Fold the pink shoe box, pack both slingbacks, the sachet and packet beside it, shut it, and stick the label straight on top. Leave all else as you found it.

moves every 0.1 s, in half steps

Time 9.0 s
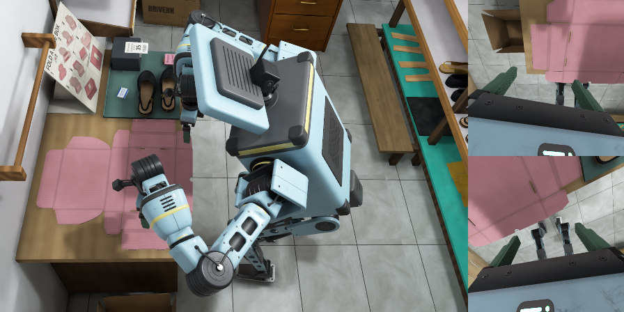C556 R498830493500600500516500599110e501784570 L473817408499600500516500599110e516782347

hold
B499502501
B495506505
B491513510
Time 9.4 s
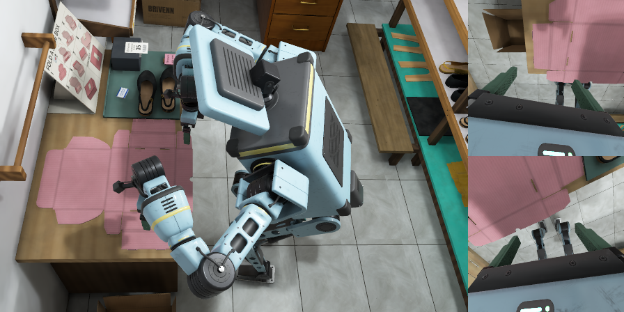C556 R499831491500600500515500599110e501784568 L474817405499600499515501599110e517782345

B486519514
B482524518
B479528522
B477532524
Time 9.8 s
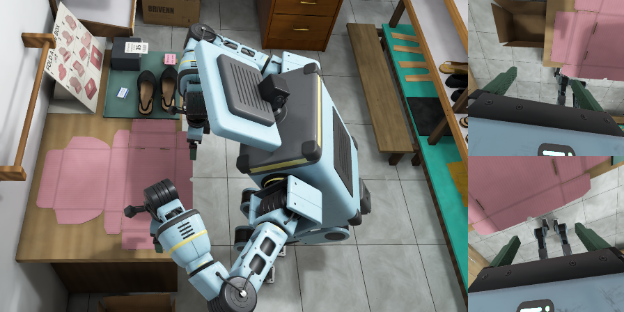C556 R504830474500600500509500600110e502784553 L485817386499600500510501600110e529782331

B475534525
B474535526
B475534526
B476532525
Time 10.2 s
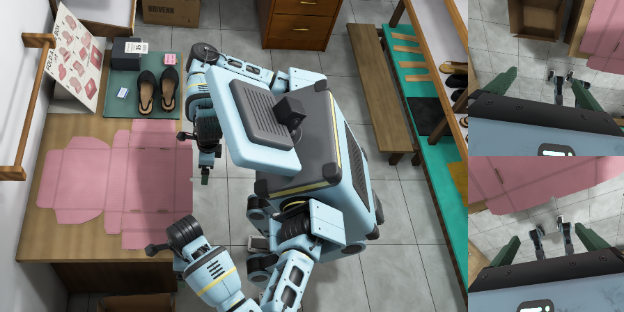C556 R514830451500600500501500600110e505784530 L501817362499600500502500600110e550782310

B478529523
B481525520
B485521516
B489515512
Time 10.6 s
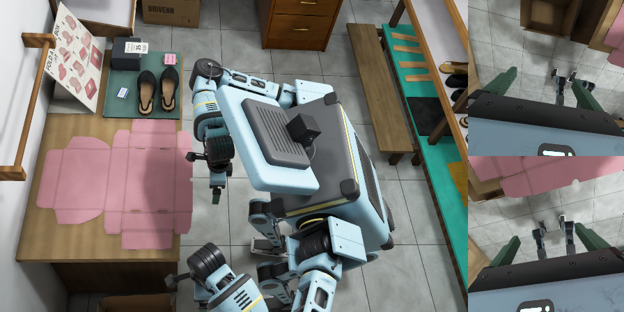C556 R521830435500600500496500600110e508784512 L514817346499600500496500600110e566782296

B494509507
hold
hold
hold
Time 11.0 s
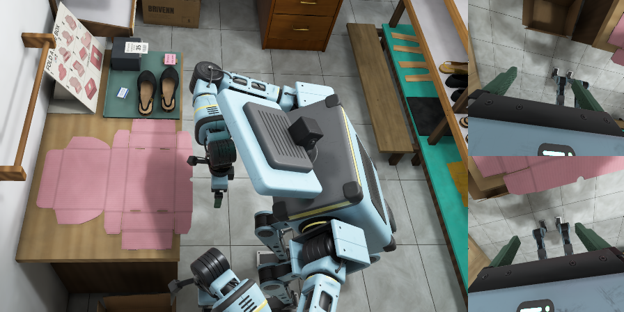C556 R522831433500600500495500600110e509784509 L515817344499600500495500600110e570782293

hold
hold
R473514518501500506500 L455514534514494503482e467508510
R446528536499500512500 L407528568529488507463
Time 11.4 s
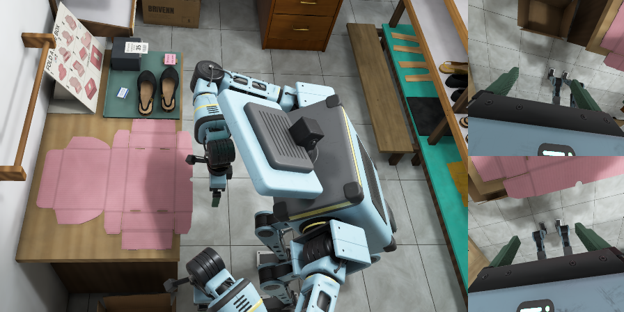C556 R519832435497600500495499600110e509785510 L509819349497600506493493600096e567782294

R435534546499500512500 L387534584535486506500
R436532544499500514500 L387532584535484508466
R438532543499502514500 L390532582535484508500
R438532543501502515500 L388530582535484508476e432512541
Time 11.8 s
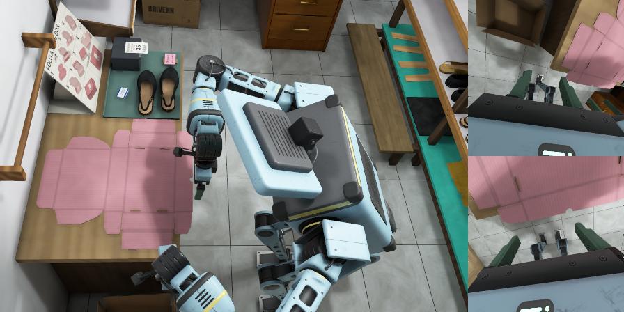C556 R505840445487599499495500600110e511790521 L485826366491595531483468593048e551785301

R436534544501500515500 L386530582535484508500e434520544
R436532544499500514500 L386530582535484510477e438528545
R438532543499500514500 L388530580535484510500e438536551
R438532543498500516500e516512537 L386528580535484508478e438540559
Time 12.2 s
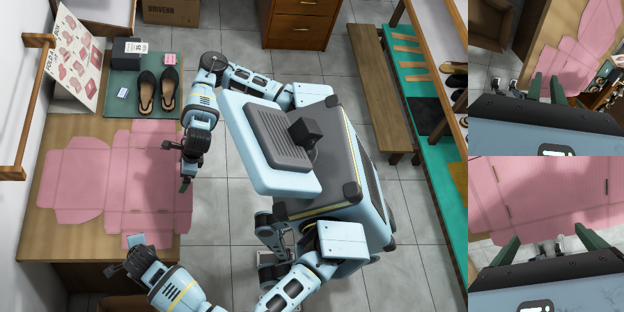C556 R491847454477597499495500600110e514794531 L461832384481583552476445580012e537790312

R438532543501502515500e516512535 L386528580535484508500e439546564
R441528539501502515500 L394524573533486510500e445546567
R465520526500500508500 L433518546521490507500
R487504509 L475504517
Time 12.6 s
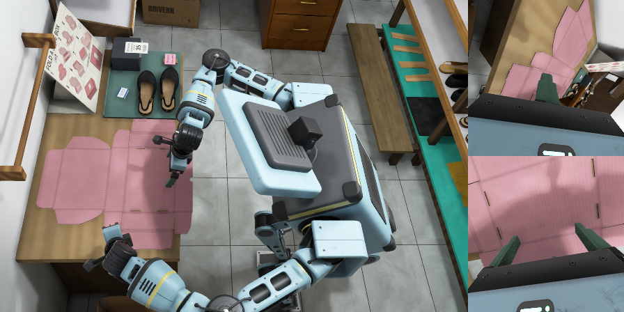C556 R481852461469595499496500600110e517797537 L443836396473571565473430566000e526799325

hold
hold
R490530500499500494500 L498512500
R480558499500500490500 L496520501
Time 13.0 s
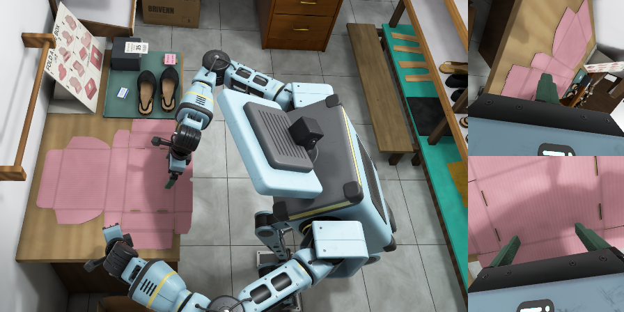C556 R480856461472596499496500600110e517798536 L443838396473571565473430566000e526800325

R482554500500500492500 L498518501
R492532500
R500522500
R500520500
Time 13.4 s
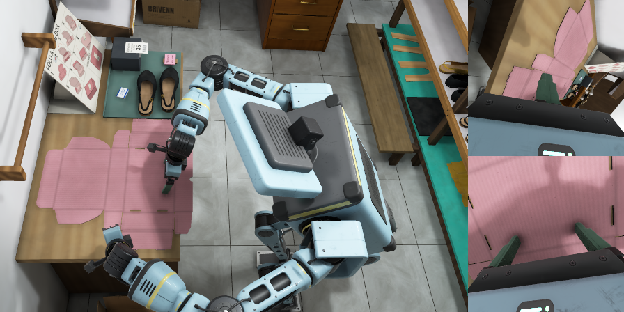C556 R479863461474597499495500600110e516803535 L443839396473571565473429566000e526801325

R500512500 L498500500
hold
hold
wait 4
L498500501
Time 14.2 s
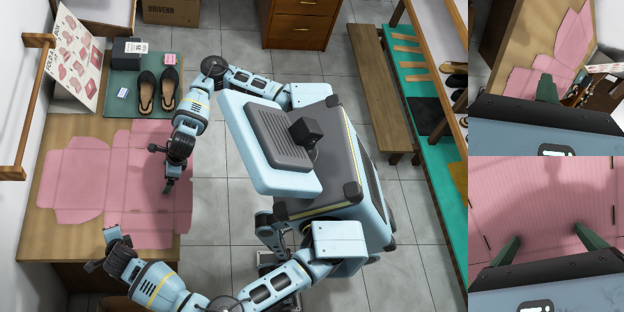C556 R479863461474597499496500600110e516803535 L443839396473571565473430566000e526801325

hold
hold
hold
R512508501 L492512508504500501500
R524510502 L484524517508498502500
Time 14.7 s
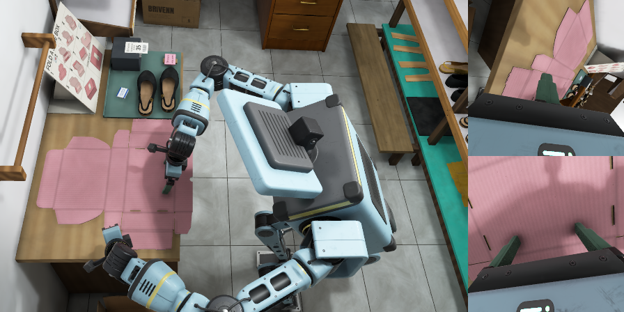C556 R479863461474596499496500600110e516803535 L442839397472570566473429565000e525802326

R536510503 L483528521509498504500
R545510503e506500510 L483524521509498504500
R549510502e504496507 L483526521509498504500
R547510503e506504510 L481526520509498504500
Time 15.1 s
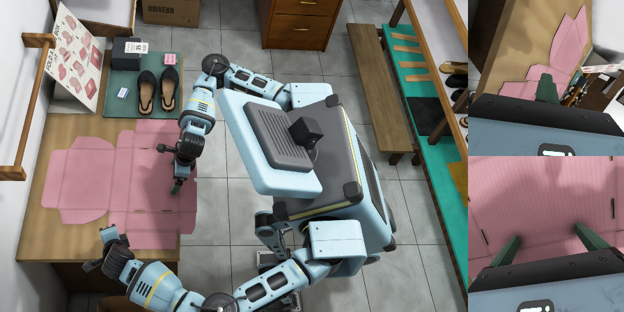C556 R487863461473596499495500600110e517803537 L438845401470565570474424559000e524808329

R536512503e504508507 L483526521507498504500
R530512503 L481524520507498504500
R530514503 L483528521507498504500
R528516503 L483524519507498504500
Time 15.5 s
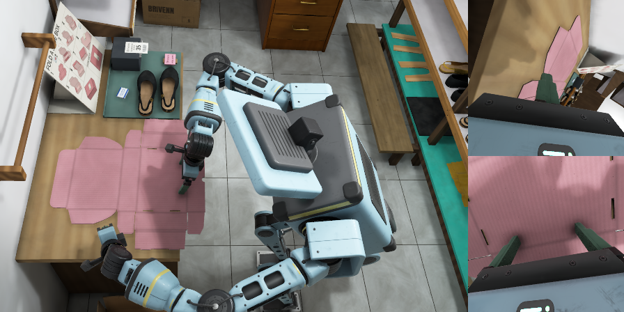C556 R493863461473596499496500600110e518803539 L434851406467559573476420554000e522813334

R520516503 L489516512506498501500
hold
R502504500
hold
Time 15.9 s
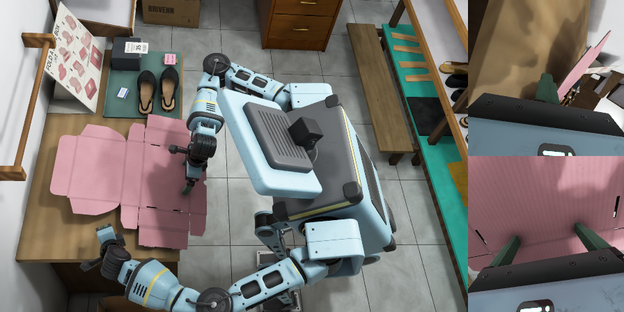C556 R496864462474596499495500600110e518804539 L433853407466557575476418552000e522816335

hold
L481508520
L466516539
L471516553
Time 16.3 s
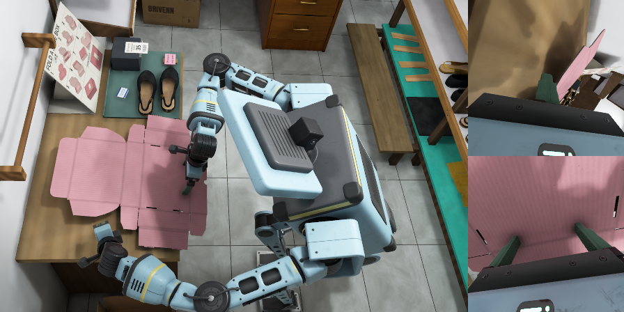C556 R496864462474597499496500600110e518804539 L429854411466557575476418552000e519817342

L483508552e484496550
L492504551
R500502502 L493502548
R500490502500500500500 L496502532
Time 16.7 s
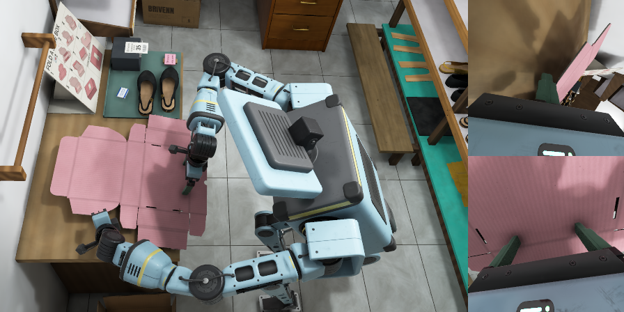C556 R496864462474597499496500600110e518804539 L427855422466557575476418552000e516816352

R496476501501500504500
R482470506500500516500
R466478512499500531500 L500496498
R452488521497500545500
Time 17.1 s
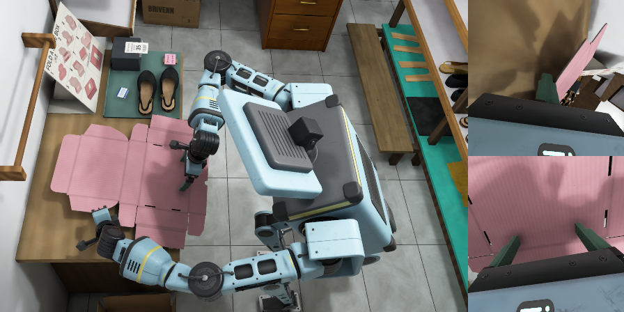C556 R492860463463593499496500600110e519802541 L427855423466557575476418552000e516816353

R445494524498500553500e517508525
R447496524498500553500e517514523 L500498500
R452496521499500547500e514520518
R470506515499500531500e510522509
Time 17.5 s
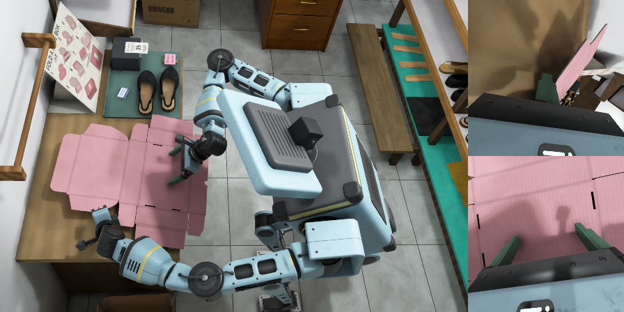C556 R481859468432573497496500600110e523805546 L426855423466557575476418552000e516816353

R486516505499500514500e504518501 L500500500
R496522501501500506500e500514498 L500498500
R500526500 L500496502501502502500
R500524502 L499484506513504507500
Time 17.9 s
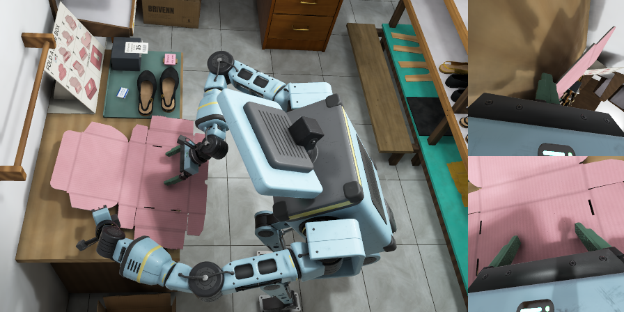C556 R479861469426567497496500600110e523808546 L427854423466557575477418552000e516816353

L498470508524506510500
R502520500 L511450507526506510500
L526436504523506508500
L540434504519510507500
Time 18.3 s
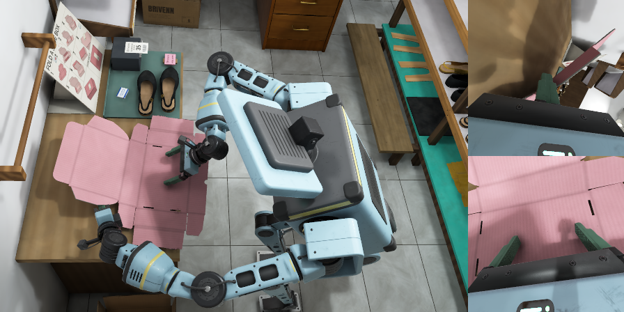C556 R479861469425566497496500600110e523808546 L430845425466541585485409539000e518820347

L550440504515516506500e516496450
L561450504512522503500
L567458506508526500500
L572470507506528499500
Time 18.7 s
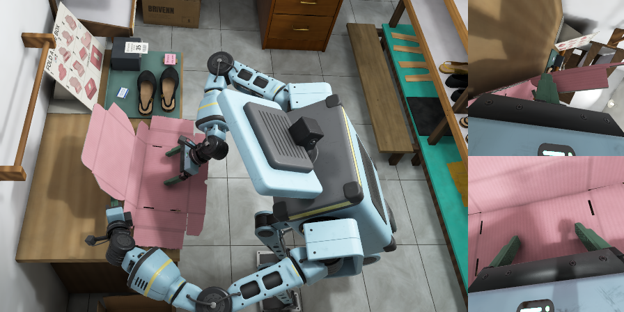C556 R479861469425566497496500600110e523808546 L442834425478534592492406533000e522819338

L576482510506526501500
L577498512504522501500e518510469
L575512514502518499500e520510470
L568530518497512497500
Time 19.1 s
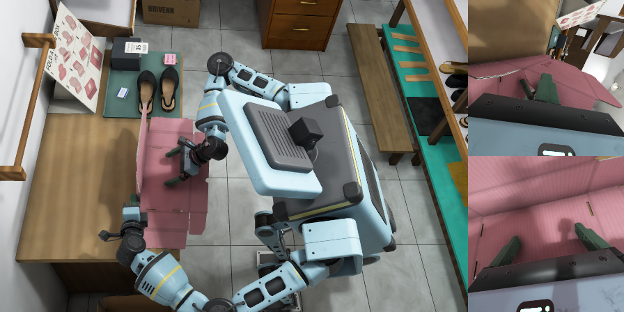C556 R479862468425567497496500600110e523809546 L458833427492531595498405531000e526821331

L559546520492508498500
L548556524488504499500
L537560525484502498500
L520542519488502499500
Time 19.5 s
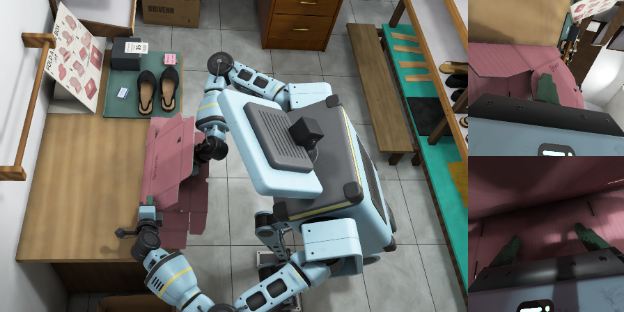C556 R479862468426567497496500600110e523809546 L469843431495539592498408539000e528823328

L502512507496502499500
L480476491508500500500
L456446477516498500500e497496503
L435440472514496501500e486486515
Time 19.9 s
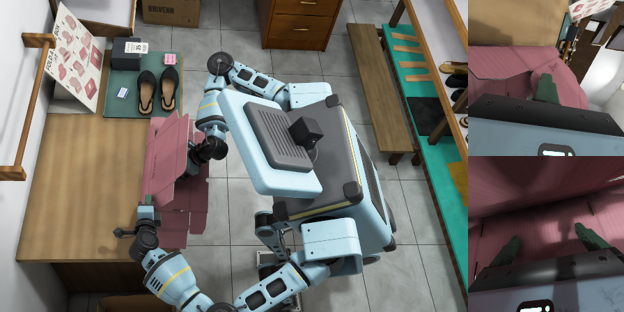C556 R479862468426567497496500600110e523809546 L466839430496535594499406535000e527823329

R501510502 L419452476508492500500e478482530
R502494500498500491500 L409480486502482499500e477486536
R501478496495498486476 L403504493498472500500e478490538
R499476487489494477500 L407528494494468501500e480494538
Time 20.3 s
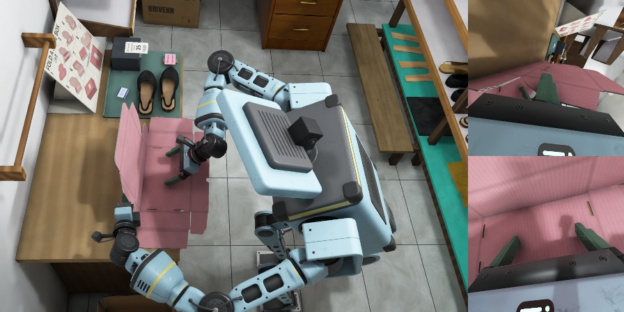C556 R479860468429570495495502600105e524807547 L447833426484532594494405531000e522820336

R498490481484492465460 L416542490490468500500
R498502475478490456469 L440550475486478497500
R499504471475488449460 L469552458483490496500
R501504469474488446471 L498550440476504496500
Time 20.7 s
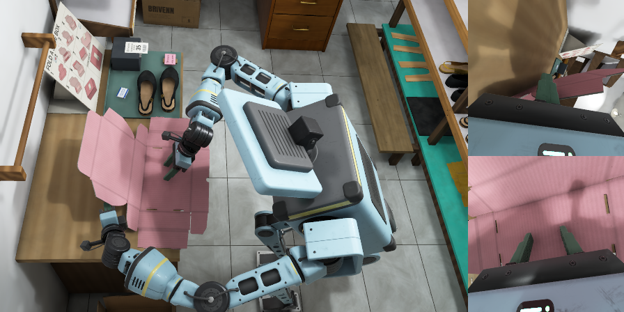C556 R479859463455587480491519598047e525803549 L434843421471540587488409539000e520819341

R504502468473488448461 L518548434470514495500
R503504470473488450500e491508487 L528544443463520493500
R504504474474488453481e488512483 L535538457459524492500
R503510480480490464500 L539534464453528491500
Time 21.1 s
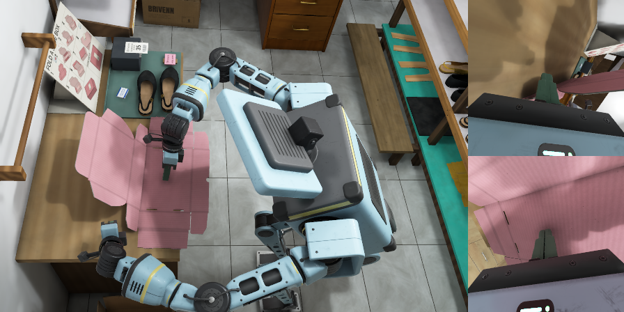C556 R479860457490591460494540592000e523804546 L439852409484563576491422562000e520814339

R503518486487494476500 L540532469453528489500
R502528492495498486500 L525520481471518493500
R500530498
R502524500 L502502499498502500500
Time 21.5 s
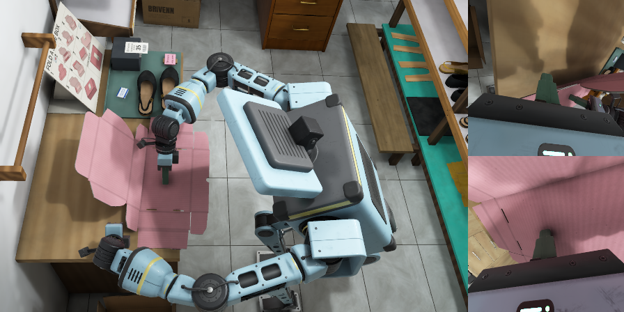C556 R479863455502589454497546589000e522808544 L445856405497579562497438579000e518810342

hold
L498502501
hold
L499502506496500499500
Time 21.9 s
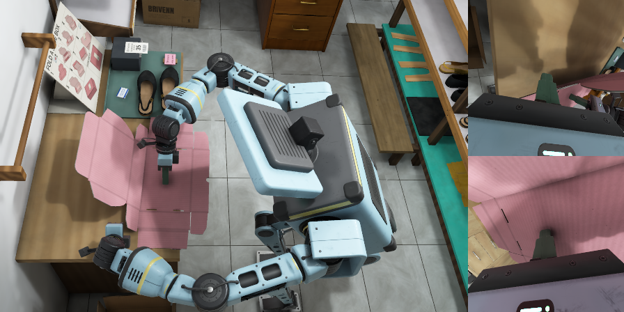C556 R479863455501589454496546589000e522808544 L445856405497579561497438579000e518810342

L505512524476504498500e486472532
L513518540457506498500
L530508536467504500500
L546496521
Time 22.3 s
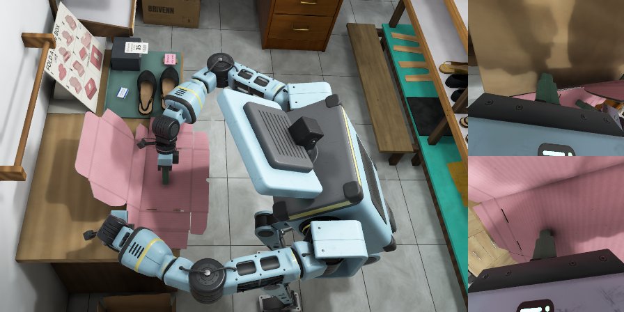C556 R479863455502589454496546589000e522809544 L449858411499590544499456590000e515803349

L553482511504500499500
L555476517511502498500
L551470529513500499500e513486462
L544466537513500499500
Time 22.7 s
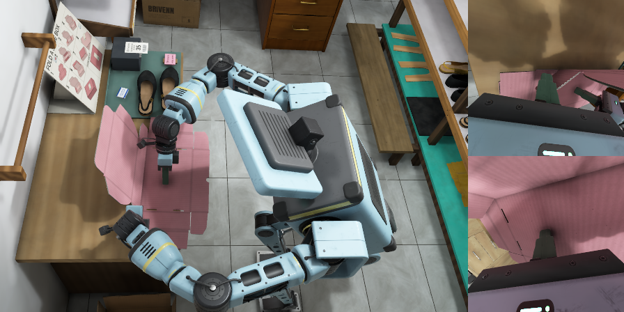C556 R479863455502589454496546589000e522809544 L460853415499588548499452588000e519801339

L534468547515500499500
L525476558515500499500
L511488564515500499500
L500500568516500500500
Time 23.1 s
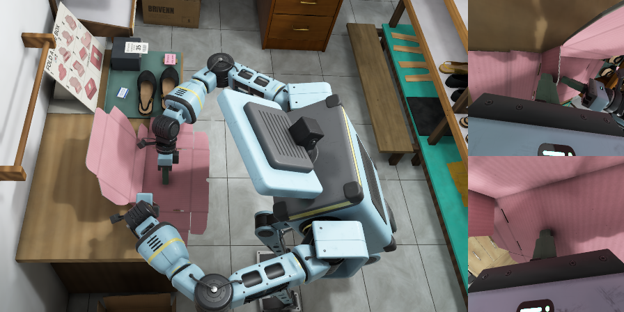C556 R479863455501589454496546589000e522808544 L466848427499582557499443582000e519801339

L486512565515500499500e486522540
L475522560513500499500e483522552
L463528551508500500500
L460532538
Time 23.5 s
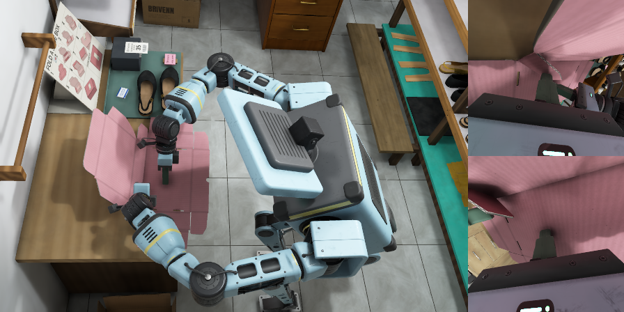C556 R479863455501589454496546589000e522808544 L462852439499577564499436577000e515806350

L474522523
L493506504
L518484478
L540468452
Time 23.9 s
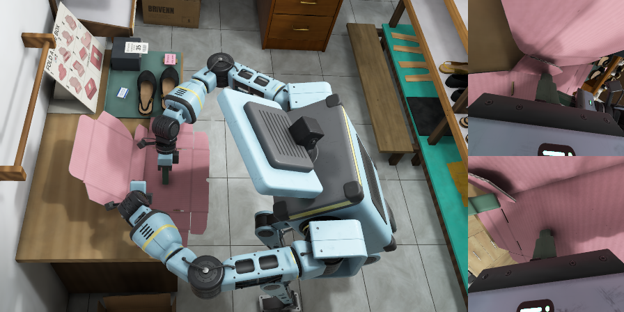C556 R479863455502589454496546589000e522808544 L460853441499577564499436577000e515807351

L548468436500500502500
L549482434499500504500e531476413
L565500446494496509500
L587512463488494514500
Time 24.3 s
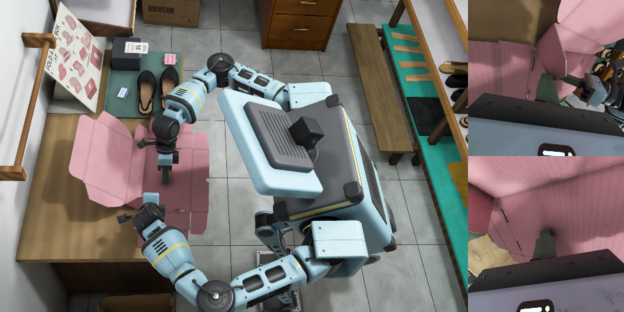C556 R479863455502589454496546589000e522808544 L472849428494578562500438578000e522802333

L599518481488494518500
L600518493488496518500
L600514510488496516500
L600512522490494514500e499476506
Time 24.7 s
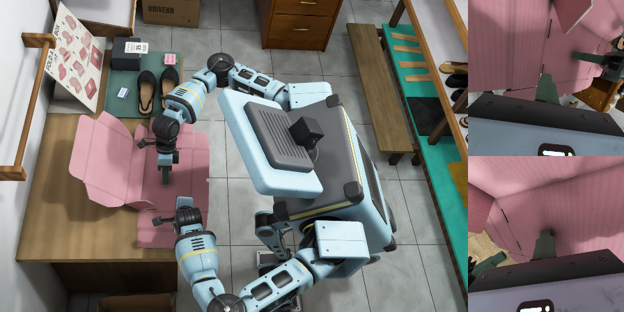C556 R479863455501589454496546589000e522808544 L494852426481582554505445584000e527795324

L600512528491494512500e487484521
L594510529491496512500
L557508518
L517500508497498503500
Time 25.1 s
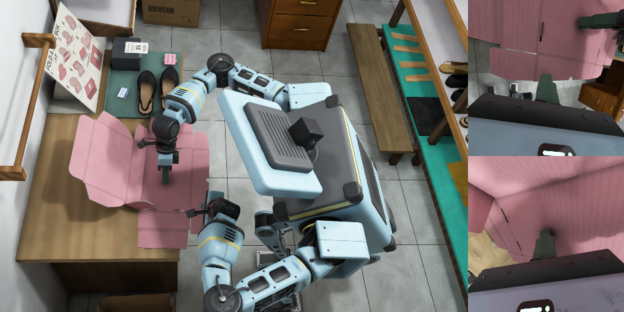C556 R479863455501589454496546589000e522809544 L512854431472582549507451587000e524794329

hold
hold
hold
hold
L496502499
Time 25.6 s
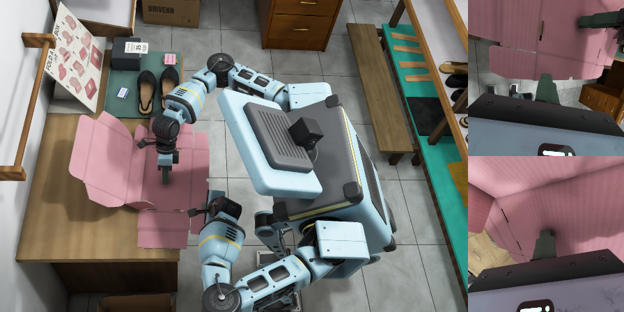C556 R479863455501589454496546589000e522809544 L512854431471583548506451587000e523794330

hold
hold
hold
L528512529490500498500
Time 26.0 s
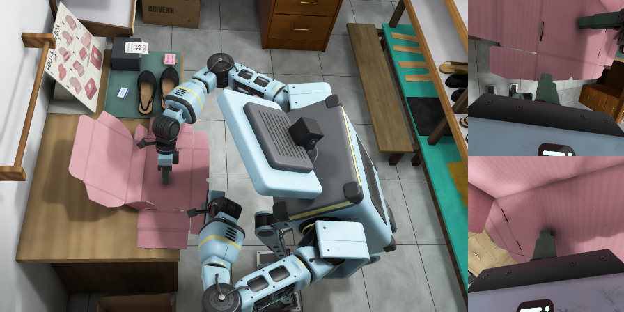C556 R479863455501589454496546589000e522809544 L513855431471583547506452588000e523794330

L553528554482498500500
L536554556482496506500e456520607
L501576539490494516500e472544582
L476580523494494523500e484558556
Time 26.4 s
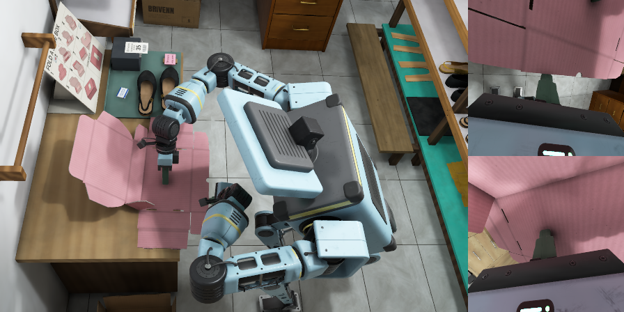C556 R479863455501589454496546589000e522808544 L518867442464585537506462592000e515799349

L470564515496494524500e492554541
L477514509498496518500e496520524
L491468504499498512500e496484507
L494442501e498458500
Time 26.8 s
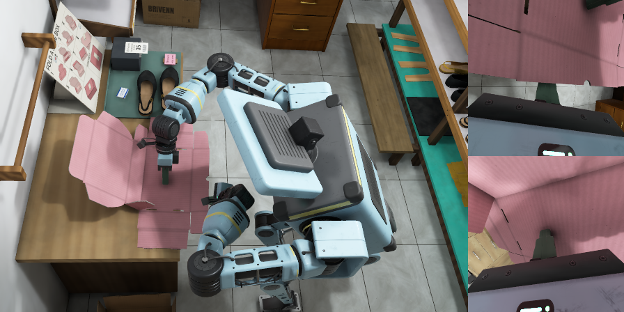C556 R479863455501589454496546589000e522808544 L514868443453581535508464593000e514804355

L492436500e501452496
L482434500e503450488
L471436499e506452485
L457444498e508458477
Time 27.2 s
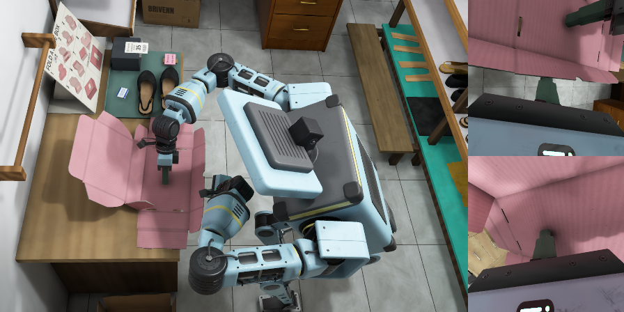C556 R479863455501589454496546589000e522809544 L511855443453581535508464593000e514794353

L447456499e508466477
L438472500e507476481
L432486500
L431506498
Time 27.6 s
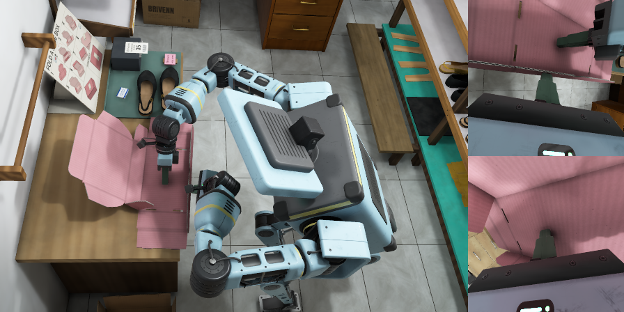C556 R479863455501589454496546589000e522808544 L499850443453581535508464593000e516789350

L437522497
L460520496
L485508494
L523496481502500499500e507492481
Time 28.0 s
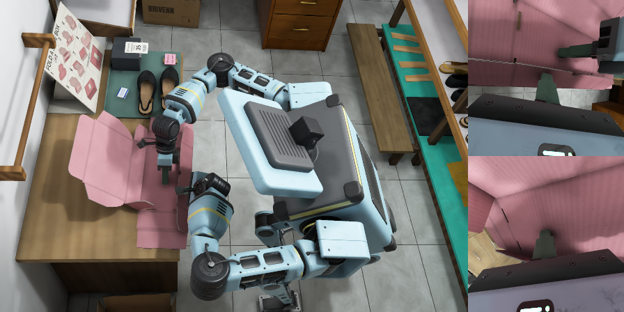C556 R479863455501589454496546589000e522808544 L494853443453581536508464593000e516792349

L554492464503500495500
L563500443503502488500
R504522501502498499500 L552510428504504484500
L542518420503504480500e541504407
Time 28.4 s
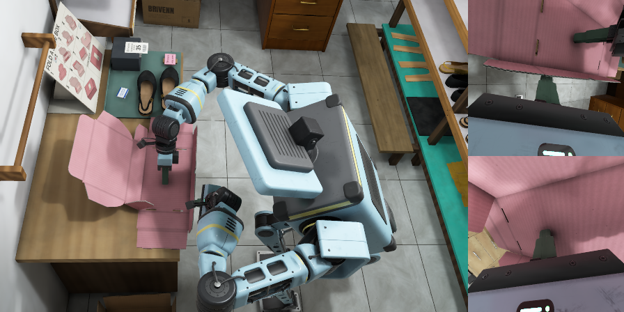C556 R479863455501589454496546588000e522809544 L507854430461583539507461592000e520792337

Re499502498 L535522416503506478500e552502405
L516524417511506480500e566514397
L500524424519506482500e576520399
L497516452513504489500
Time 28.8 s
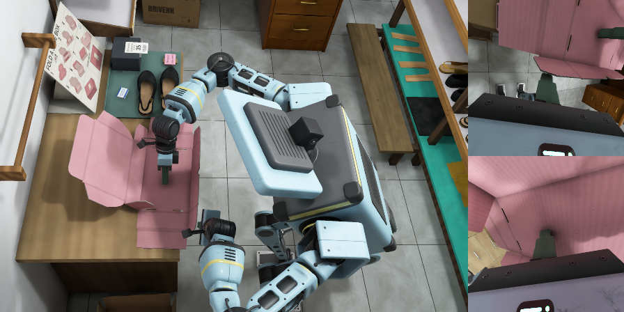C556 R479863455501589454496546589000e522808544 L510858413474584548505452587000e533795315

L496504483
hold
hold
L473496502503502497500
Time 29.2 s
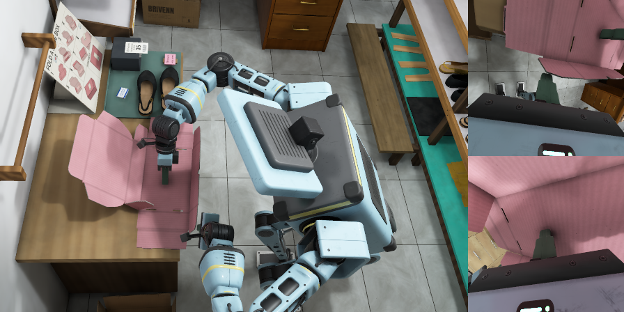C556 R479863455501589454496546588000e522808544 L509858413475584548505451587000e536795313

L448490504505504495500
L438484508506504493500
L443480515508502494500
L446478526508502494500
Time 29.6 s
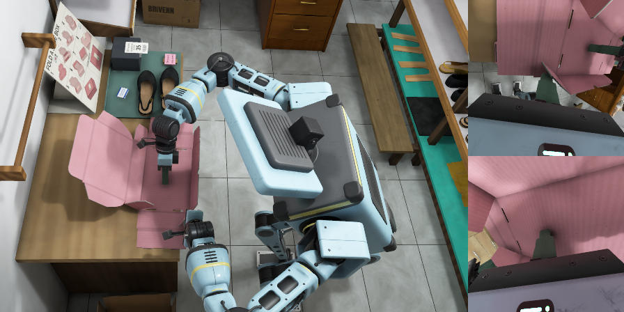C556 R479863455501589454496546588000e522808544 L497855415481582553505447584000e534794315

L452480536510502492500
L464484549510504492500e470500538
L474490557508504492500e467500543
L487496563508502492500
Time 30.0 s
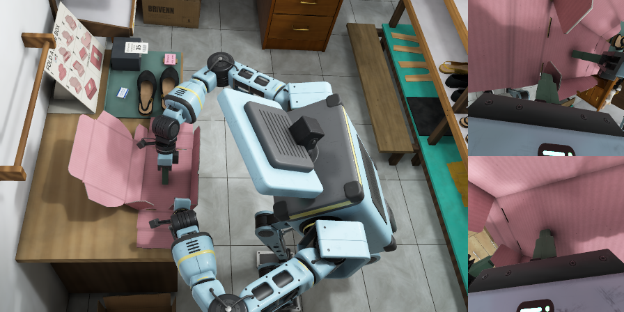C556 R479863455501589453496547588000e522808544 L491851426487580559504441581000e528794323

L501504564510502492500
L514508561510504494500
L526514556508502494500
L536518546e485502529
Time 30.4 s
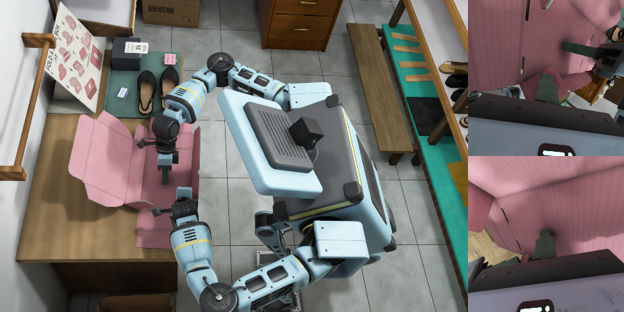C556 R479863455501589454496546588000e522808544 L494853439492577564502436577000e522798331

L541522537e488498524
L526514521e492500515
L505504503500502498500e500502500
L473490477e508498483
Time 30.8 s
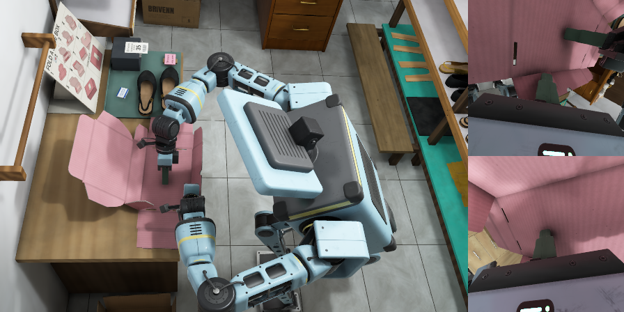C556 R479863455501589454496546588000e522808544 L498855442493577564502436577000e521798334

L448478452500500500500
L450480433
L468486420
L494500414497498503500
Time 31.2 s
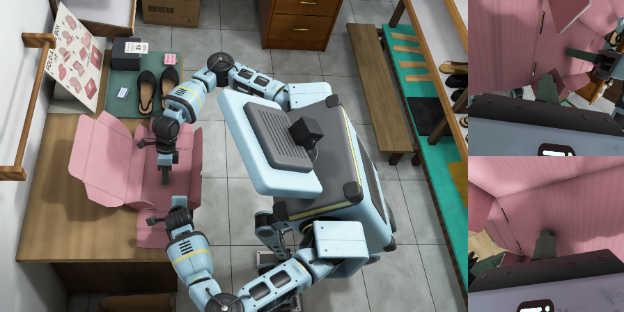C556 R479863455501589453496547588000e522808544 L490851427492577564502436577000e526798325

L515510419493496511500e545484441
L531516442485492519500e537460456
L542522463479490528500e522456478
Re499514498 L549528477476490529500e511480490
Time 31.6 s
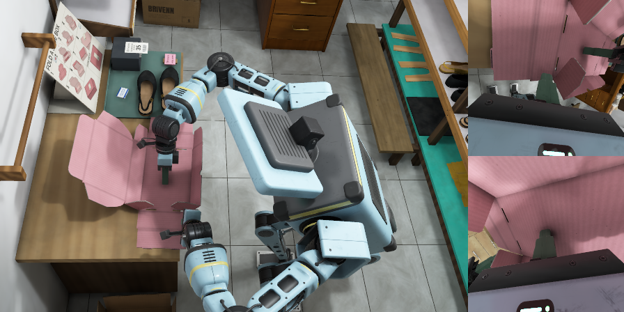C556 R479863455501588453496547588000e522808544 L498855415476581554507446584000e534792315

L557536487479490528500e500514502
L546542497481490528500e484530515
L510564502484490525500
L474574504485490521500
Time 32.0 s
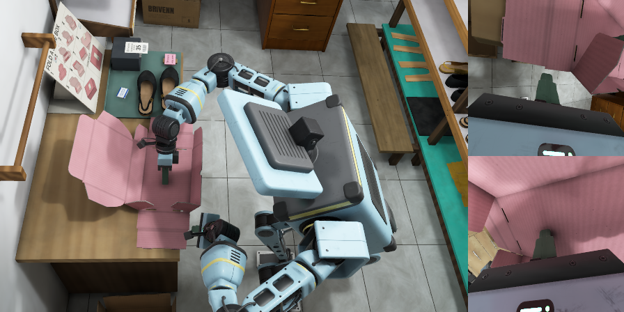C556 R479863455501589454496546588000e522809544 L504866414456581540509460591000e531799318

L457554500484490523500
L462526495485492521500
L478488489491496512500e494488507
L491460486e506468491
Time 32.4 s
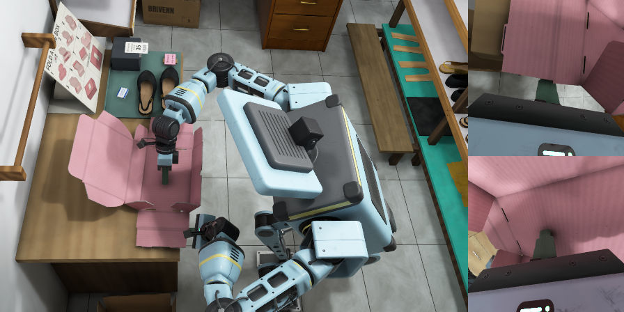C556 R479863455501589453496547588000e522808544 L498869413446578531509469595000e527804323

L494448492e507460489
L495444503e502462500
L497444514e495462511
L496448524e489464518
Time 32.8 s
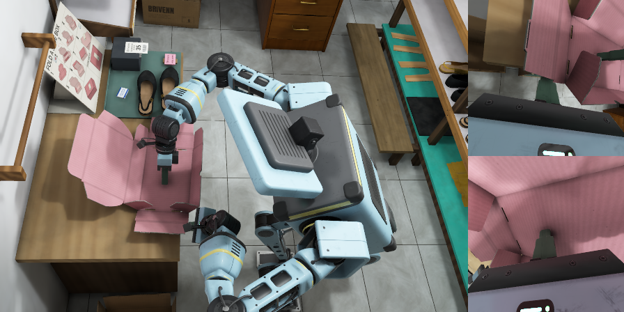C556 R478863455501588453496547588000e522808544 L498858414446578531509469595000e528796323

L498456534e483468527
L496460540e480472540
L495466546e477478544
L496474544e479482544
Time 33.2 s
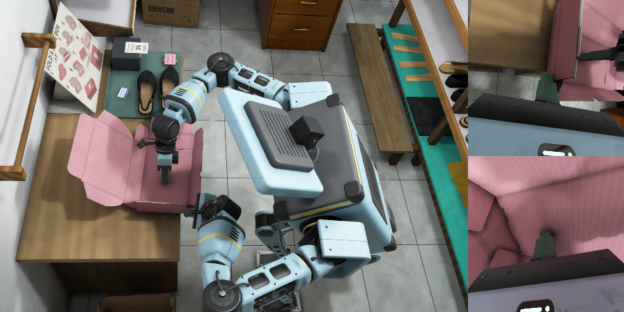C556 R478863455501588453496547588000e522808544 L498851423446578531509469595000e523790330

L500488527e488496526
L501492502e501500496
L511496470e518500467
Re500504498 L523490454502500499500e531490450
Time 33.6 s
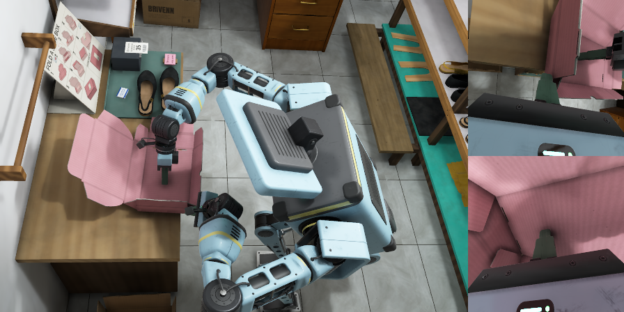C556 R478863455501588453496547588000e522809544 L499849421445578531509469595000e523789331

L532472471505502487500
L523456497506506475500
L493446519506510465500
L461450532508510459500
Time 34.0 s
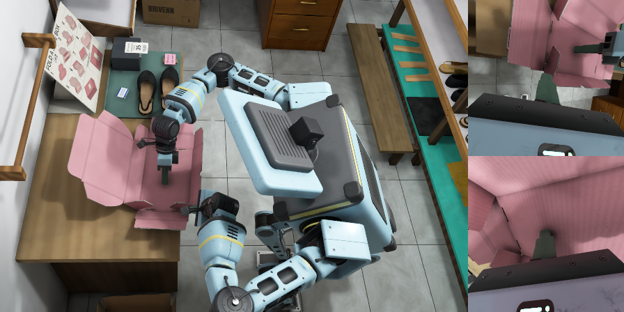C556 R478863455501588453496547588000e522808544 L501839421463585537507463593000e528783324

L438470543509510461500
L427494548510508467500
L422508551509508469500
L430510545509506473500
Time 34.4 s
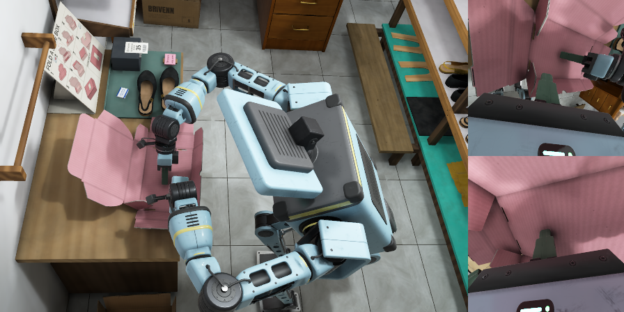C556 R478863455501588453496547588000e522808544 L486837431488589544502456590000e522786334

L459506525
L486504507501500496500
hold
hold
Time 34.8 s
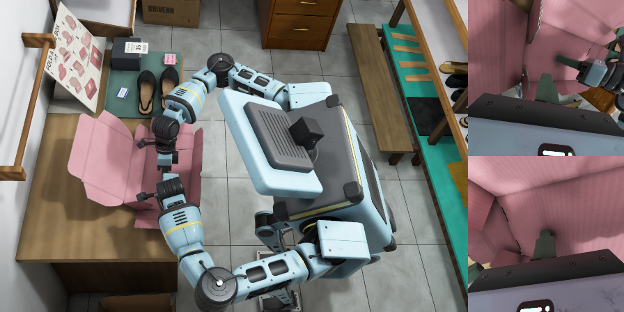C556 R478863455501588453496547588000e522808544 L483838433492589545501455589000e520789339

R506496510
R505472524505500497500 L498500500
R497460557506502499500
R495464587508504500500e531472542 L501502504
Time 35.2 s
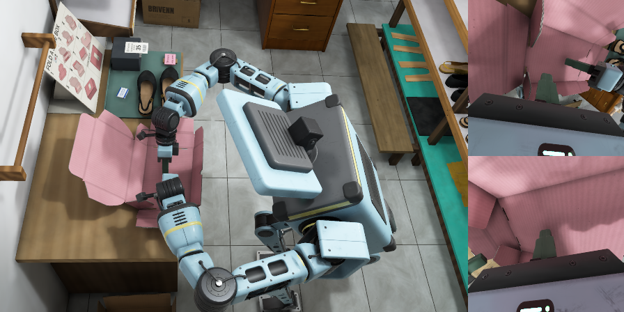C556 R478858464501590457497543590000e524806547 L483838433492589545501455589000e520789338

R493472605510504500500e541474551 L497514528500502498500e489500528
R493474607510504500500e542478547 L491526555499502496500
R489474606508504500500e543482543 L488532567499502496500
R485476605508504500500 L489534569501502496500
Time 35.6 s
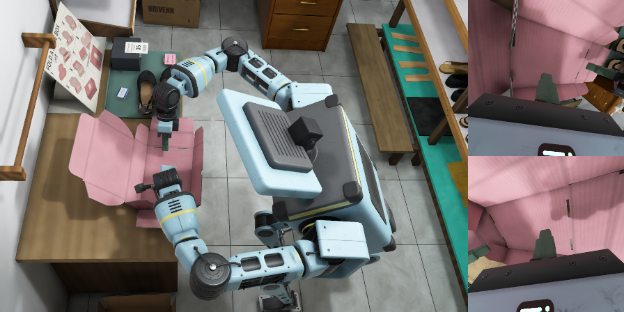C556 R476852487500593462500538593000e533801558 L481843444495589545501455589000e516790348

R471478596508502500500 L490532568501502496500
R453486585506502499500 L490532566501502496500
R433492574 L489532563501502496500
R420496569 L492536560499502496500
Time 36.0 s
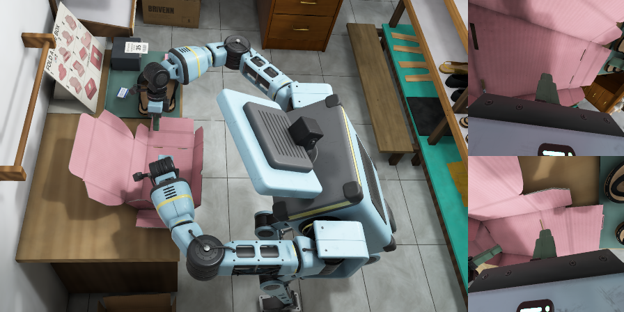C556 R465849505499594465501535594000e535800559 L479850458499589545501455589000e513796363

R416496566 L496548552
R417500562e454494452 L498556543e499530547
R432518541e456498452 L498550524502500500500e499524529
R453538517 L500534510
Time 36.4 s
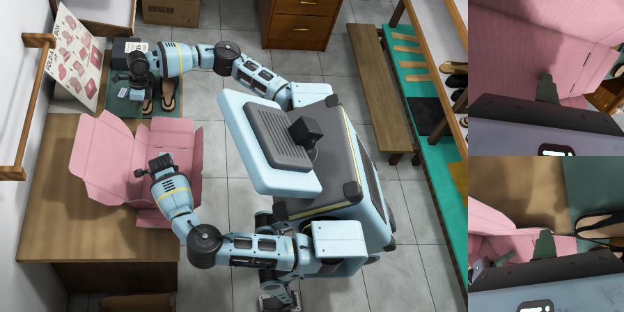C556 R449851516500594465501535594000e526800550 L478861466500589545501455589000e513802373

R476562490 L500526502
R494570472500500500500 L502524500
R521548472496500501500 L502524500
R542512477492500500500 L502524500
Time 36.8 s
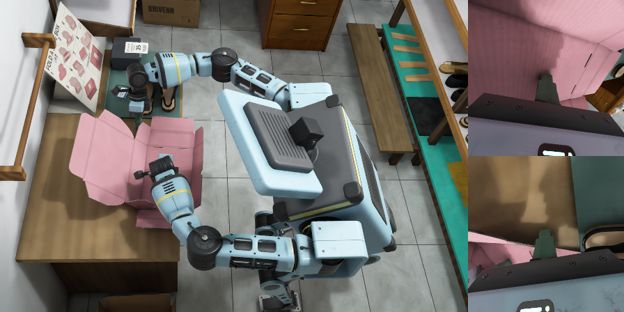C556 R450861511499593464501536593000e525805548 L478861466500589546501454589000e513804373

R554484482488500499500
R555478476488500499500
R549472467485500501500e534492537
R543466459485500501500e530488530
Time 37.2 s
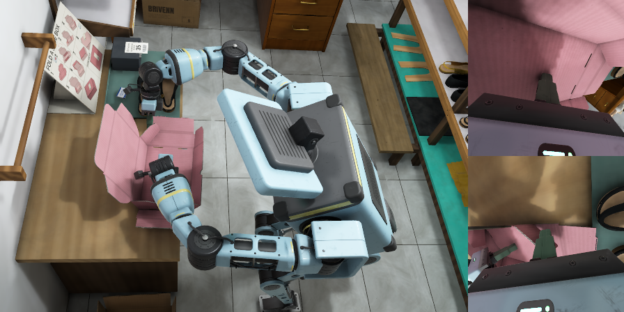C556 R462855506499589455501545589000e533805558 L478861466500589546501454589000e513804373

R533466450484500498500
R524472442482500498500
R511486437480500499500
R501498435482498500500
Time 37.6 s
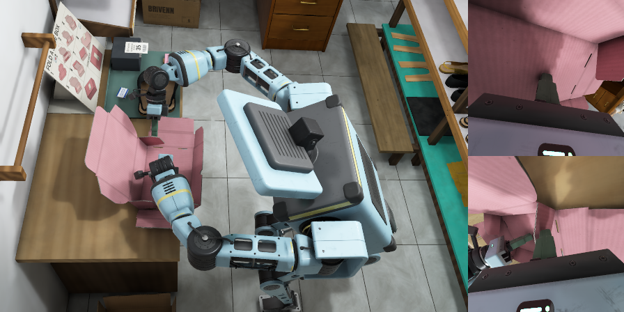C556 R466850493499583444501556583000e536805560 L478861466499589546501454589000e513804373

R487512435482498500500
R475522441484500500500
R465532450e469516466
R462536462496500501500e468512463
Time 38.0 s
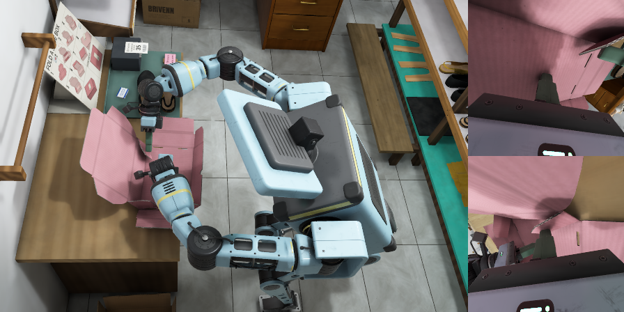C556 R461855481499577436501564577000e530809554 L478861466499589546501454589000e513804373

R474526479
R494508499
R517482523
R537464544
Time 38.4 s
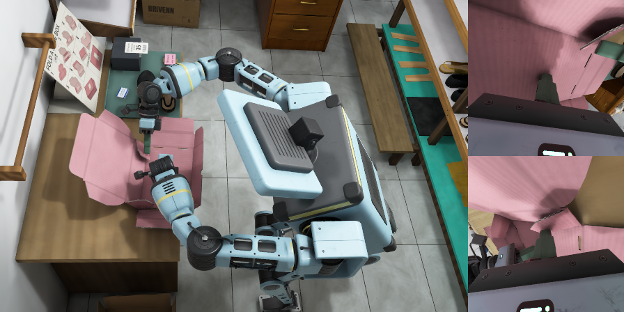C556 R462854482499577436500564577000e529810553 L478861466500589547501453589000e513804373

R541464561502500499500
R539476567506500499500
R549490553516500500500
R562498533529500499500
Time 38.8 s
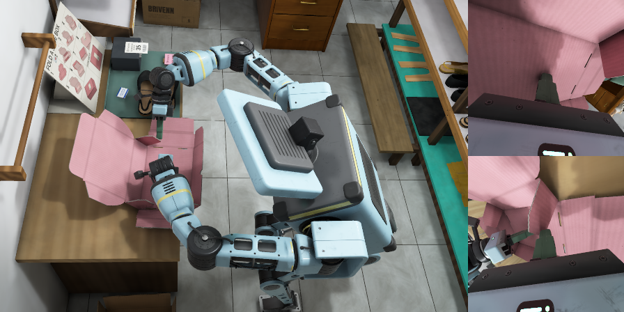C556 R472849494499582443501557582000e539806562 L478861466500589546501454589000e513804373

R569500523535500498500e531472524
R569500523535500500500e535474525
R573496528526502504500e552480533
R581492532514502510500e574486543
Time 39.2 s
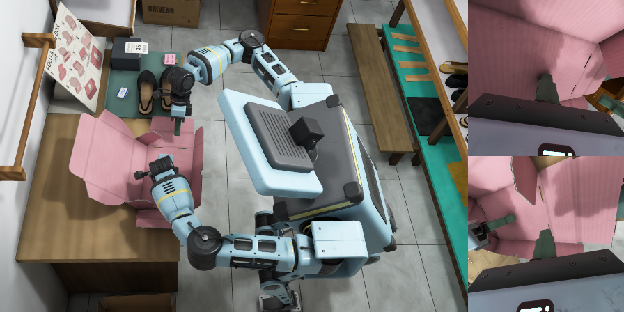C556 R489848499496592462500538593000e548801569 L478861466500589547501453589000e513804373

R586486535500502516500
R588484536493504521500
R586486537489504520500
R582496534489502518500
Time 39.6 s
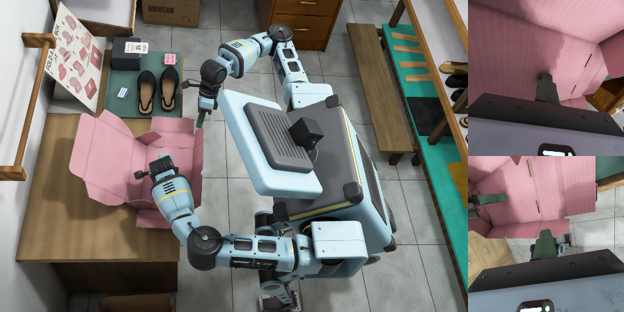C556 R508845507481589458497542591000e574800578 L478861466499589546501454589000e512804373

R564530524493502513500
R542564512496500507500
R511576505
R487566501
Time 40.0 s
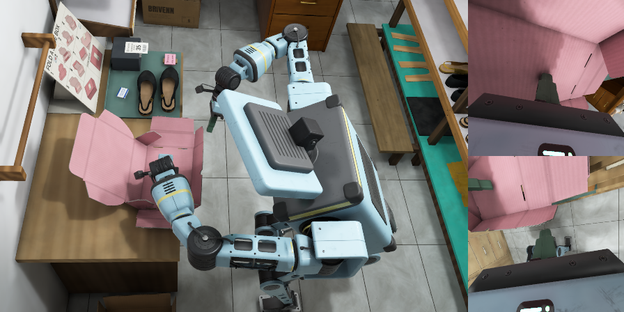C556 R515857509476586456495544590000e590799580 L478861466499589546501454589000e512804373

R485540501
hold
R498502501
hold
hold
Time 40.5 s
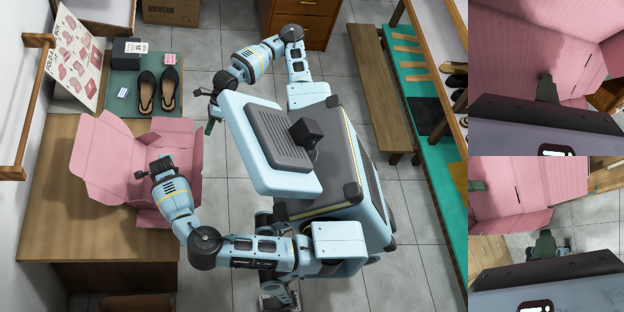C556 R514860509476587456495544590000e587800580 L478861466499589546501454589000e512804373

hold
R495502503
hold
R495502503
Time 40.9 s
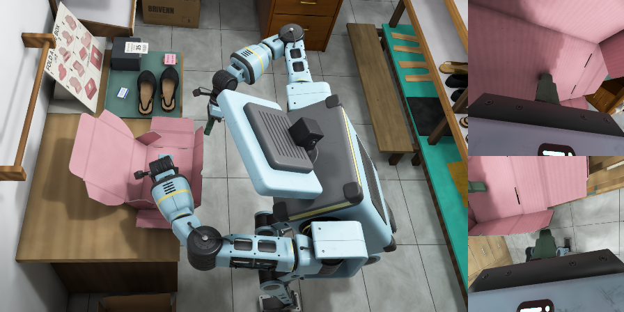C556 R513860509476587456495544590000e587800580 L478861466499589546501454589000e512804373

hold
hold
hold
R473496502497500497500
R447490499495498495500
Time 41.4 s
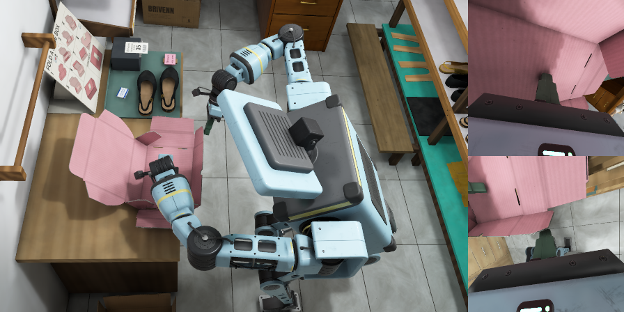C556 R511860510477586455495545589000e585800580 L478861466499589546501454589000e512804373

R438482493491496494500
R442476486489496493500
R448474477489498493500
R453472466489498493500
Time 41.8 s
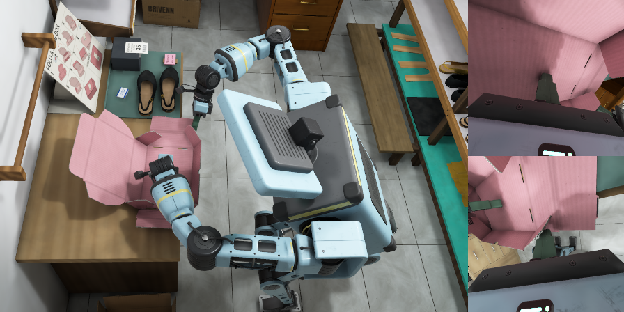C556 R499855507482584449495551586000e573802578 L478861466499589546501454589000e512804373

R462478452489498493500e444498486
R472484444489496493500e448496485
R486494439487496493500
R499502436486498490500
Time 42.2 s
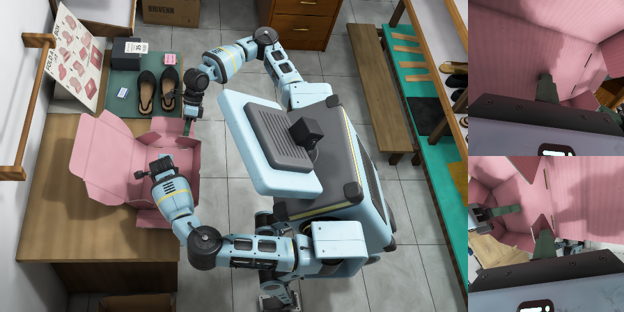C556 R494852495488580442496558581000e561802575 L478861466499589546501454589000e513804373

R511512439487498493500
R522518444491498496500
R534526453495498497500
R538528464
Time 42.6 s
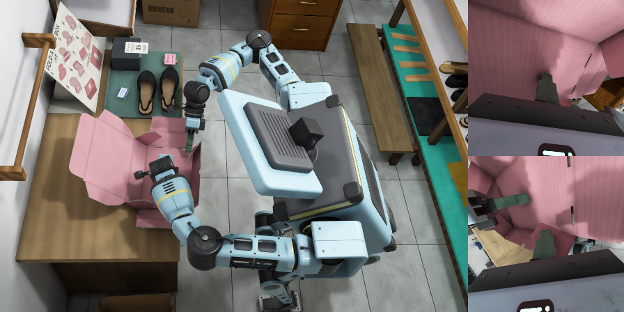C556 R499855483492577436498564577000e556804573 L478861466499589546501454589000e513804373

R526520479
R505506497
R474488523
R451472548
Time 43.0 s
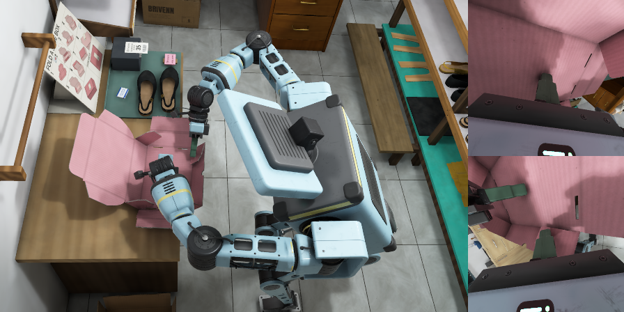C556 R500856482493577436498564577000e557805573 L478861466499589547501453589000e513804373

R455472569
R472482582
R493500587501502504500
R513516583505504512500
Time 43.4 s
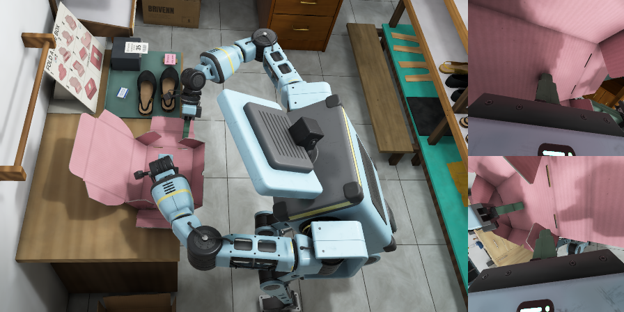C556 R494852498491577436497564577000e563803575 L478861466499589546501454589000e513804373

R537530567513510524500
R555540544517514533500
R555548521517512533500
R540556505514510526500
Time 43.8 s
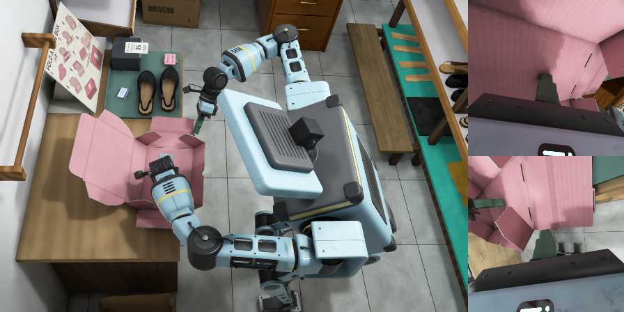C556 R504860508470579446491554584000e583800580 L478861466499589546501454589000e513804373

R506568499511508521500
R475576500508508518500
R460556503508508518500
R461524507510506517500
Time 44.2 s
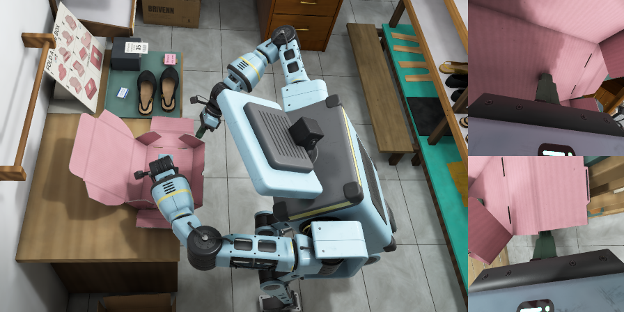C556 R502873508456577453489547588000e582802579 L478861466500589546501454589000e513804373

R476488513507504512500
R490462514
R495446511
R496444499
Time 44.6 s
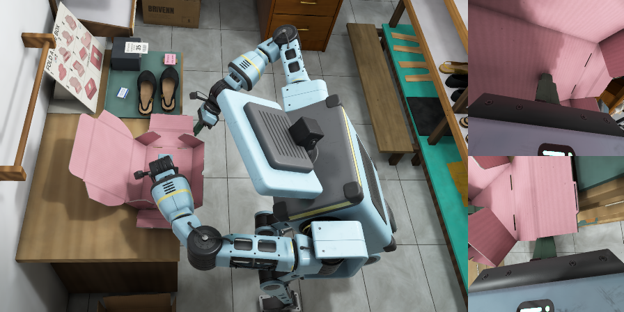C556 R499867510451575457488543589000e584801580 L478861466499588547501453589000e513804373

R497446487
R495450478
R495454470 L504524501497502497500
R495458462
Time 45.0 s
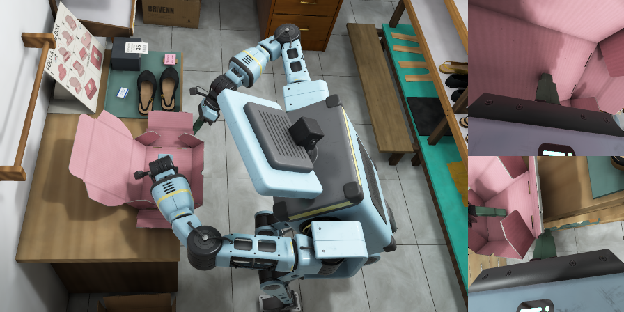C556 R499857506451576457488543589000e583800580 L478861466499589546501454589000e513804373

R496466456
R497474454
R499486471
R498496491497500497500
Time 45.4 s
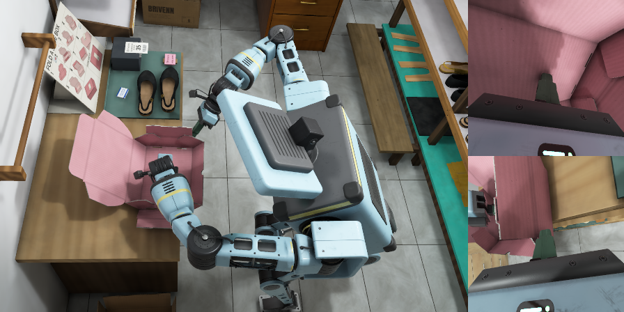C556 R499851498451576457488543590000e577801579 L478861466499589546501454589000e513804373

R495508521491494486500
R493514546486490474500 L504522501
R488514557481488467500 L502504499
R482506557480486464500 L503482497496506499516
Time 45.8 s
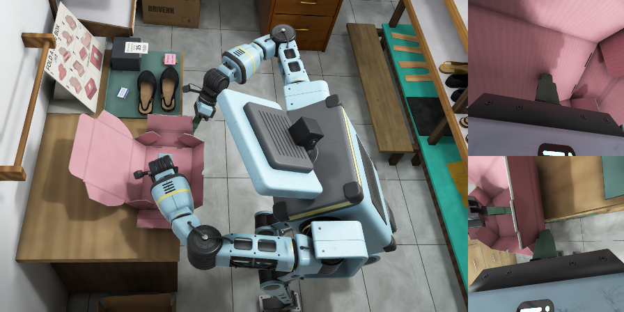C556 R498853506466579448491552585000e578801579 L478861466500589546501454589000e513804373

R476500550477484468500 L498460489495520503500
R472494541476486472500e454504493 L491442477492538508534
R464492528479488476500e445502489 L488440464489554512500
R454490520482492481500 L486440457486566515525
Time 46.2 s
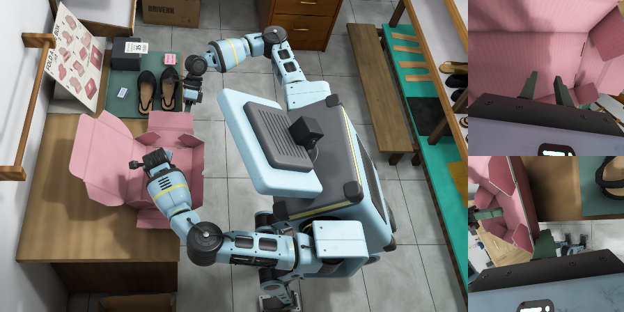C556 R491852515489574433496567574000e570802577 L476851461506592540526460588034e513798374

R452492513485494484500 L485446453484570515500
R450490511485494486500 L483444453484570517523e504460519
R463492508488496491500 L486454447486570517500e501460513
R483496504495498497500 L487462441486570515523
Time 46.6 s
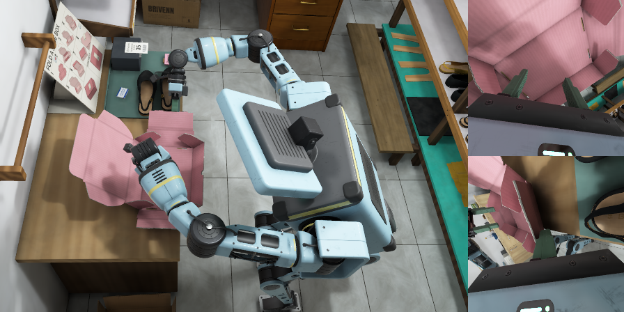C556 R481850517499566425500575566000e557804573 L473839451511597524571476566071e513791376

L489476434484570515500
L493488426484570517523
L494498420486570517500e499480454
L495504417486570517500
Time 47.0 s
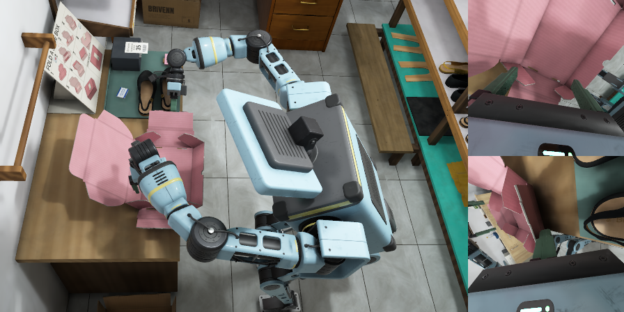C556 R481850517500566425500575566000e557804573 L472836435508599507597491523108e513787370

L497502437487552511500
L499502471493524504500
hold
hold
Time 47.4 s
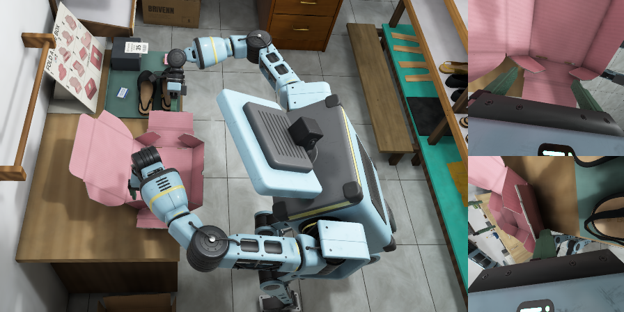C556 R481850517500566425500575566000e557804573 L471836427503600500600497500108e514785365

hold
hold
L501500502
R502500499 L503500503
hold
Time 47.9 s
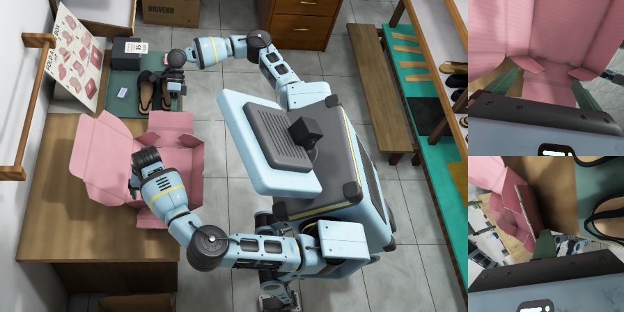C556 R481850517500566425500575566000e557804573 L471836427503600500600497500108e514785365

hold
L500502498500500498500
L501514496501498488500
L505528495501494478500
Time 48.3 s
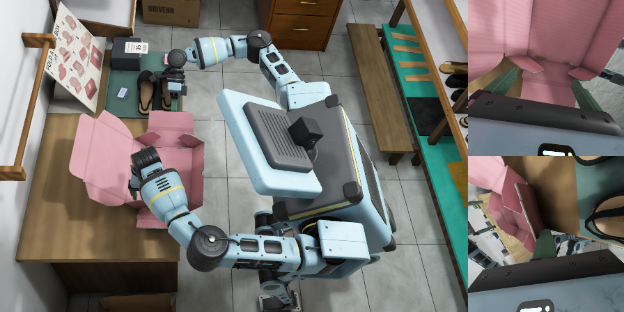C556 R481850517500566425500575566000e557804573 L472837427507600500600493501108e514787366

L511526498501496480500
L518512500499500485500
L525508500500502490500
L529510501500502492503
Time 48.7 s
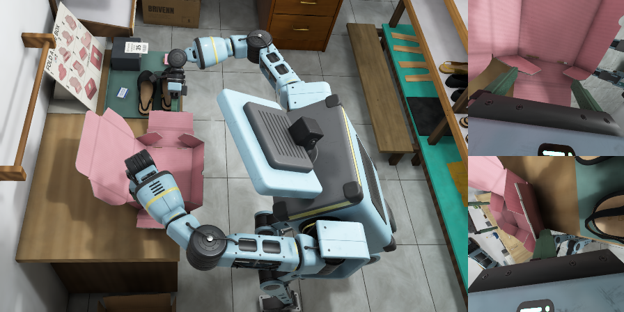C556 R482850517499566425500575566000e557804573 L475840427518598501598482502107e513790367

L529512501500502492500
L530514503498504489500
L528518505500508492500
L523520506501508496500
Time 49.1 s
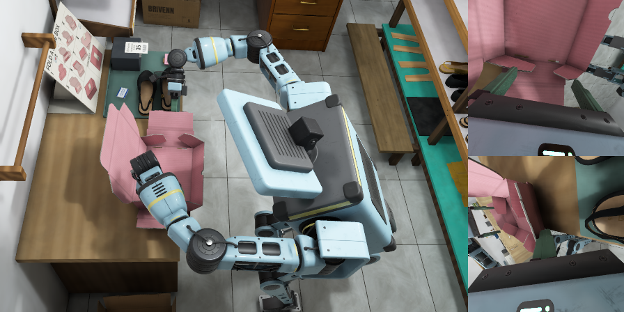C556 R482850517500566425500575566000e557804573 L481841428522598500597478499109e513791365

L518522502499506504500e500500490
L510522500500504508497
L498520501501504506500
L485516501500504502480
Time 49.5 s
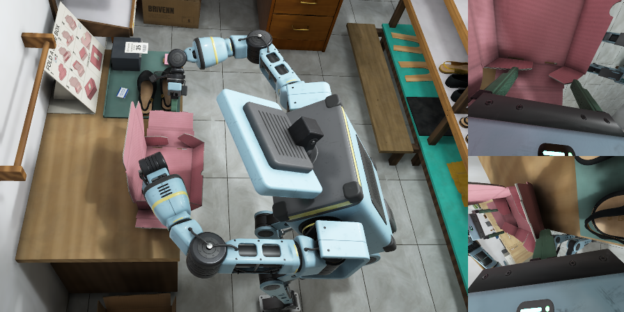C556 R481850517500566425500575566000e557804573 L483844428517598500598483496105e513791363

L479518501501502506500
L481520504500500516475
L483522502500496527500
L489520503500492533487
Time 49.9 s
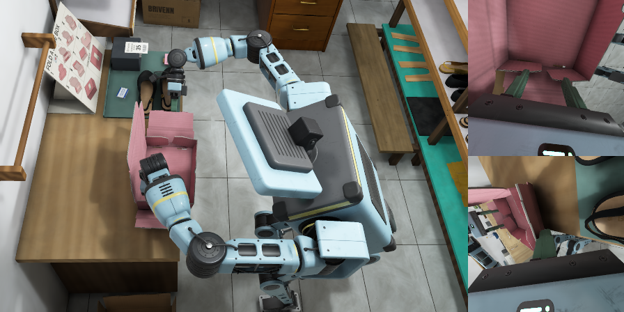C556 R481850517500566425500575566000e557804573 L479846428507600500600493496065e513791362

L493522502499492537500
L496520501500492533494e505484479
L504520501501496515500e502492490
L508516502500500498497e501504496
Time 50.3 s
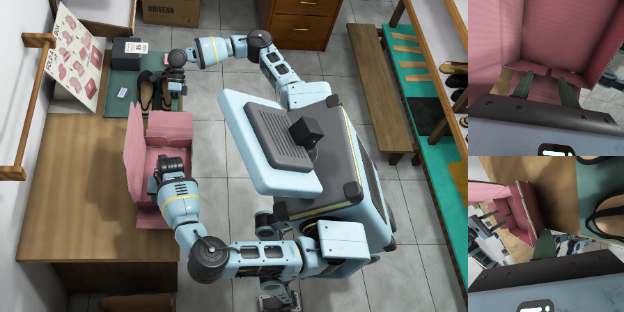C556 R482850517499566425500575566000e557804573 L478847429486599500599514501048e514788358

L508518502499500494500e497514503
Le497512503
Re500500500
hold
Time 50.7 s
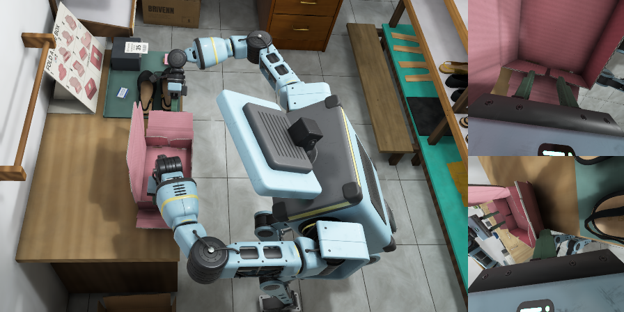C556 R482850517500566425500575566000e557804573 L478848429489599500599511501045e514789358

hold
hold
R497490489508500500510
R493480476518498500519
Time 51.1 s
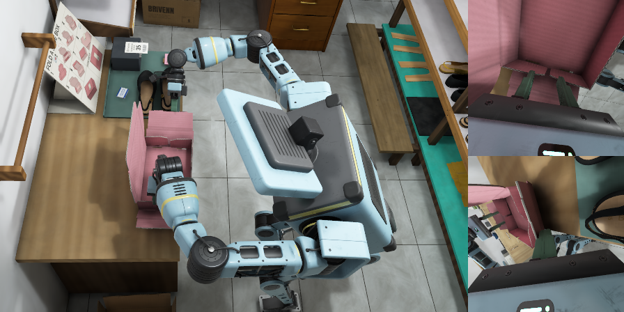C556 R481849516500568427500573568006e557804573 L478848429489599500599511501045e514788358

R493476468523498499500
R494480466521500499524
R496488464516500500500
R496494464512500501538
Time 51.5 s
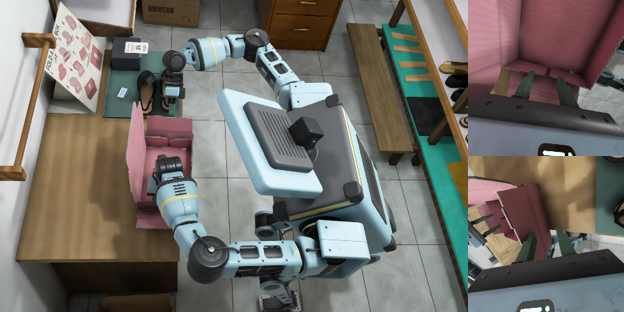C556 R480845509500578438500562578043e552801571 L478848429489599500599511501045e514788358

R497504468504500501500
R498512473494500499521
R500514473490500498500
R500510473492500500500
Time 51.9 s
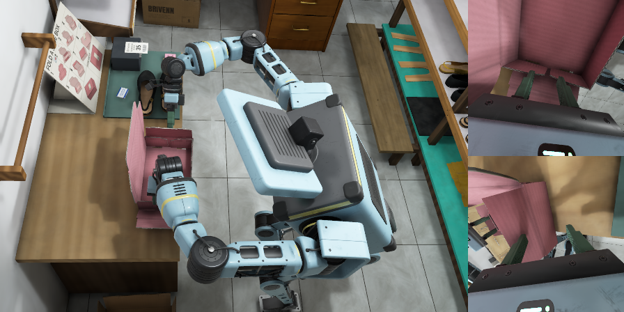C556 R480846503500577437500563577077e550802570 L478848429489599500599511501045e514788358

R501508471
R501506471496498499496e493494496
R499504469494498501500e487496493
R499504469496500501493
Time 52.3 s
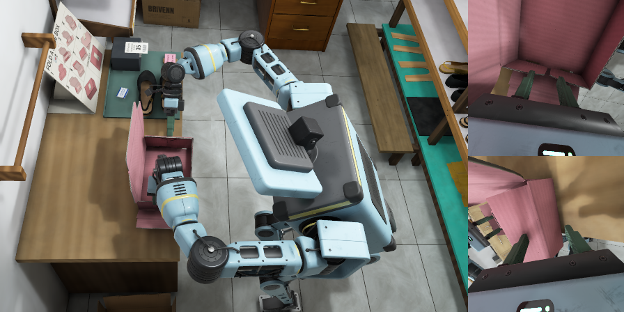C556 R480848497500575434500566575073e549802569 L478848429489599500599511501045e514788358

R500504467498500500500
R502504467498500500495
R501506471500500500500
R500510475506498499496
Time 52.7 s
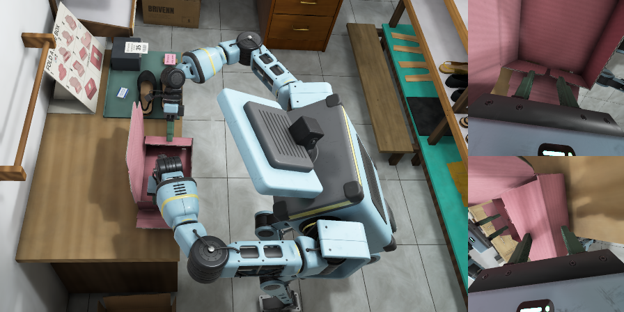C556 R480848491500574433500567574059e547803568 L478848429489599500599511501045e514788358

R500514484521498499500
R500516492533500500496
R499518494539500501500
R499520494539500499497
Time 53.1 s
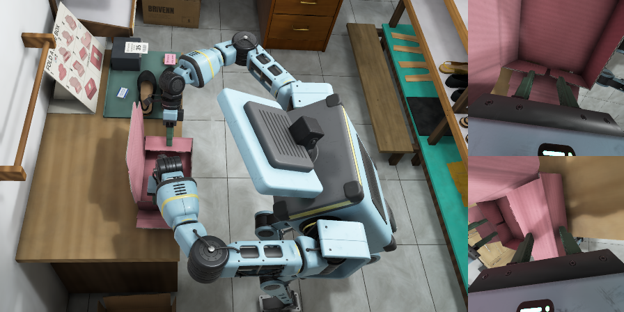C556 R480850490500586449499551586052e542800564 L478848429489599500599511501045e514788358

R499522496539500499500
R499524496539500499500e464478471
R500526498539500501500e464476469
R500528500539500499500
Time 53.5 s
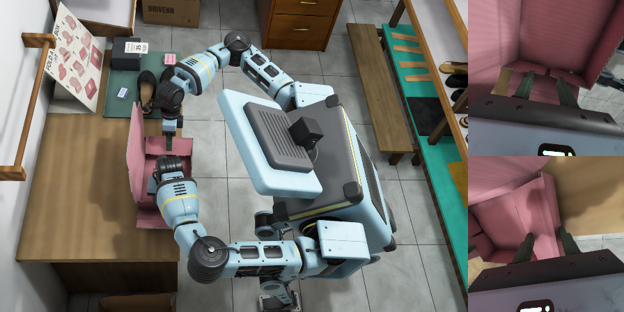C556 R480853490500597476499524597050e534795558 L478848429489599500599511501045e514789358

R499528504539500499500
R498526508539500499495
R501526515539500499500
R500524518539500501487
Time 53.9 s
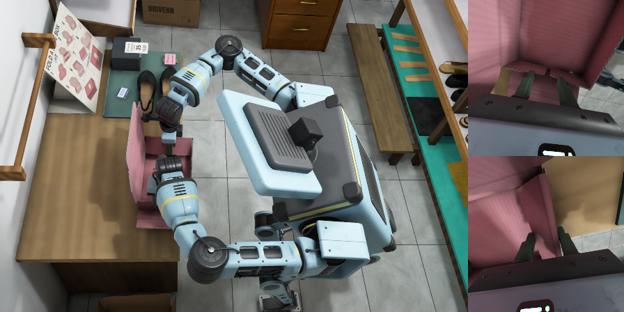C556 R480858491500600504499496600045e526793550 L478848429489599500599511501045e514789358

R499514520525500500500
R499508514508500500490
R500504510496502499490
R499502504490500500490
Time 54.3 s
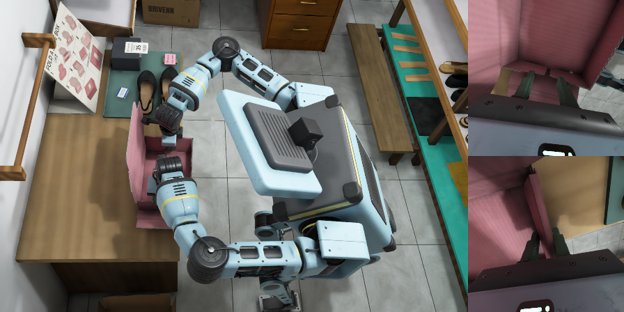C556 R480860494500599513499487599027e525793548 L478848429489599500599511501045e514789358

R499500504485500501487
R498500500485500501490
R498500500486500499492
R498500500488500499500e515498516
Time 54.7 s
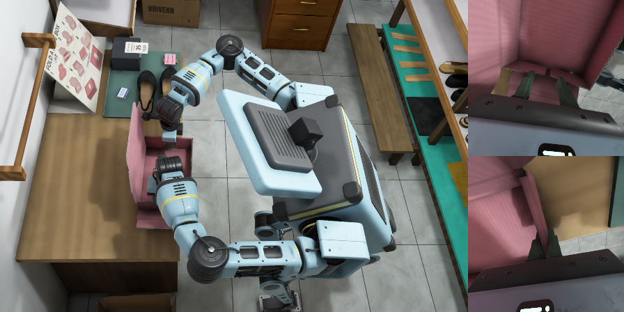C556 R480860494500600502499498600009e529794553 L478848429489599500599511501045e514789358

R500500500494500501500
hold
hold
hold
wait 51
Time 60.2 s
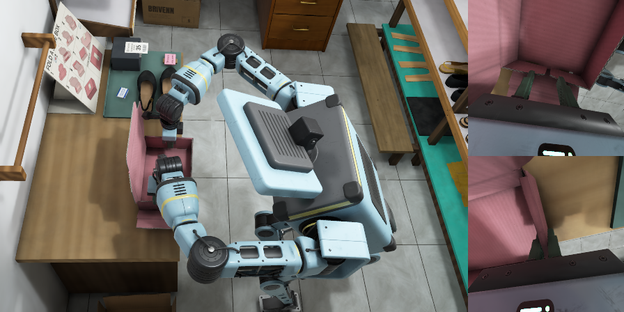C556 R480860494500600500499500600009e529794553 L478848429489599500599511501045e514788358

L503490497500498498500
L505464489503492497494
L508444465513474489500
R500500500 L516440440524456477486
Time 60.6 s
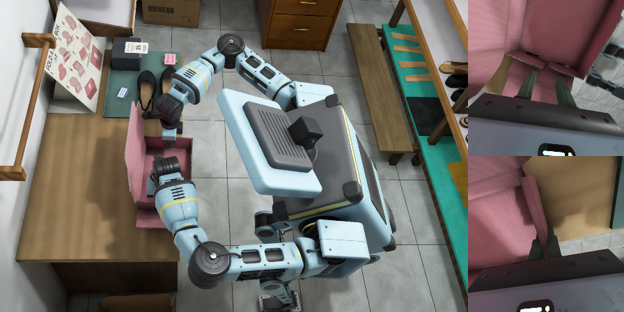C556 R480860495500600500499500600009e529794553 L480840424495600506599504515033e515786354

L518448426532442469500e529504398
L514460423536436463490e535514397
L508476434536436463500e539522405
L501492445533438467489
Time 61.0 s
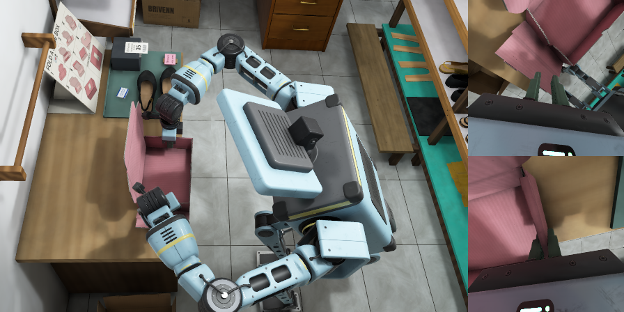C556 R480860494500600500499500600009e529793553 L483832409511594534579471554015e522789332

L494502449533440467500
L492506449535438467490
L489508450535438467500
L490514454533440467500
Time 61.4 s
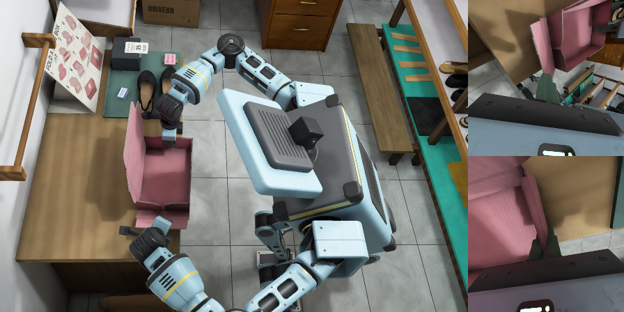C556 R480860494500600500499500600009e529793553 L481834398510578561538440570000e532798317

L492534465533438467500e552540445
L493550480532440469500e551540453
L496554507522460478500
L498546533511482490500
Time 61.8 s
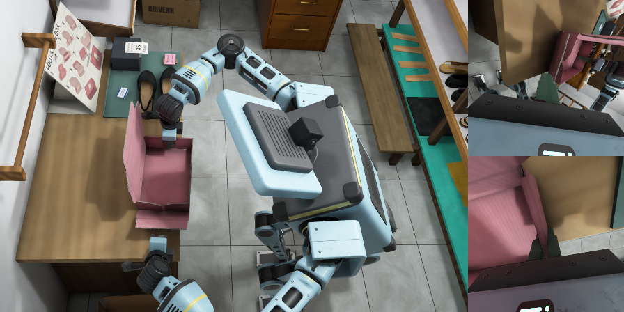C556 R480860494500600500499500600009e529794553 L480843397499564577501423564000e541806308

L498540549
L500536549
L500522533500500500500
hold
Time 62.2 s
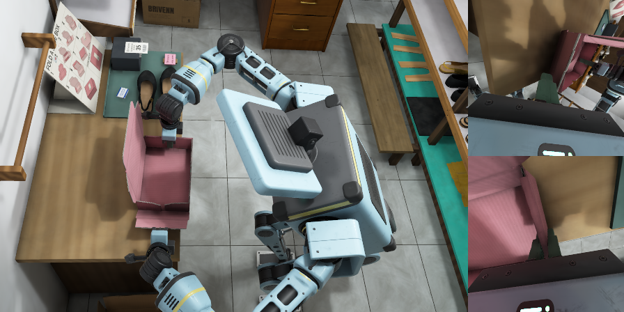C556 R480860495500600500499500600009e529794553 L480849405499563578499422563000e538810311

hold
L500500498
L500498502498500500510
L499490512490500500508
L499480522482500500503
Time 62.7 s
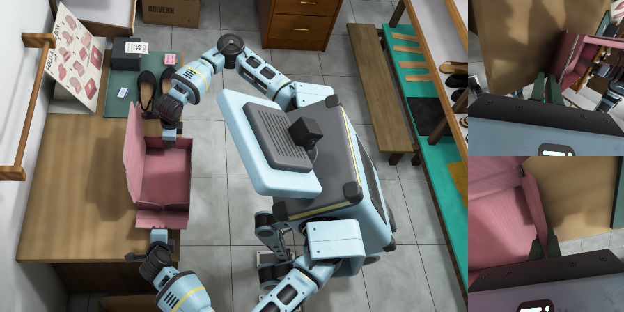C556 R480860494500600500499500600009e529794553 L480849406499565576499424565006e537809312

L499476529479502501500
L499478529480502499521e473454528
L500480533480500499500
L499484537482500500532
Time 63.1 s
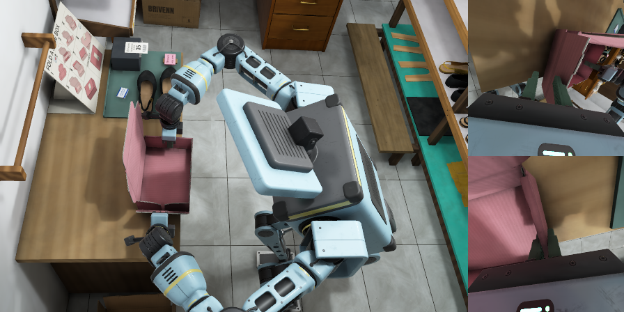C556 R480860494500600500499500600009e529793553 L479844412499576565499435576030e530800319

L500496535
L499504531498500500533
L500510527502500500500
L500512525506500501500
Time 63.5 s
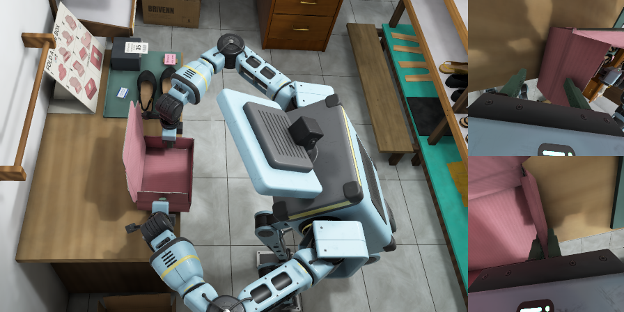C556 R480860494500600500499500600009e529794554 L479844419499579562499438579077e526798324

L500510525508500500500
L502506527506500499500
L501504529504500499500
L501504531504500501495
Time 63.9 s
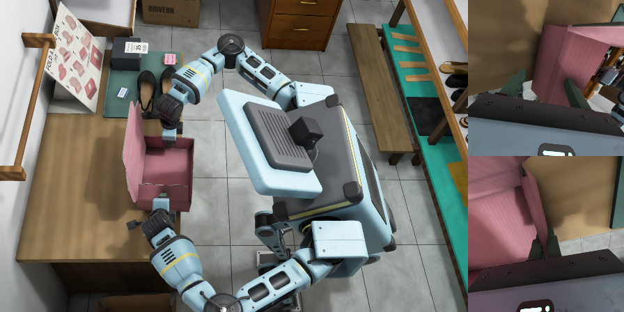C556 R480860495500600500499500600009e530793554 L479846424499576565499435576076e525801326

L501504531504500501500
L501502531504500501490e490500516
L501502531504500499500e489498518
L501502531502502499496
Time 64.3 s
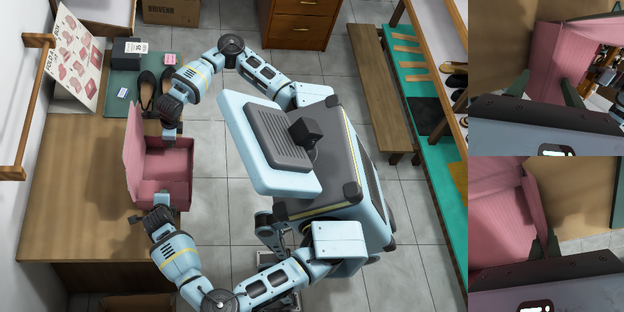C556 R480860495500600500499500600009e530794554 L479846430499574568499432574063e523801330

L500506525494502501500
L502512519485500501496
L501514513475500500500
L501516506465502500496
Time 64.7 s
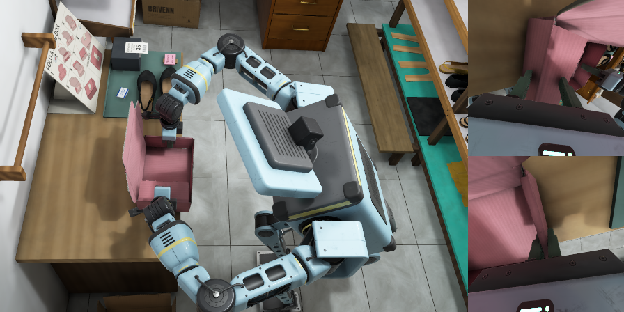C556 R480860495500600500499500600009e529794554 L479848434499580560499440580054e520798336

L501516502461502499500
L502516500461500499500
L502518499461500499500e486460558
L500524498461500499500e486464565
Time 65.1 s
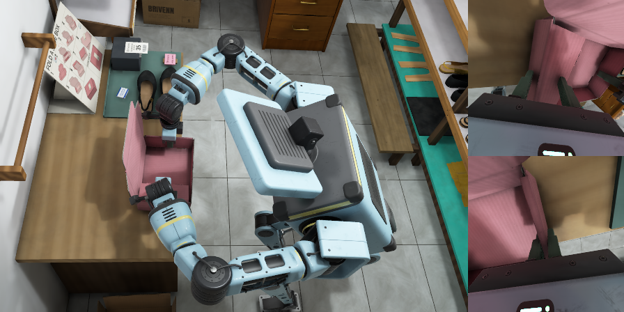C556 R480860495500600500499500600009e529793553 L479849434499593537499463593050e516789347

L500532498459500498500
L502538499459500498497
L503542497457502498500
L501532494459502498496
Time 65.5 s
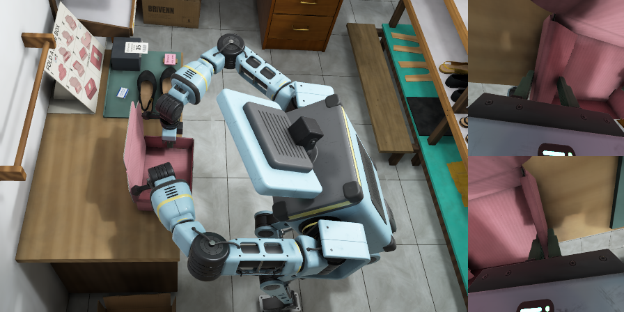C556 R480860495500600500499500600009e529794553 L479855433500600510500490600047e514785362

L501522486461500501500
L500520482463500501492
L498510481477500501500
L499502485492500500490
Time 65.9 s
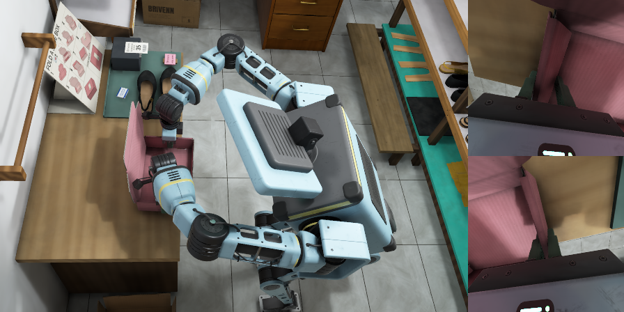C556 R480860494500600500499500600009e529794553 L479858431500599486499514599037e514785373

L499500487504500499490
L499500494511500498490e502494476
L499500496513500499490
L499500496512500501490
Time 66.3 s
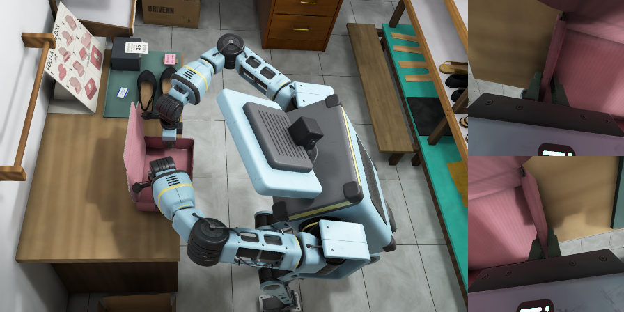C556 R480860494500600500499500600009e529794553 L479858429500600492500508600020e514784368

L501498496512500501490
L501498496512498501493
L500498498508498500500
L498500500
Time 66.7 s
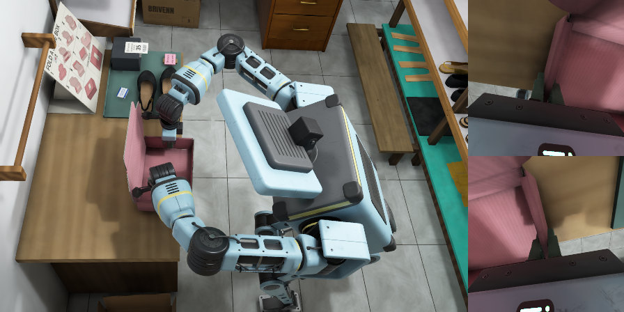C556 R480860494500600500499500600009e529794553 L480858429500600501499499600010e514785363

hold
L498498500500500500495
L500498498502500500495
hold
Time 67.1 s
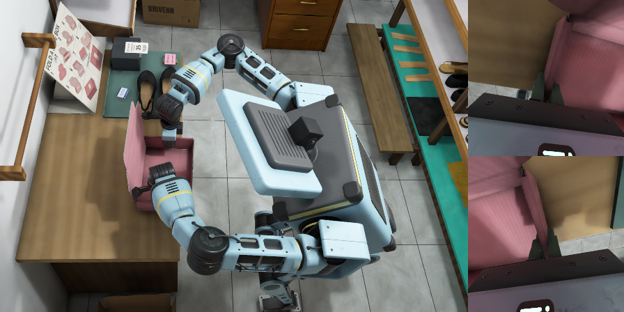C556 R480860494500600500499500600009e529794553 L479858429500600500499500600009e514785363

hold
L498498500
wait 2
R475502508499500512500 L476500505501500513505
R449502515498500526500 L452502511502498525500
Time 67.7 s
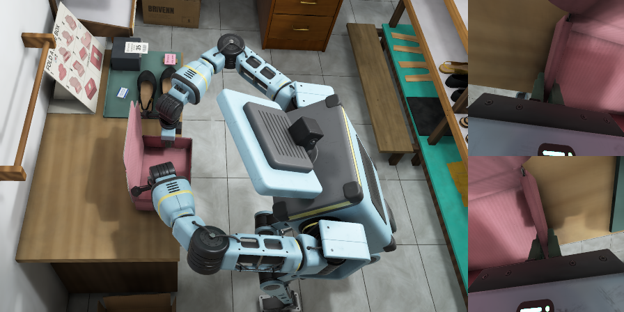C556 R477859495494600500499500600009e529794554 L477858430494600500499500600009e514785364

R438504518498500533500 L443504515500498533500
R436506518498498534500 L440506517500498535500
R436504518498498534500 L441504515502498535500e502488519
R437502516498500534500e508502508 L441504515500498535500
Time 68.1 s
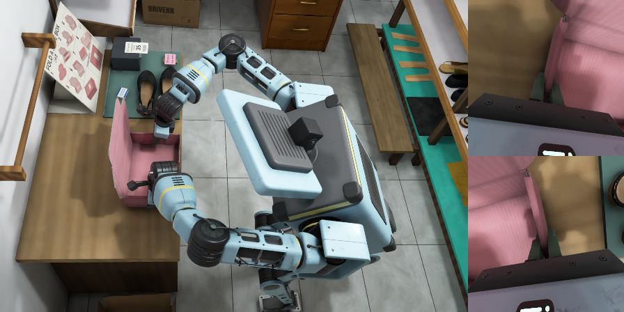C556 R464860498471596499497500600009e531796555 L465858433471596499497501600009e514783368

R436502518498500534500e508504508 L443504515500498535500
R434500517498500534500 L441502515500498535500
R436500518498500533500 L445504516500500533505
R440500517498500533500 L447504514500500533500
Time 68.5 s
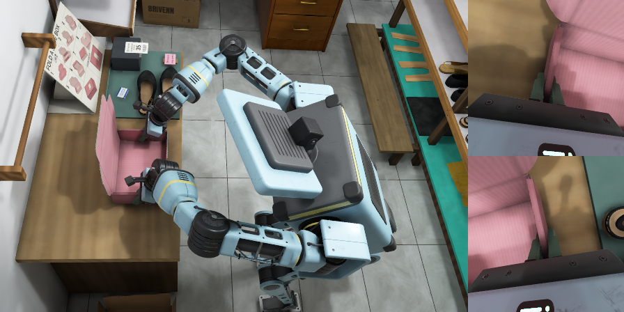C556 R451860501450587497495500600010e532797556 L453858436450586497494500600010e514783374

R458504512500500527500 L465510510500502527500
R476510507501502521500 L483514504499504520500
R486514505500504518500 L491518502500504516500
R489520503500504516500 L491524502501504515500
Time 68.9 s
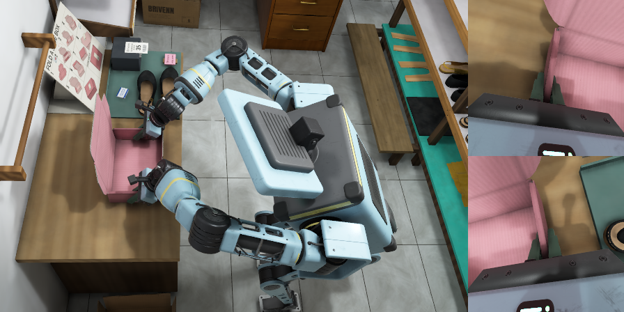C556 R447860501438578496494500600010e533800558 L449858436437578496494501600010e514784377

R486526505501504515500 L491528502501504513500
R486530505501504515500 L491532502501504513500
Le499510506
R491532504501504506512 L493532502500506508512
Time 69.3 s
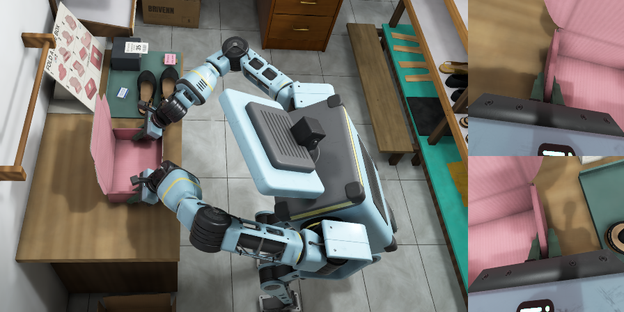C556 R447860501433574496494501600010e534801558 L448858436434575496493500600011e514784378

hold
L494532499499504506500
hold
R491526504501502502500 L494528499499502506500
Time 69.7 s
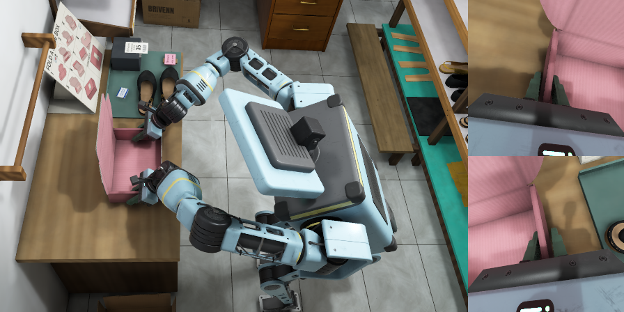C556 R447860501433574496495501600022e534802558 L448858437434575497495500600022e514783378

R497504503501502494500 L498506500498502500500
R501478504503502488500e497474497 L502478500500502492500
R504450501501500486500 L504450499501500488500
R513434499500500484500 L508432500501500486500
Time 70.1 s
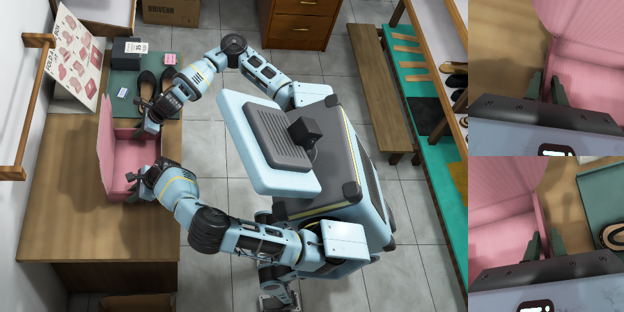C556 R447854502442581497496500600022e533797558 L449852436442581497495500600022e515780376

R515432499500500482500 L512434503502502484500e508466492
R511440498500500482495 L510440502500502484495
R506468493 L505466505501500488500
R502496490501500496495 L500496508501500496495
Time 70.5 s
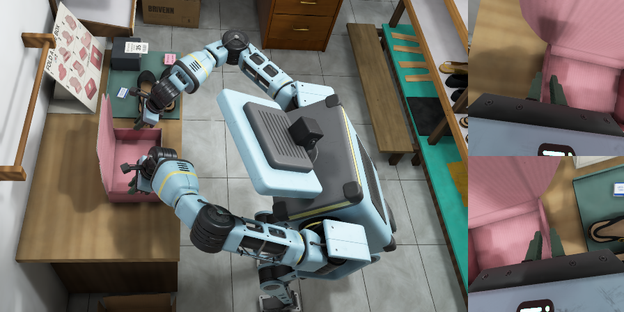C556 R449844501450586498496500600012e533791557 L451842437450587498496500600012e516775374

R499516494 L500516508500500500500
R499522498500500500497 L499522504500500500497
R500526500 L500524500
R500524500500500500497 L500526498500500500497
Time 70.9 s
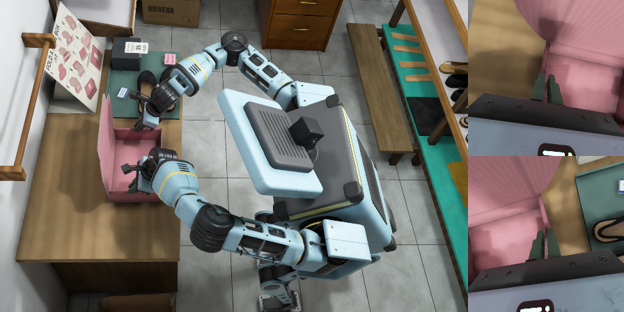C556 R449847501449586498496500600003e532793556 L451845438449586498496500600002e516777375

R500532500 L500536498
R500540498499498498497e497504497 L501544504
R500542498499498496500e497504497 L501546504
Re495512497
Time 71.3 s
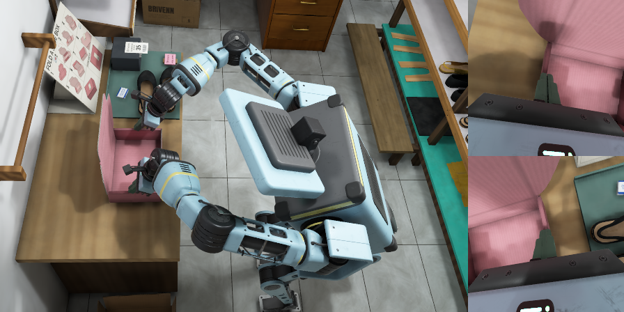C556 R449847501447585498496500600000e532792556 L451845438447585498495500600000e516777375

Le496516507
hold
hold
hold
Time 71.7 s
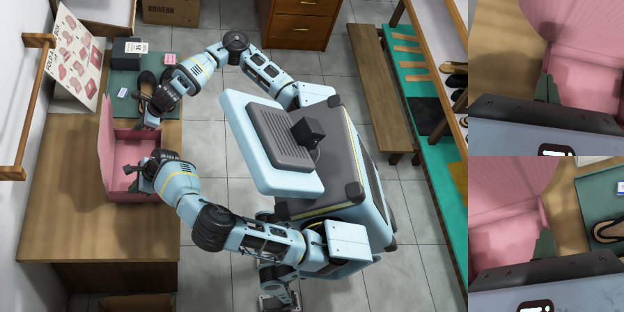C556 R449847501447585498496500600000e532792556 L451845438447585498495500600000e516777376

R500520498 L499512504
R501498496 L500480498502500492506
R505478497499496494500 L506460477508502494500
R509462496501492496510 L514452450516504494506
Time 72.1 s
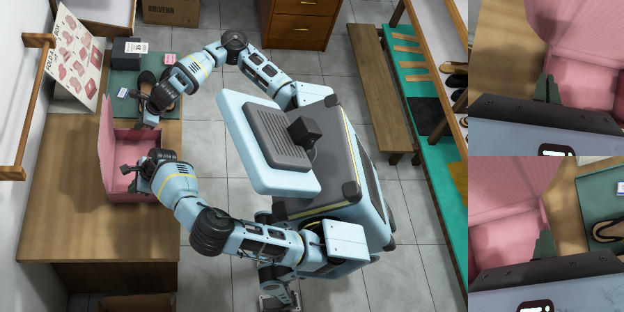C556 R450844501450587497494500600000e532791556 L452840434451587501496497600007e516775372

R526464496506480493507 L523466423525506492500e515478384
R538482495511464490508 L525482405529506489504
R550500496513452487500 L526488399530506487500
R561508496514448485504 L528488402529506489504
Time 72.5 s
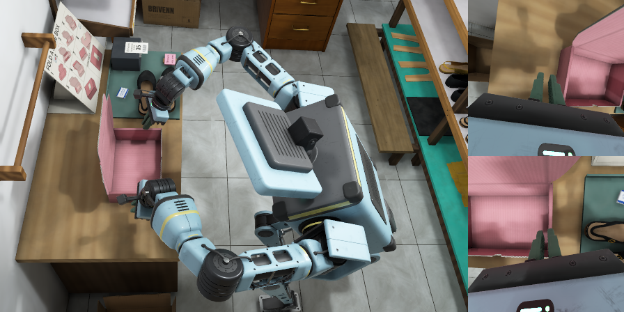C556 R459841500459591492466493594013e536789559 L458835414458588522500476597015e521773344

R563508495516446483500 L528488402529508489500e553526373
R563508495516444483504 L528488400529508489505
R565510495516442483500 L529486398531506489500
R564512499516444483505e511494507 L528488400531506489504
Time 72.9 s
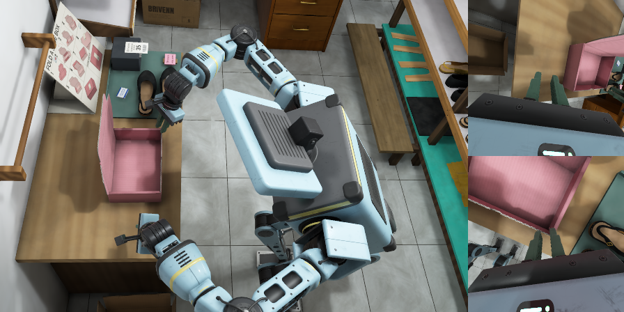C556 R473843499474596489430489570022e539789562 L464832393467583544502454589024e534781317

R564510499516444483500e507492504 L528488400529506489500
R564508499514444483504e505498503 L526486399529506489504
R564510499514444483500e505496503 L526486399529508489500
R562508500516444483505 L526484399529508489505
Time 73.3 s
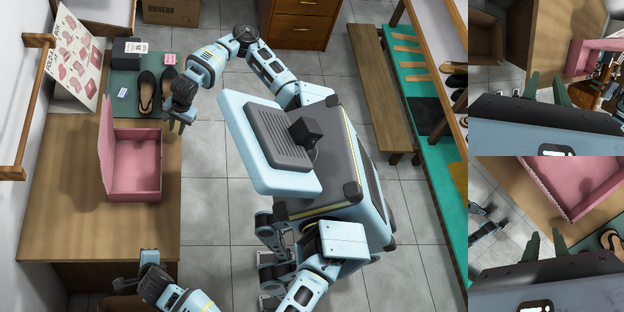C556 R487845499490599493406493535031e541788563 L470829371476574563502436576033e549790302

R562508500516444483500 L529484398529508489500
R558508500516448485500 L527484406528506488500e543518473
R537506501511468490500 L516492442518504492500
R514502501503488497500 L505496481
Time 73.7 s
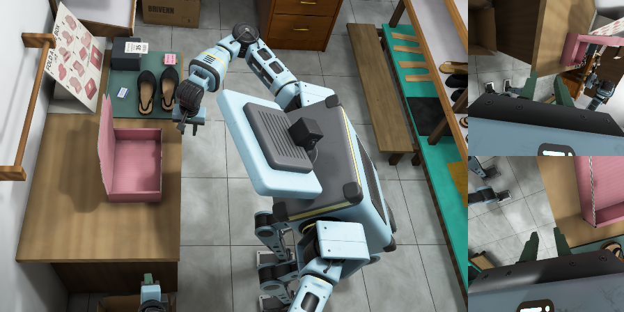C556 R497846499500600500400500504031e541788563 L475826355483563576501423564033e559795296

hold
hold
R498498500 L500500502
R498488500e494524501 L500490502e498526501
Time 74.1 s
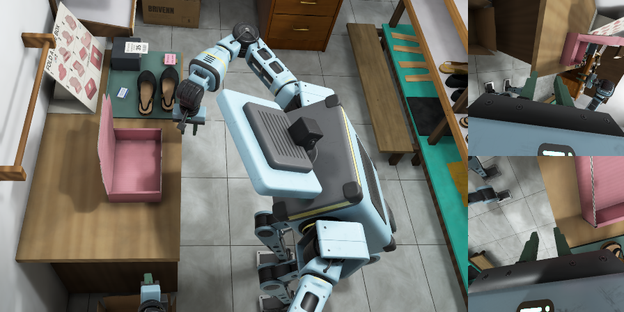C556 R497845499500600500400500504031e541788563 L475826356483564575501424565033e558795296

R500472500e494546501 L500470502e495546505
R500460502e495546497 L500458500500500502500e491544510
R500456502e494532490 L500456500e488534516
R500464500e495528488 L500464500e487530521
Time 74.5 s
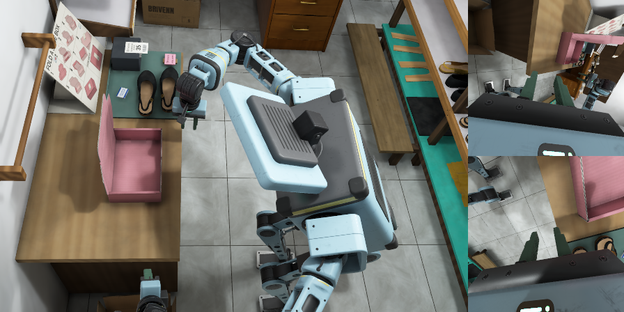C556 R497836499500600500400500504031e540796562 L475817356483564575501424565033e557803298

R500478500e495532486 L500478500500500498500e486532523
R500494500e497532487 L498494500e489532520
R500504500 Le493524513
hold
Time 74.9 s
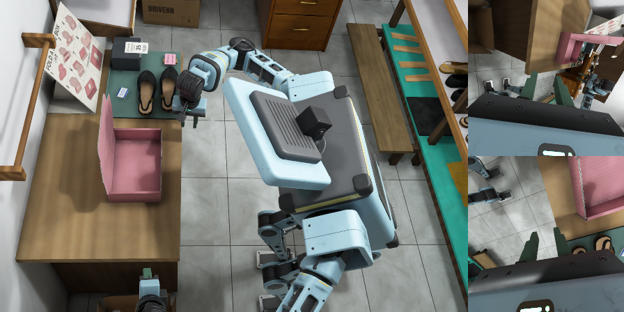C556 R496835499500600500400500504031e539802560 L475815355483564575501424565033e554809302

hold
hold
B500499500
L500500500 B501496500
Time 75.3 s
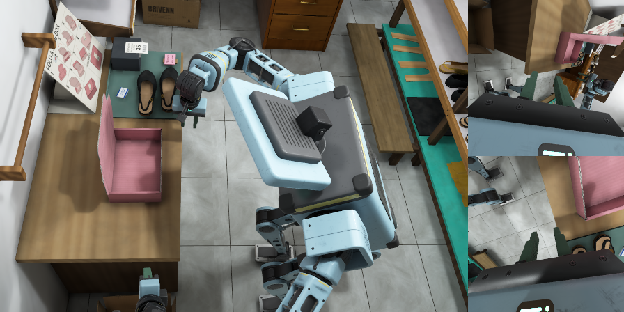C556 R496835499500600500400500504031e539802560 L475815356483564575501424565033e554810302

B502491500
B503486500
R500500502500500498500 B504481500
R500500502 B505477500
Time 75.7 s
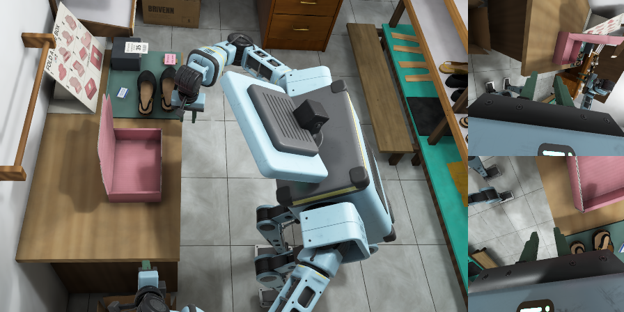C556 R495835506500600500400500504031e537802565 L473815362483564575501424565033e553810308

R500500502500500500500 B506474499
B506470499
B507467500
B507465500
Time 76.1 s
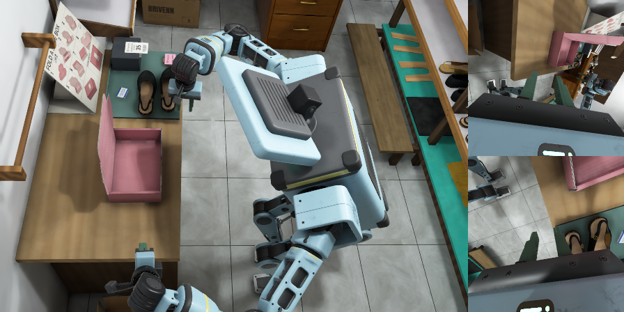C556 R491835519500600500400500504031e534802578 L469815376483564575501424565033e549810320

B508464500
B508463500
B508463500
B507463499
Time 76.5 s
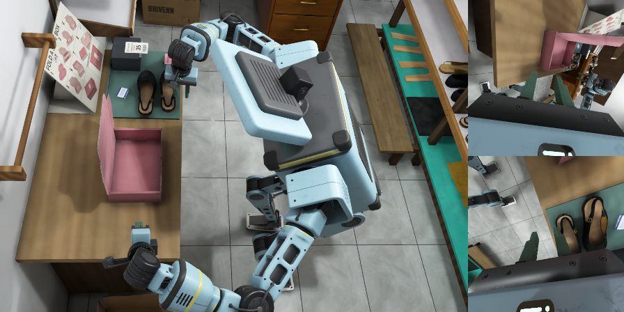C556 R487835535500600500400500505031e530802594 L465815392483564575501424565033e545810336

B507464499
B507466500
B507468500
B506471500
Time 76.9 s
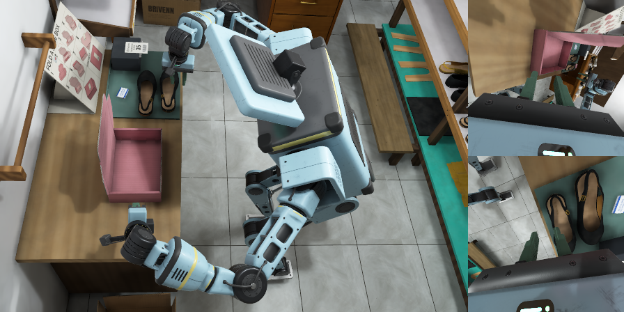C556 R484835550500600500400500505031e527802609 L461815406484564575501424565033e541810351

B505475500
B505479500
B504483500
B503487500
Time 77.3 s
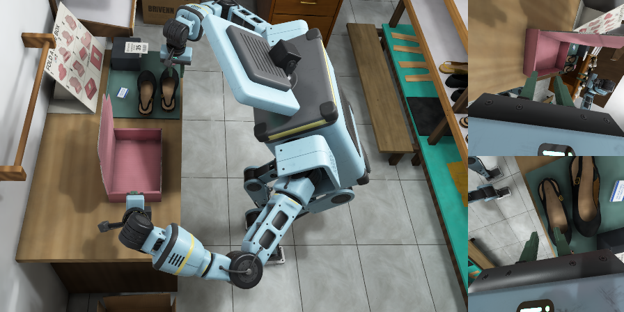C556 R481835558500600500400500505031e524802618 L459815415484564575501424565033e539810360

R500500498 B502492500
hold
hold
hold
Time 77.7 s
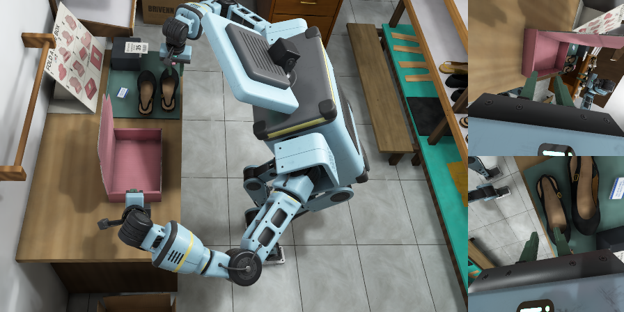C556 R481835559500600500400500505031e524802620 L459815416484564575501424565033e538810362

hold
hold
R498530501e507496506
R493558502500502500500e509502506
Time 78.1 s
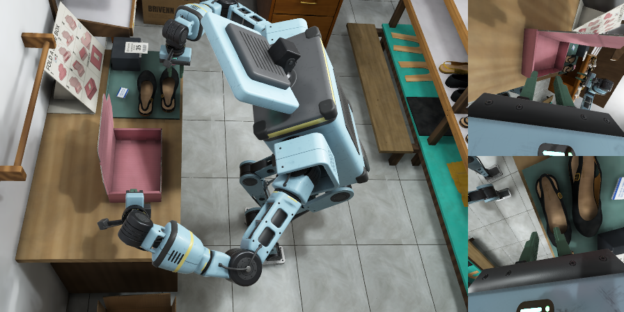C556 R481839560500600500400500505031e524802621 L459815416483564575501424565033e538809362

R493568502e511514507
R498564501500502500500
R500560502
R500556500
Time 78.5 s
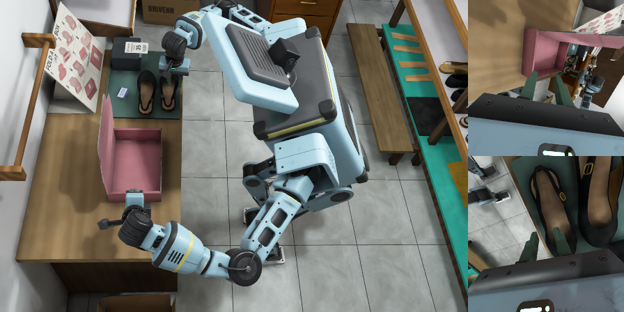C556 R480853560500600500400500506031e526805621 L459815416484564575501424565033e538810362

R500544500
R498532500
R500518500
hold
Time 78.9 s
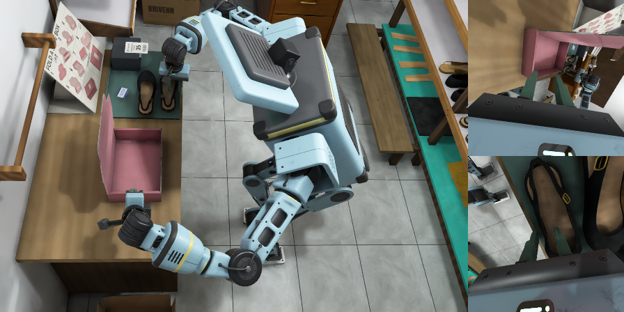C556 R480859560500600500400500506031e527808621 L459815416484564575501424565033e538810362

hold
R500500500500500500492
hold
R500500500500500500492
R500500500500500500492
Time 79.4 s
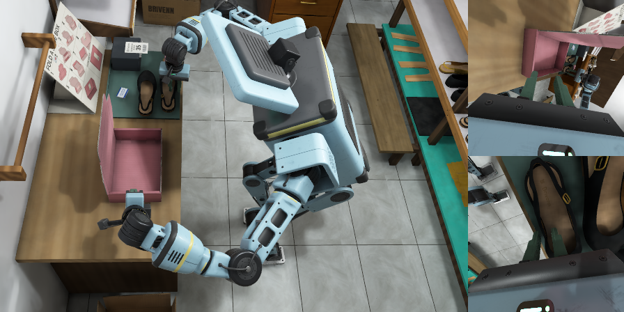C556 R480859560500600500400500506022e527808621 L459815416484564575501424565033e538810362

hold
R500500500500500500494
hold
R500500500500500500496
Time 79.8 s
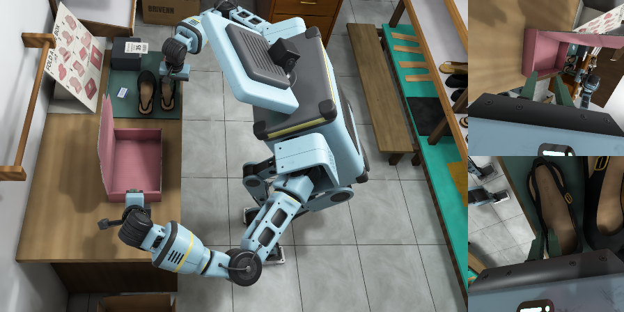C556 R480859560500600500400500506010e527808621 L459815416484564575501424565033e538810362

hold
R500500500500500500496
R500498500
R500484500
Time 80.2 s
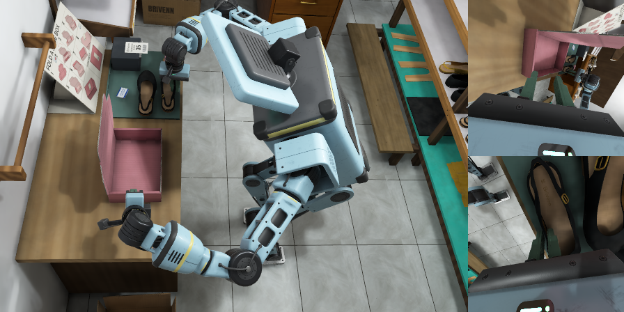C556 R480859560501600500400501506009e527808621 L459815416484564575501424565033e538810362

R500466500500500502497
R500448500500500502497
R500436500500500500497
R498432500500500500497
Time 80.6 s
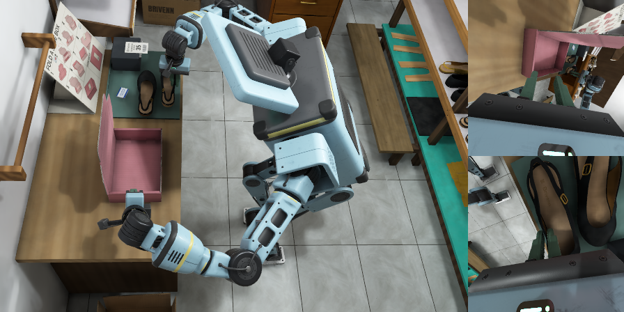C556 R480849560500600500400500506008e526805621 L459815416484564575501424565033e538810362

R500438500
R500462500500500500497
R500486500
hold
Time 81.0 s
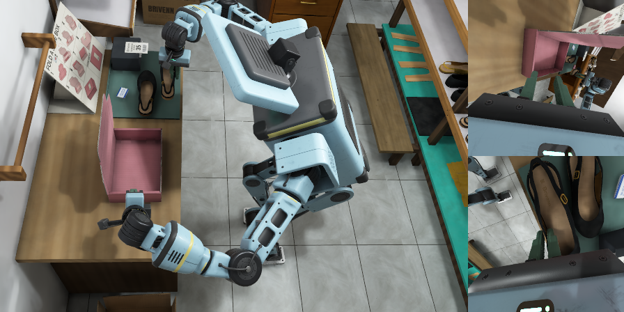C556 R480840560500600500400500506008e525802621 L459815416484564575501424565033e538810362

hold
R486500455e466498471
R472498413500498500500e434502439
R466496395e424488424
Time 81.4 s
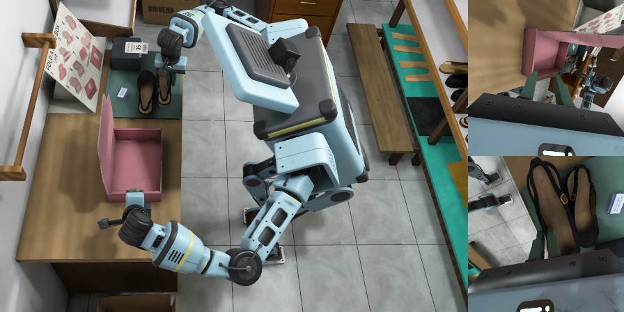C556 R476840548500600500400500505008e518802615 L459815416483564575501424565033e538810362

R467498397e430482422
R467498397
R467498397500498500500
R467498397e450486410
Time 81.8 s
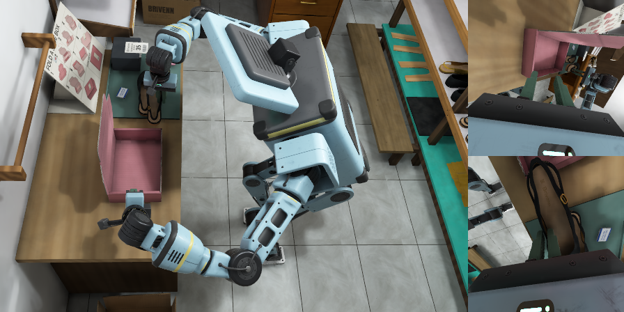C556 R469840526501600501400501505008e504800596 L459815416484564575501424565033e538810362

R467498397e456472409
R467496397500498502500e464476409
R467498397e470488402
R467498399e477492400
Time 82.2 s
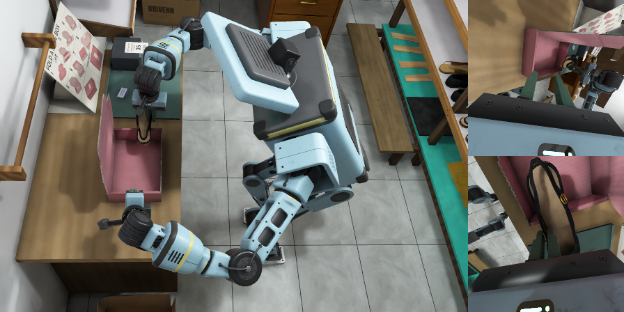C556 R462839504500600501400500504008e495796576 L459815416484564575501424565033e538810362

R467498399e484490395
R467498397498498501500e491488393
R467498397
R468498402
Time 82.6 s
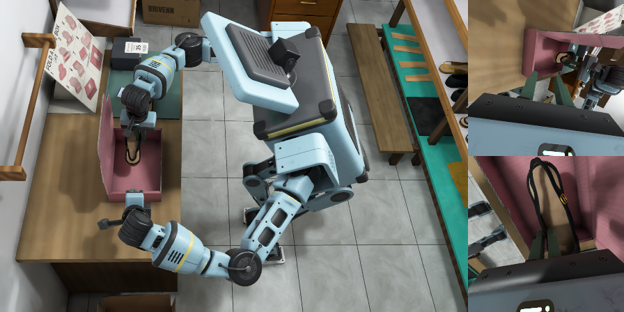C556 R455839482500600500400500503008e493794552 L459815416484564575501424565033e538810362

R469498408500498500500
R475512426
R482530448
R488550474
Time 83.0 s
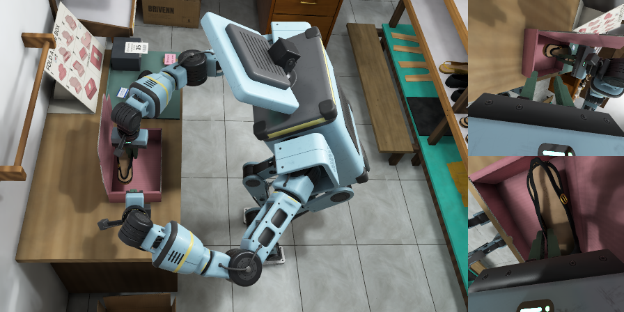C556 R450843468501600500400501502008e497792529 L459815416484564575501424565033e538810362

R492562492
R494564501
R496560501
R498548501
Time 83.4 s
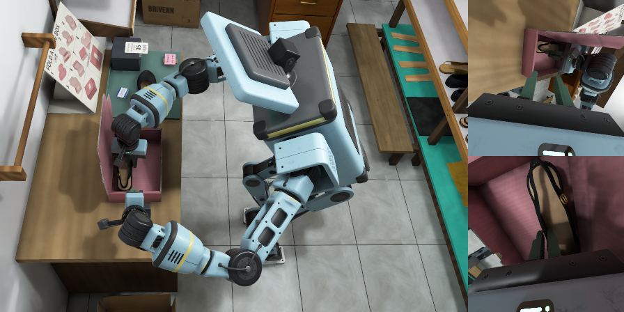C556 R449857467501600500400501502008e499799526 L459815416484564575501424565033e538810362

R500534500500500500508
R500518500
hold
hold
R500498500
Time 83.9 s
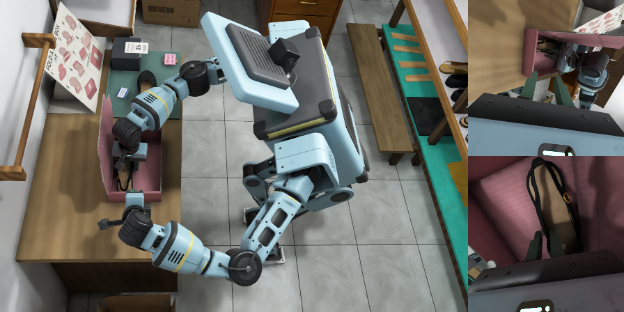C556 R449860467500600500400500502016e500802526 L459815416484564575501424565033e538810362

R502478500
R504452501e491472512
R505430503e489460518
R506418508500500500503
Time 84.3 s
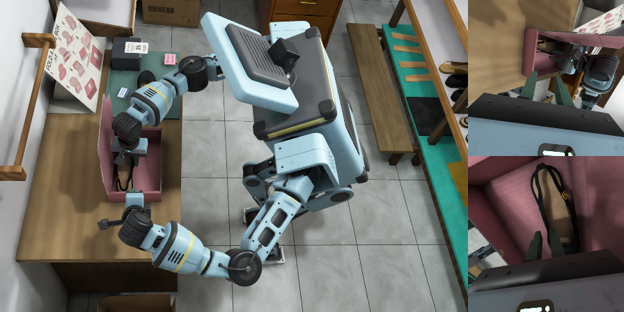C556 R450851468500600500400500502016e498797528 L459815416484564575501424565033e538810362

R505434532500498500500
R503464566500498500500
R499488590500496500500
R497498598500496500505e485506605
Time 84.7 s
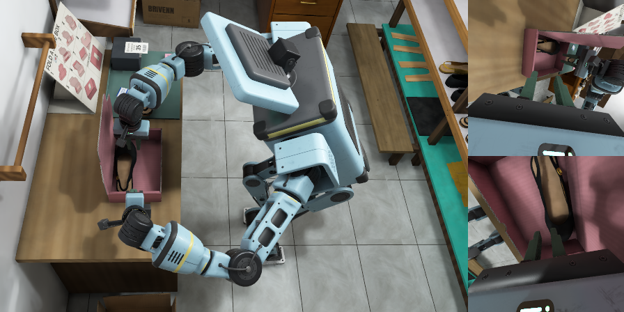C556 R451841480499600500400499500019e494794544 L459815416484564575501424565033e538810362

R498502600500496498500e492504601
R498500600500496498500e499502598
R496500600500496500500
R496500602500496500505
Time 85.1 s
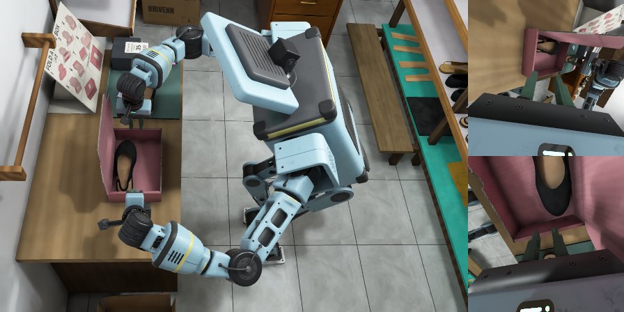C556 R450842501500600500400500497024e493795565 L459815416484564575501424565033e538810362

R496500602500496498500
R498500600500496498500
R497500598500496500500
R495502599500494500500
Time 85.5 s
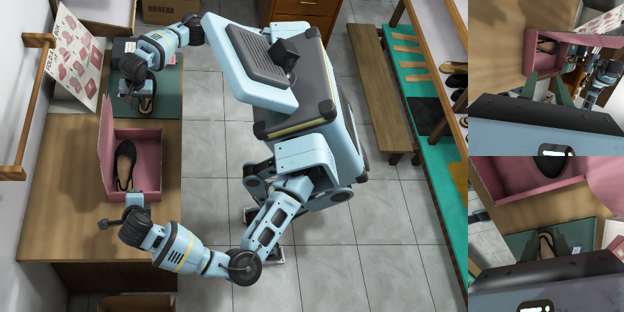C556 R449842523500600500400500494029e497796583 L459815416483564575501424565033e538810362

R492504601500494500500e527496568
R490506600500494500500e530494565
R488506600500492500500e529496558
R489508598502492500500
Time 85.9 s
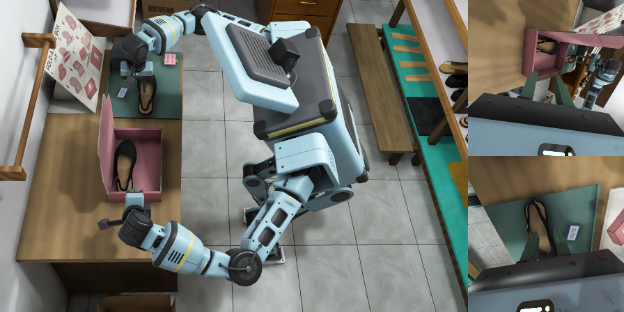C556 R447843545500600499401500489029e504796598 L459815416483564575501424565033e538810362

R492504566
R496500526
hold
hold
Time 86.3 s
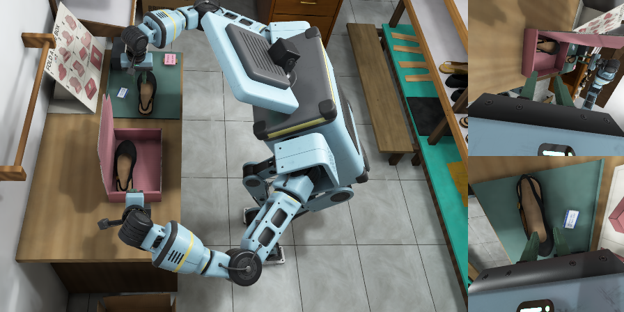C556 R446843553500600500401500487029e506796602 L459815416483564575501424565033e538810362

hold
hold
R499524498500496500500
R497548497500494500500
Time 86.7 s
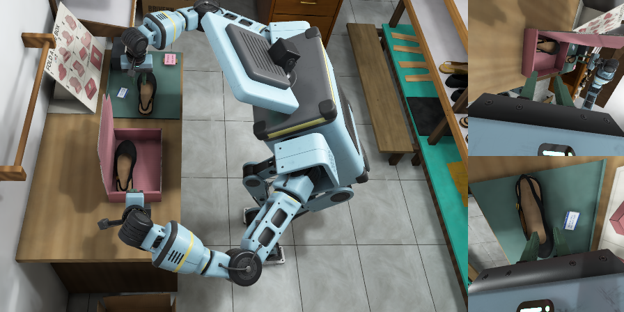C556 R446847553500600500401500485029e506797602 L459815416483564575501424565033e538810362

R497560497
R498556500
R500546500
R500530500
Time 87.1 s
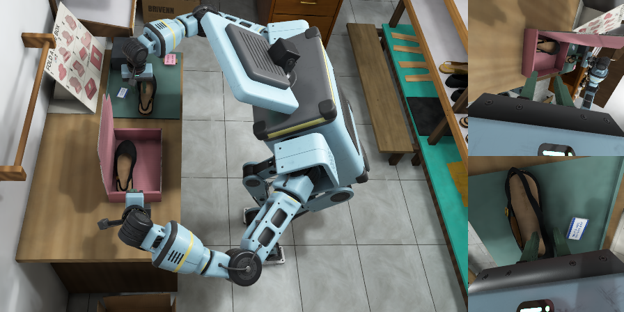C556 R446857553500600500401500484029e507802601 L459815416484564575501424565033e538810362

R500516500
hold
hold
R500500500500498500492
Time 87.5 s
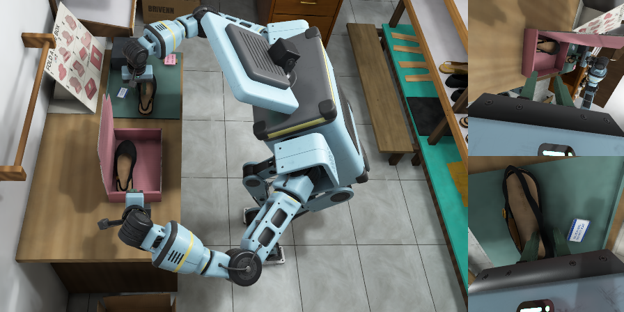C556 R446859553500600500401500484029e507803601 L459815416484564575501424565033e538810362

hold
R500500498500500500492
hold
R500500500500500500494
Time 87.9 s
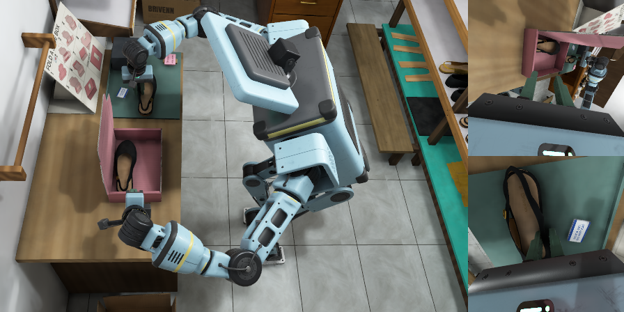C556 R446859553500600500401500484012e507803601 L459815416484564575501424565033e538810362

hold
R500500500500500498496
hold
R500498500500500500496
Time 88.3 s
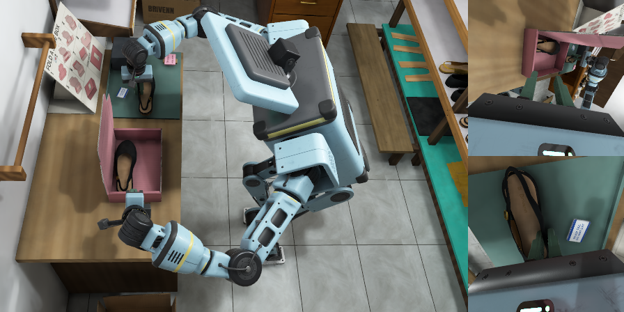C556 R446859553500600500401500484009e507803601 L459815416484564575501424565033e538810362

R500484500
R500466500
R500448500e499472504
R500436500500500500497e496466501
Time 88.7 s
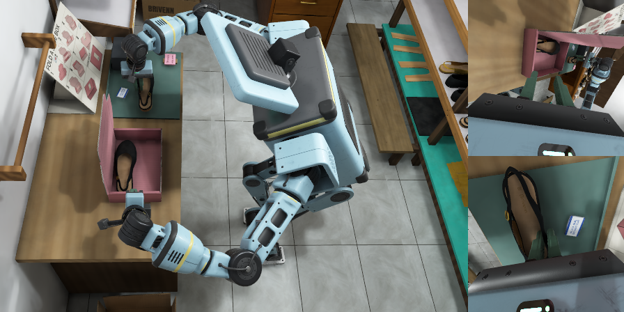C556 R446851553500600500401500484008e506800601 L459815416484564575501424565033e538810362

R500432500500500498497e496466499
R502438500500500498497
R500460500500500500497
hold
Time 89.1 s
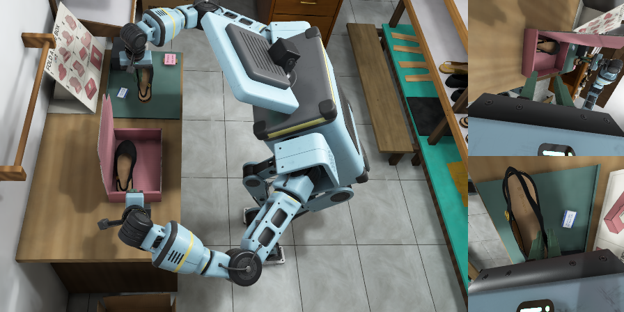C556 R446840553500600500401500484008e506794601 L459815416484564575501424565033e538810362

R500500500500500500497
hold
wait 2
R513492456500502500500
R522486411500504500500
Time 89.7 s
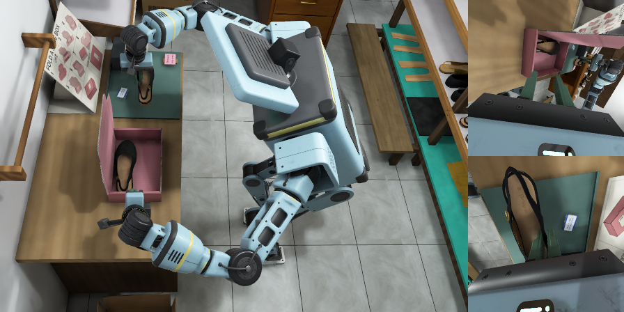C556 R447839547500600500401500485008e505794600 L459815416484564575501424565033e538810362

R522488392500504498500
R517496395
R513500394e473498434
R513500394e474492430
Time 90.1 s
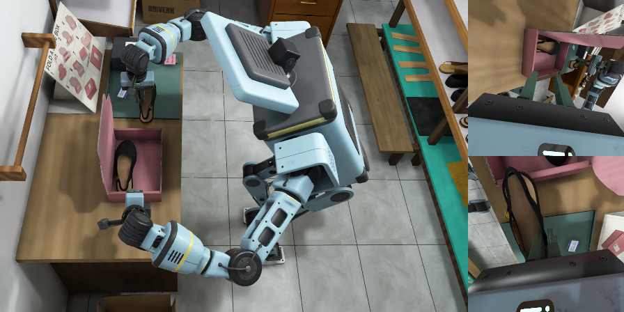C556 R451838524500600500401500487008e498795586 L459815416484564575501424565033e538809362

R513500394
R514500392
R514500392
R513500394
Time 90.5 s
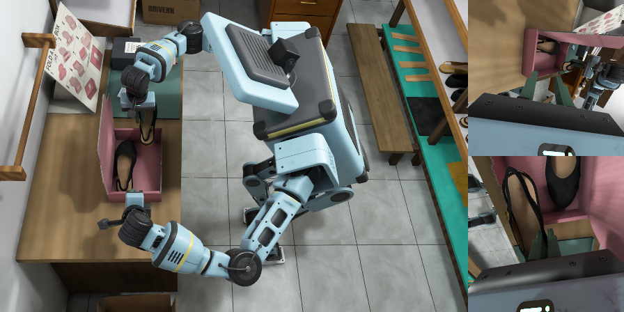C556 R454839501501600500401501486008e494794569 L459815416484564575501424565033e538810362

R513500394
R514500392e500488407
R516500393
R514502398
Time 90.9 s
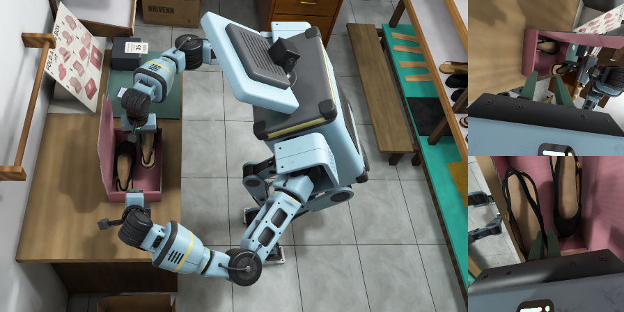C556 R457839478501600500401501486008e493792548 L459815416484564575501424565033e538809362

R509518422
R504534448
R499552477500502500500
R498562493
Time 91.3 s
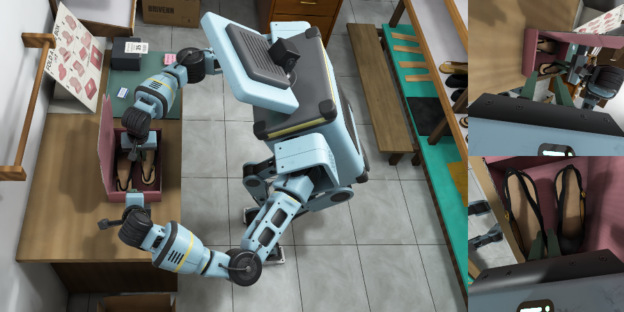C556 R458847468500600500401500487008e496795535 L459815416484564575501424565033e538810362

R498564500
R498558500
R500544502
R500530502500500502508
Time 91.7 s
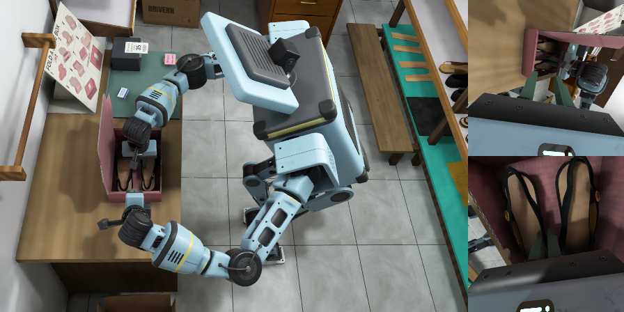C556 R457859468500600500401500487008e497802534 L459815416484564575501424565033e538810362

R500516502
hold
R500500500
R500496500
R502472500e495478503
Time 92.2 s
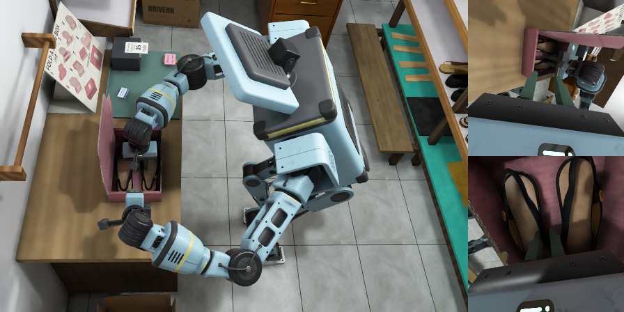C556 R457860468500600500401500487016e497803535 L459815416484564575501424565033e538810362

R504442501
R501420506500502500500
R496418516500510498511
R490444549500528498500
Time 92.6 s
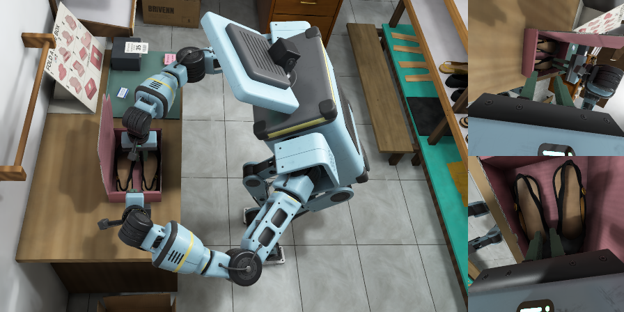C556 R457845470500600500400500490018e495795537 L459815416484564575501424565033e538809362

R488476584500544500519
R485494603500554500500e488504602
R486498608500556500509e494504601
R486500608500558500500e501506599
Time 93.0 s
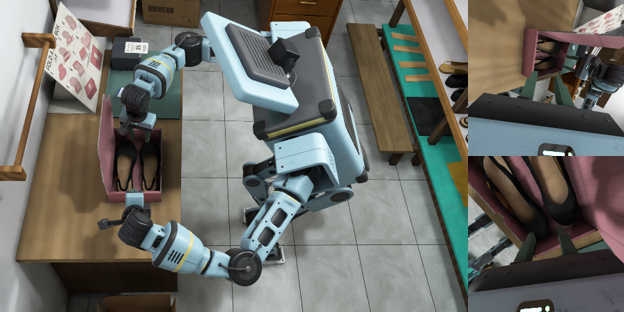C556 R455842490500600500404500527046e493795557 L459815416484564575501424565033e538810362

R486500608500558498510
R486502608500558498500
R484500607500558500510
R482502607500558500500
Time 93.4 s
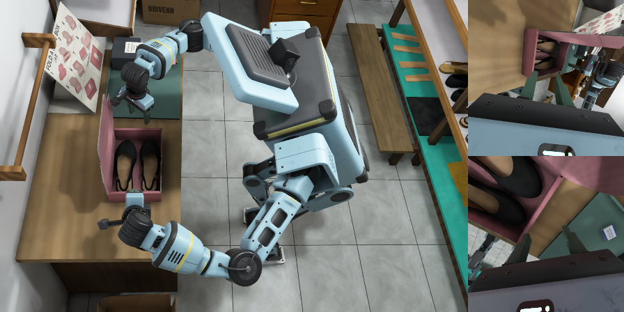C556 R451842513500600500424500565066e495797576 L459815416484564575501424565033e538810362

R479502604500560498503e520500569
R470506598500564498500e519498556
R457510593500568500500e513500538
R446516588500572500500e509502523
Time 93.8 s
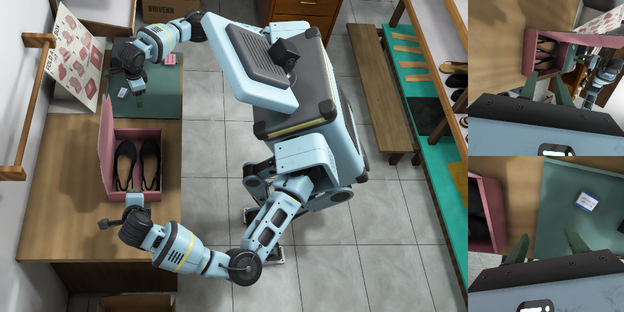C556 R445843534500600500463500593069e499798589 L459815416483564575501424565033e538810362

R438518586500574500500
R435520583500574500500
R438518578502570500500
R462510548502544500500
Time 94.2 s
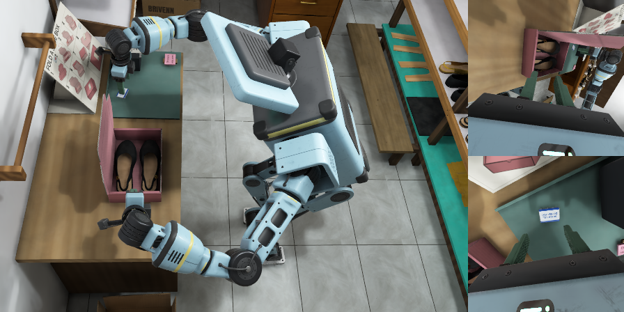C556 R431847553500600500517500598069e499798588 L459815416483564575501424565033e538810362

R486502515500516500500
hold
hold
hold
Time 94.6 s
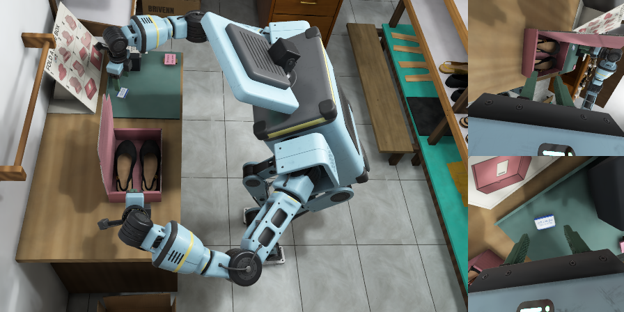C556 R430847555500600500524500597069e499798588 L459815416483564575501424565033e538810362

hold
R500500498
hold
R500500498
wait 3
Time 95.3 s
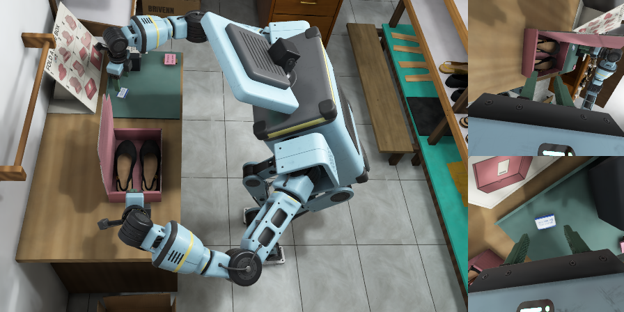C556 R430847554500600500524500597069e499798588 L459815416484564575501424565033e538810362

R498526500
R496554499
R496564499
R498556500
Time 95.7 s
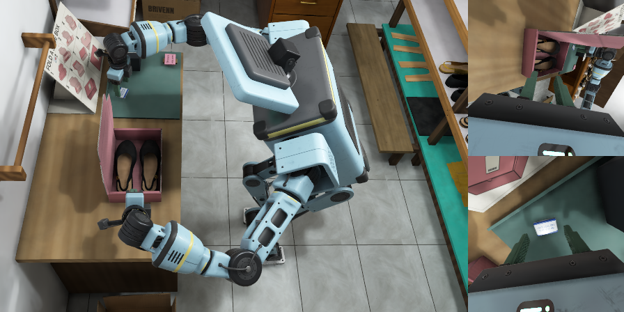C556 R429856554501600500524500597069e499802586 L459815416484564575501424565033e538810362

R500542500
R500530500
R500516500
hold
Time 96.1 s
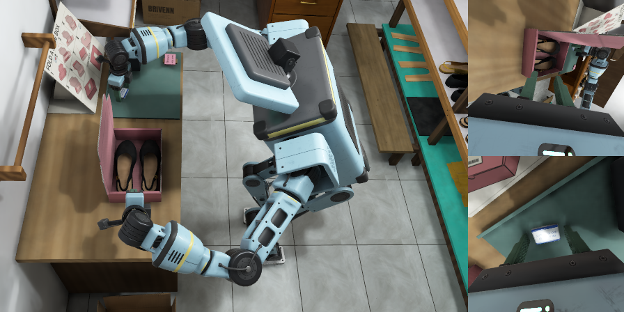C556 R429863554500600500524500597069e500806585 L459815416483564575501424565033e538810362

hold
R500504500500500500497
hold
R500504502500500500497
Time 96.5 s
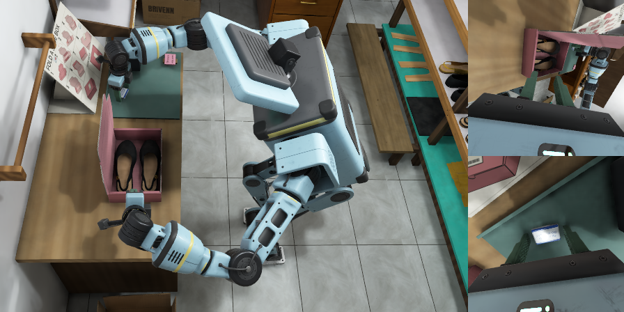C556 R429863554500600500524500597065e500806585 L459815416483564575501424565033e538810362

hold
R500504502500500500497
hold
R500504500500500500497
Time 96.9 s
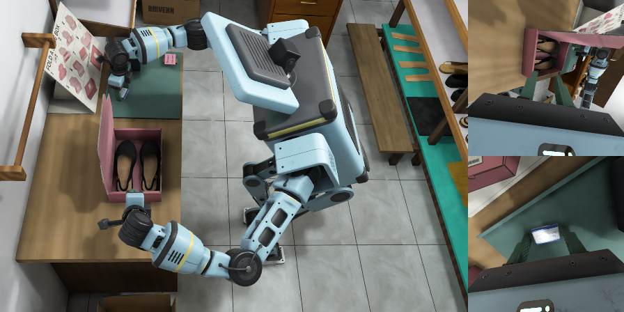C556 R429863554500600500524500597060e500806586 L459815416483564575501424565033e538810362

hold
R500504500500500500497
hold
R500504500500500500497
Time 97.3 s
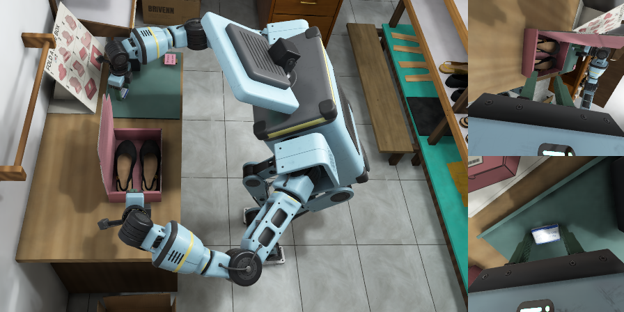C556 R429863554500600500524500597055e500806586 L459815416483564575501424565033e538810362

hold
R500504500498500500497
hold
R500504500500500500497
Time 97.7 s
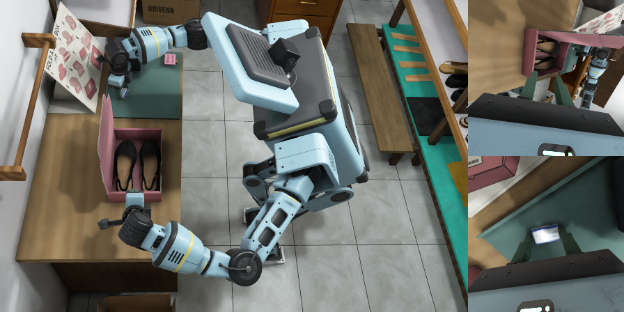C556 R429863554500600500524500597050e500806586 L459815416483564575501424565033e538810362

hold
R500504498500500500497
hold
R500500500498500500497e501492504
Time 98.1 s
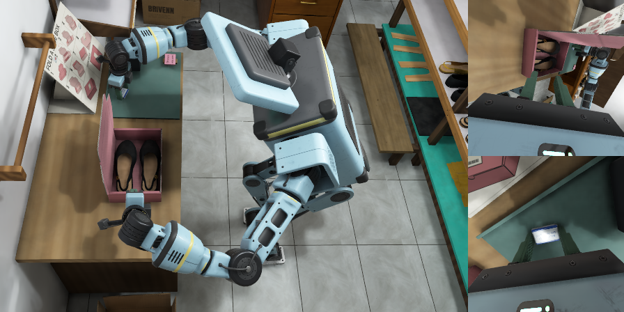C556 R429863554500600500524500597048e500806586 L459815416483564575501424565033e538810362

R500484500498498500497
R500464500500500500497
R500442498500500500497
R500432498
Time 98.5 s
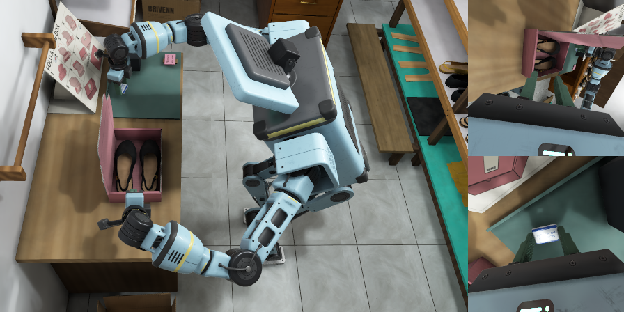C556 R429854554500600500524500597047e499802587 L459815416484564575501424565033e538810362

R500428500500500500497
R500432500
R500458500500500500497
R500486500
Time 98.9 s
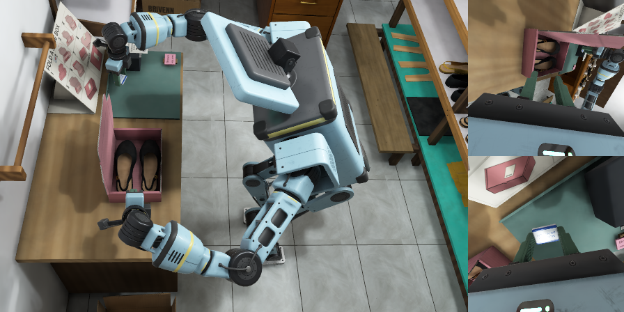C556 R429843554500600500524500597046e499796587 L459815416483564575501424565033e538810362

hold
hold
R528500468500490500497
R559498436500482500500e507504520
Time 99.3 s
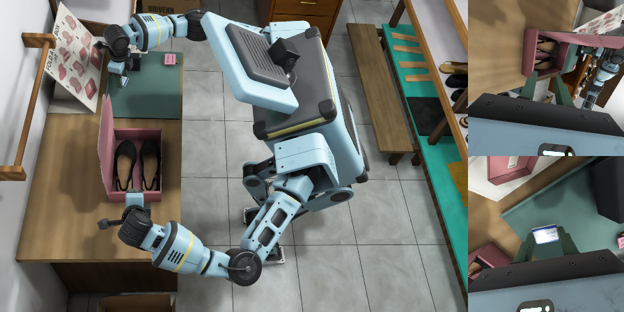C556 R433842549500600500519500598046e499797588 L459815416484564575501424565033e538810362

R572498423500478500500
R570498424500478500500
R563500418500480498500
R554500414500484498500
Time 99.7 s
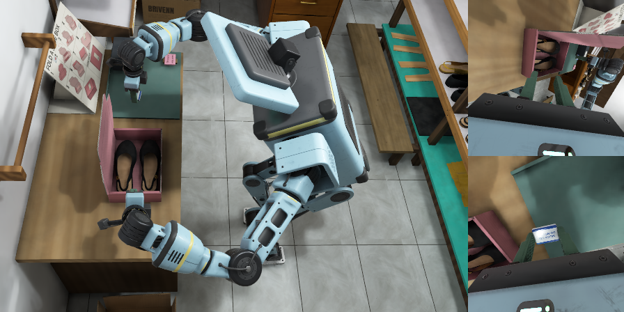C556 R447842532500600500504500600046e500798589 L459815416484564575501424565033e538810362

R543500407500490498500
R534500403500494500500
R526500399500494500500e481498436
R524502399498494500500e481492432
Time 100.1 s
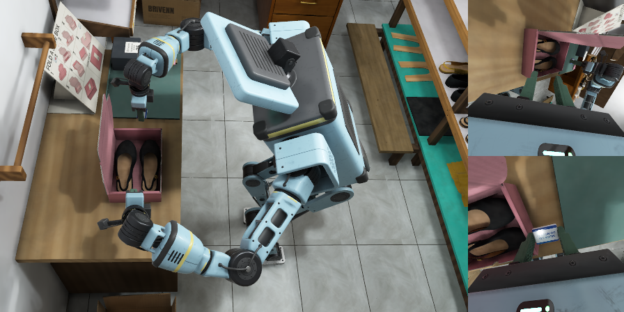C556 R454842511500600500498500600046e496799578 L459815416484564575501424565033e538810362

R524500399498496500500e485496426
R526502399500496500500
R524502399500496500500
R524502401500496500500
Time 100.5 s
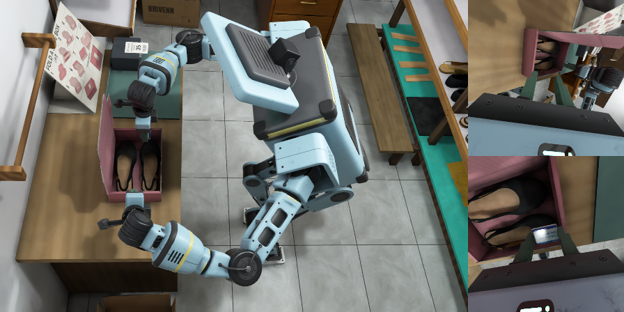C556 R460842490500600500495500600046e493799561 L459815416484564575501424565033e538810362

R524502399500496500500
R525504403500496500500
R520518427498496500500
R511530455e505504462
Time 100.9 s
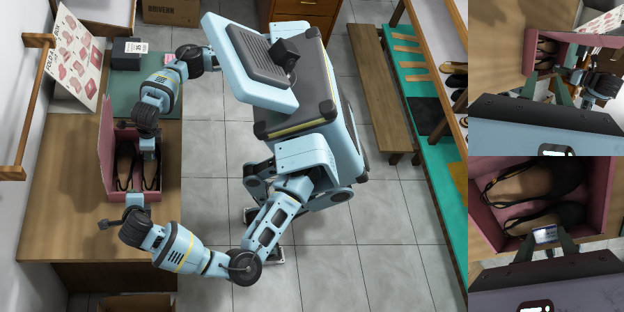C556 R465845472501600500493500600046e494799543 L459815416484564575501424565033e538809362

R503524480e504504484
R501508494
hold
hold
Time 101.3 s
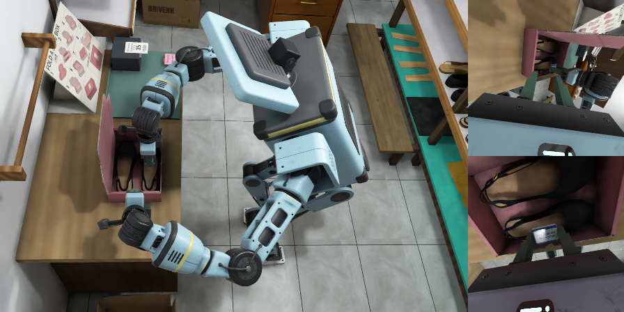C556 R465847470500600500492500600046e495800541 L459815416484564575501424565033e538809362

R496524499
R494548499
R496554499502498500500
R499546498
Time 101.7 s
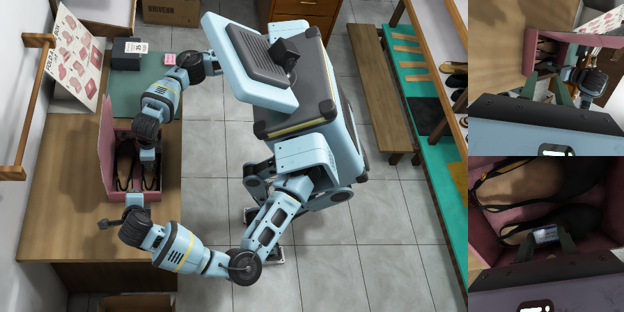C556 R464856470500600500492500600046e496804540 L459815416484564575501424565033e538809362

R500536498
R500526500500500500514
R500512500
R500504500
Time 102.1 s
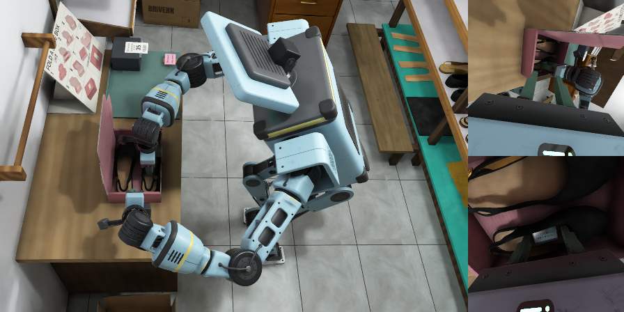C556 R464860470500600500492500600060e496807540 L459815416484564575501424565033e538809362

hold
hold
R494502499
R488500497
R484498496
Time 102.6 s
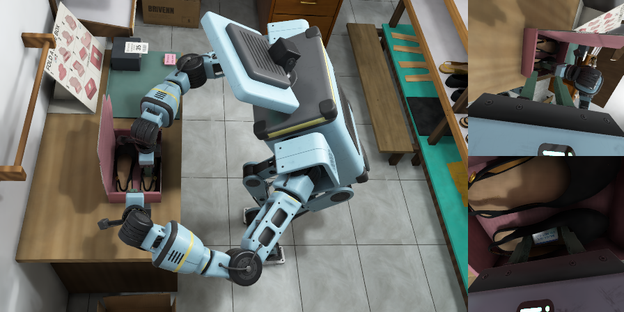C556 R463860469500600500491500600060e496806539 L459815416483564575501424565033e538809362

R484498496
R490498498
R496494499
R504472501
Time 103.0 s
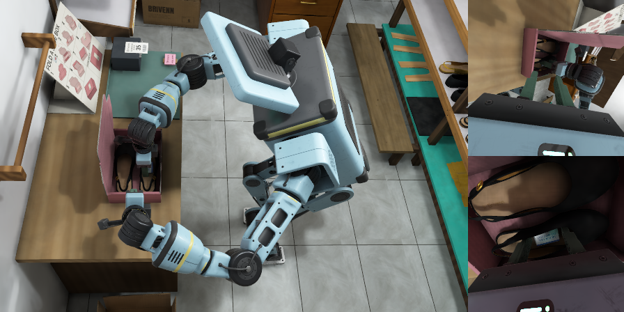C556 R461860469500600500492500600060e497806537 L459815416484564575501424565033e538809362

R510446502
R511424507e490460516
R508418516e490458524
R505442547e488474551
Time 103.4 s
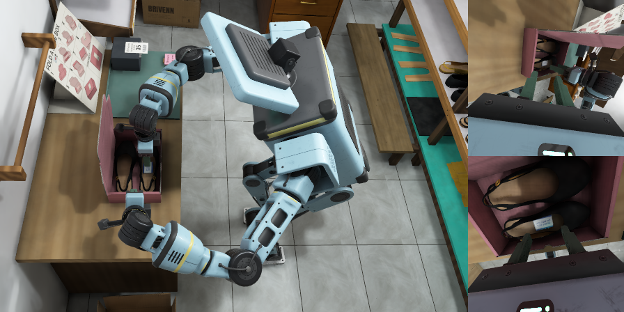C556 R463844472500600500491500600060e495799541 L459815416484564575501424565033e538810362

R506474576500502500503e489496582
R508496596e493510599
R507502600500502500504e500512601
R508504603e507512600
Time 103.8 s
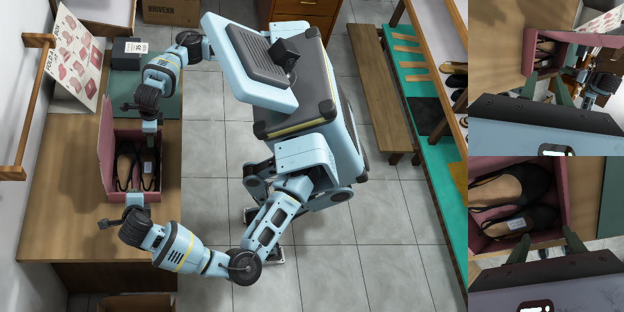C556 R464842492499600500493500600065e493799560 L459815416483564575501424565033e538810362

R508506603500500498500e512510595
R508506603e518508595
R508504603500500498503
R508506603500502500500
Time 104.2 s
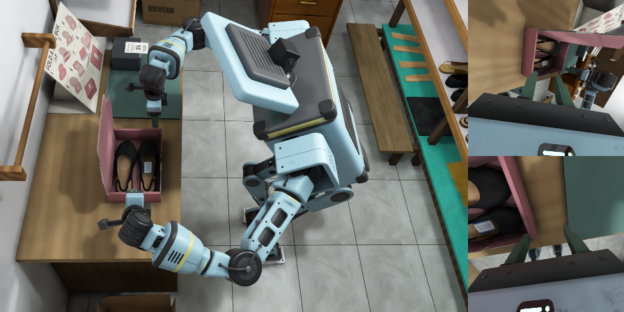C556 R466844514500600500493500600068e497801581 L459815416484564575501424565033e538810362

R506504602
R506504602
R508504603500500498503
R508504603e547492577
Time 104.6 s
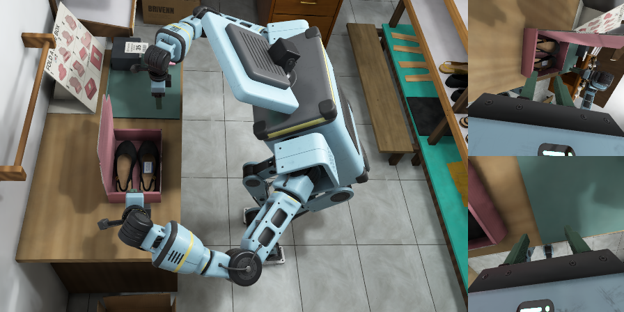C556 R468844537500600499494501600071e506802600 L459815416483564575501424565033e538810362

R508504603e552490574
R508504603502502500500e553490568
R507504600500502500504
R509504601
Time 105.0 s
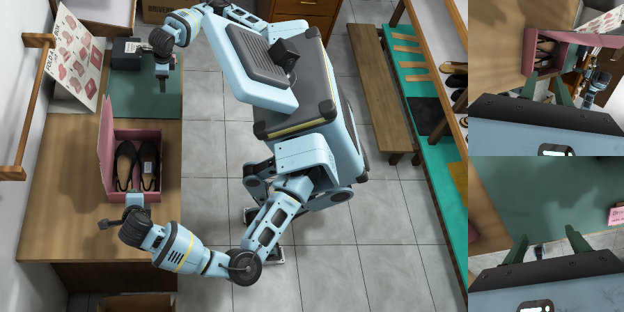C556 R469845559500600499494501600075e518800615 L459815416484564575501424565033e538810362

R508504603
R508504603502502500500
R508504603502502500503
R508504603
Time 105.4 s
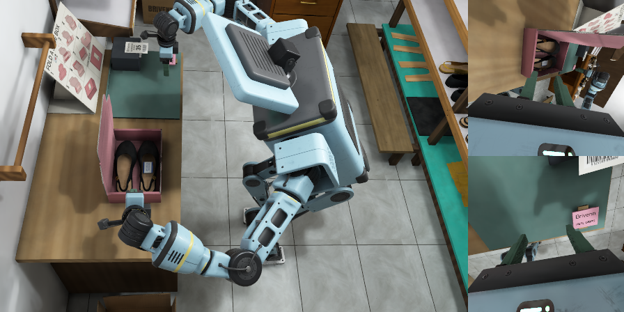C556 R471846581500600500495500600078e531799626 L459815416483564575501424565033e538810362

R508504603
R506504602500502500500e553482529
R506504596
R504502561
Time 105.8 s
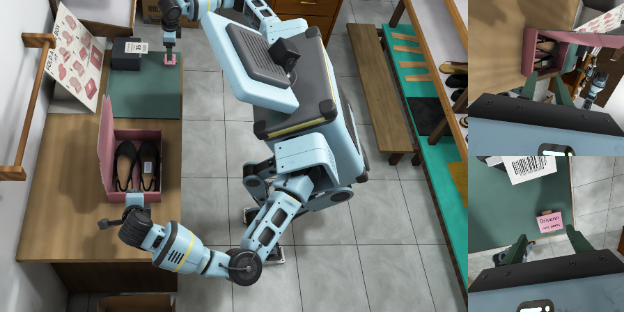C556 R473847602500600500496500600078e543796633 L459815416483564575501424565033e538809362

hold
hold
R500500498
R500504500
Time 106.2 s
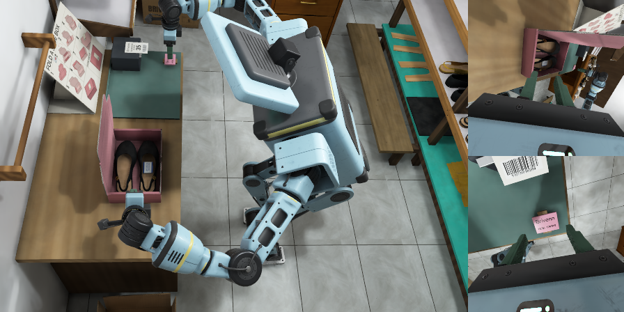C556 R473847603500600500496500600078e544796633 L459815416484564575501424565033e538809362

R500526502
R497550503500498500500
R497558503
R498552501
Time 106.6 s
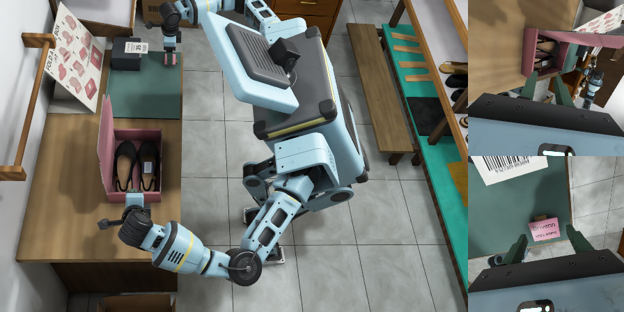C556 R472857603500600500495500600078e544798633 L459815416484564575501424565033e538809362

R500540502
R500530500
R500516500
hold
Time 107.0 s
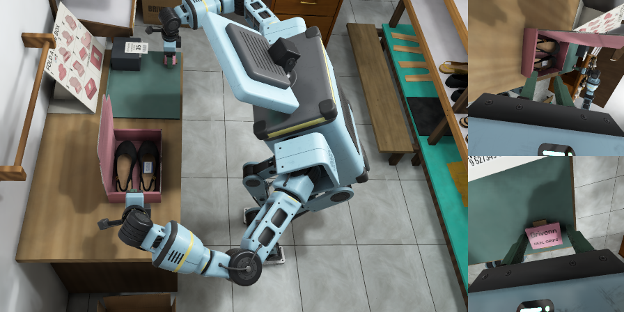C556 R472862603500600500495500600078e544800633 L459815416484564575501424565033e538809362

hold
R500500500500500500497
hold
hold
R500500500500500500497
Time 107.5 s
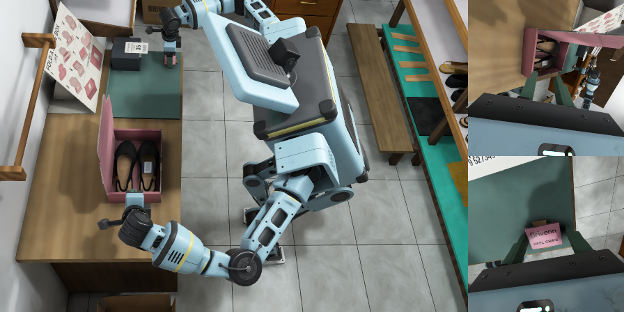C556 R472862603500600500495500600075e544800633 L459815416484564575501424565033e538809362

hold
R500500500500500500497
hold
R500500500500500500497
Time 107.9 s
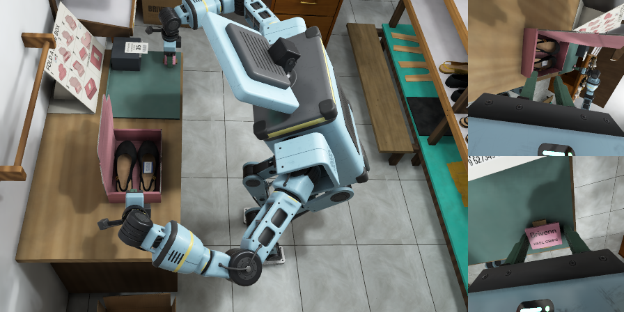C556 R472862603500600500495500600069e544800633 L459815416484564575501424565033e538809362

hold
R500498500500500500497
hold
R500500500500500500497
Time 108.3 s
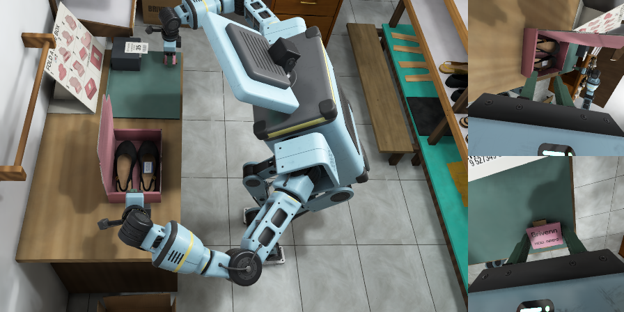C556 R472862603500600500495500600063e544800633 L459815416484564575501424565033e538809362

hold
R500500500500500500497
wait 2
R500498500
R500484500
R500464500
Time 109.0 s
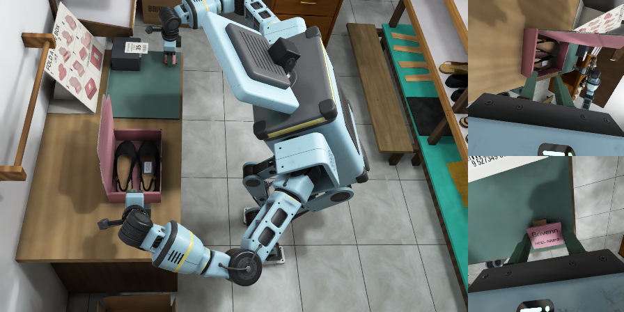C556 R472861603500600500495500600060e544799633 L459815416484564575501424565033e538809362

R500446500
R500434500
R500430500
R500434498
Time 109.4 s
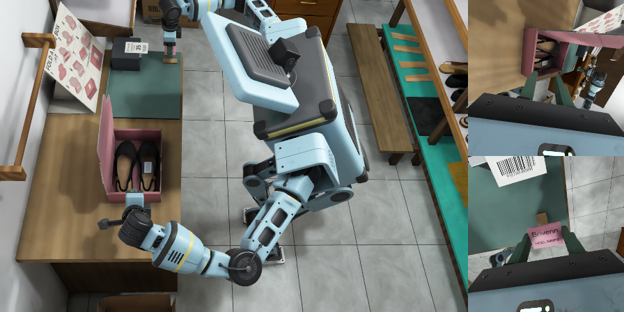C556 R472848603499600500495500600060e544797633 L459815416484564575501424565033e538809362

R500460498
R500486500
hold
hold
hold
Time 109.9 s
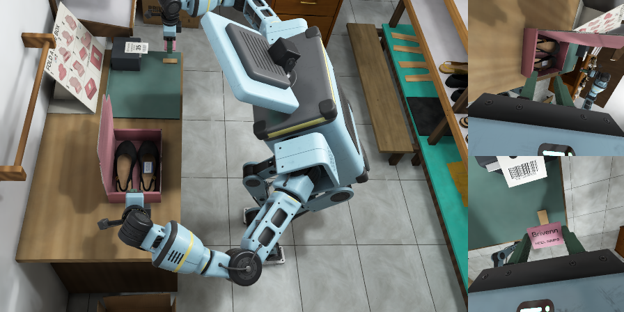C556 R472842603500600500495500600060e543796633 L459815416484564575501424565033e538809362

hold
R492500455500484500500e478496490
R487500410500468500500
R484500389500462500500
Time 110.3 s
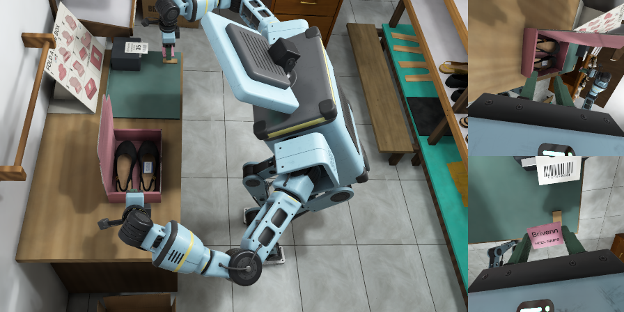C556 R470842591500600500480500598060e539795631 L459815416484564575501424565033e538810362

R483500391500462500500
R483500393500462500500
R483500393500464500500
R485500391500464500500e433504445
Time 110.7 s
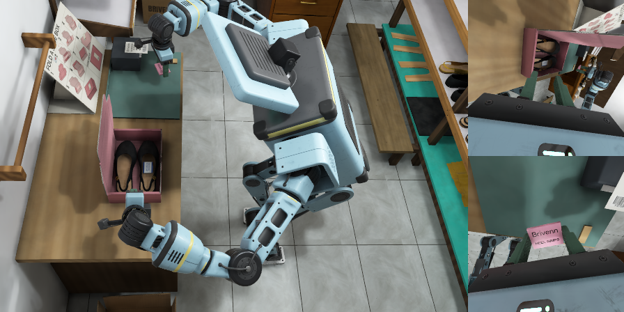C556 R467843568500600500454500589060e525799622 L459815416484564575501424565033e538810362

R485500391500462500500
R483500393498462500500
R483502393498464500500
R485500393500464500500
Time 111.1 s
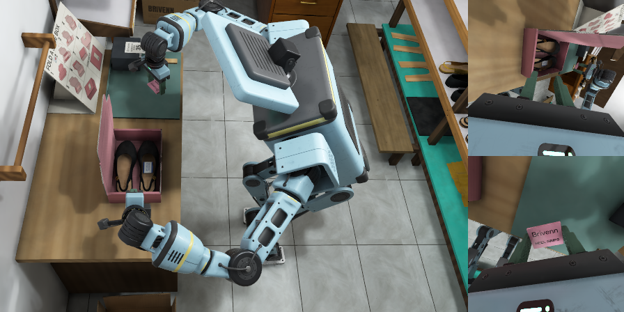C556 R463843544500600500431500573060e511800608 L459815416484564575501424565033e538810362

R485500393500462500500
R485500391500462500500e450494416
R485500391500464502500
R483498393500464502500
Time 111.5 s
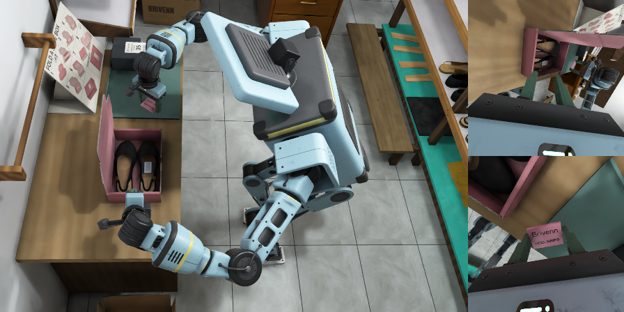C556 R460843521500600500414500551060e500799589 L459815416484564575501424565033e538810362

R485500393500464500500
R485500393500462500500
R485500393498462501500
R483500393498464501500e486484398
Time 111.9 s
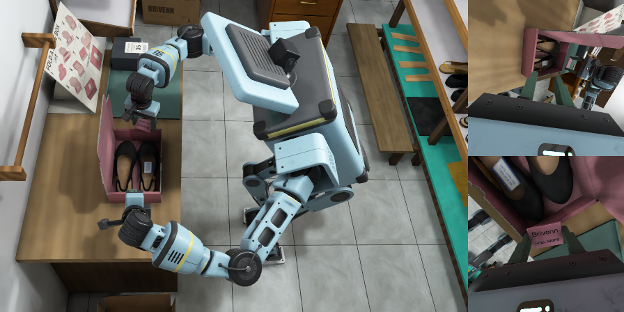C556 R457843498500600500403500525060e494799568 L459815416484564575501424565033e538810362

R485500391500464500500
R485500391500462500500
R486504398500464502500
R488520423500474502500
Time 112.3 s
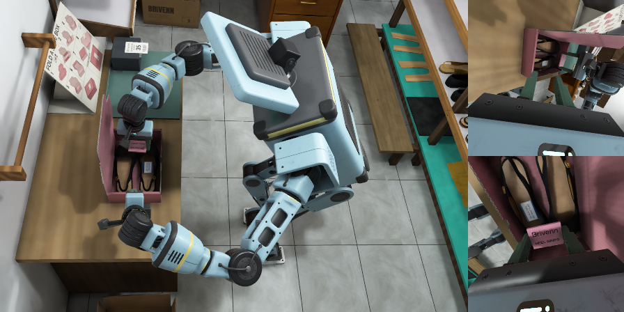C556 R454843476500600500400500498060e494795543 L459815416484564575501424565033e538809362

R492538455498484501500
R496552483
R497556495
R498546500
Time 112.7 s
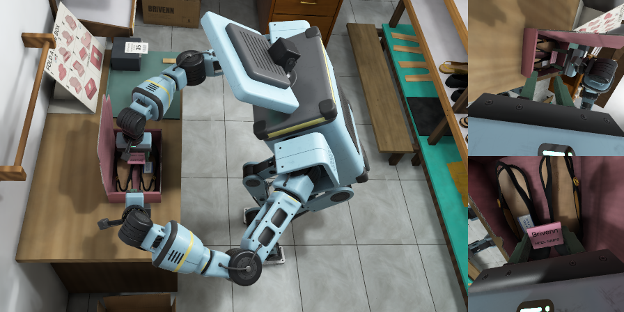C556 R453854472500600500400500493060e496800536 L459815416484564575501424565033e538809362

R500534500502500500510
R500516500
R500506500500500500500
hold
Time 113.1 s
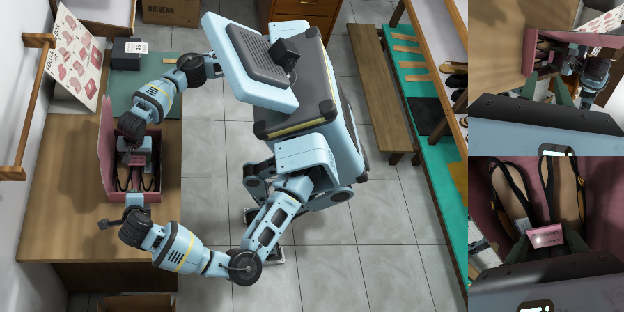C556 R453857472500600500400500493070e497802535 L459815416484564575501424565033e538809362

R500496500
R500476500
R500452500e495470505
R500430500e495458505
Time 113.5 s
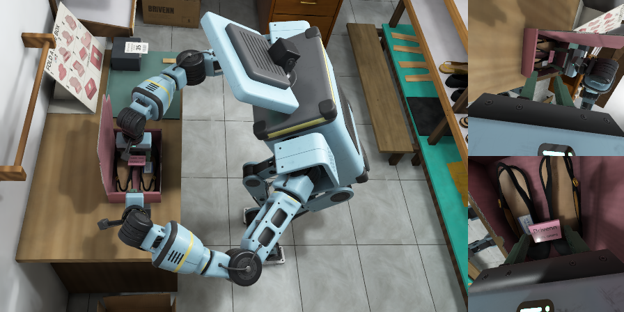C556 R453850472500600500400500493070e496799536 L459815416484564575501424565033e538810362

R502424500e496458501
R500450500
R500484500
R500500500
hold
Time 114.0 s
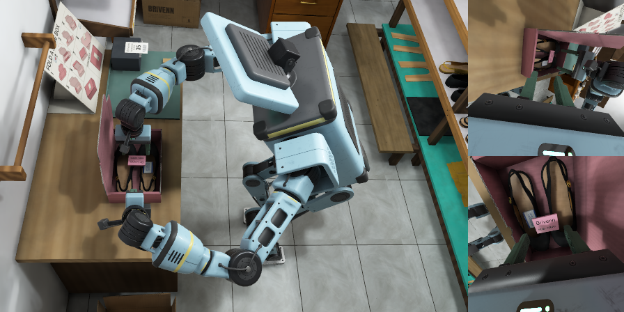C556 R453842472500600500400500493070e495793536 L459815416484564575501424565033e538810362

R501500506498500500474 L498498501499502504500
R504500536492500500500 L485486511500516518500
R508500568484500498460 L470472522500530535500
R510500585480500497461 L462466528499536545500
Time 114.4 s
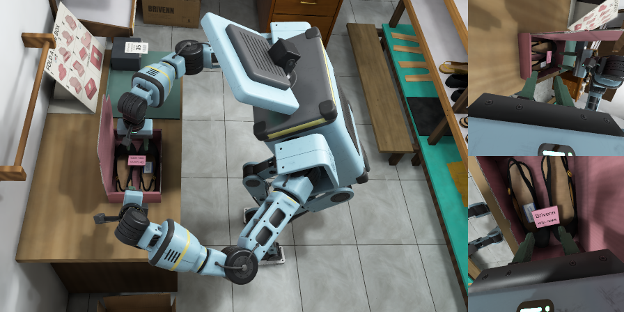C556 R454842479500600494400500493041e493796548 L456812418484562577519426564033e534810365

R512500585480500499460 L463466526499536547500
R511508583482500500500e510524613 L466466523499536547500
R508518578484500498500 L463466524499536547500
R503530564486500497500 L463468526499536545500
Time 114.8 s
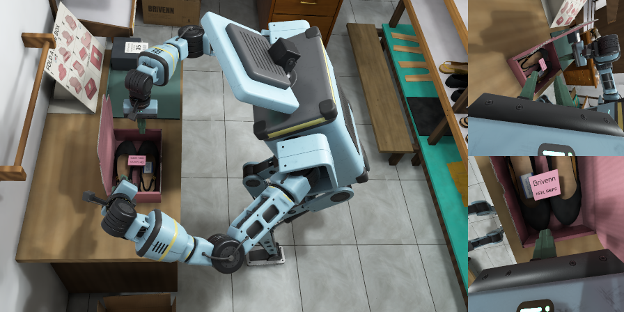C556 R456843497501598480400499493000e495802573 L448805423485557581559440554033e525808373

R499540547490500498500 L463468526499536545500
R498536524 L466466523501536548500
R499528506 L466468523501536548500
R500522500 L466468523499536547500
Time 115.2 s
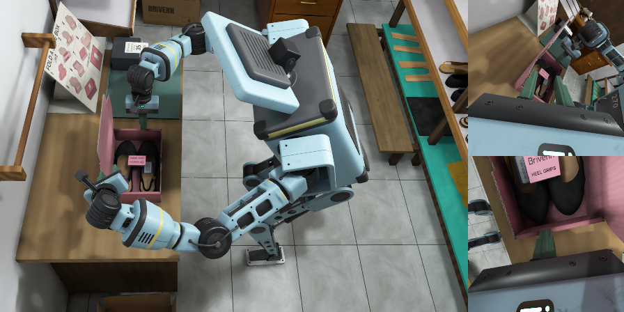C556 R456848503501597475400499493000e498806580 L441797429489552585588466533033e515804382

L463470526497536545500
R500522502 L466478529499532539500
L472488532500526533495
L481502537499516522500
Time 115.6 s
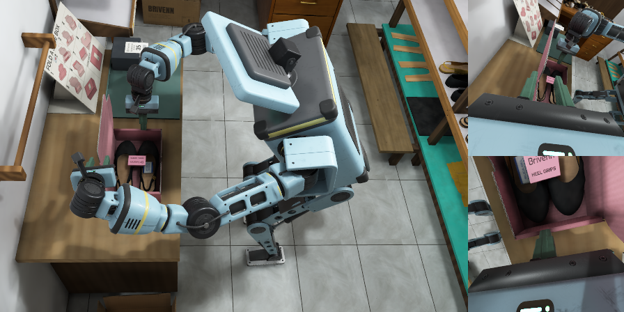C556 R456848503501597475400500493000e498807580 L434792435494550586599494510033e508796393

L487516544499508512491
L491526547
L493526546500500500476
L495518530
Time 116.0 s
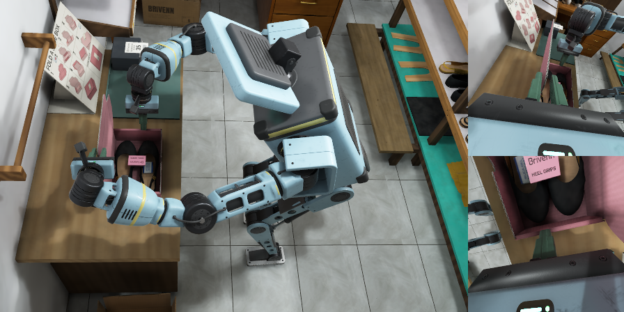C556 R456848503501597475400500493000e498807580 L432796444495550586600499506010e506799397

hold
L498504501
L500504502501500504500e505504487
L504504501498500526500
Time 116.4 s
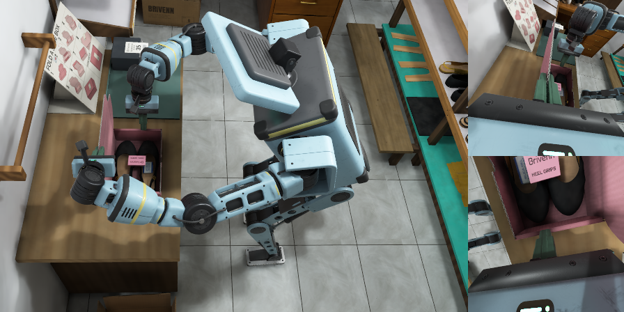C556 R456848503501597475400500493000e498807580 L432797446494550586600500506002e506800396

L510506502496498552500
L514508501496498567500
L514510501495500573500
L512514501494500575500
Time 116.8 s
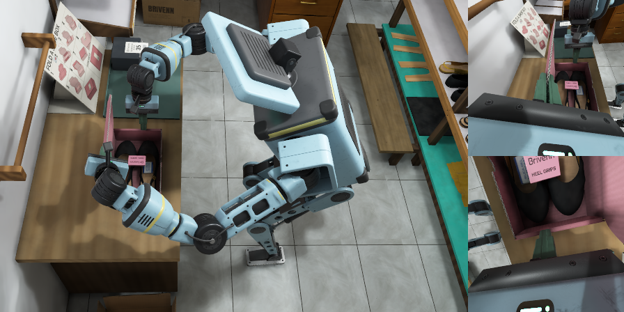C556 R456848503501597475400500493000e498807580 L436797446473545585590543506002e515813386

L510516500494498575500
L508518500496498575500
L506520501496498575500
L506522501494498575500e553566494
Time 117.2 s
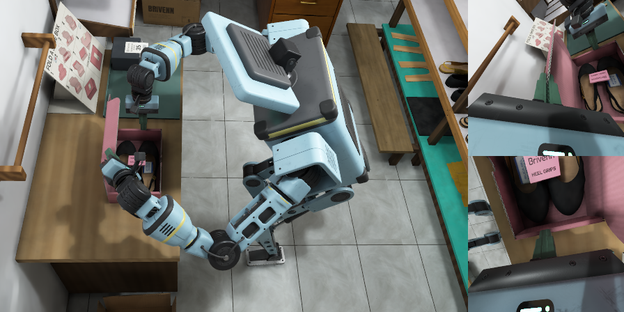C556 R456848503501597475400500493000e498807580 L439800446452527584554584503002e527828381

L504522499495498573500e549566503
L500524500495498573500e542570520
L496524499495498573500
L494524499495498571500
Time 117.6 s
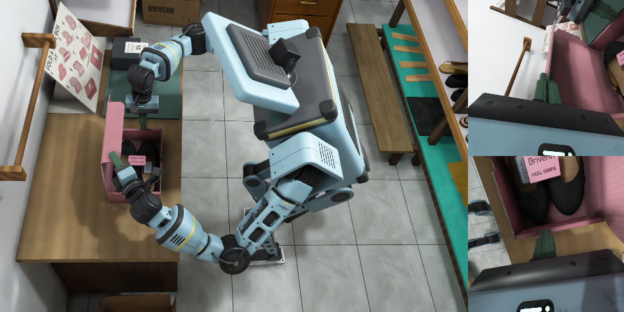C556 R456848503501597475400500493000e498807580 L440804446445501583502600500002e536842384

L492524498496498569500e515570582
L492520498498498549500e507552574
L494512499501498521517
R499502504502500499500 L497502497502498484500e504488476
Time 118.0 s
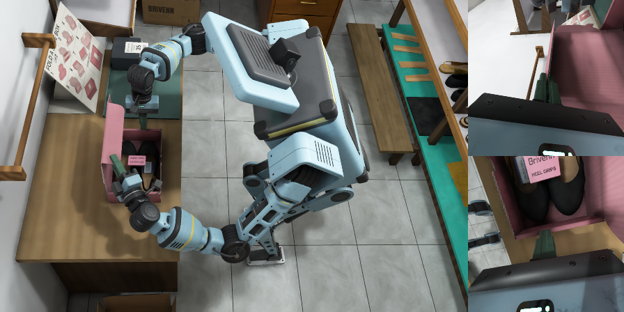C556 R456848503501597474400500493000e498807580 L440806446448484584467594498006e537851397

R497476505 L499492494504498450500
R488442514496500499513 L505480487504500431513
R480414524488500499500 L511476480506500425500
R473406535482500500525e502460527 L511472472504500423505
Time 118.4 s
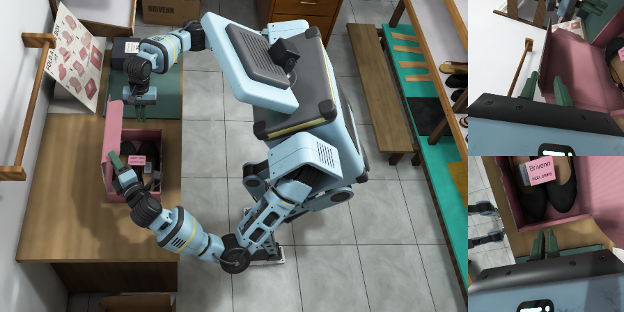C556 R454838506502596471400500493013e498802582 L441803444445505583510599501033e536840383

R468406538480500499500 L513470462505500421500
R466408537480500497511 L509472453503494420500
R467410535480500497500 L500484451498488423500
R456418529480500499504 L489498452493484426500
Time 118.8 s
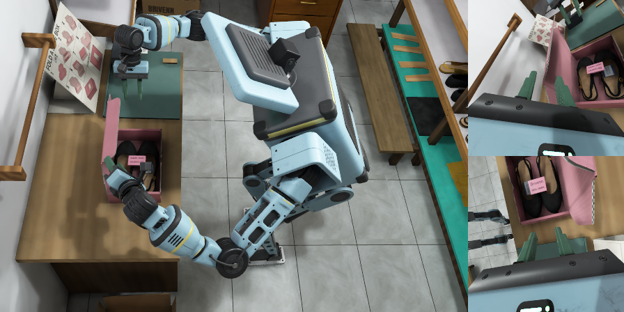C556 R447817514504590457400501493036e498795586 L442798435452534581563578504038e530823374

R438432518476500498500 L482512455489480427500
R427456497474500498500 L478518454484478428503
R424484475476500498500 L476520453484476428500
R441504471484500498500 L482524465484474428500
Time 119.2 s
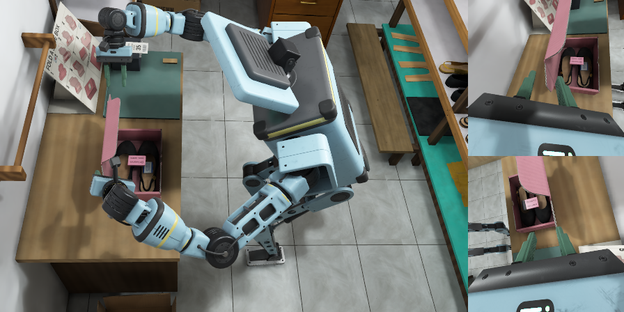C556 R432807514505581441400501493040e495790576 L438801424467564569593535512041e521808377

L488532491482476428500
R495504497498502501500 L493528504486482445500
R500502502 L498514508492490473500
hold
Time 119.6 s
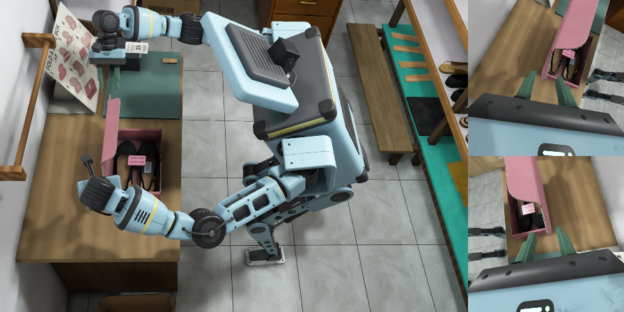C556 R428808512505578438400501494040e494789573 L436806423486579560597499524041e512798385

hold
hold
hold
hold
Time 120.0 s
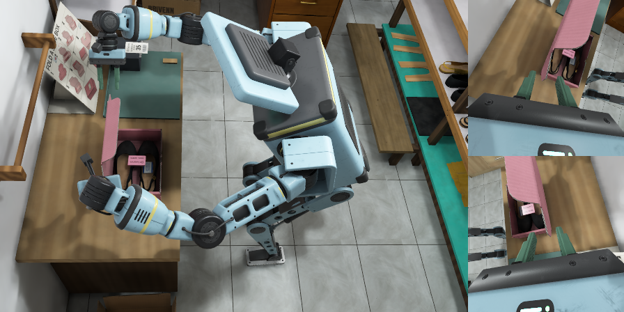C556 R429808512505579438400501494040e494789572 L436806423486579559597499524041e512798385

R500502502
hold
hold
hold
R502518484500500502492 L497520514500502502491
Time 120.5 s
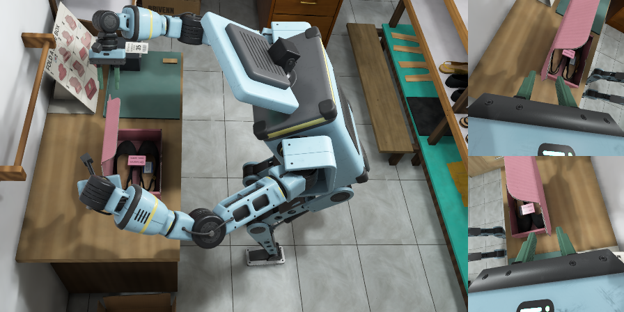C556 R428808512504579438400501494040e494789573 L436806424486579560597499524041e512798385

R505538470501500504484 L495540528501504504483
R506548465e501526502 L494550534501506504500
R504544466500502502476 L495544530499504504476e499520504
R503526478 L497526520500502502500
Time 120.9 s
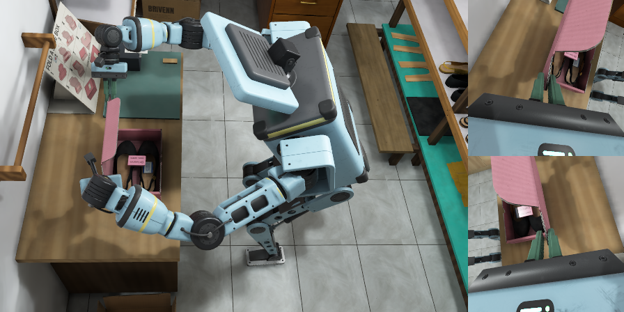C556 R430818505502579438400499494004e494794573 L435816430486579560598502521004e512804386

R502510492500500502500
hold
R502502499500504500500 L501502502500496500500
R507502498500524500500 L505502503500476498500
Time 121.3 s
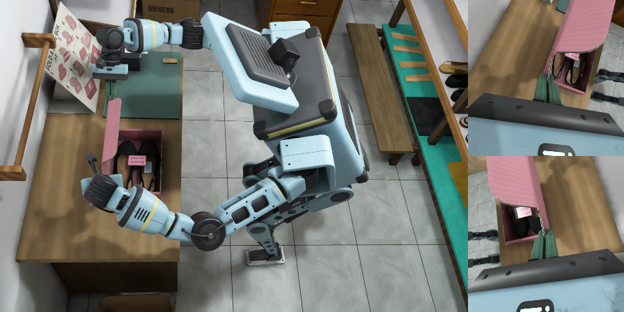C556 R430818505500579438400498498002e495796574 L435816430483579559597503524002e513804386

R511502497500548500500 L509502504502456499500
R514502495498560500500 L513502507502444500500
R514502495498562500500 L512502509502442499500
R512502493498560500500 L510502509502442499500
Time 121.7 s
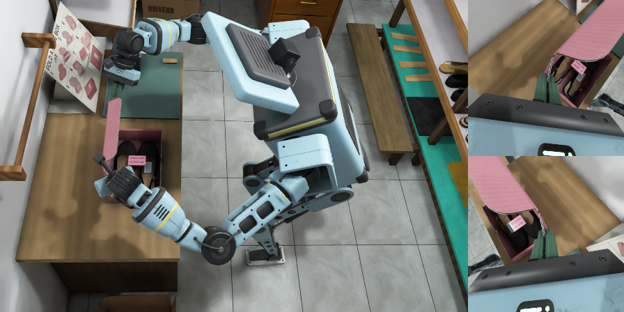C556 R433818504473578443408497540002e499800586 L437816431460578549580503560002e521810378

R512504493498562500500 L510502511500442498500
R513504491498562500500 L509502513500442498500
R511504490498562500500 L509502513500442498500
R509504490498560500500e490488481 L509502513502442500500
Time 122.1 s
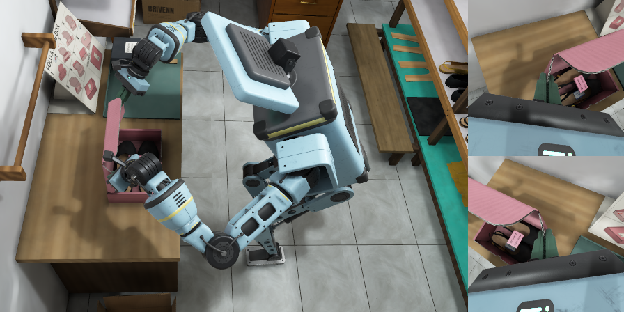C556 R436818502450576460436498577002e500800589 L440816434442577528546502589002e523812375

R509504490498560500500 L509502514502442500500
R509506488498562500500 L507504514502442500500e477500525
R507506487498562501500 L506504516503442503500e474498533
R507506489498562501500 L506504516503442503500
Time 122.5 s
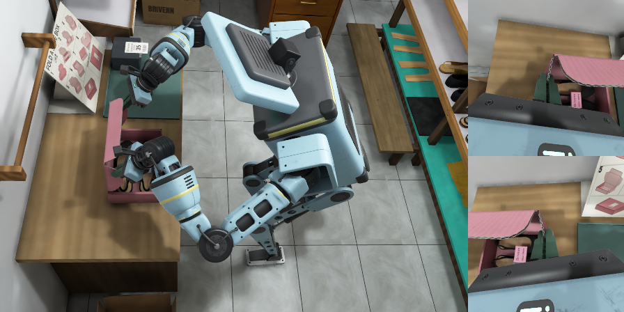C556 R438818499435574484476499597002e497798581 L441816436433574502504501600002e520813380

R507506489497560503500 L507506514503446505500
R513510491495552511500 L516508512504460515500
R518512494493540519500 L527514509502474525500
R527518500495522528500 L534520504500488533500
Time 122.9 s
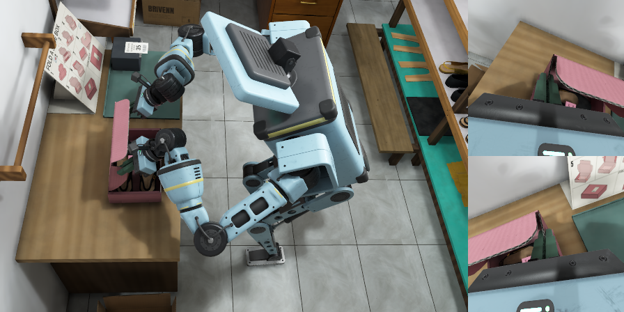C556 R442819497425565505509503600002e494799570 L446817439424564485478497598002e517816385

R534522504498506534500 L536524503499498537500
R538526505499500539500e507526520 L535528500499500539500
R536528505501500539500 L535530500499500539500
R532532504501498539500 L533532498497502536500e548532470
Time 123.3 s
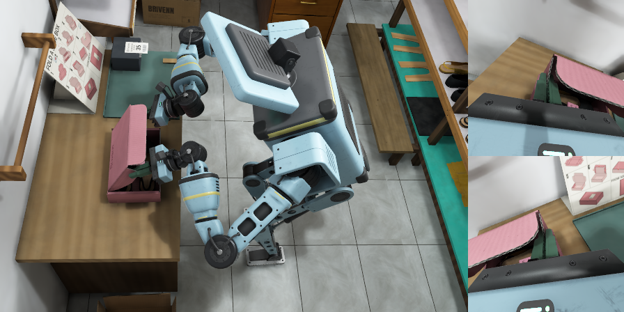C556 R450825498408540503507508599002e496806573 L453823439408537485481493598002e527825379

R530532505503496540500 L532534497495504536500e550528471
R527536507505496540500 L530536497493506537500e554530474
R525538506504496542500 L528538496493506537500e555532478
R523540506506496543500 L526540496491506537500e551530484
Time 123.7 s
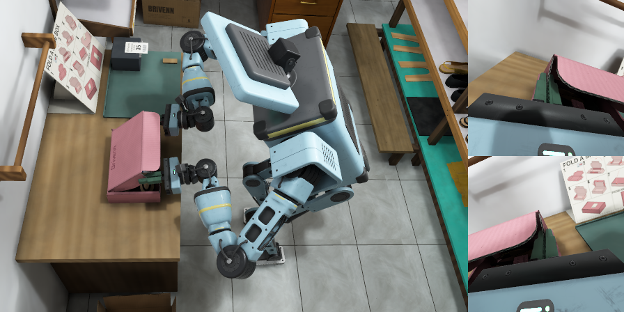C556 R456832499401510499499507600002e498812575 L459830439401508488488494599002e538832374

R521538505507496541500 L521538497492506533500e542526489
R511524505504498526500 L515524499495504519500
R503510503 L506510499499502506500
hold
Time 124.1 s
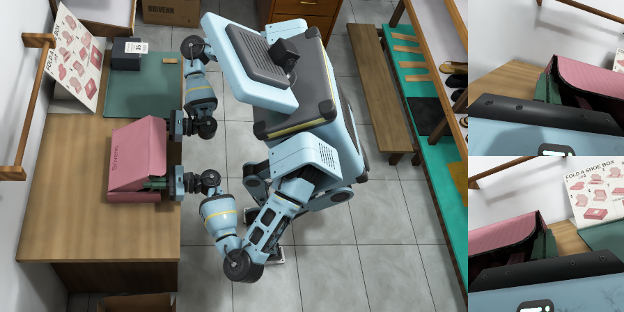C556 R459836499400495496496505600002e499817574 L462834439401494491491497600002e544835372

hold
R498500501500502500513
hold
hold
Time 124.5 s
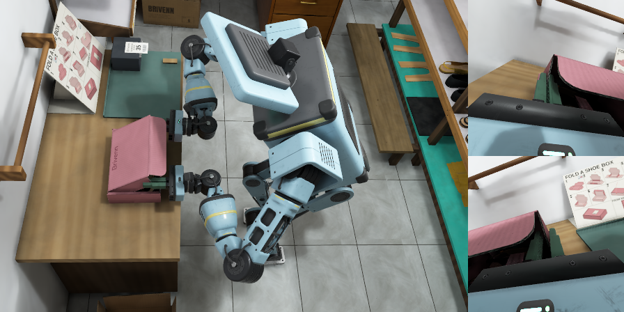C556 R458836500400495497496505600015e499817574 L462834439401494491491497600002e544835372

hold
R504500499502500500500
R519500505506496499500
R535500508509492498500
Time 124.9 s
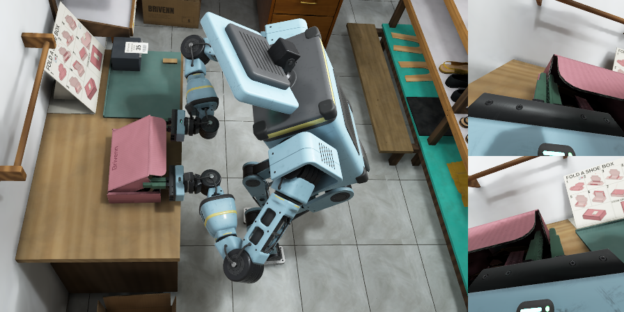C556 R461836500400495495494502600015e499817575 L462834439401494491491497600002e544835372

R551502510e512518517
R556502514502496499500e523542524
R533496543508490492500e531518569
R498486569516482485505e530462614
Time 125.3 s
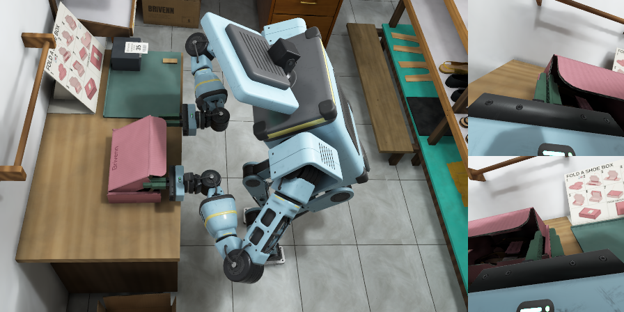C556 R469836507401501488488497599016e504821583 L462834439401494491491497600002e544835372

R470466557526468476500e527402626
R459452527537458466505e527368611
R459448509538456464500e531366586
R467452500533458467500e533380559
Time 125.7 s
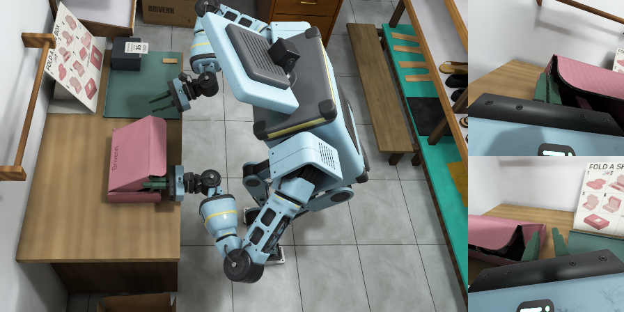C556 R461827513411529464457479588025e510797606 L462834439401494491491497600002e544835372

R472458497530460468510e531388540
R482468488530464468500e518396511 Le500496500
R493478476528466470500e505402487
R500484465527464472514e500396467
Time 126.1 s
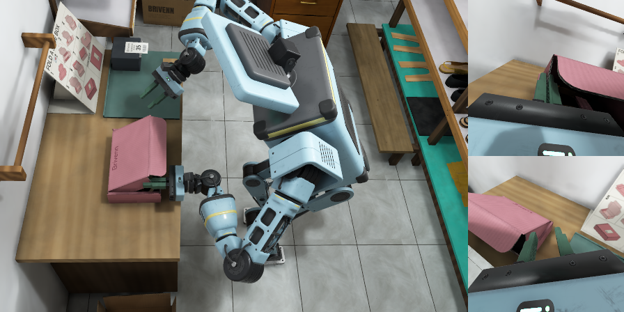C556 R458820509432555452431474567042e514774610 L462834439401494491491497600002e544835372

R505488460527466472500e496396450
R511494453527468472500e486418437
R516500450527468474500e478458439
R517502445529466472514e464496438
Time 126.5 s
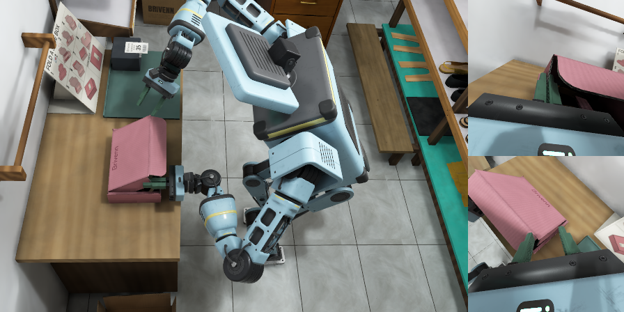C556 R460819500457576452413477543056e511758598 L462834439401494491491497600002e543835372

R524504436535460467500e449518420
R527506424538454464504
R526510416536454463500
R523514411533458467500
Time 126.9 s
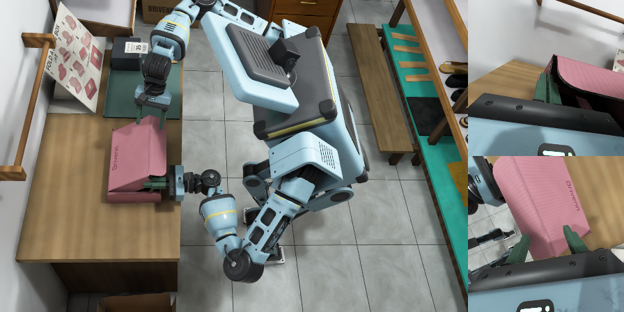C556 R465820483492594467400495509067e500761576 L462834439401494490491497600002e544835372

R519522414529466472500
R511528429522474478500 L500502500502500499513
R506532456511486488500e495518425
R504530483e498510473 L506500499500502500500
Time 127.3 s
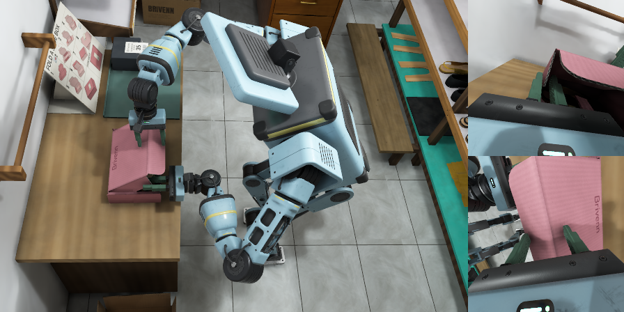C556 R467826470510597480401508493067e496767551 L462835439401495491491496599015e543835372

R503520497501500504500 L525496500494504499500
R504514499501500506500 L544498498493504496500
R502508500499500504500 L560502500
L559500487
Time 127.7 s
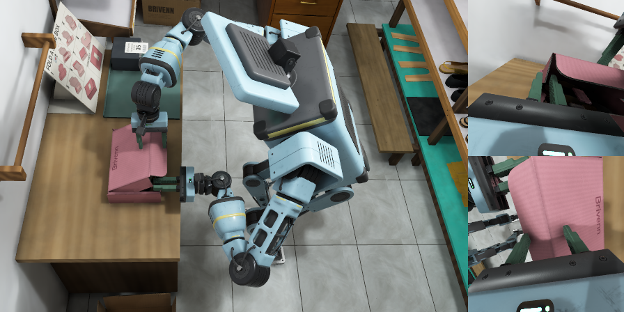C556 R468828470507598480400505492067e496767551 L472835439400497493493500600015e548835369

L531498448503498495500e537462456
L497496417508498485504e540428438
L467492422508500475500
L448488442508502467509
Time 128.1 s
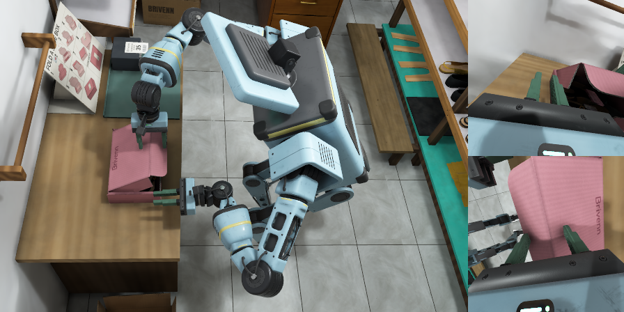C556 R468828470507598480400505492067e496767552 L470833424401510493492496600025e555823359

L432488465507502461500
L425488480506502456507
L422490490507504452500
L425494496508506450500e438462518
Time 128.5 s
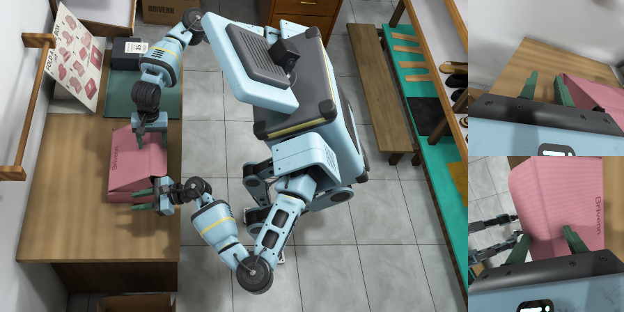C556 R468828470507598479400505492067e496767552 L454831419409542496493493600033e549813358

L424504508507506446521e423466531
L425518523508506440500
L429526538509506438528
L436530544508506440500
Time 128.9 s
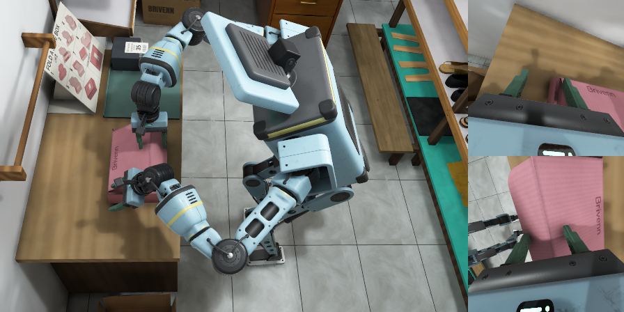C556 R468828470507598479400505492067e496767552 L438834425435576503494491599074e530808368

L443532548508506442524
L452534554508506449500
L460534562507506454512
R502506500501500504500 L472540572505504462500
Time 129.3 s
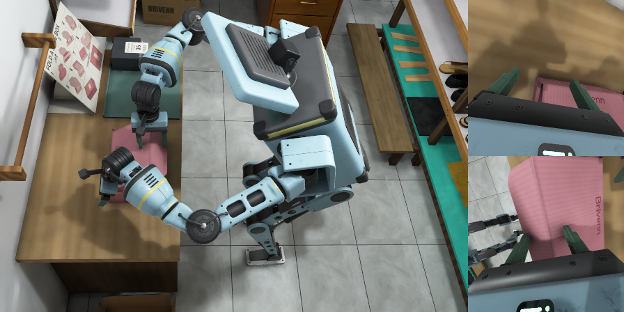C556 R468828470506598479400505492067e496767552 L428841438467594510495487599101e511805389

R504512501500500510500 L484542583504502468509
R506516501499500512500 L492546586502502474500
R504514501499500512500 L495542581501502478500e469494595
R504514501499500512500 L504536552501500486500
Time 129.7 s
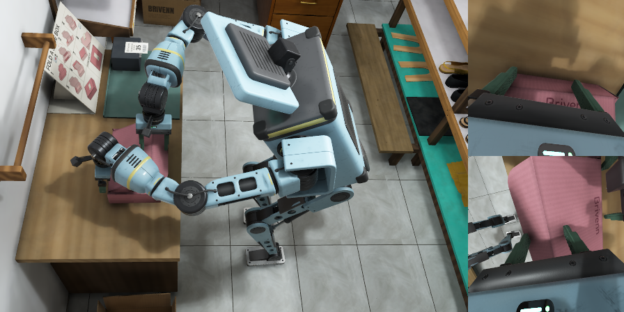C556 R469831470498598479400496492067e496766553 L426850456486598513494487599110e502805411

R506514499499502512500 L511524521
R504510499 L510516502
R502504499500500502500 L504506499500500500500
hold
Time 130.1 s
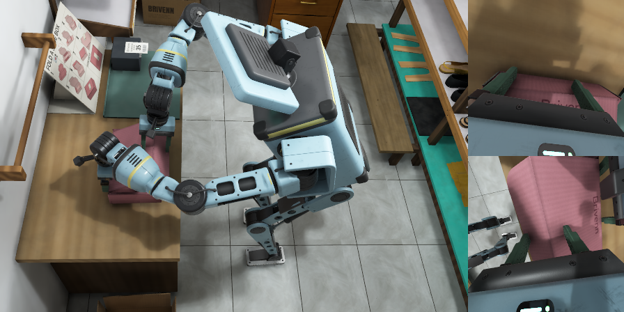C556 R470833470493597479401491493067e496765555 L428853457487598513494487599110e502806412

hold
R494510501500500527491
R488516499498500553485e517450496 L500502498
R490518498496500561500 L501500496
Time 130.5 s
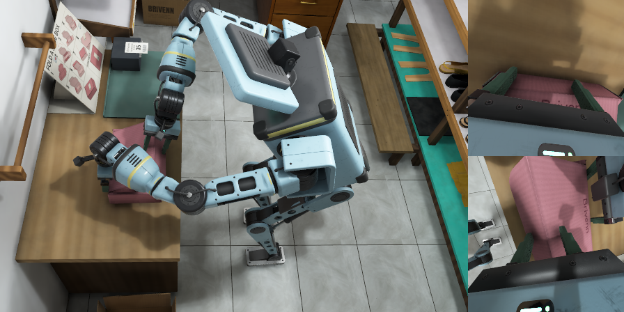C556 R469835470469592477406467493052e498760555 L428853457487598513494487599110e502806412

R490518500496500561492
R488518499496500561500
R488516499496500559493
R492518498497500538500
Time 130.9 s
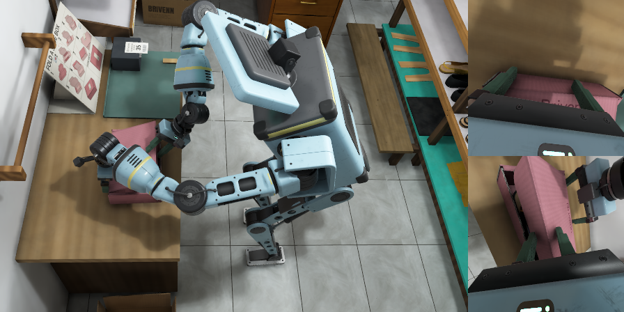C556 R468839470435572474427432494039e501754548 L428853456487598513493486599110e502806412

R498526500499500512511
R504526501502502482500
R512524501505502454514
R516520502504502439500
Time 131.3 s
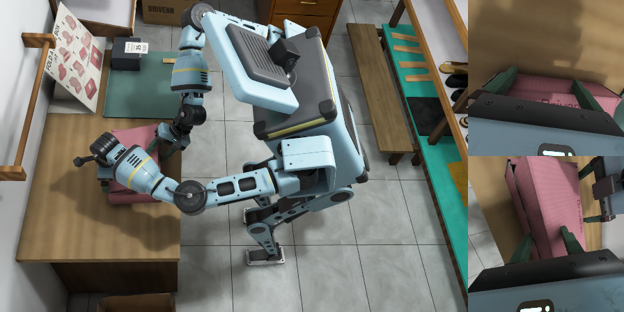C556 R470843470450583476415447494057e500757549 L428853456487598513493486599110e502806412

R518524500503500437500
R517530498502498441500
R513534499502498449500
R509526498502500467500
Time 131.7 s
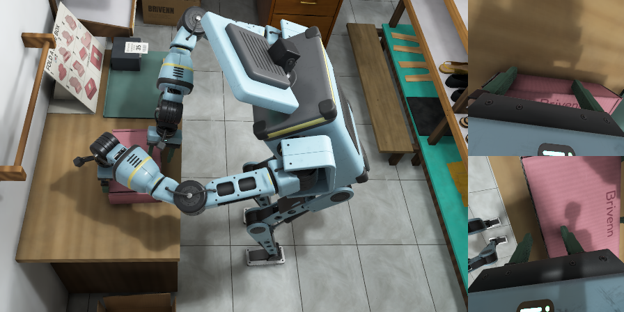C556 R473849470485596478402483493057e496766553 L428853456487598513493486599110e502806412

R504512499499500485500e496516501
hold
hold
hold
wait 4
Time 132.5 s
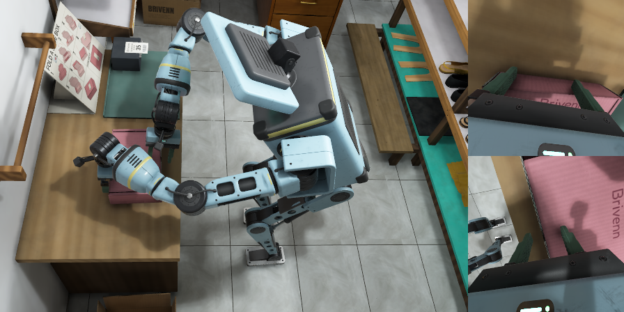C556 R473850470488597478401486493057e496768553 L428853456487598513493486599110e502806412

R499470506502500500500 L496474499
R495442519501500502497 L494450499500500500492
R484442558501502513500e515454557 L497442503498500500500
R474464601501504521500e521452583 L506452510497500497474
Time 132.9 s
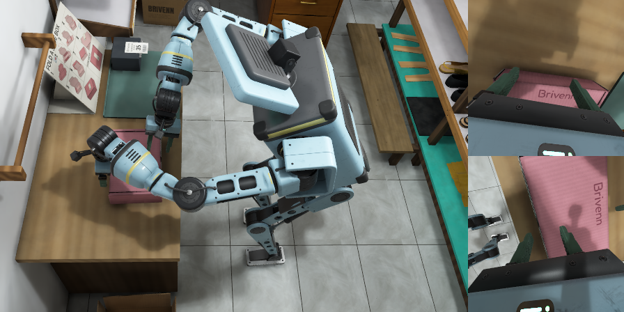C556 R471840479481596479402480493054e497762559 L427843456487598512493487599095e501802413

R466476625500504525500e528458606 L513460515495500495500
R464480631502504525496 L520468519493498494463
R464480633502504525500e535500621 L526476521493498494500
R463480635502504525497e541520629 L528476521491498494463
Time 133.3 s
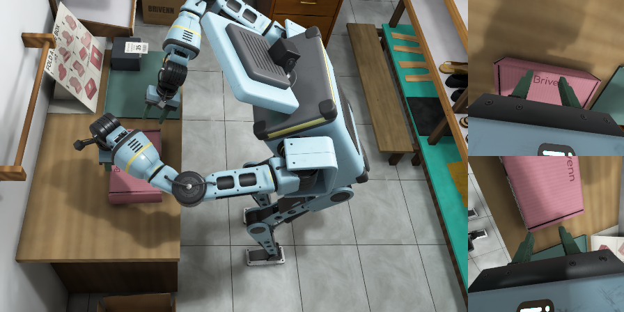C556 R463836507463591480408462496047e504756583 L432837460491599507492492599044e500798415

R463480635502504527500e547544631 L527474523491500494500
R466480634504504528500e557546623 L529476525492500492463
R470484635503506530500e569546615 L527476523494498492500
R476488634502506533495e581556610 L526476521493498494500
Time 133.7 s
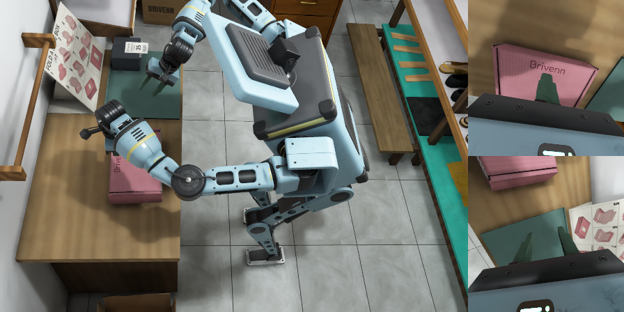C556 R456832536444581483418443498042e517766610 L438831465496600501490498600000e499795418

R486494636503506538500e596560605 L517484514495500497500
R491498638504506542500
R500502638505508548500
R509504634504508550496
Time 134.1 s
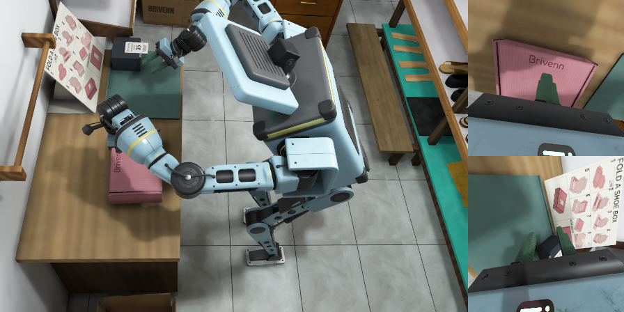C556 R455831565420559488441419500038e540780631 L439830467497600499491500600000e499794420

R514506621503508548500
R513504610504508544500
R511504601505506540500
R511502591504506536500
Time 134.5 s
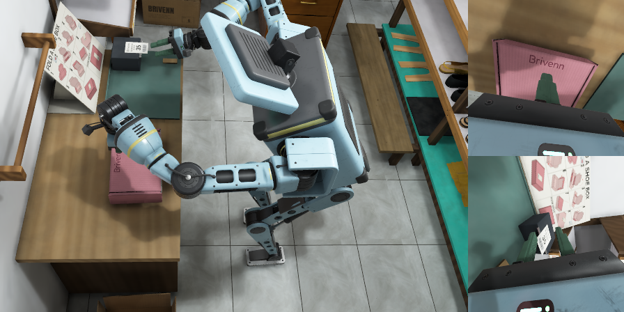C556 R458833589405531493469405500038e565792639 L439830467497600500491500600000e499794420

R511502583502504533500
R510502577503504532497e542502504
R507502549504502519500
hold
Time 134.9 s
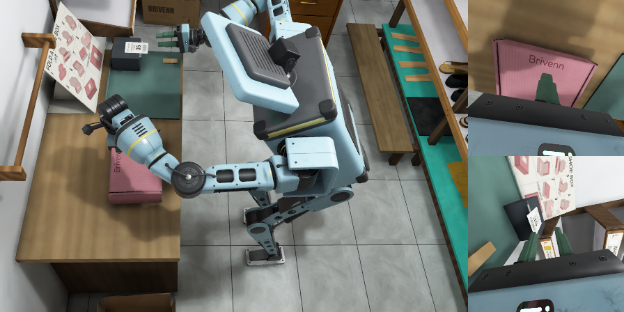C556 R460833601401515495485401499035e575793640 L439830467497600499491500600000e499794420

R500498500
hold
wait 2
R498498500500500502500
R498502500
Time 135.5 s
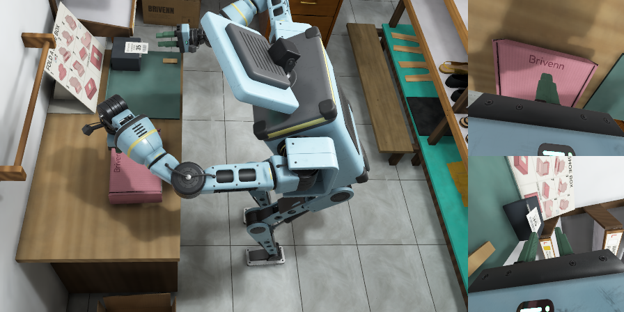C556 R460833601401514495486401499035e575794640 L439830467497600499491500600000e499794420

R490520500
R480540499
R472546497
R470542497
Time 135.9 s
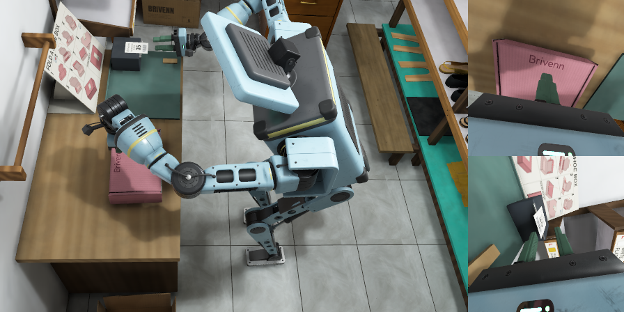C556 R456840601401514495486401499035e567794640 L439830467497600499491500600000e499794420

R468528496
R467514498
R466504498
R467502498
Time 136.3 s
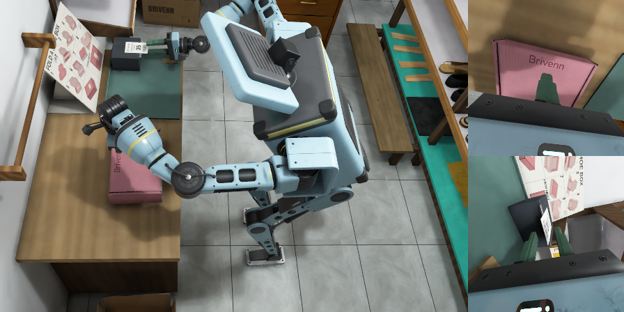C556 R449844600401514495486401499035e558794638 L439830467497600499491500600000e499794420

R480502499
hold
R500500500
R500498500500500500465
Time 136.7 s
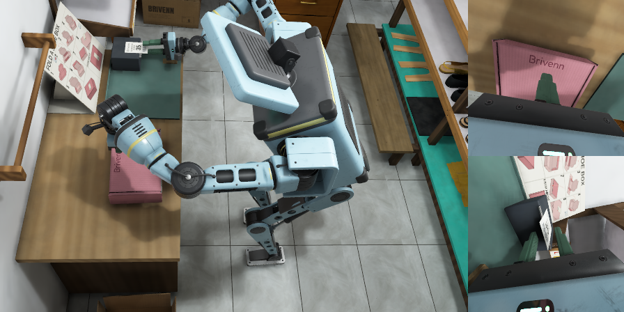C556 R446844600401514495486401499035e555794637 L439830467497600499491500600000e499794420

hold
R500500500
hold
hold
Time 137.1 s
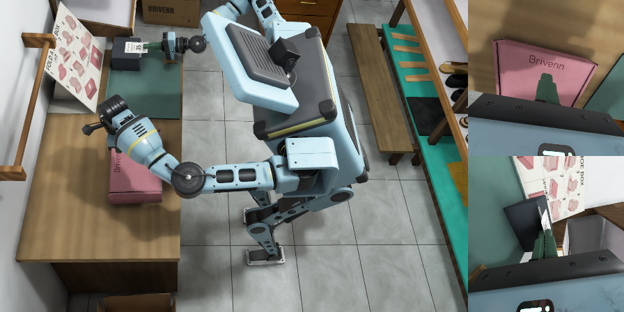C556 R446844600401513495487401499000e555794637 L439830467497600499491500600000e499794420

hold
hold
R500496500
R502488500
R504478501
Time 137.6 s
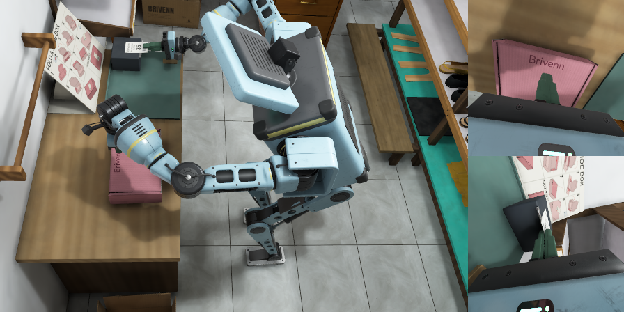C556 R446843600401514495486401499000e556794638 L439830467497600499491500600000e499794420

R508472500
R512466501
R516464500
R512476501
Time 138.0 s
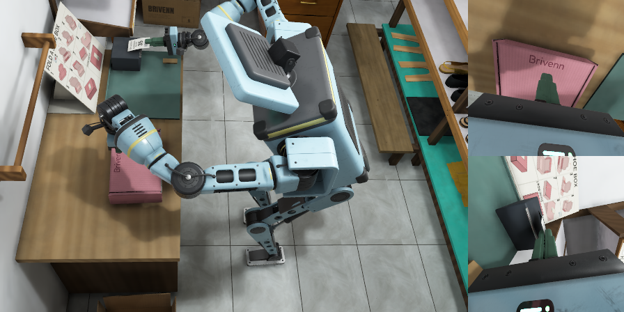C556 R449836600401514495486401499000e562793639 L439830467497600500491500600000e499794420

hold
hold
R498500500
R499500494
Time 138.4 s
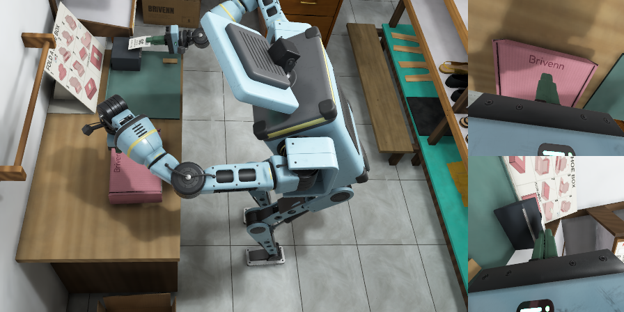C556 R449835600401514495486401499000e563793639 L439830467497600499491500600000e499794420

R502500451500500498500 L502502500
R504500398501500496500 L502504500
R505502369499498496500 L502506499
R504504363499498496500e399500467 L502506499
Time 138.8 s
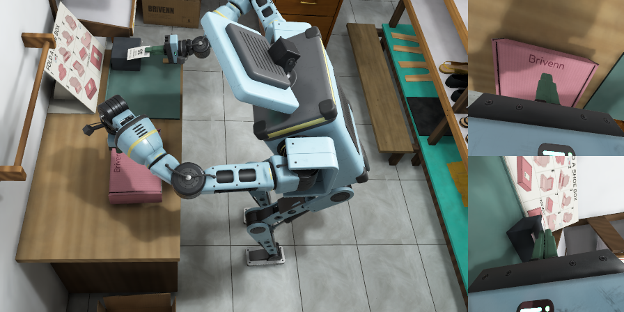C556 R450835582401516495484401499000e552793636 L440831467497600499491500600000e499794419

R504502365501498496500e388498454 L504506501
R506500366501498496500e385502441 L504504501
R506502366501498496500e385508429 L504504501
R506502366501498496500e387510415 L504506501
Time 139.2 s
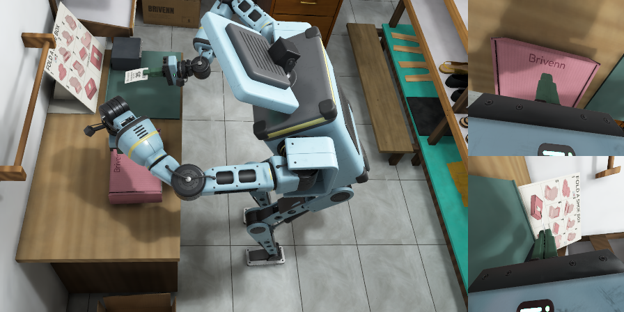C556 R451835554402518493482402499000e528794624 L441832467497600499491500600000e499795419

R505500368499498496500e394510402 L504504501
R505500368499498496500e404514395 L504504501
R506502366501498496500e414518387 L504504501
R506502366501498496500e425516377 L504506501
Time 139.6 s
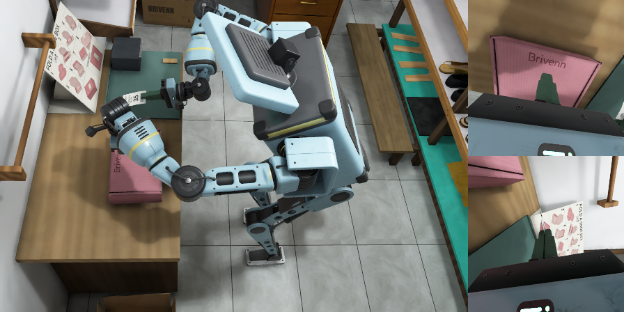C556 R452835525403522492479402498000e506797602 L441833467497600499491500600000e499796418

R507502368499498496500e439518376 L502504500
R510504373e454522376 L502504499
R512506383500500498500e467522387 L504504501
R513506396500500498500e480522396 L504504501
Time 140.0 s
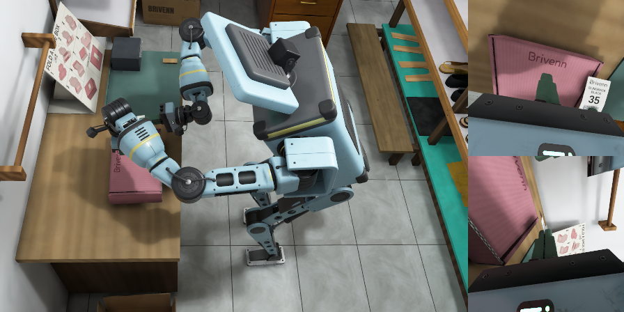C556 R454836498403524492477403498000e496801576 L442834467497600499491500600000e500797417

R515508403e488520405 L504506501
R517510405e494518406 L504506501
R515508405500498500500e500518407 L502504500
R516510409e507520413 L502504499
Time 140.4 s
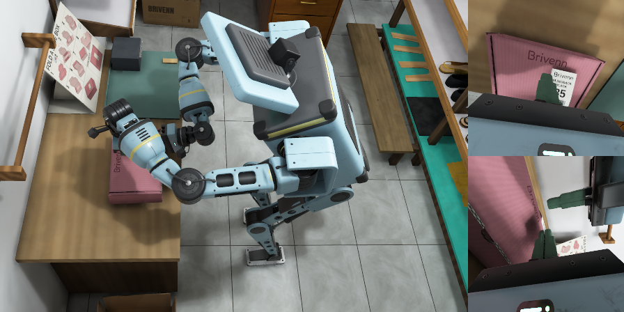C556 R457838477403524492476403498000e494805555 L443835467497600499491500600000e500798417

R510506441e506510442 L502502500
R505502479
R500500500
hold
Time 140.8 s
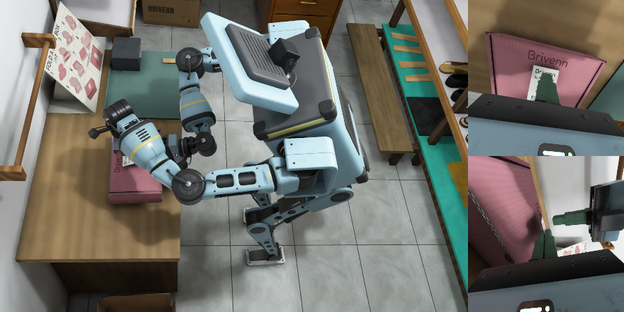C556 R459839469403524491476403498000e495807547 L443835467497600499491500600000e500798417

hold
L500500498
hold
hold
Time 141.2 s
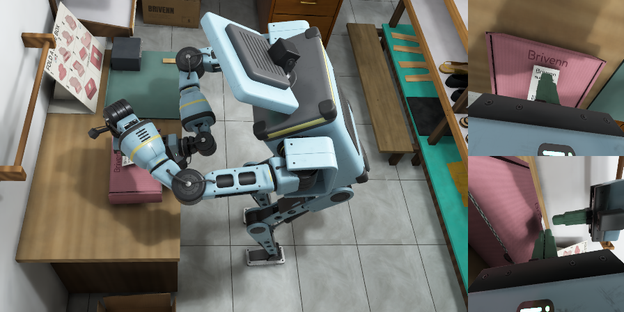C556 R459839469403524491476403498000e495807547 L443835467497600499491500600000e500798417

hold
R500510500 L502510500
R500520500 L502518500
R502522499 L502522500
R504520499 L502520500
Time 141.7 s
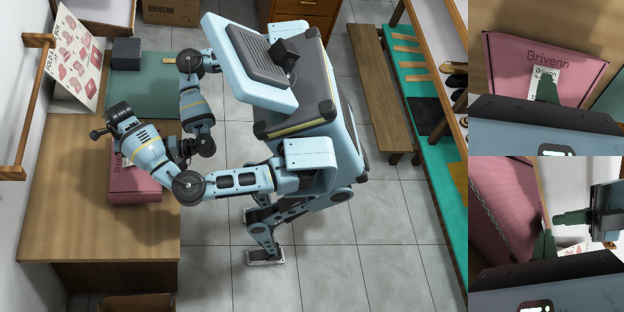C556 R459842469403524491476403498000e495808547 L443838467497600499491500600000e500800416

R504520501 L504520499
R504518501 L504522499
L502526500
L500528500
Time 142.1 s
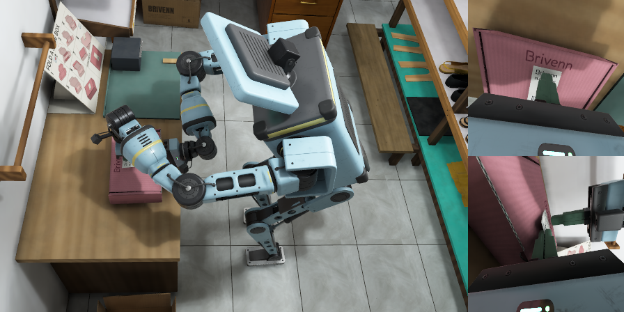C556 R460845469403524491476403498000e496811547 L444843467497600499491500600000e501803415

L500526500
R500500500500500500513 L500522500
R500496500 L500516500
R500492500
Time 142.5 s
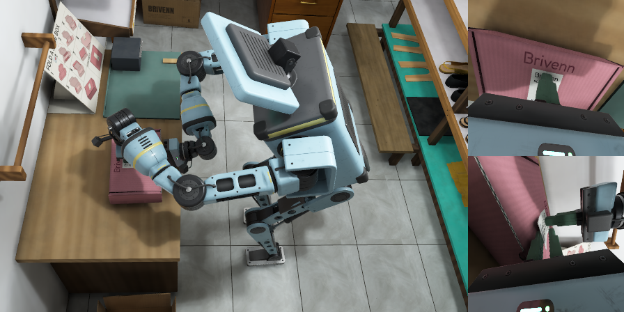C556 R460845469403524491476403498013e496810547 L444846467497600500491500600000e501804415

hold
R504498501
R526496502
R549492510e500498498 L500512500
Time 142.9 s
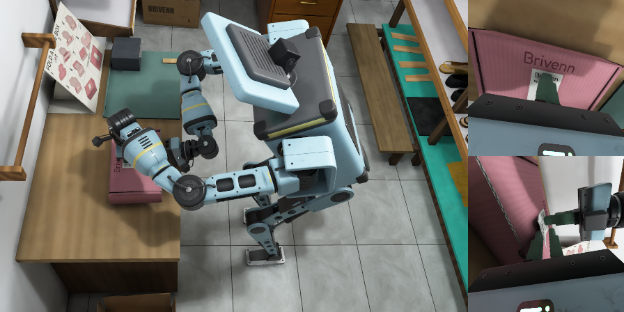C556 R462843470403524491476403498013e496810547 L444846467496600499491500600000e501804415

R541478543501500496503e493482529 L504504501
R515464576502502492521 L510496500e500494492
R494462595502502482500 L524494504500500498500
R483466597501500471524 L532496504
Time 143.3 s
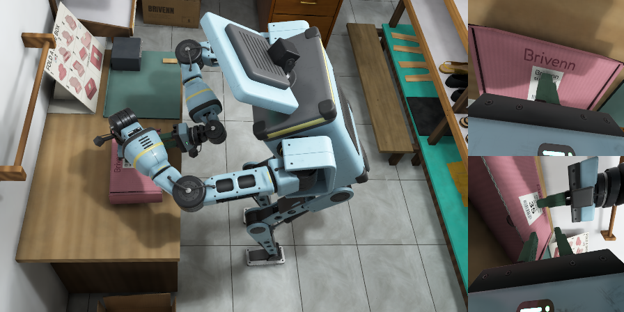C556 R467837483405531492469405497034e494805559 L446845467497600499491500600000e501804414

R479468598502500466500 L524510502
R477470597503500464524e518454620 L508516500
R479470596503500462500e527450611 L500514500
R479470596503500462524e535452603 L502512500
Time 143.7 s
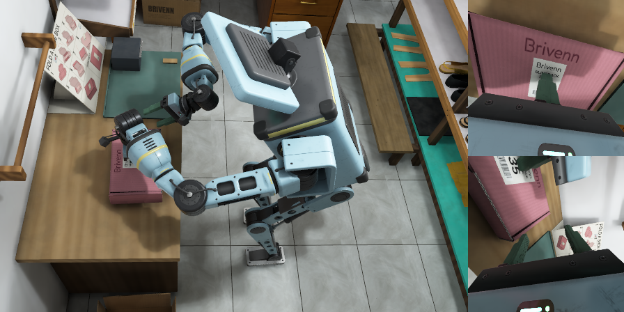C556 R463831504417555492445417495072e498796585 L449846468496600500491500600000e502805412

R479472596503500464500 L506504499
R479472596503500464524 L512496501
R481470594503500462500 L524494502
R485468589502500466500 L532496504
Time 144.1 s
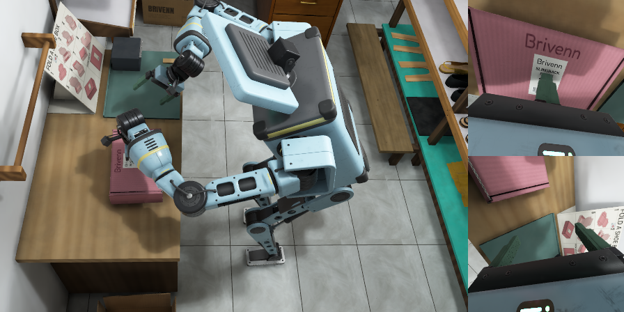C556 R458824525435576494424435493110e508788604 L452845468497600499491500600000e502806410

R491482555501500478500 L522510503
L506516499
L500514498
R500500498 L500512498
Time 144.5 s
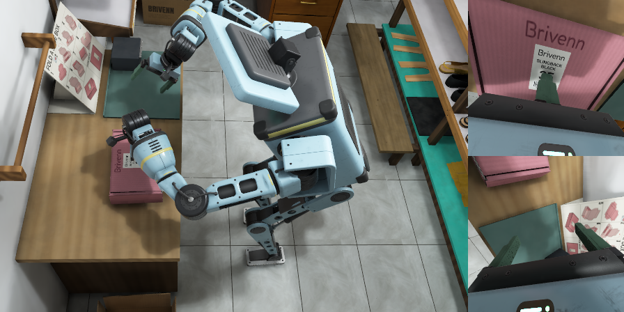C556 R457822532443582494418443493110e511787609 L455846468496600500491500600000e503807409

L504504499
R498500500 L511496498
L524494502
L530496503
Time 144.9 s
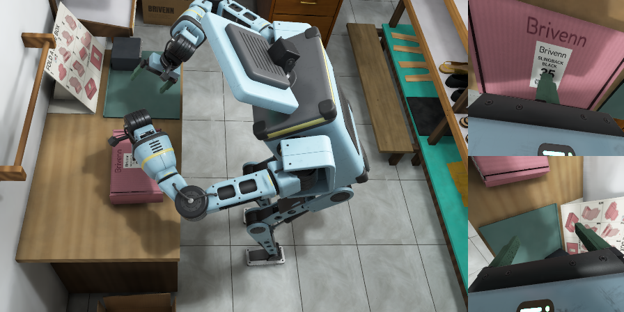C556 R457822532443582494418443493110e511787608 L457846468497600500491500600000e503807408

L522508503
L508516500
L500514500
hold
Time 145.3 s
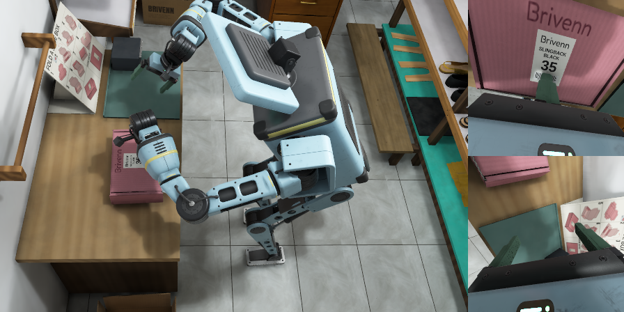C556 R457822532443582494418443493110e511786608 L460847469496600500491500600000e504809407

hold
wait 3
R498504501
hold
hold
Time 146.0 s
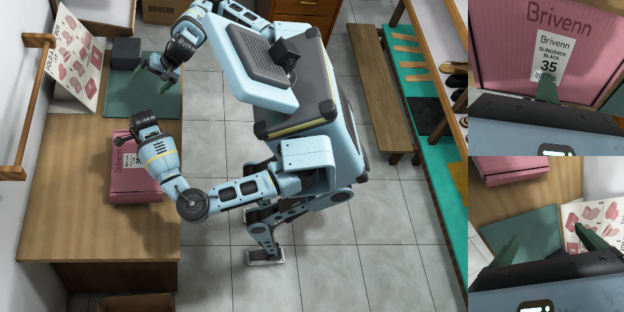C556 R457822532443582494418443493110e511787609 L460847469496600500491500600000e504809407

R498500500
hold
L500506498
L501480496e498476493
L500452490500500498515e496450483
L504438466505500503500e506454458
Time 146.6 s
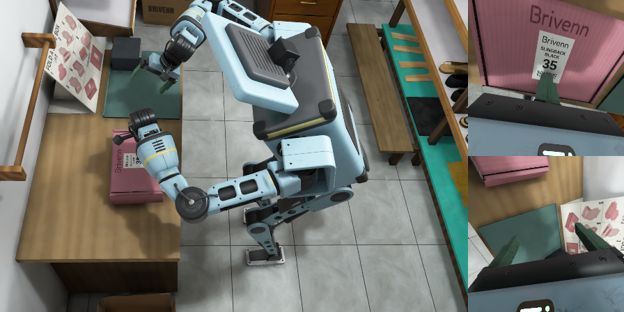C556 R457822532443582494418443493110e511787608 L460842468497600500491500600006e503803405

L510450441507500504528e522476435
R500500498502500500500 L513458421509500506500e534486420
L515466411511500507524
R500500500 L517468405513498507500
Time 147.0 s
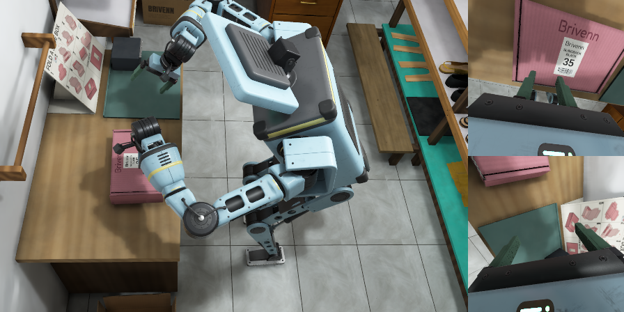C556 R457822532443582495418443492110e511787608 L463832452492599506491493599048e510800389

L517468405511498507525
L517466405511500507500
L516468407511500507525
L517468405511500507500
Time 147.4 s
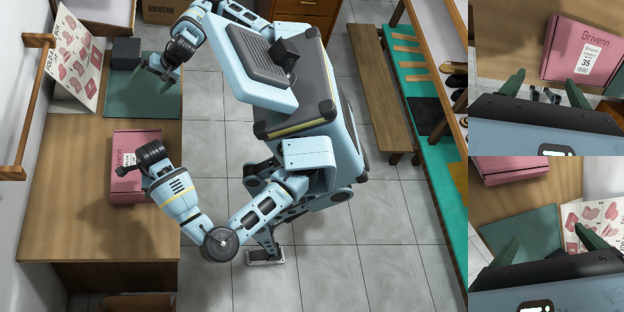C556 R457822532443582495418443492110e511787608 L467825432487598515491484598086e524799371

L517468405511500507524e573484437
L517468405511500507500
L515468413511500507500
L509482445
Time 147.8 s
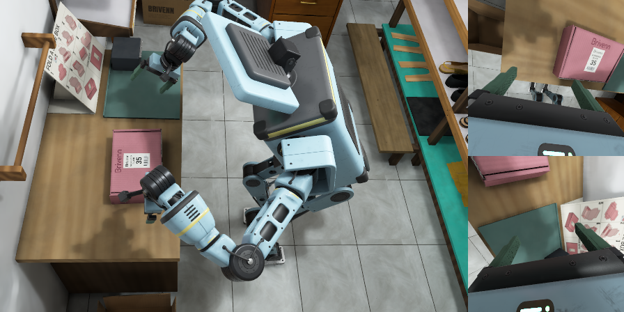C556 R457822532443582495419443492110e511786608 L471818412482596523492475597110e539796359

L502494482501498502500
hold
L500500502
hold
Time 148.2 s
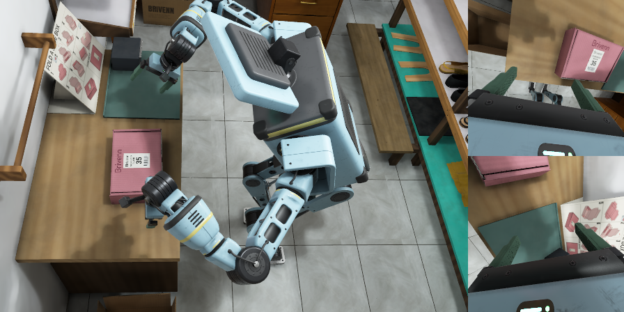C556 R457822532443582495418443492110e511786608 L471817410480595524492474596110e541796358

hold
hold
hold
hold
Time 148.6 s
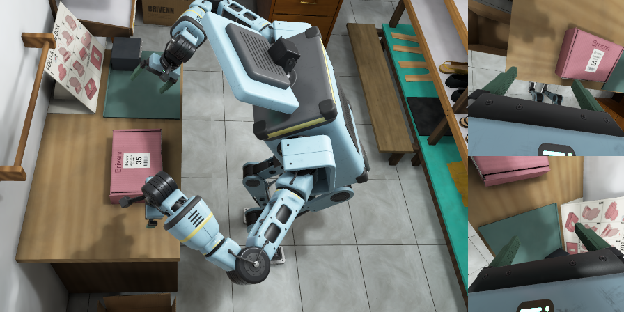C556 R457822532443582495418443492110e511786608 L471817410480595524492475596110e541796358

hold
hold
hold
hold
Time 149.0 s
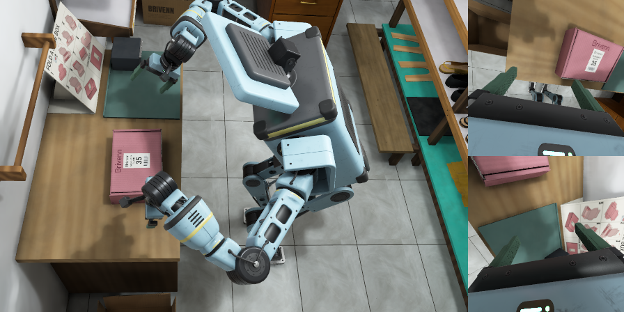C556 R457822532443582495418443492110e511786608 L471817410480595524492475596110e541796358

done
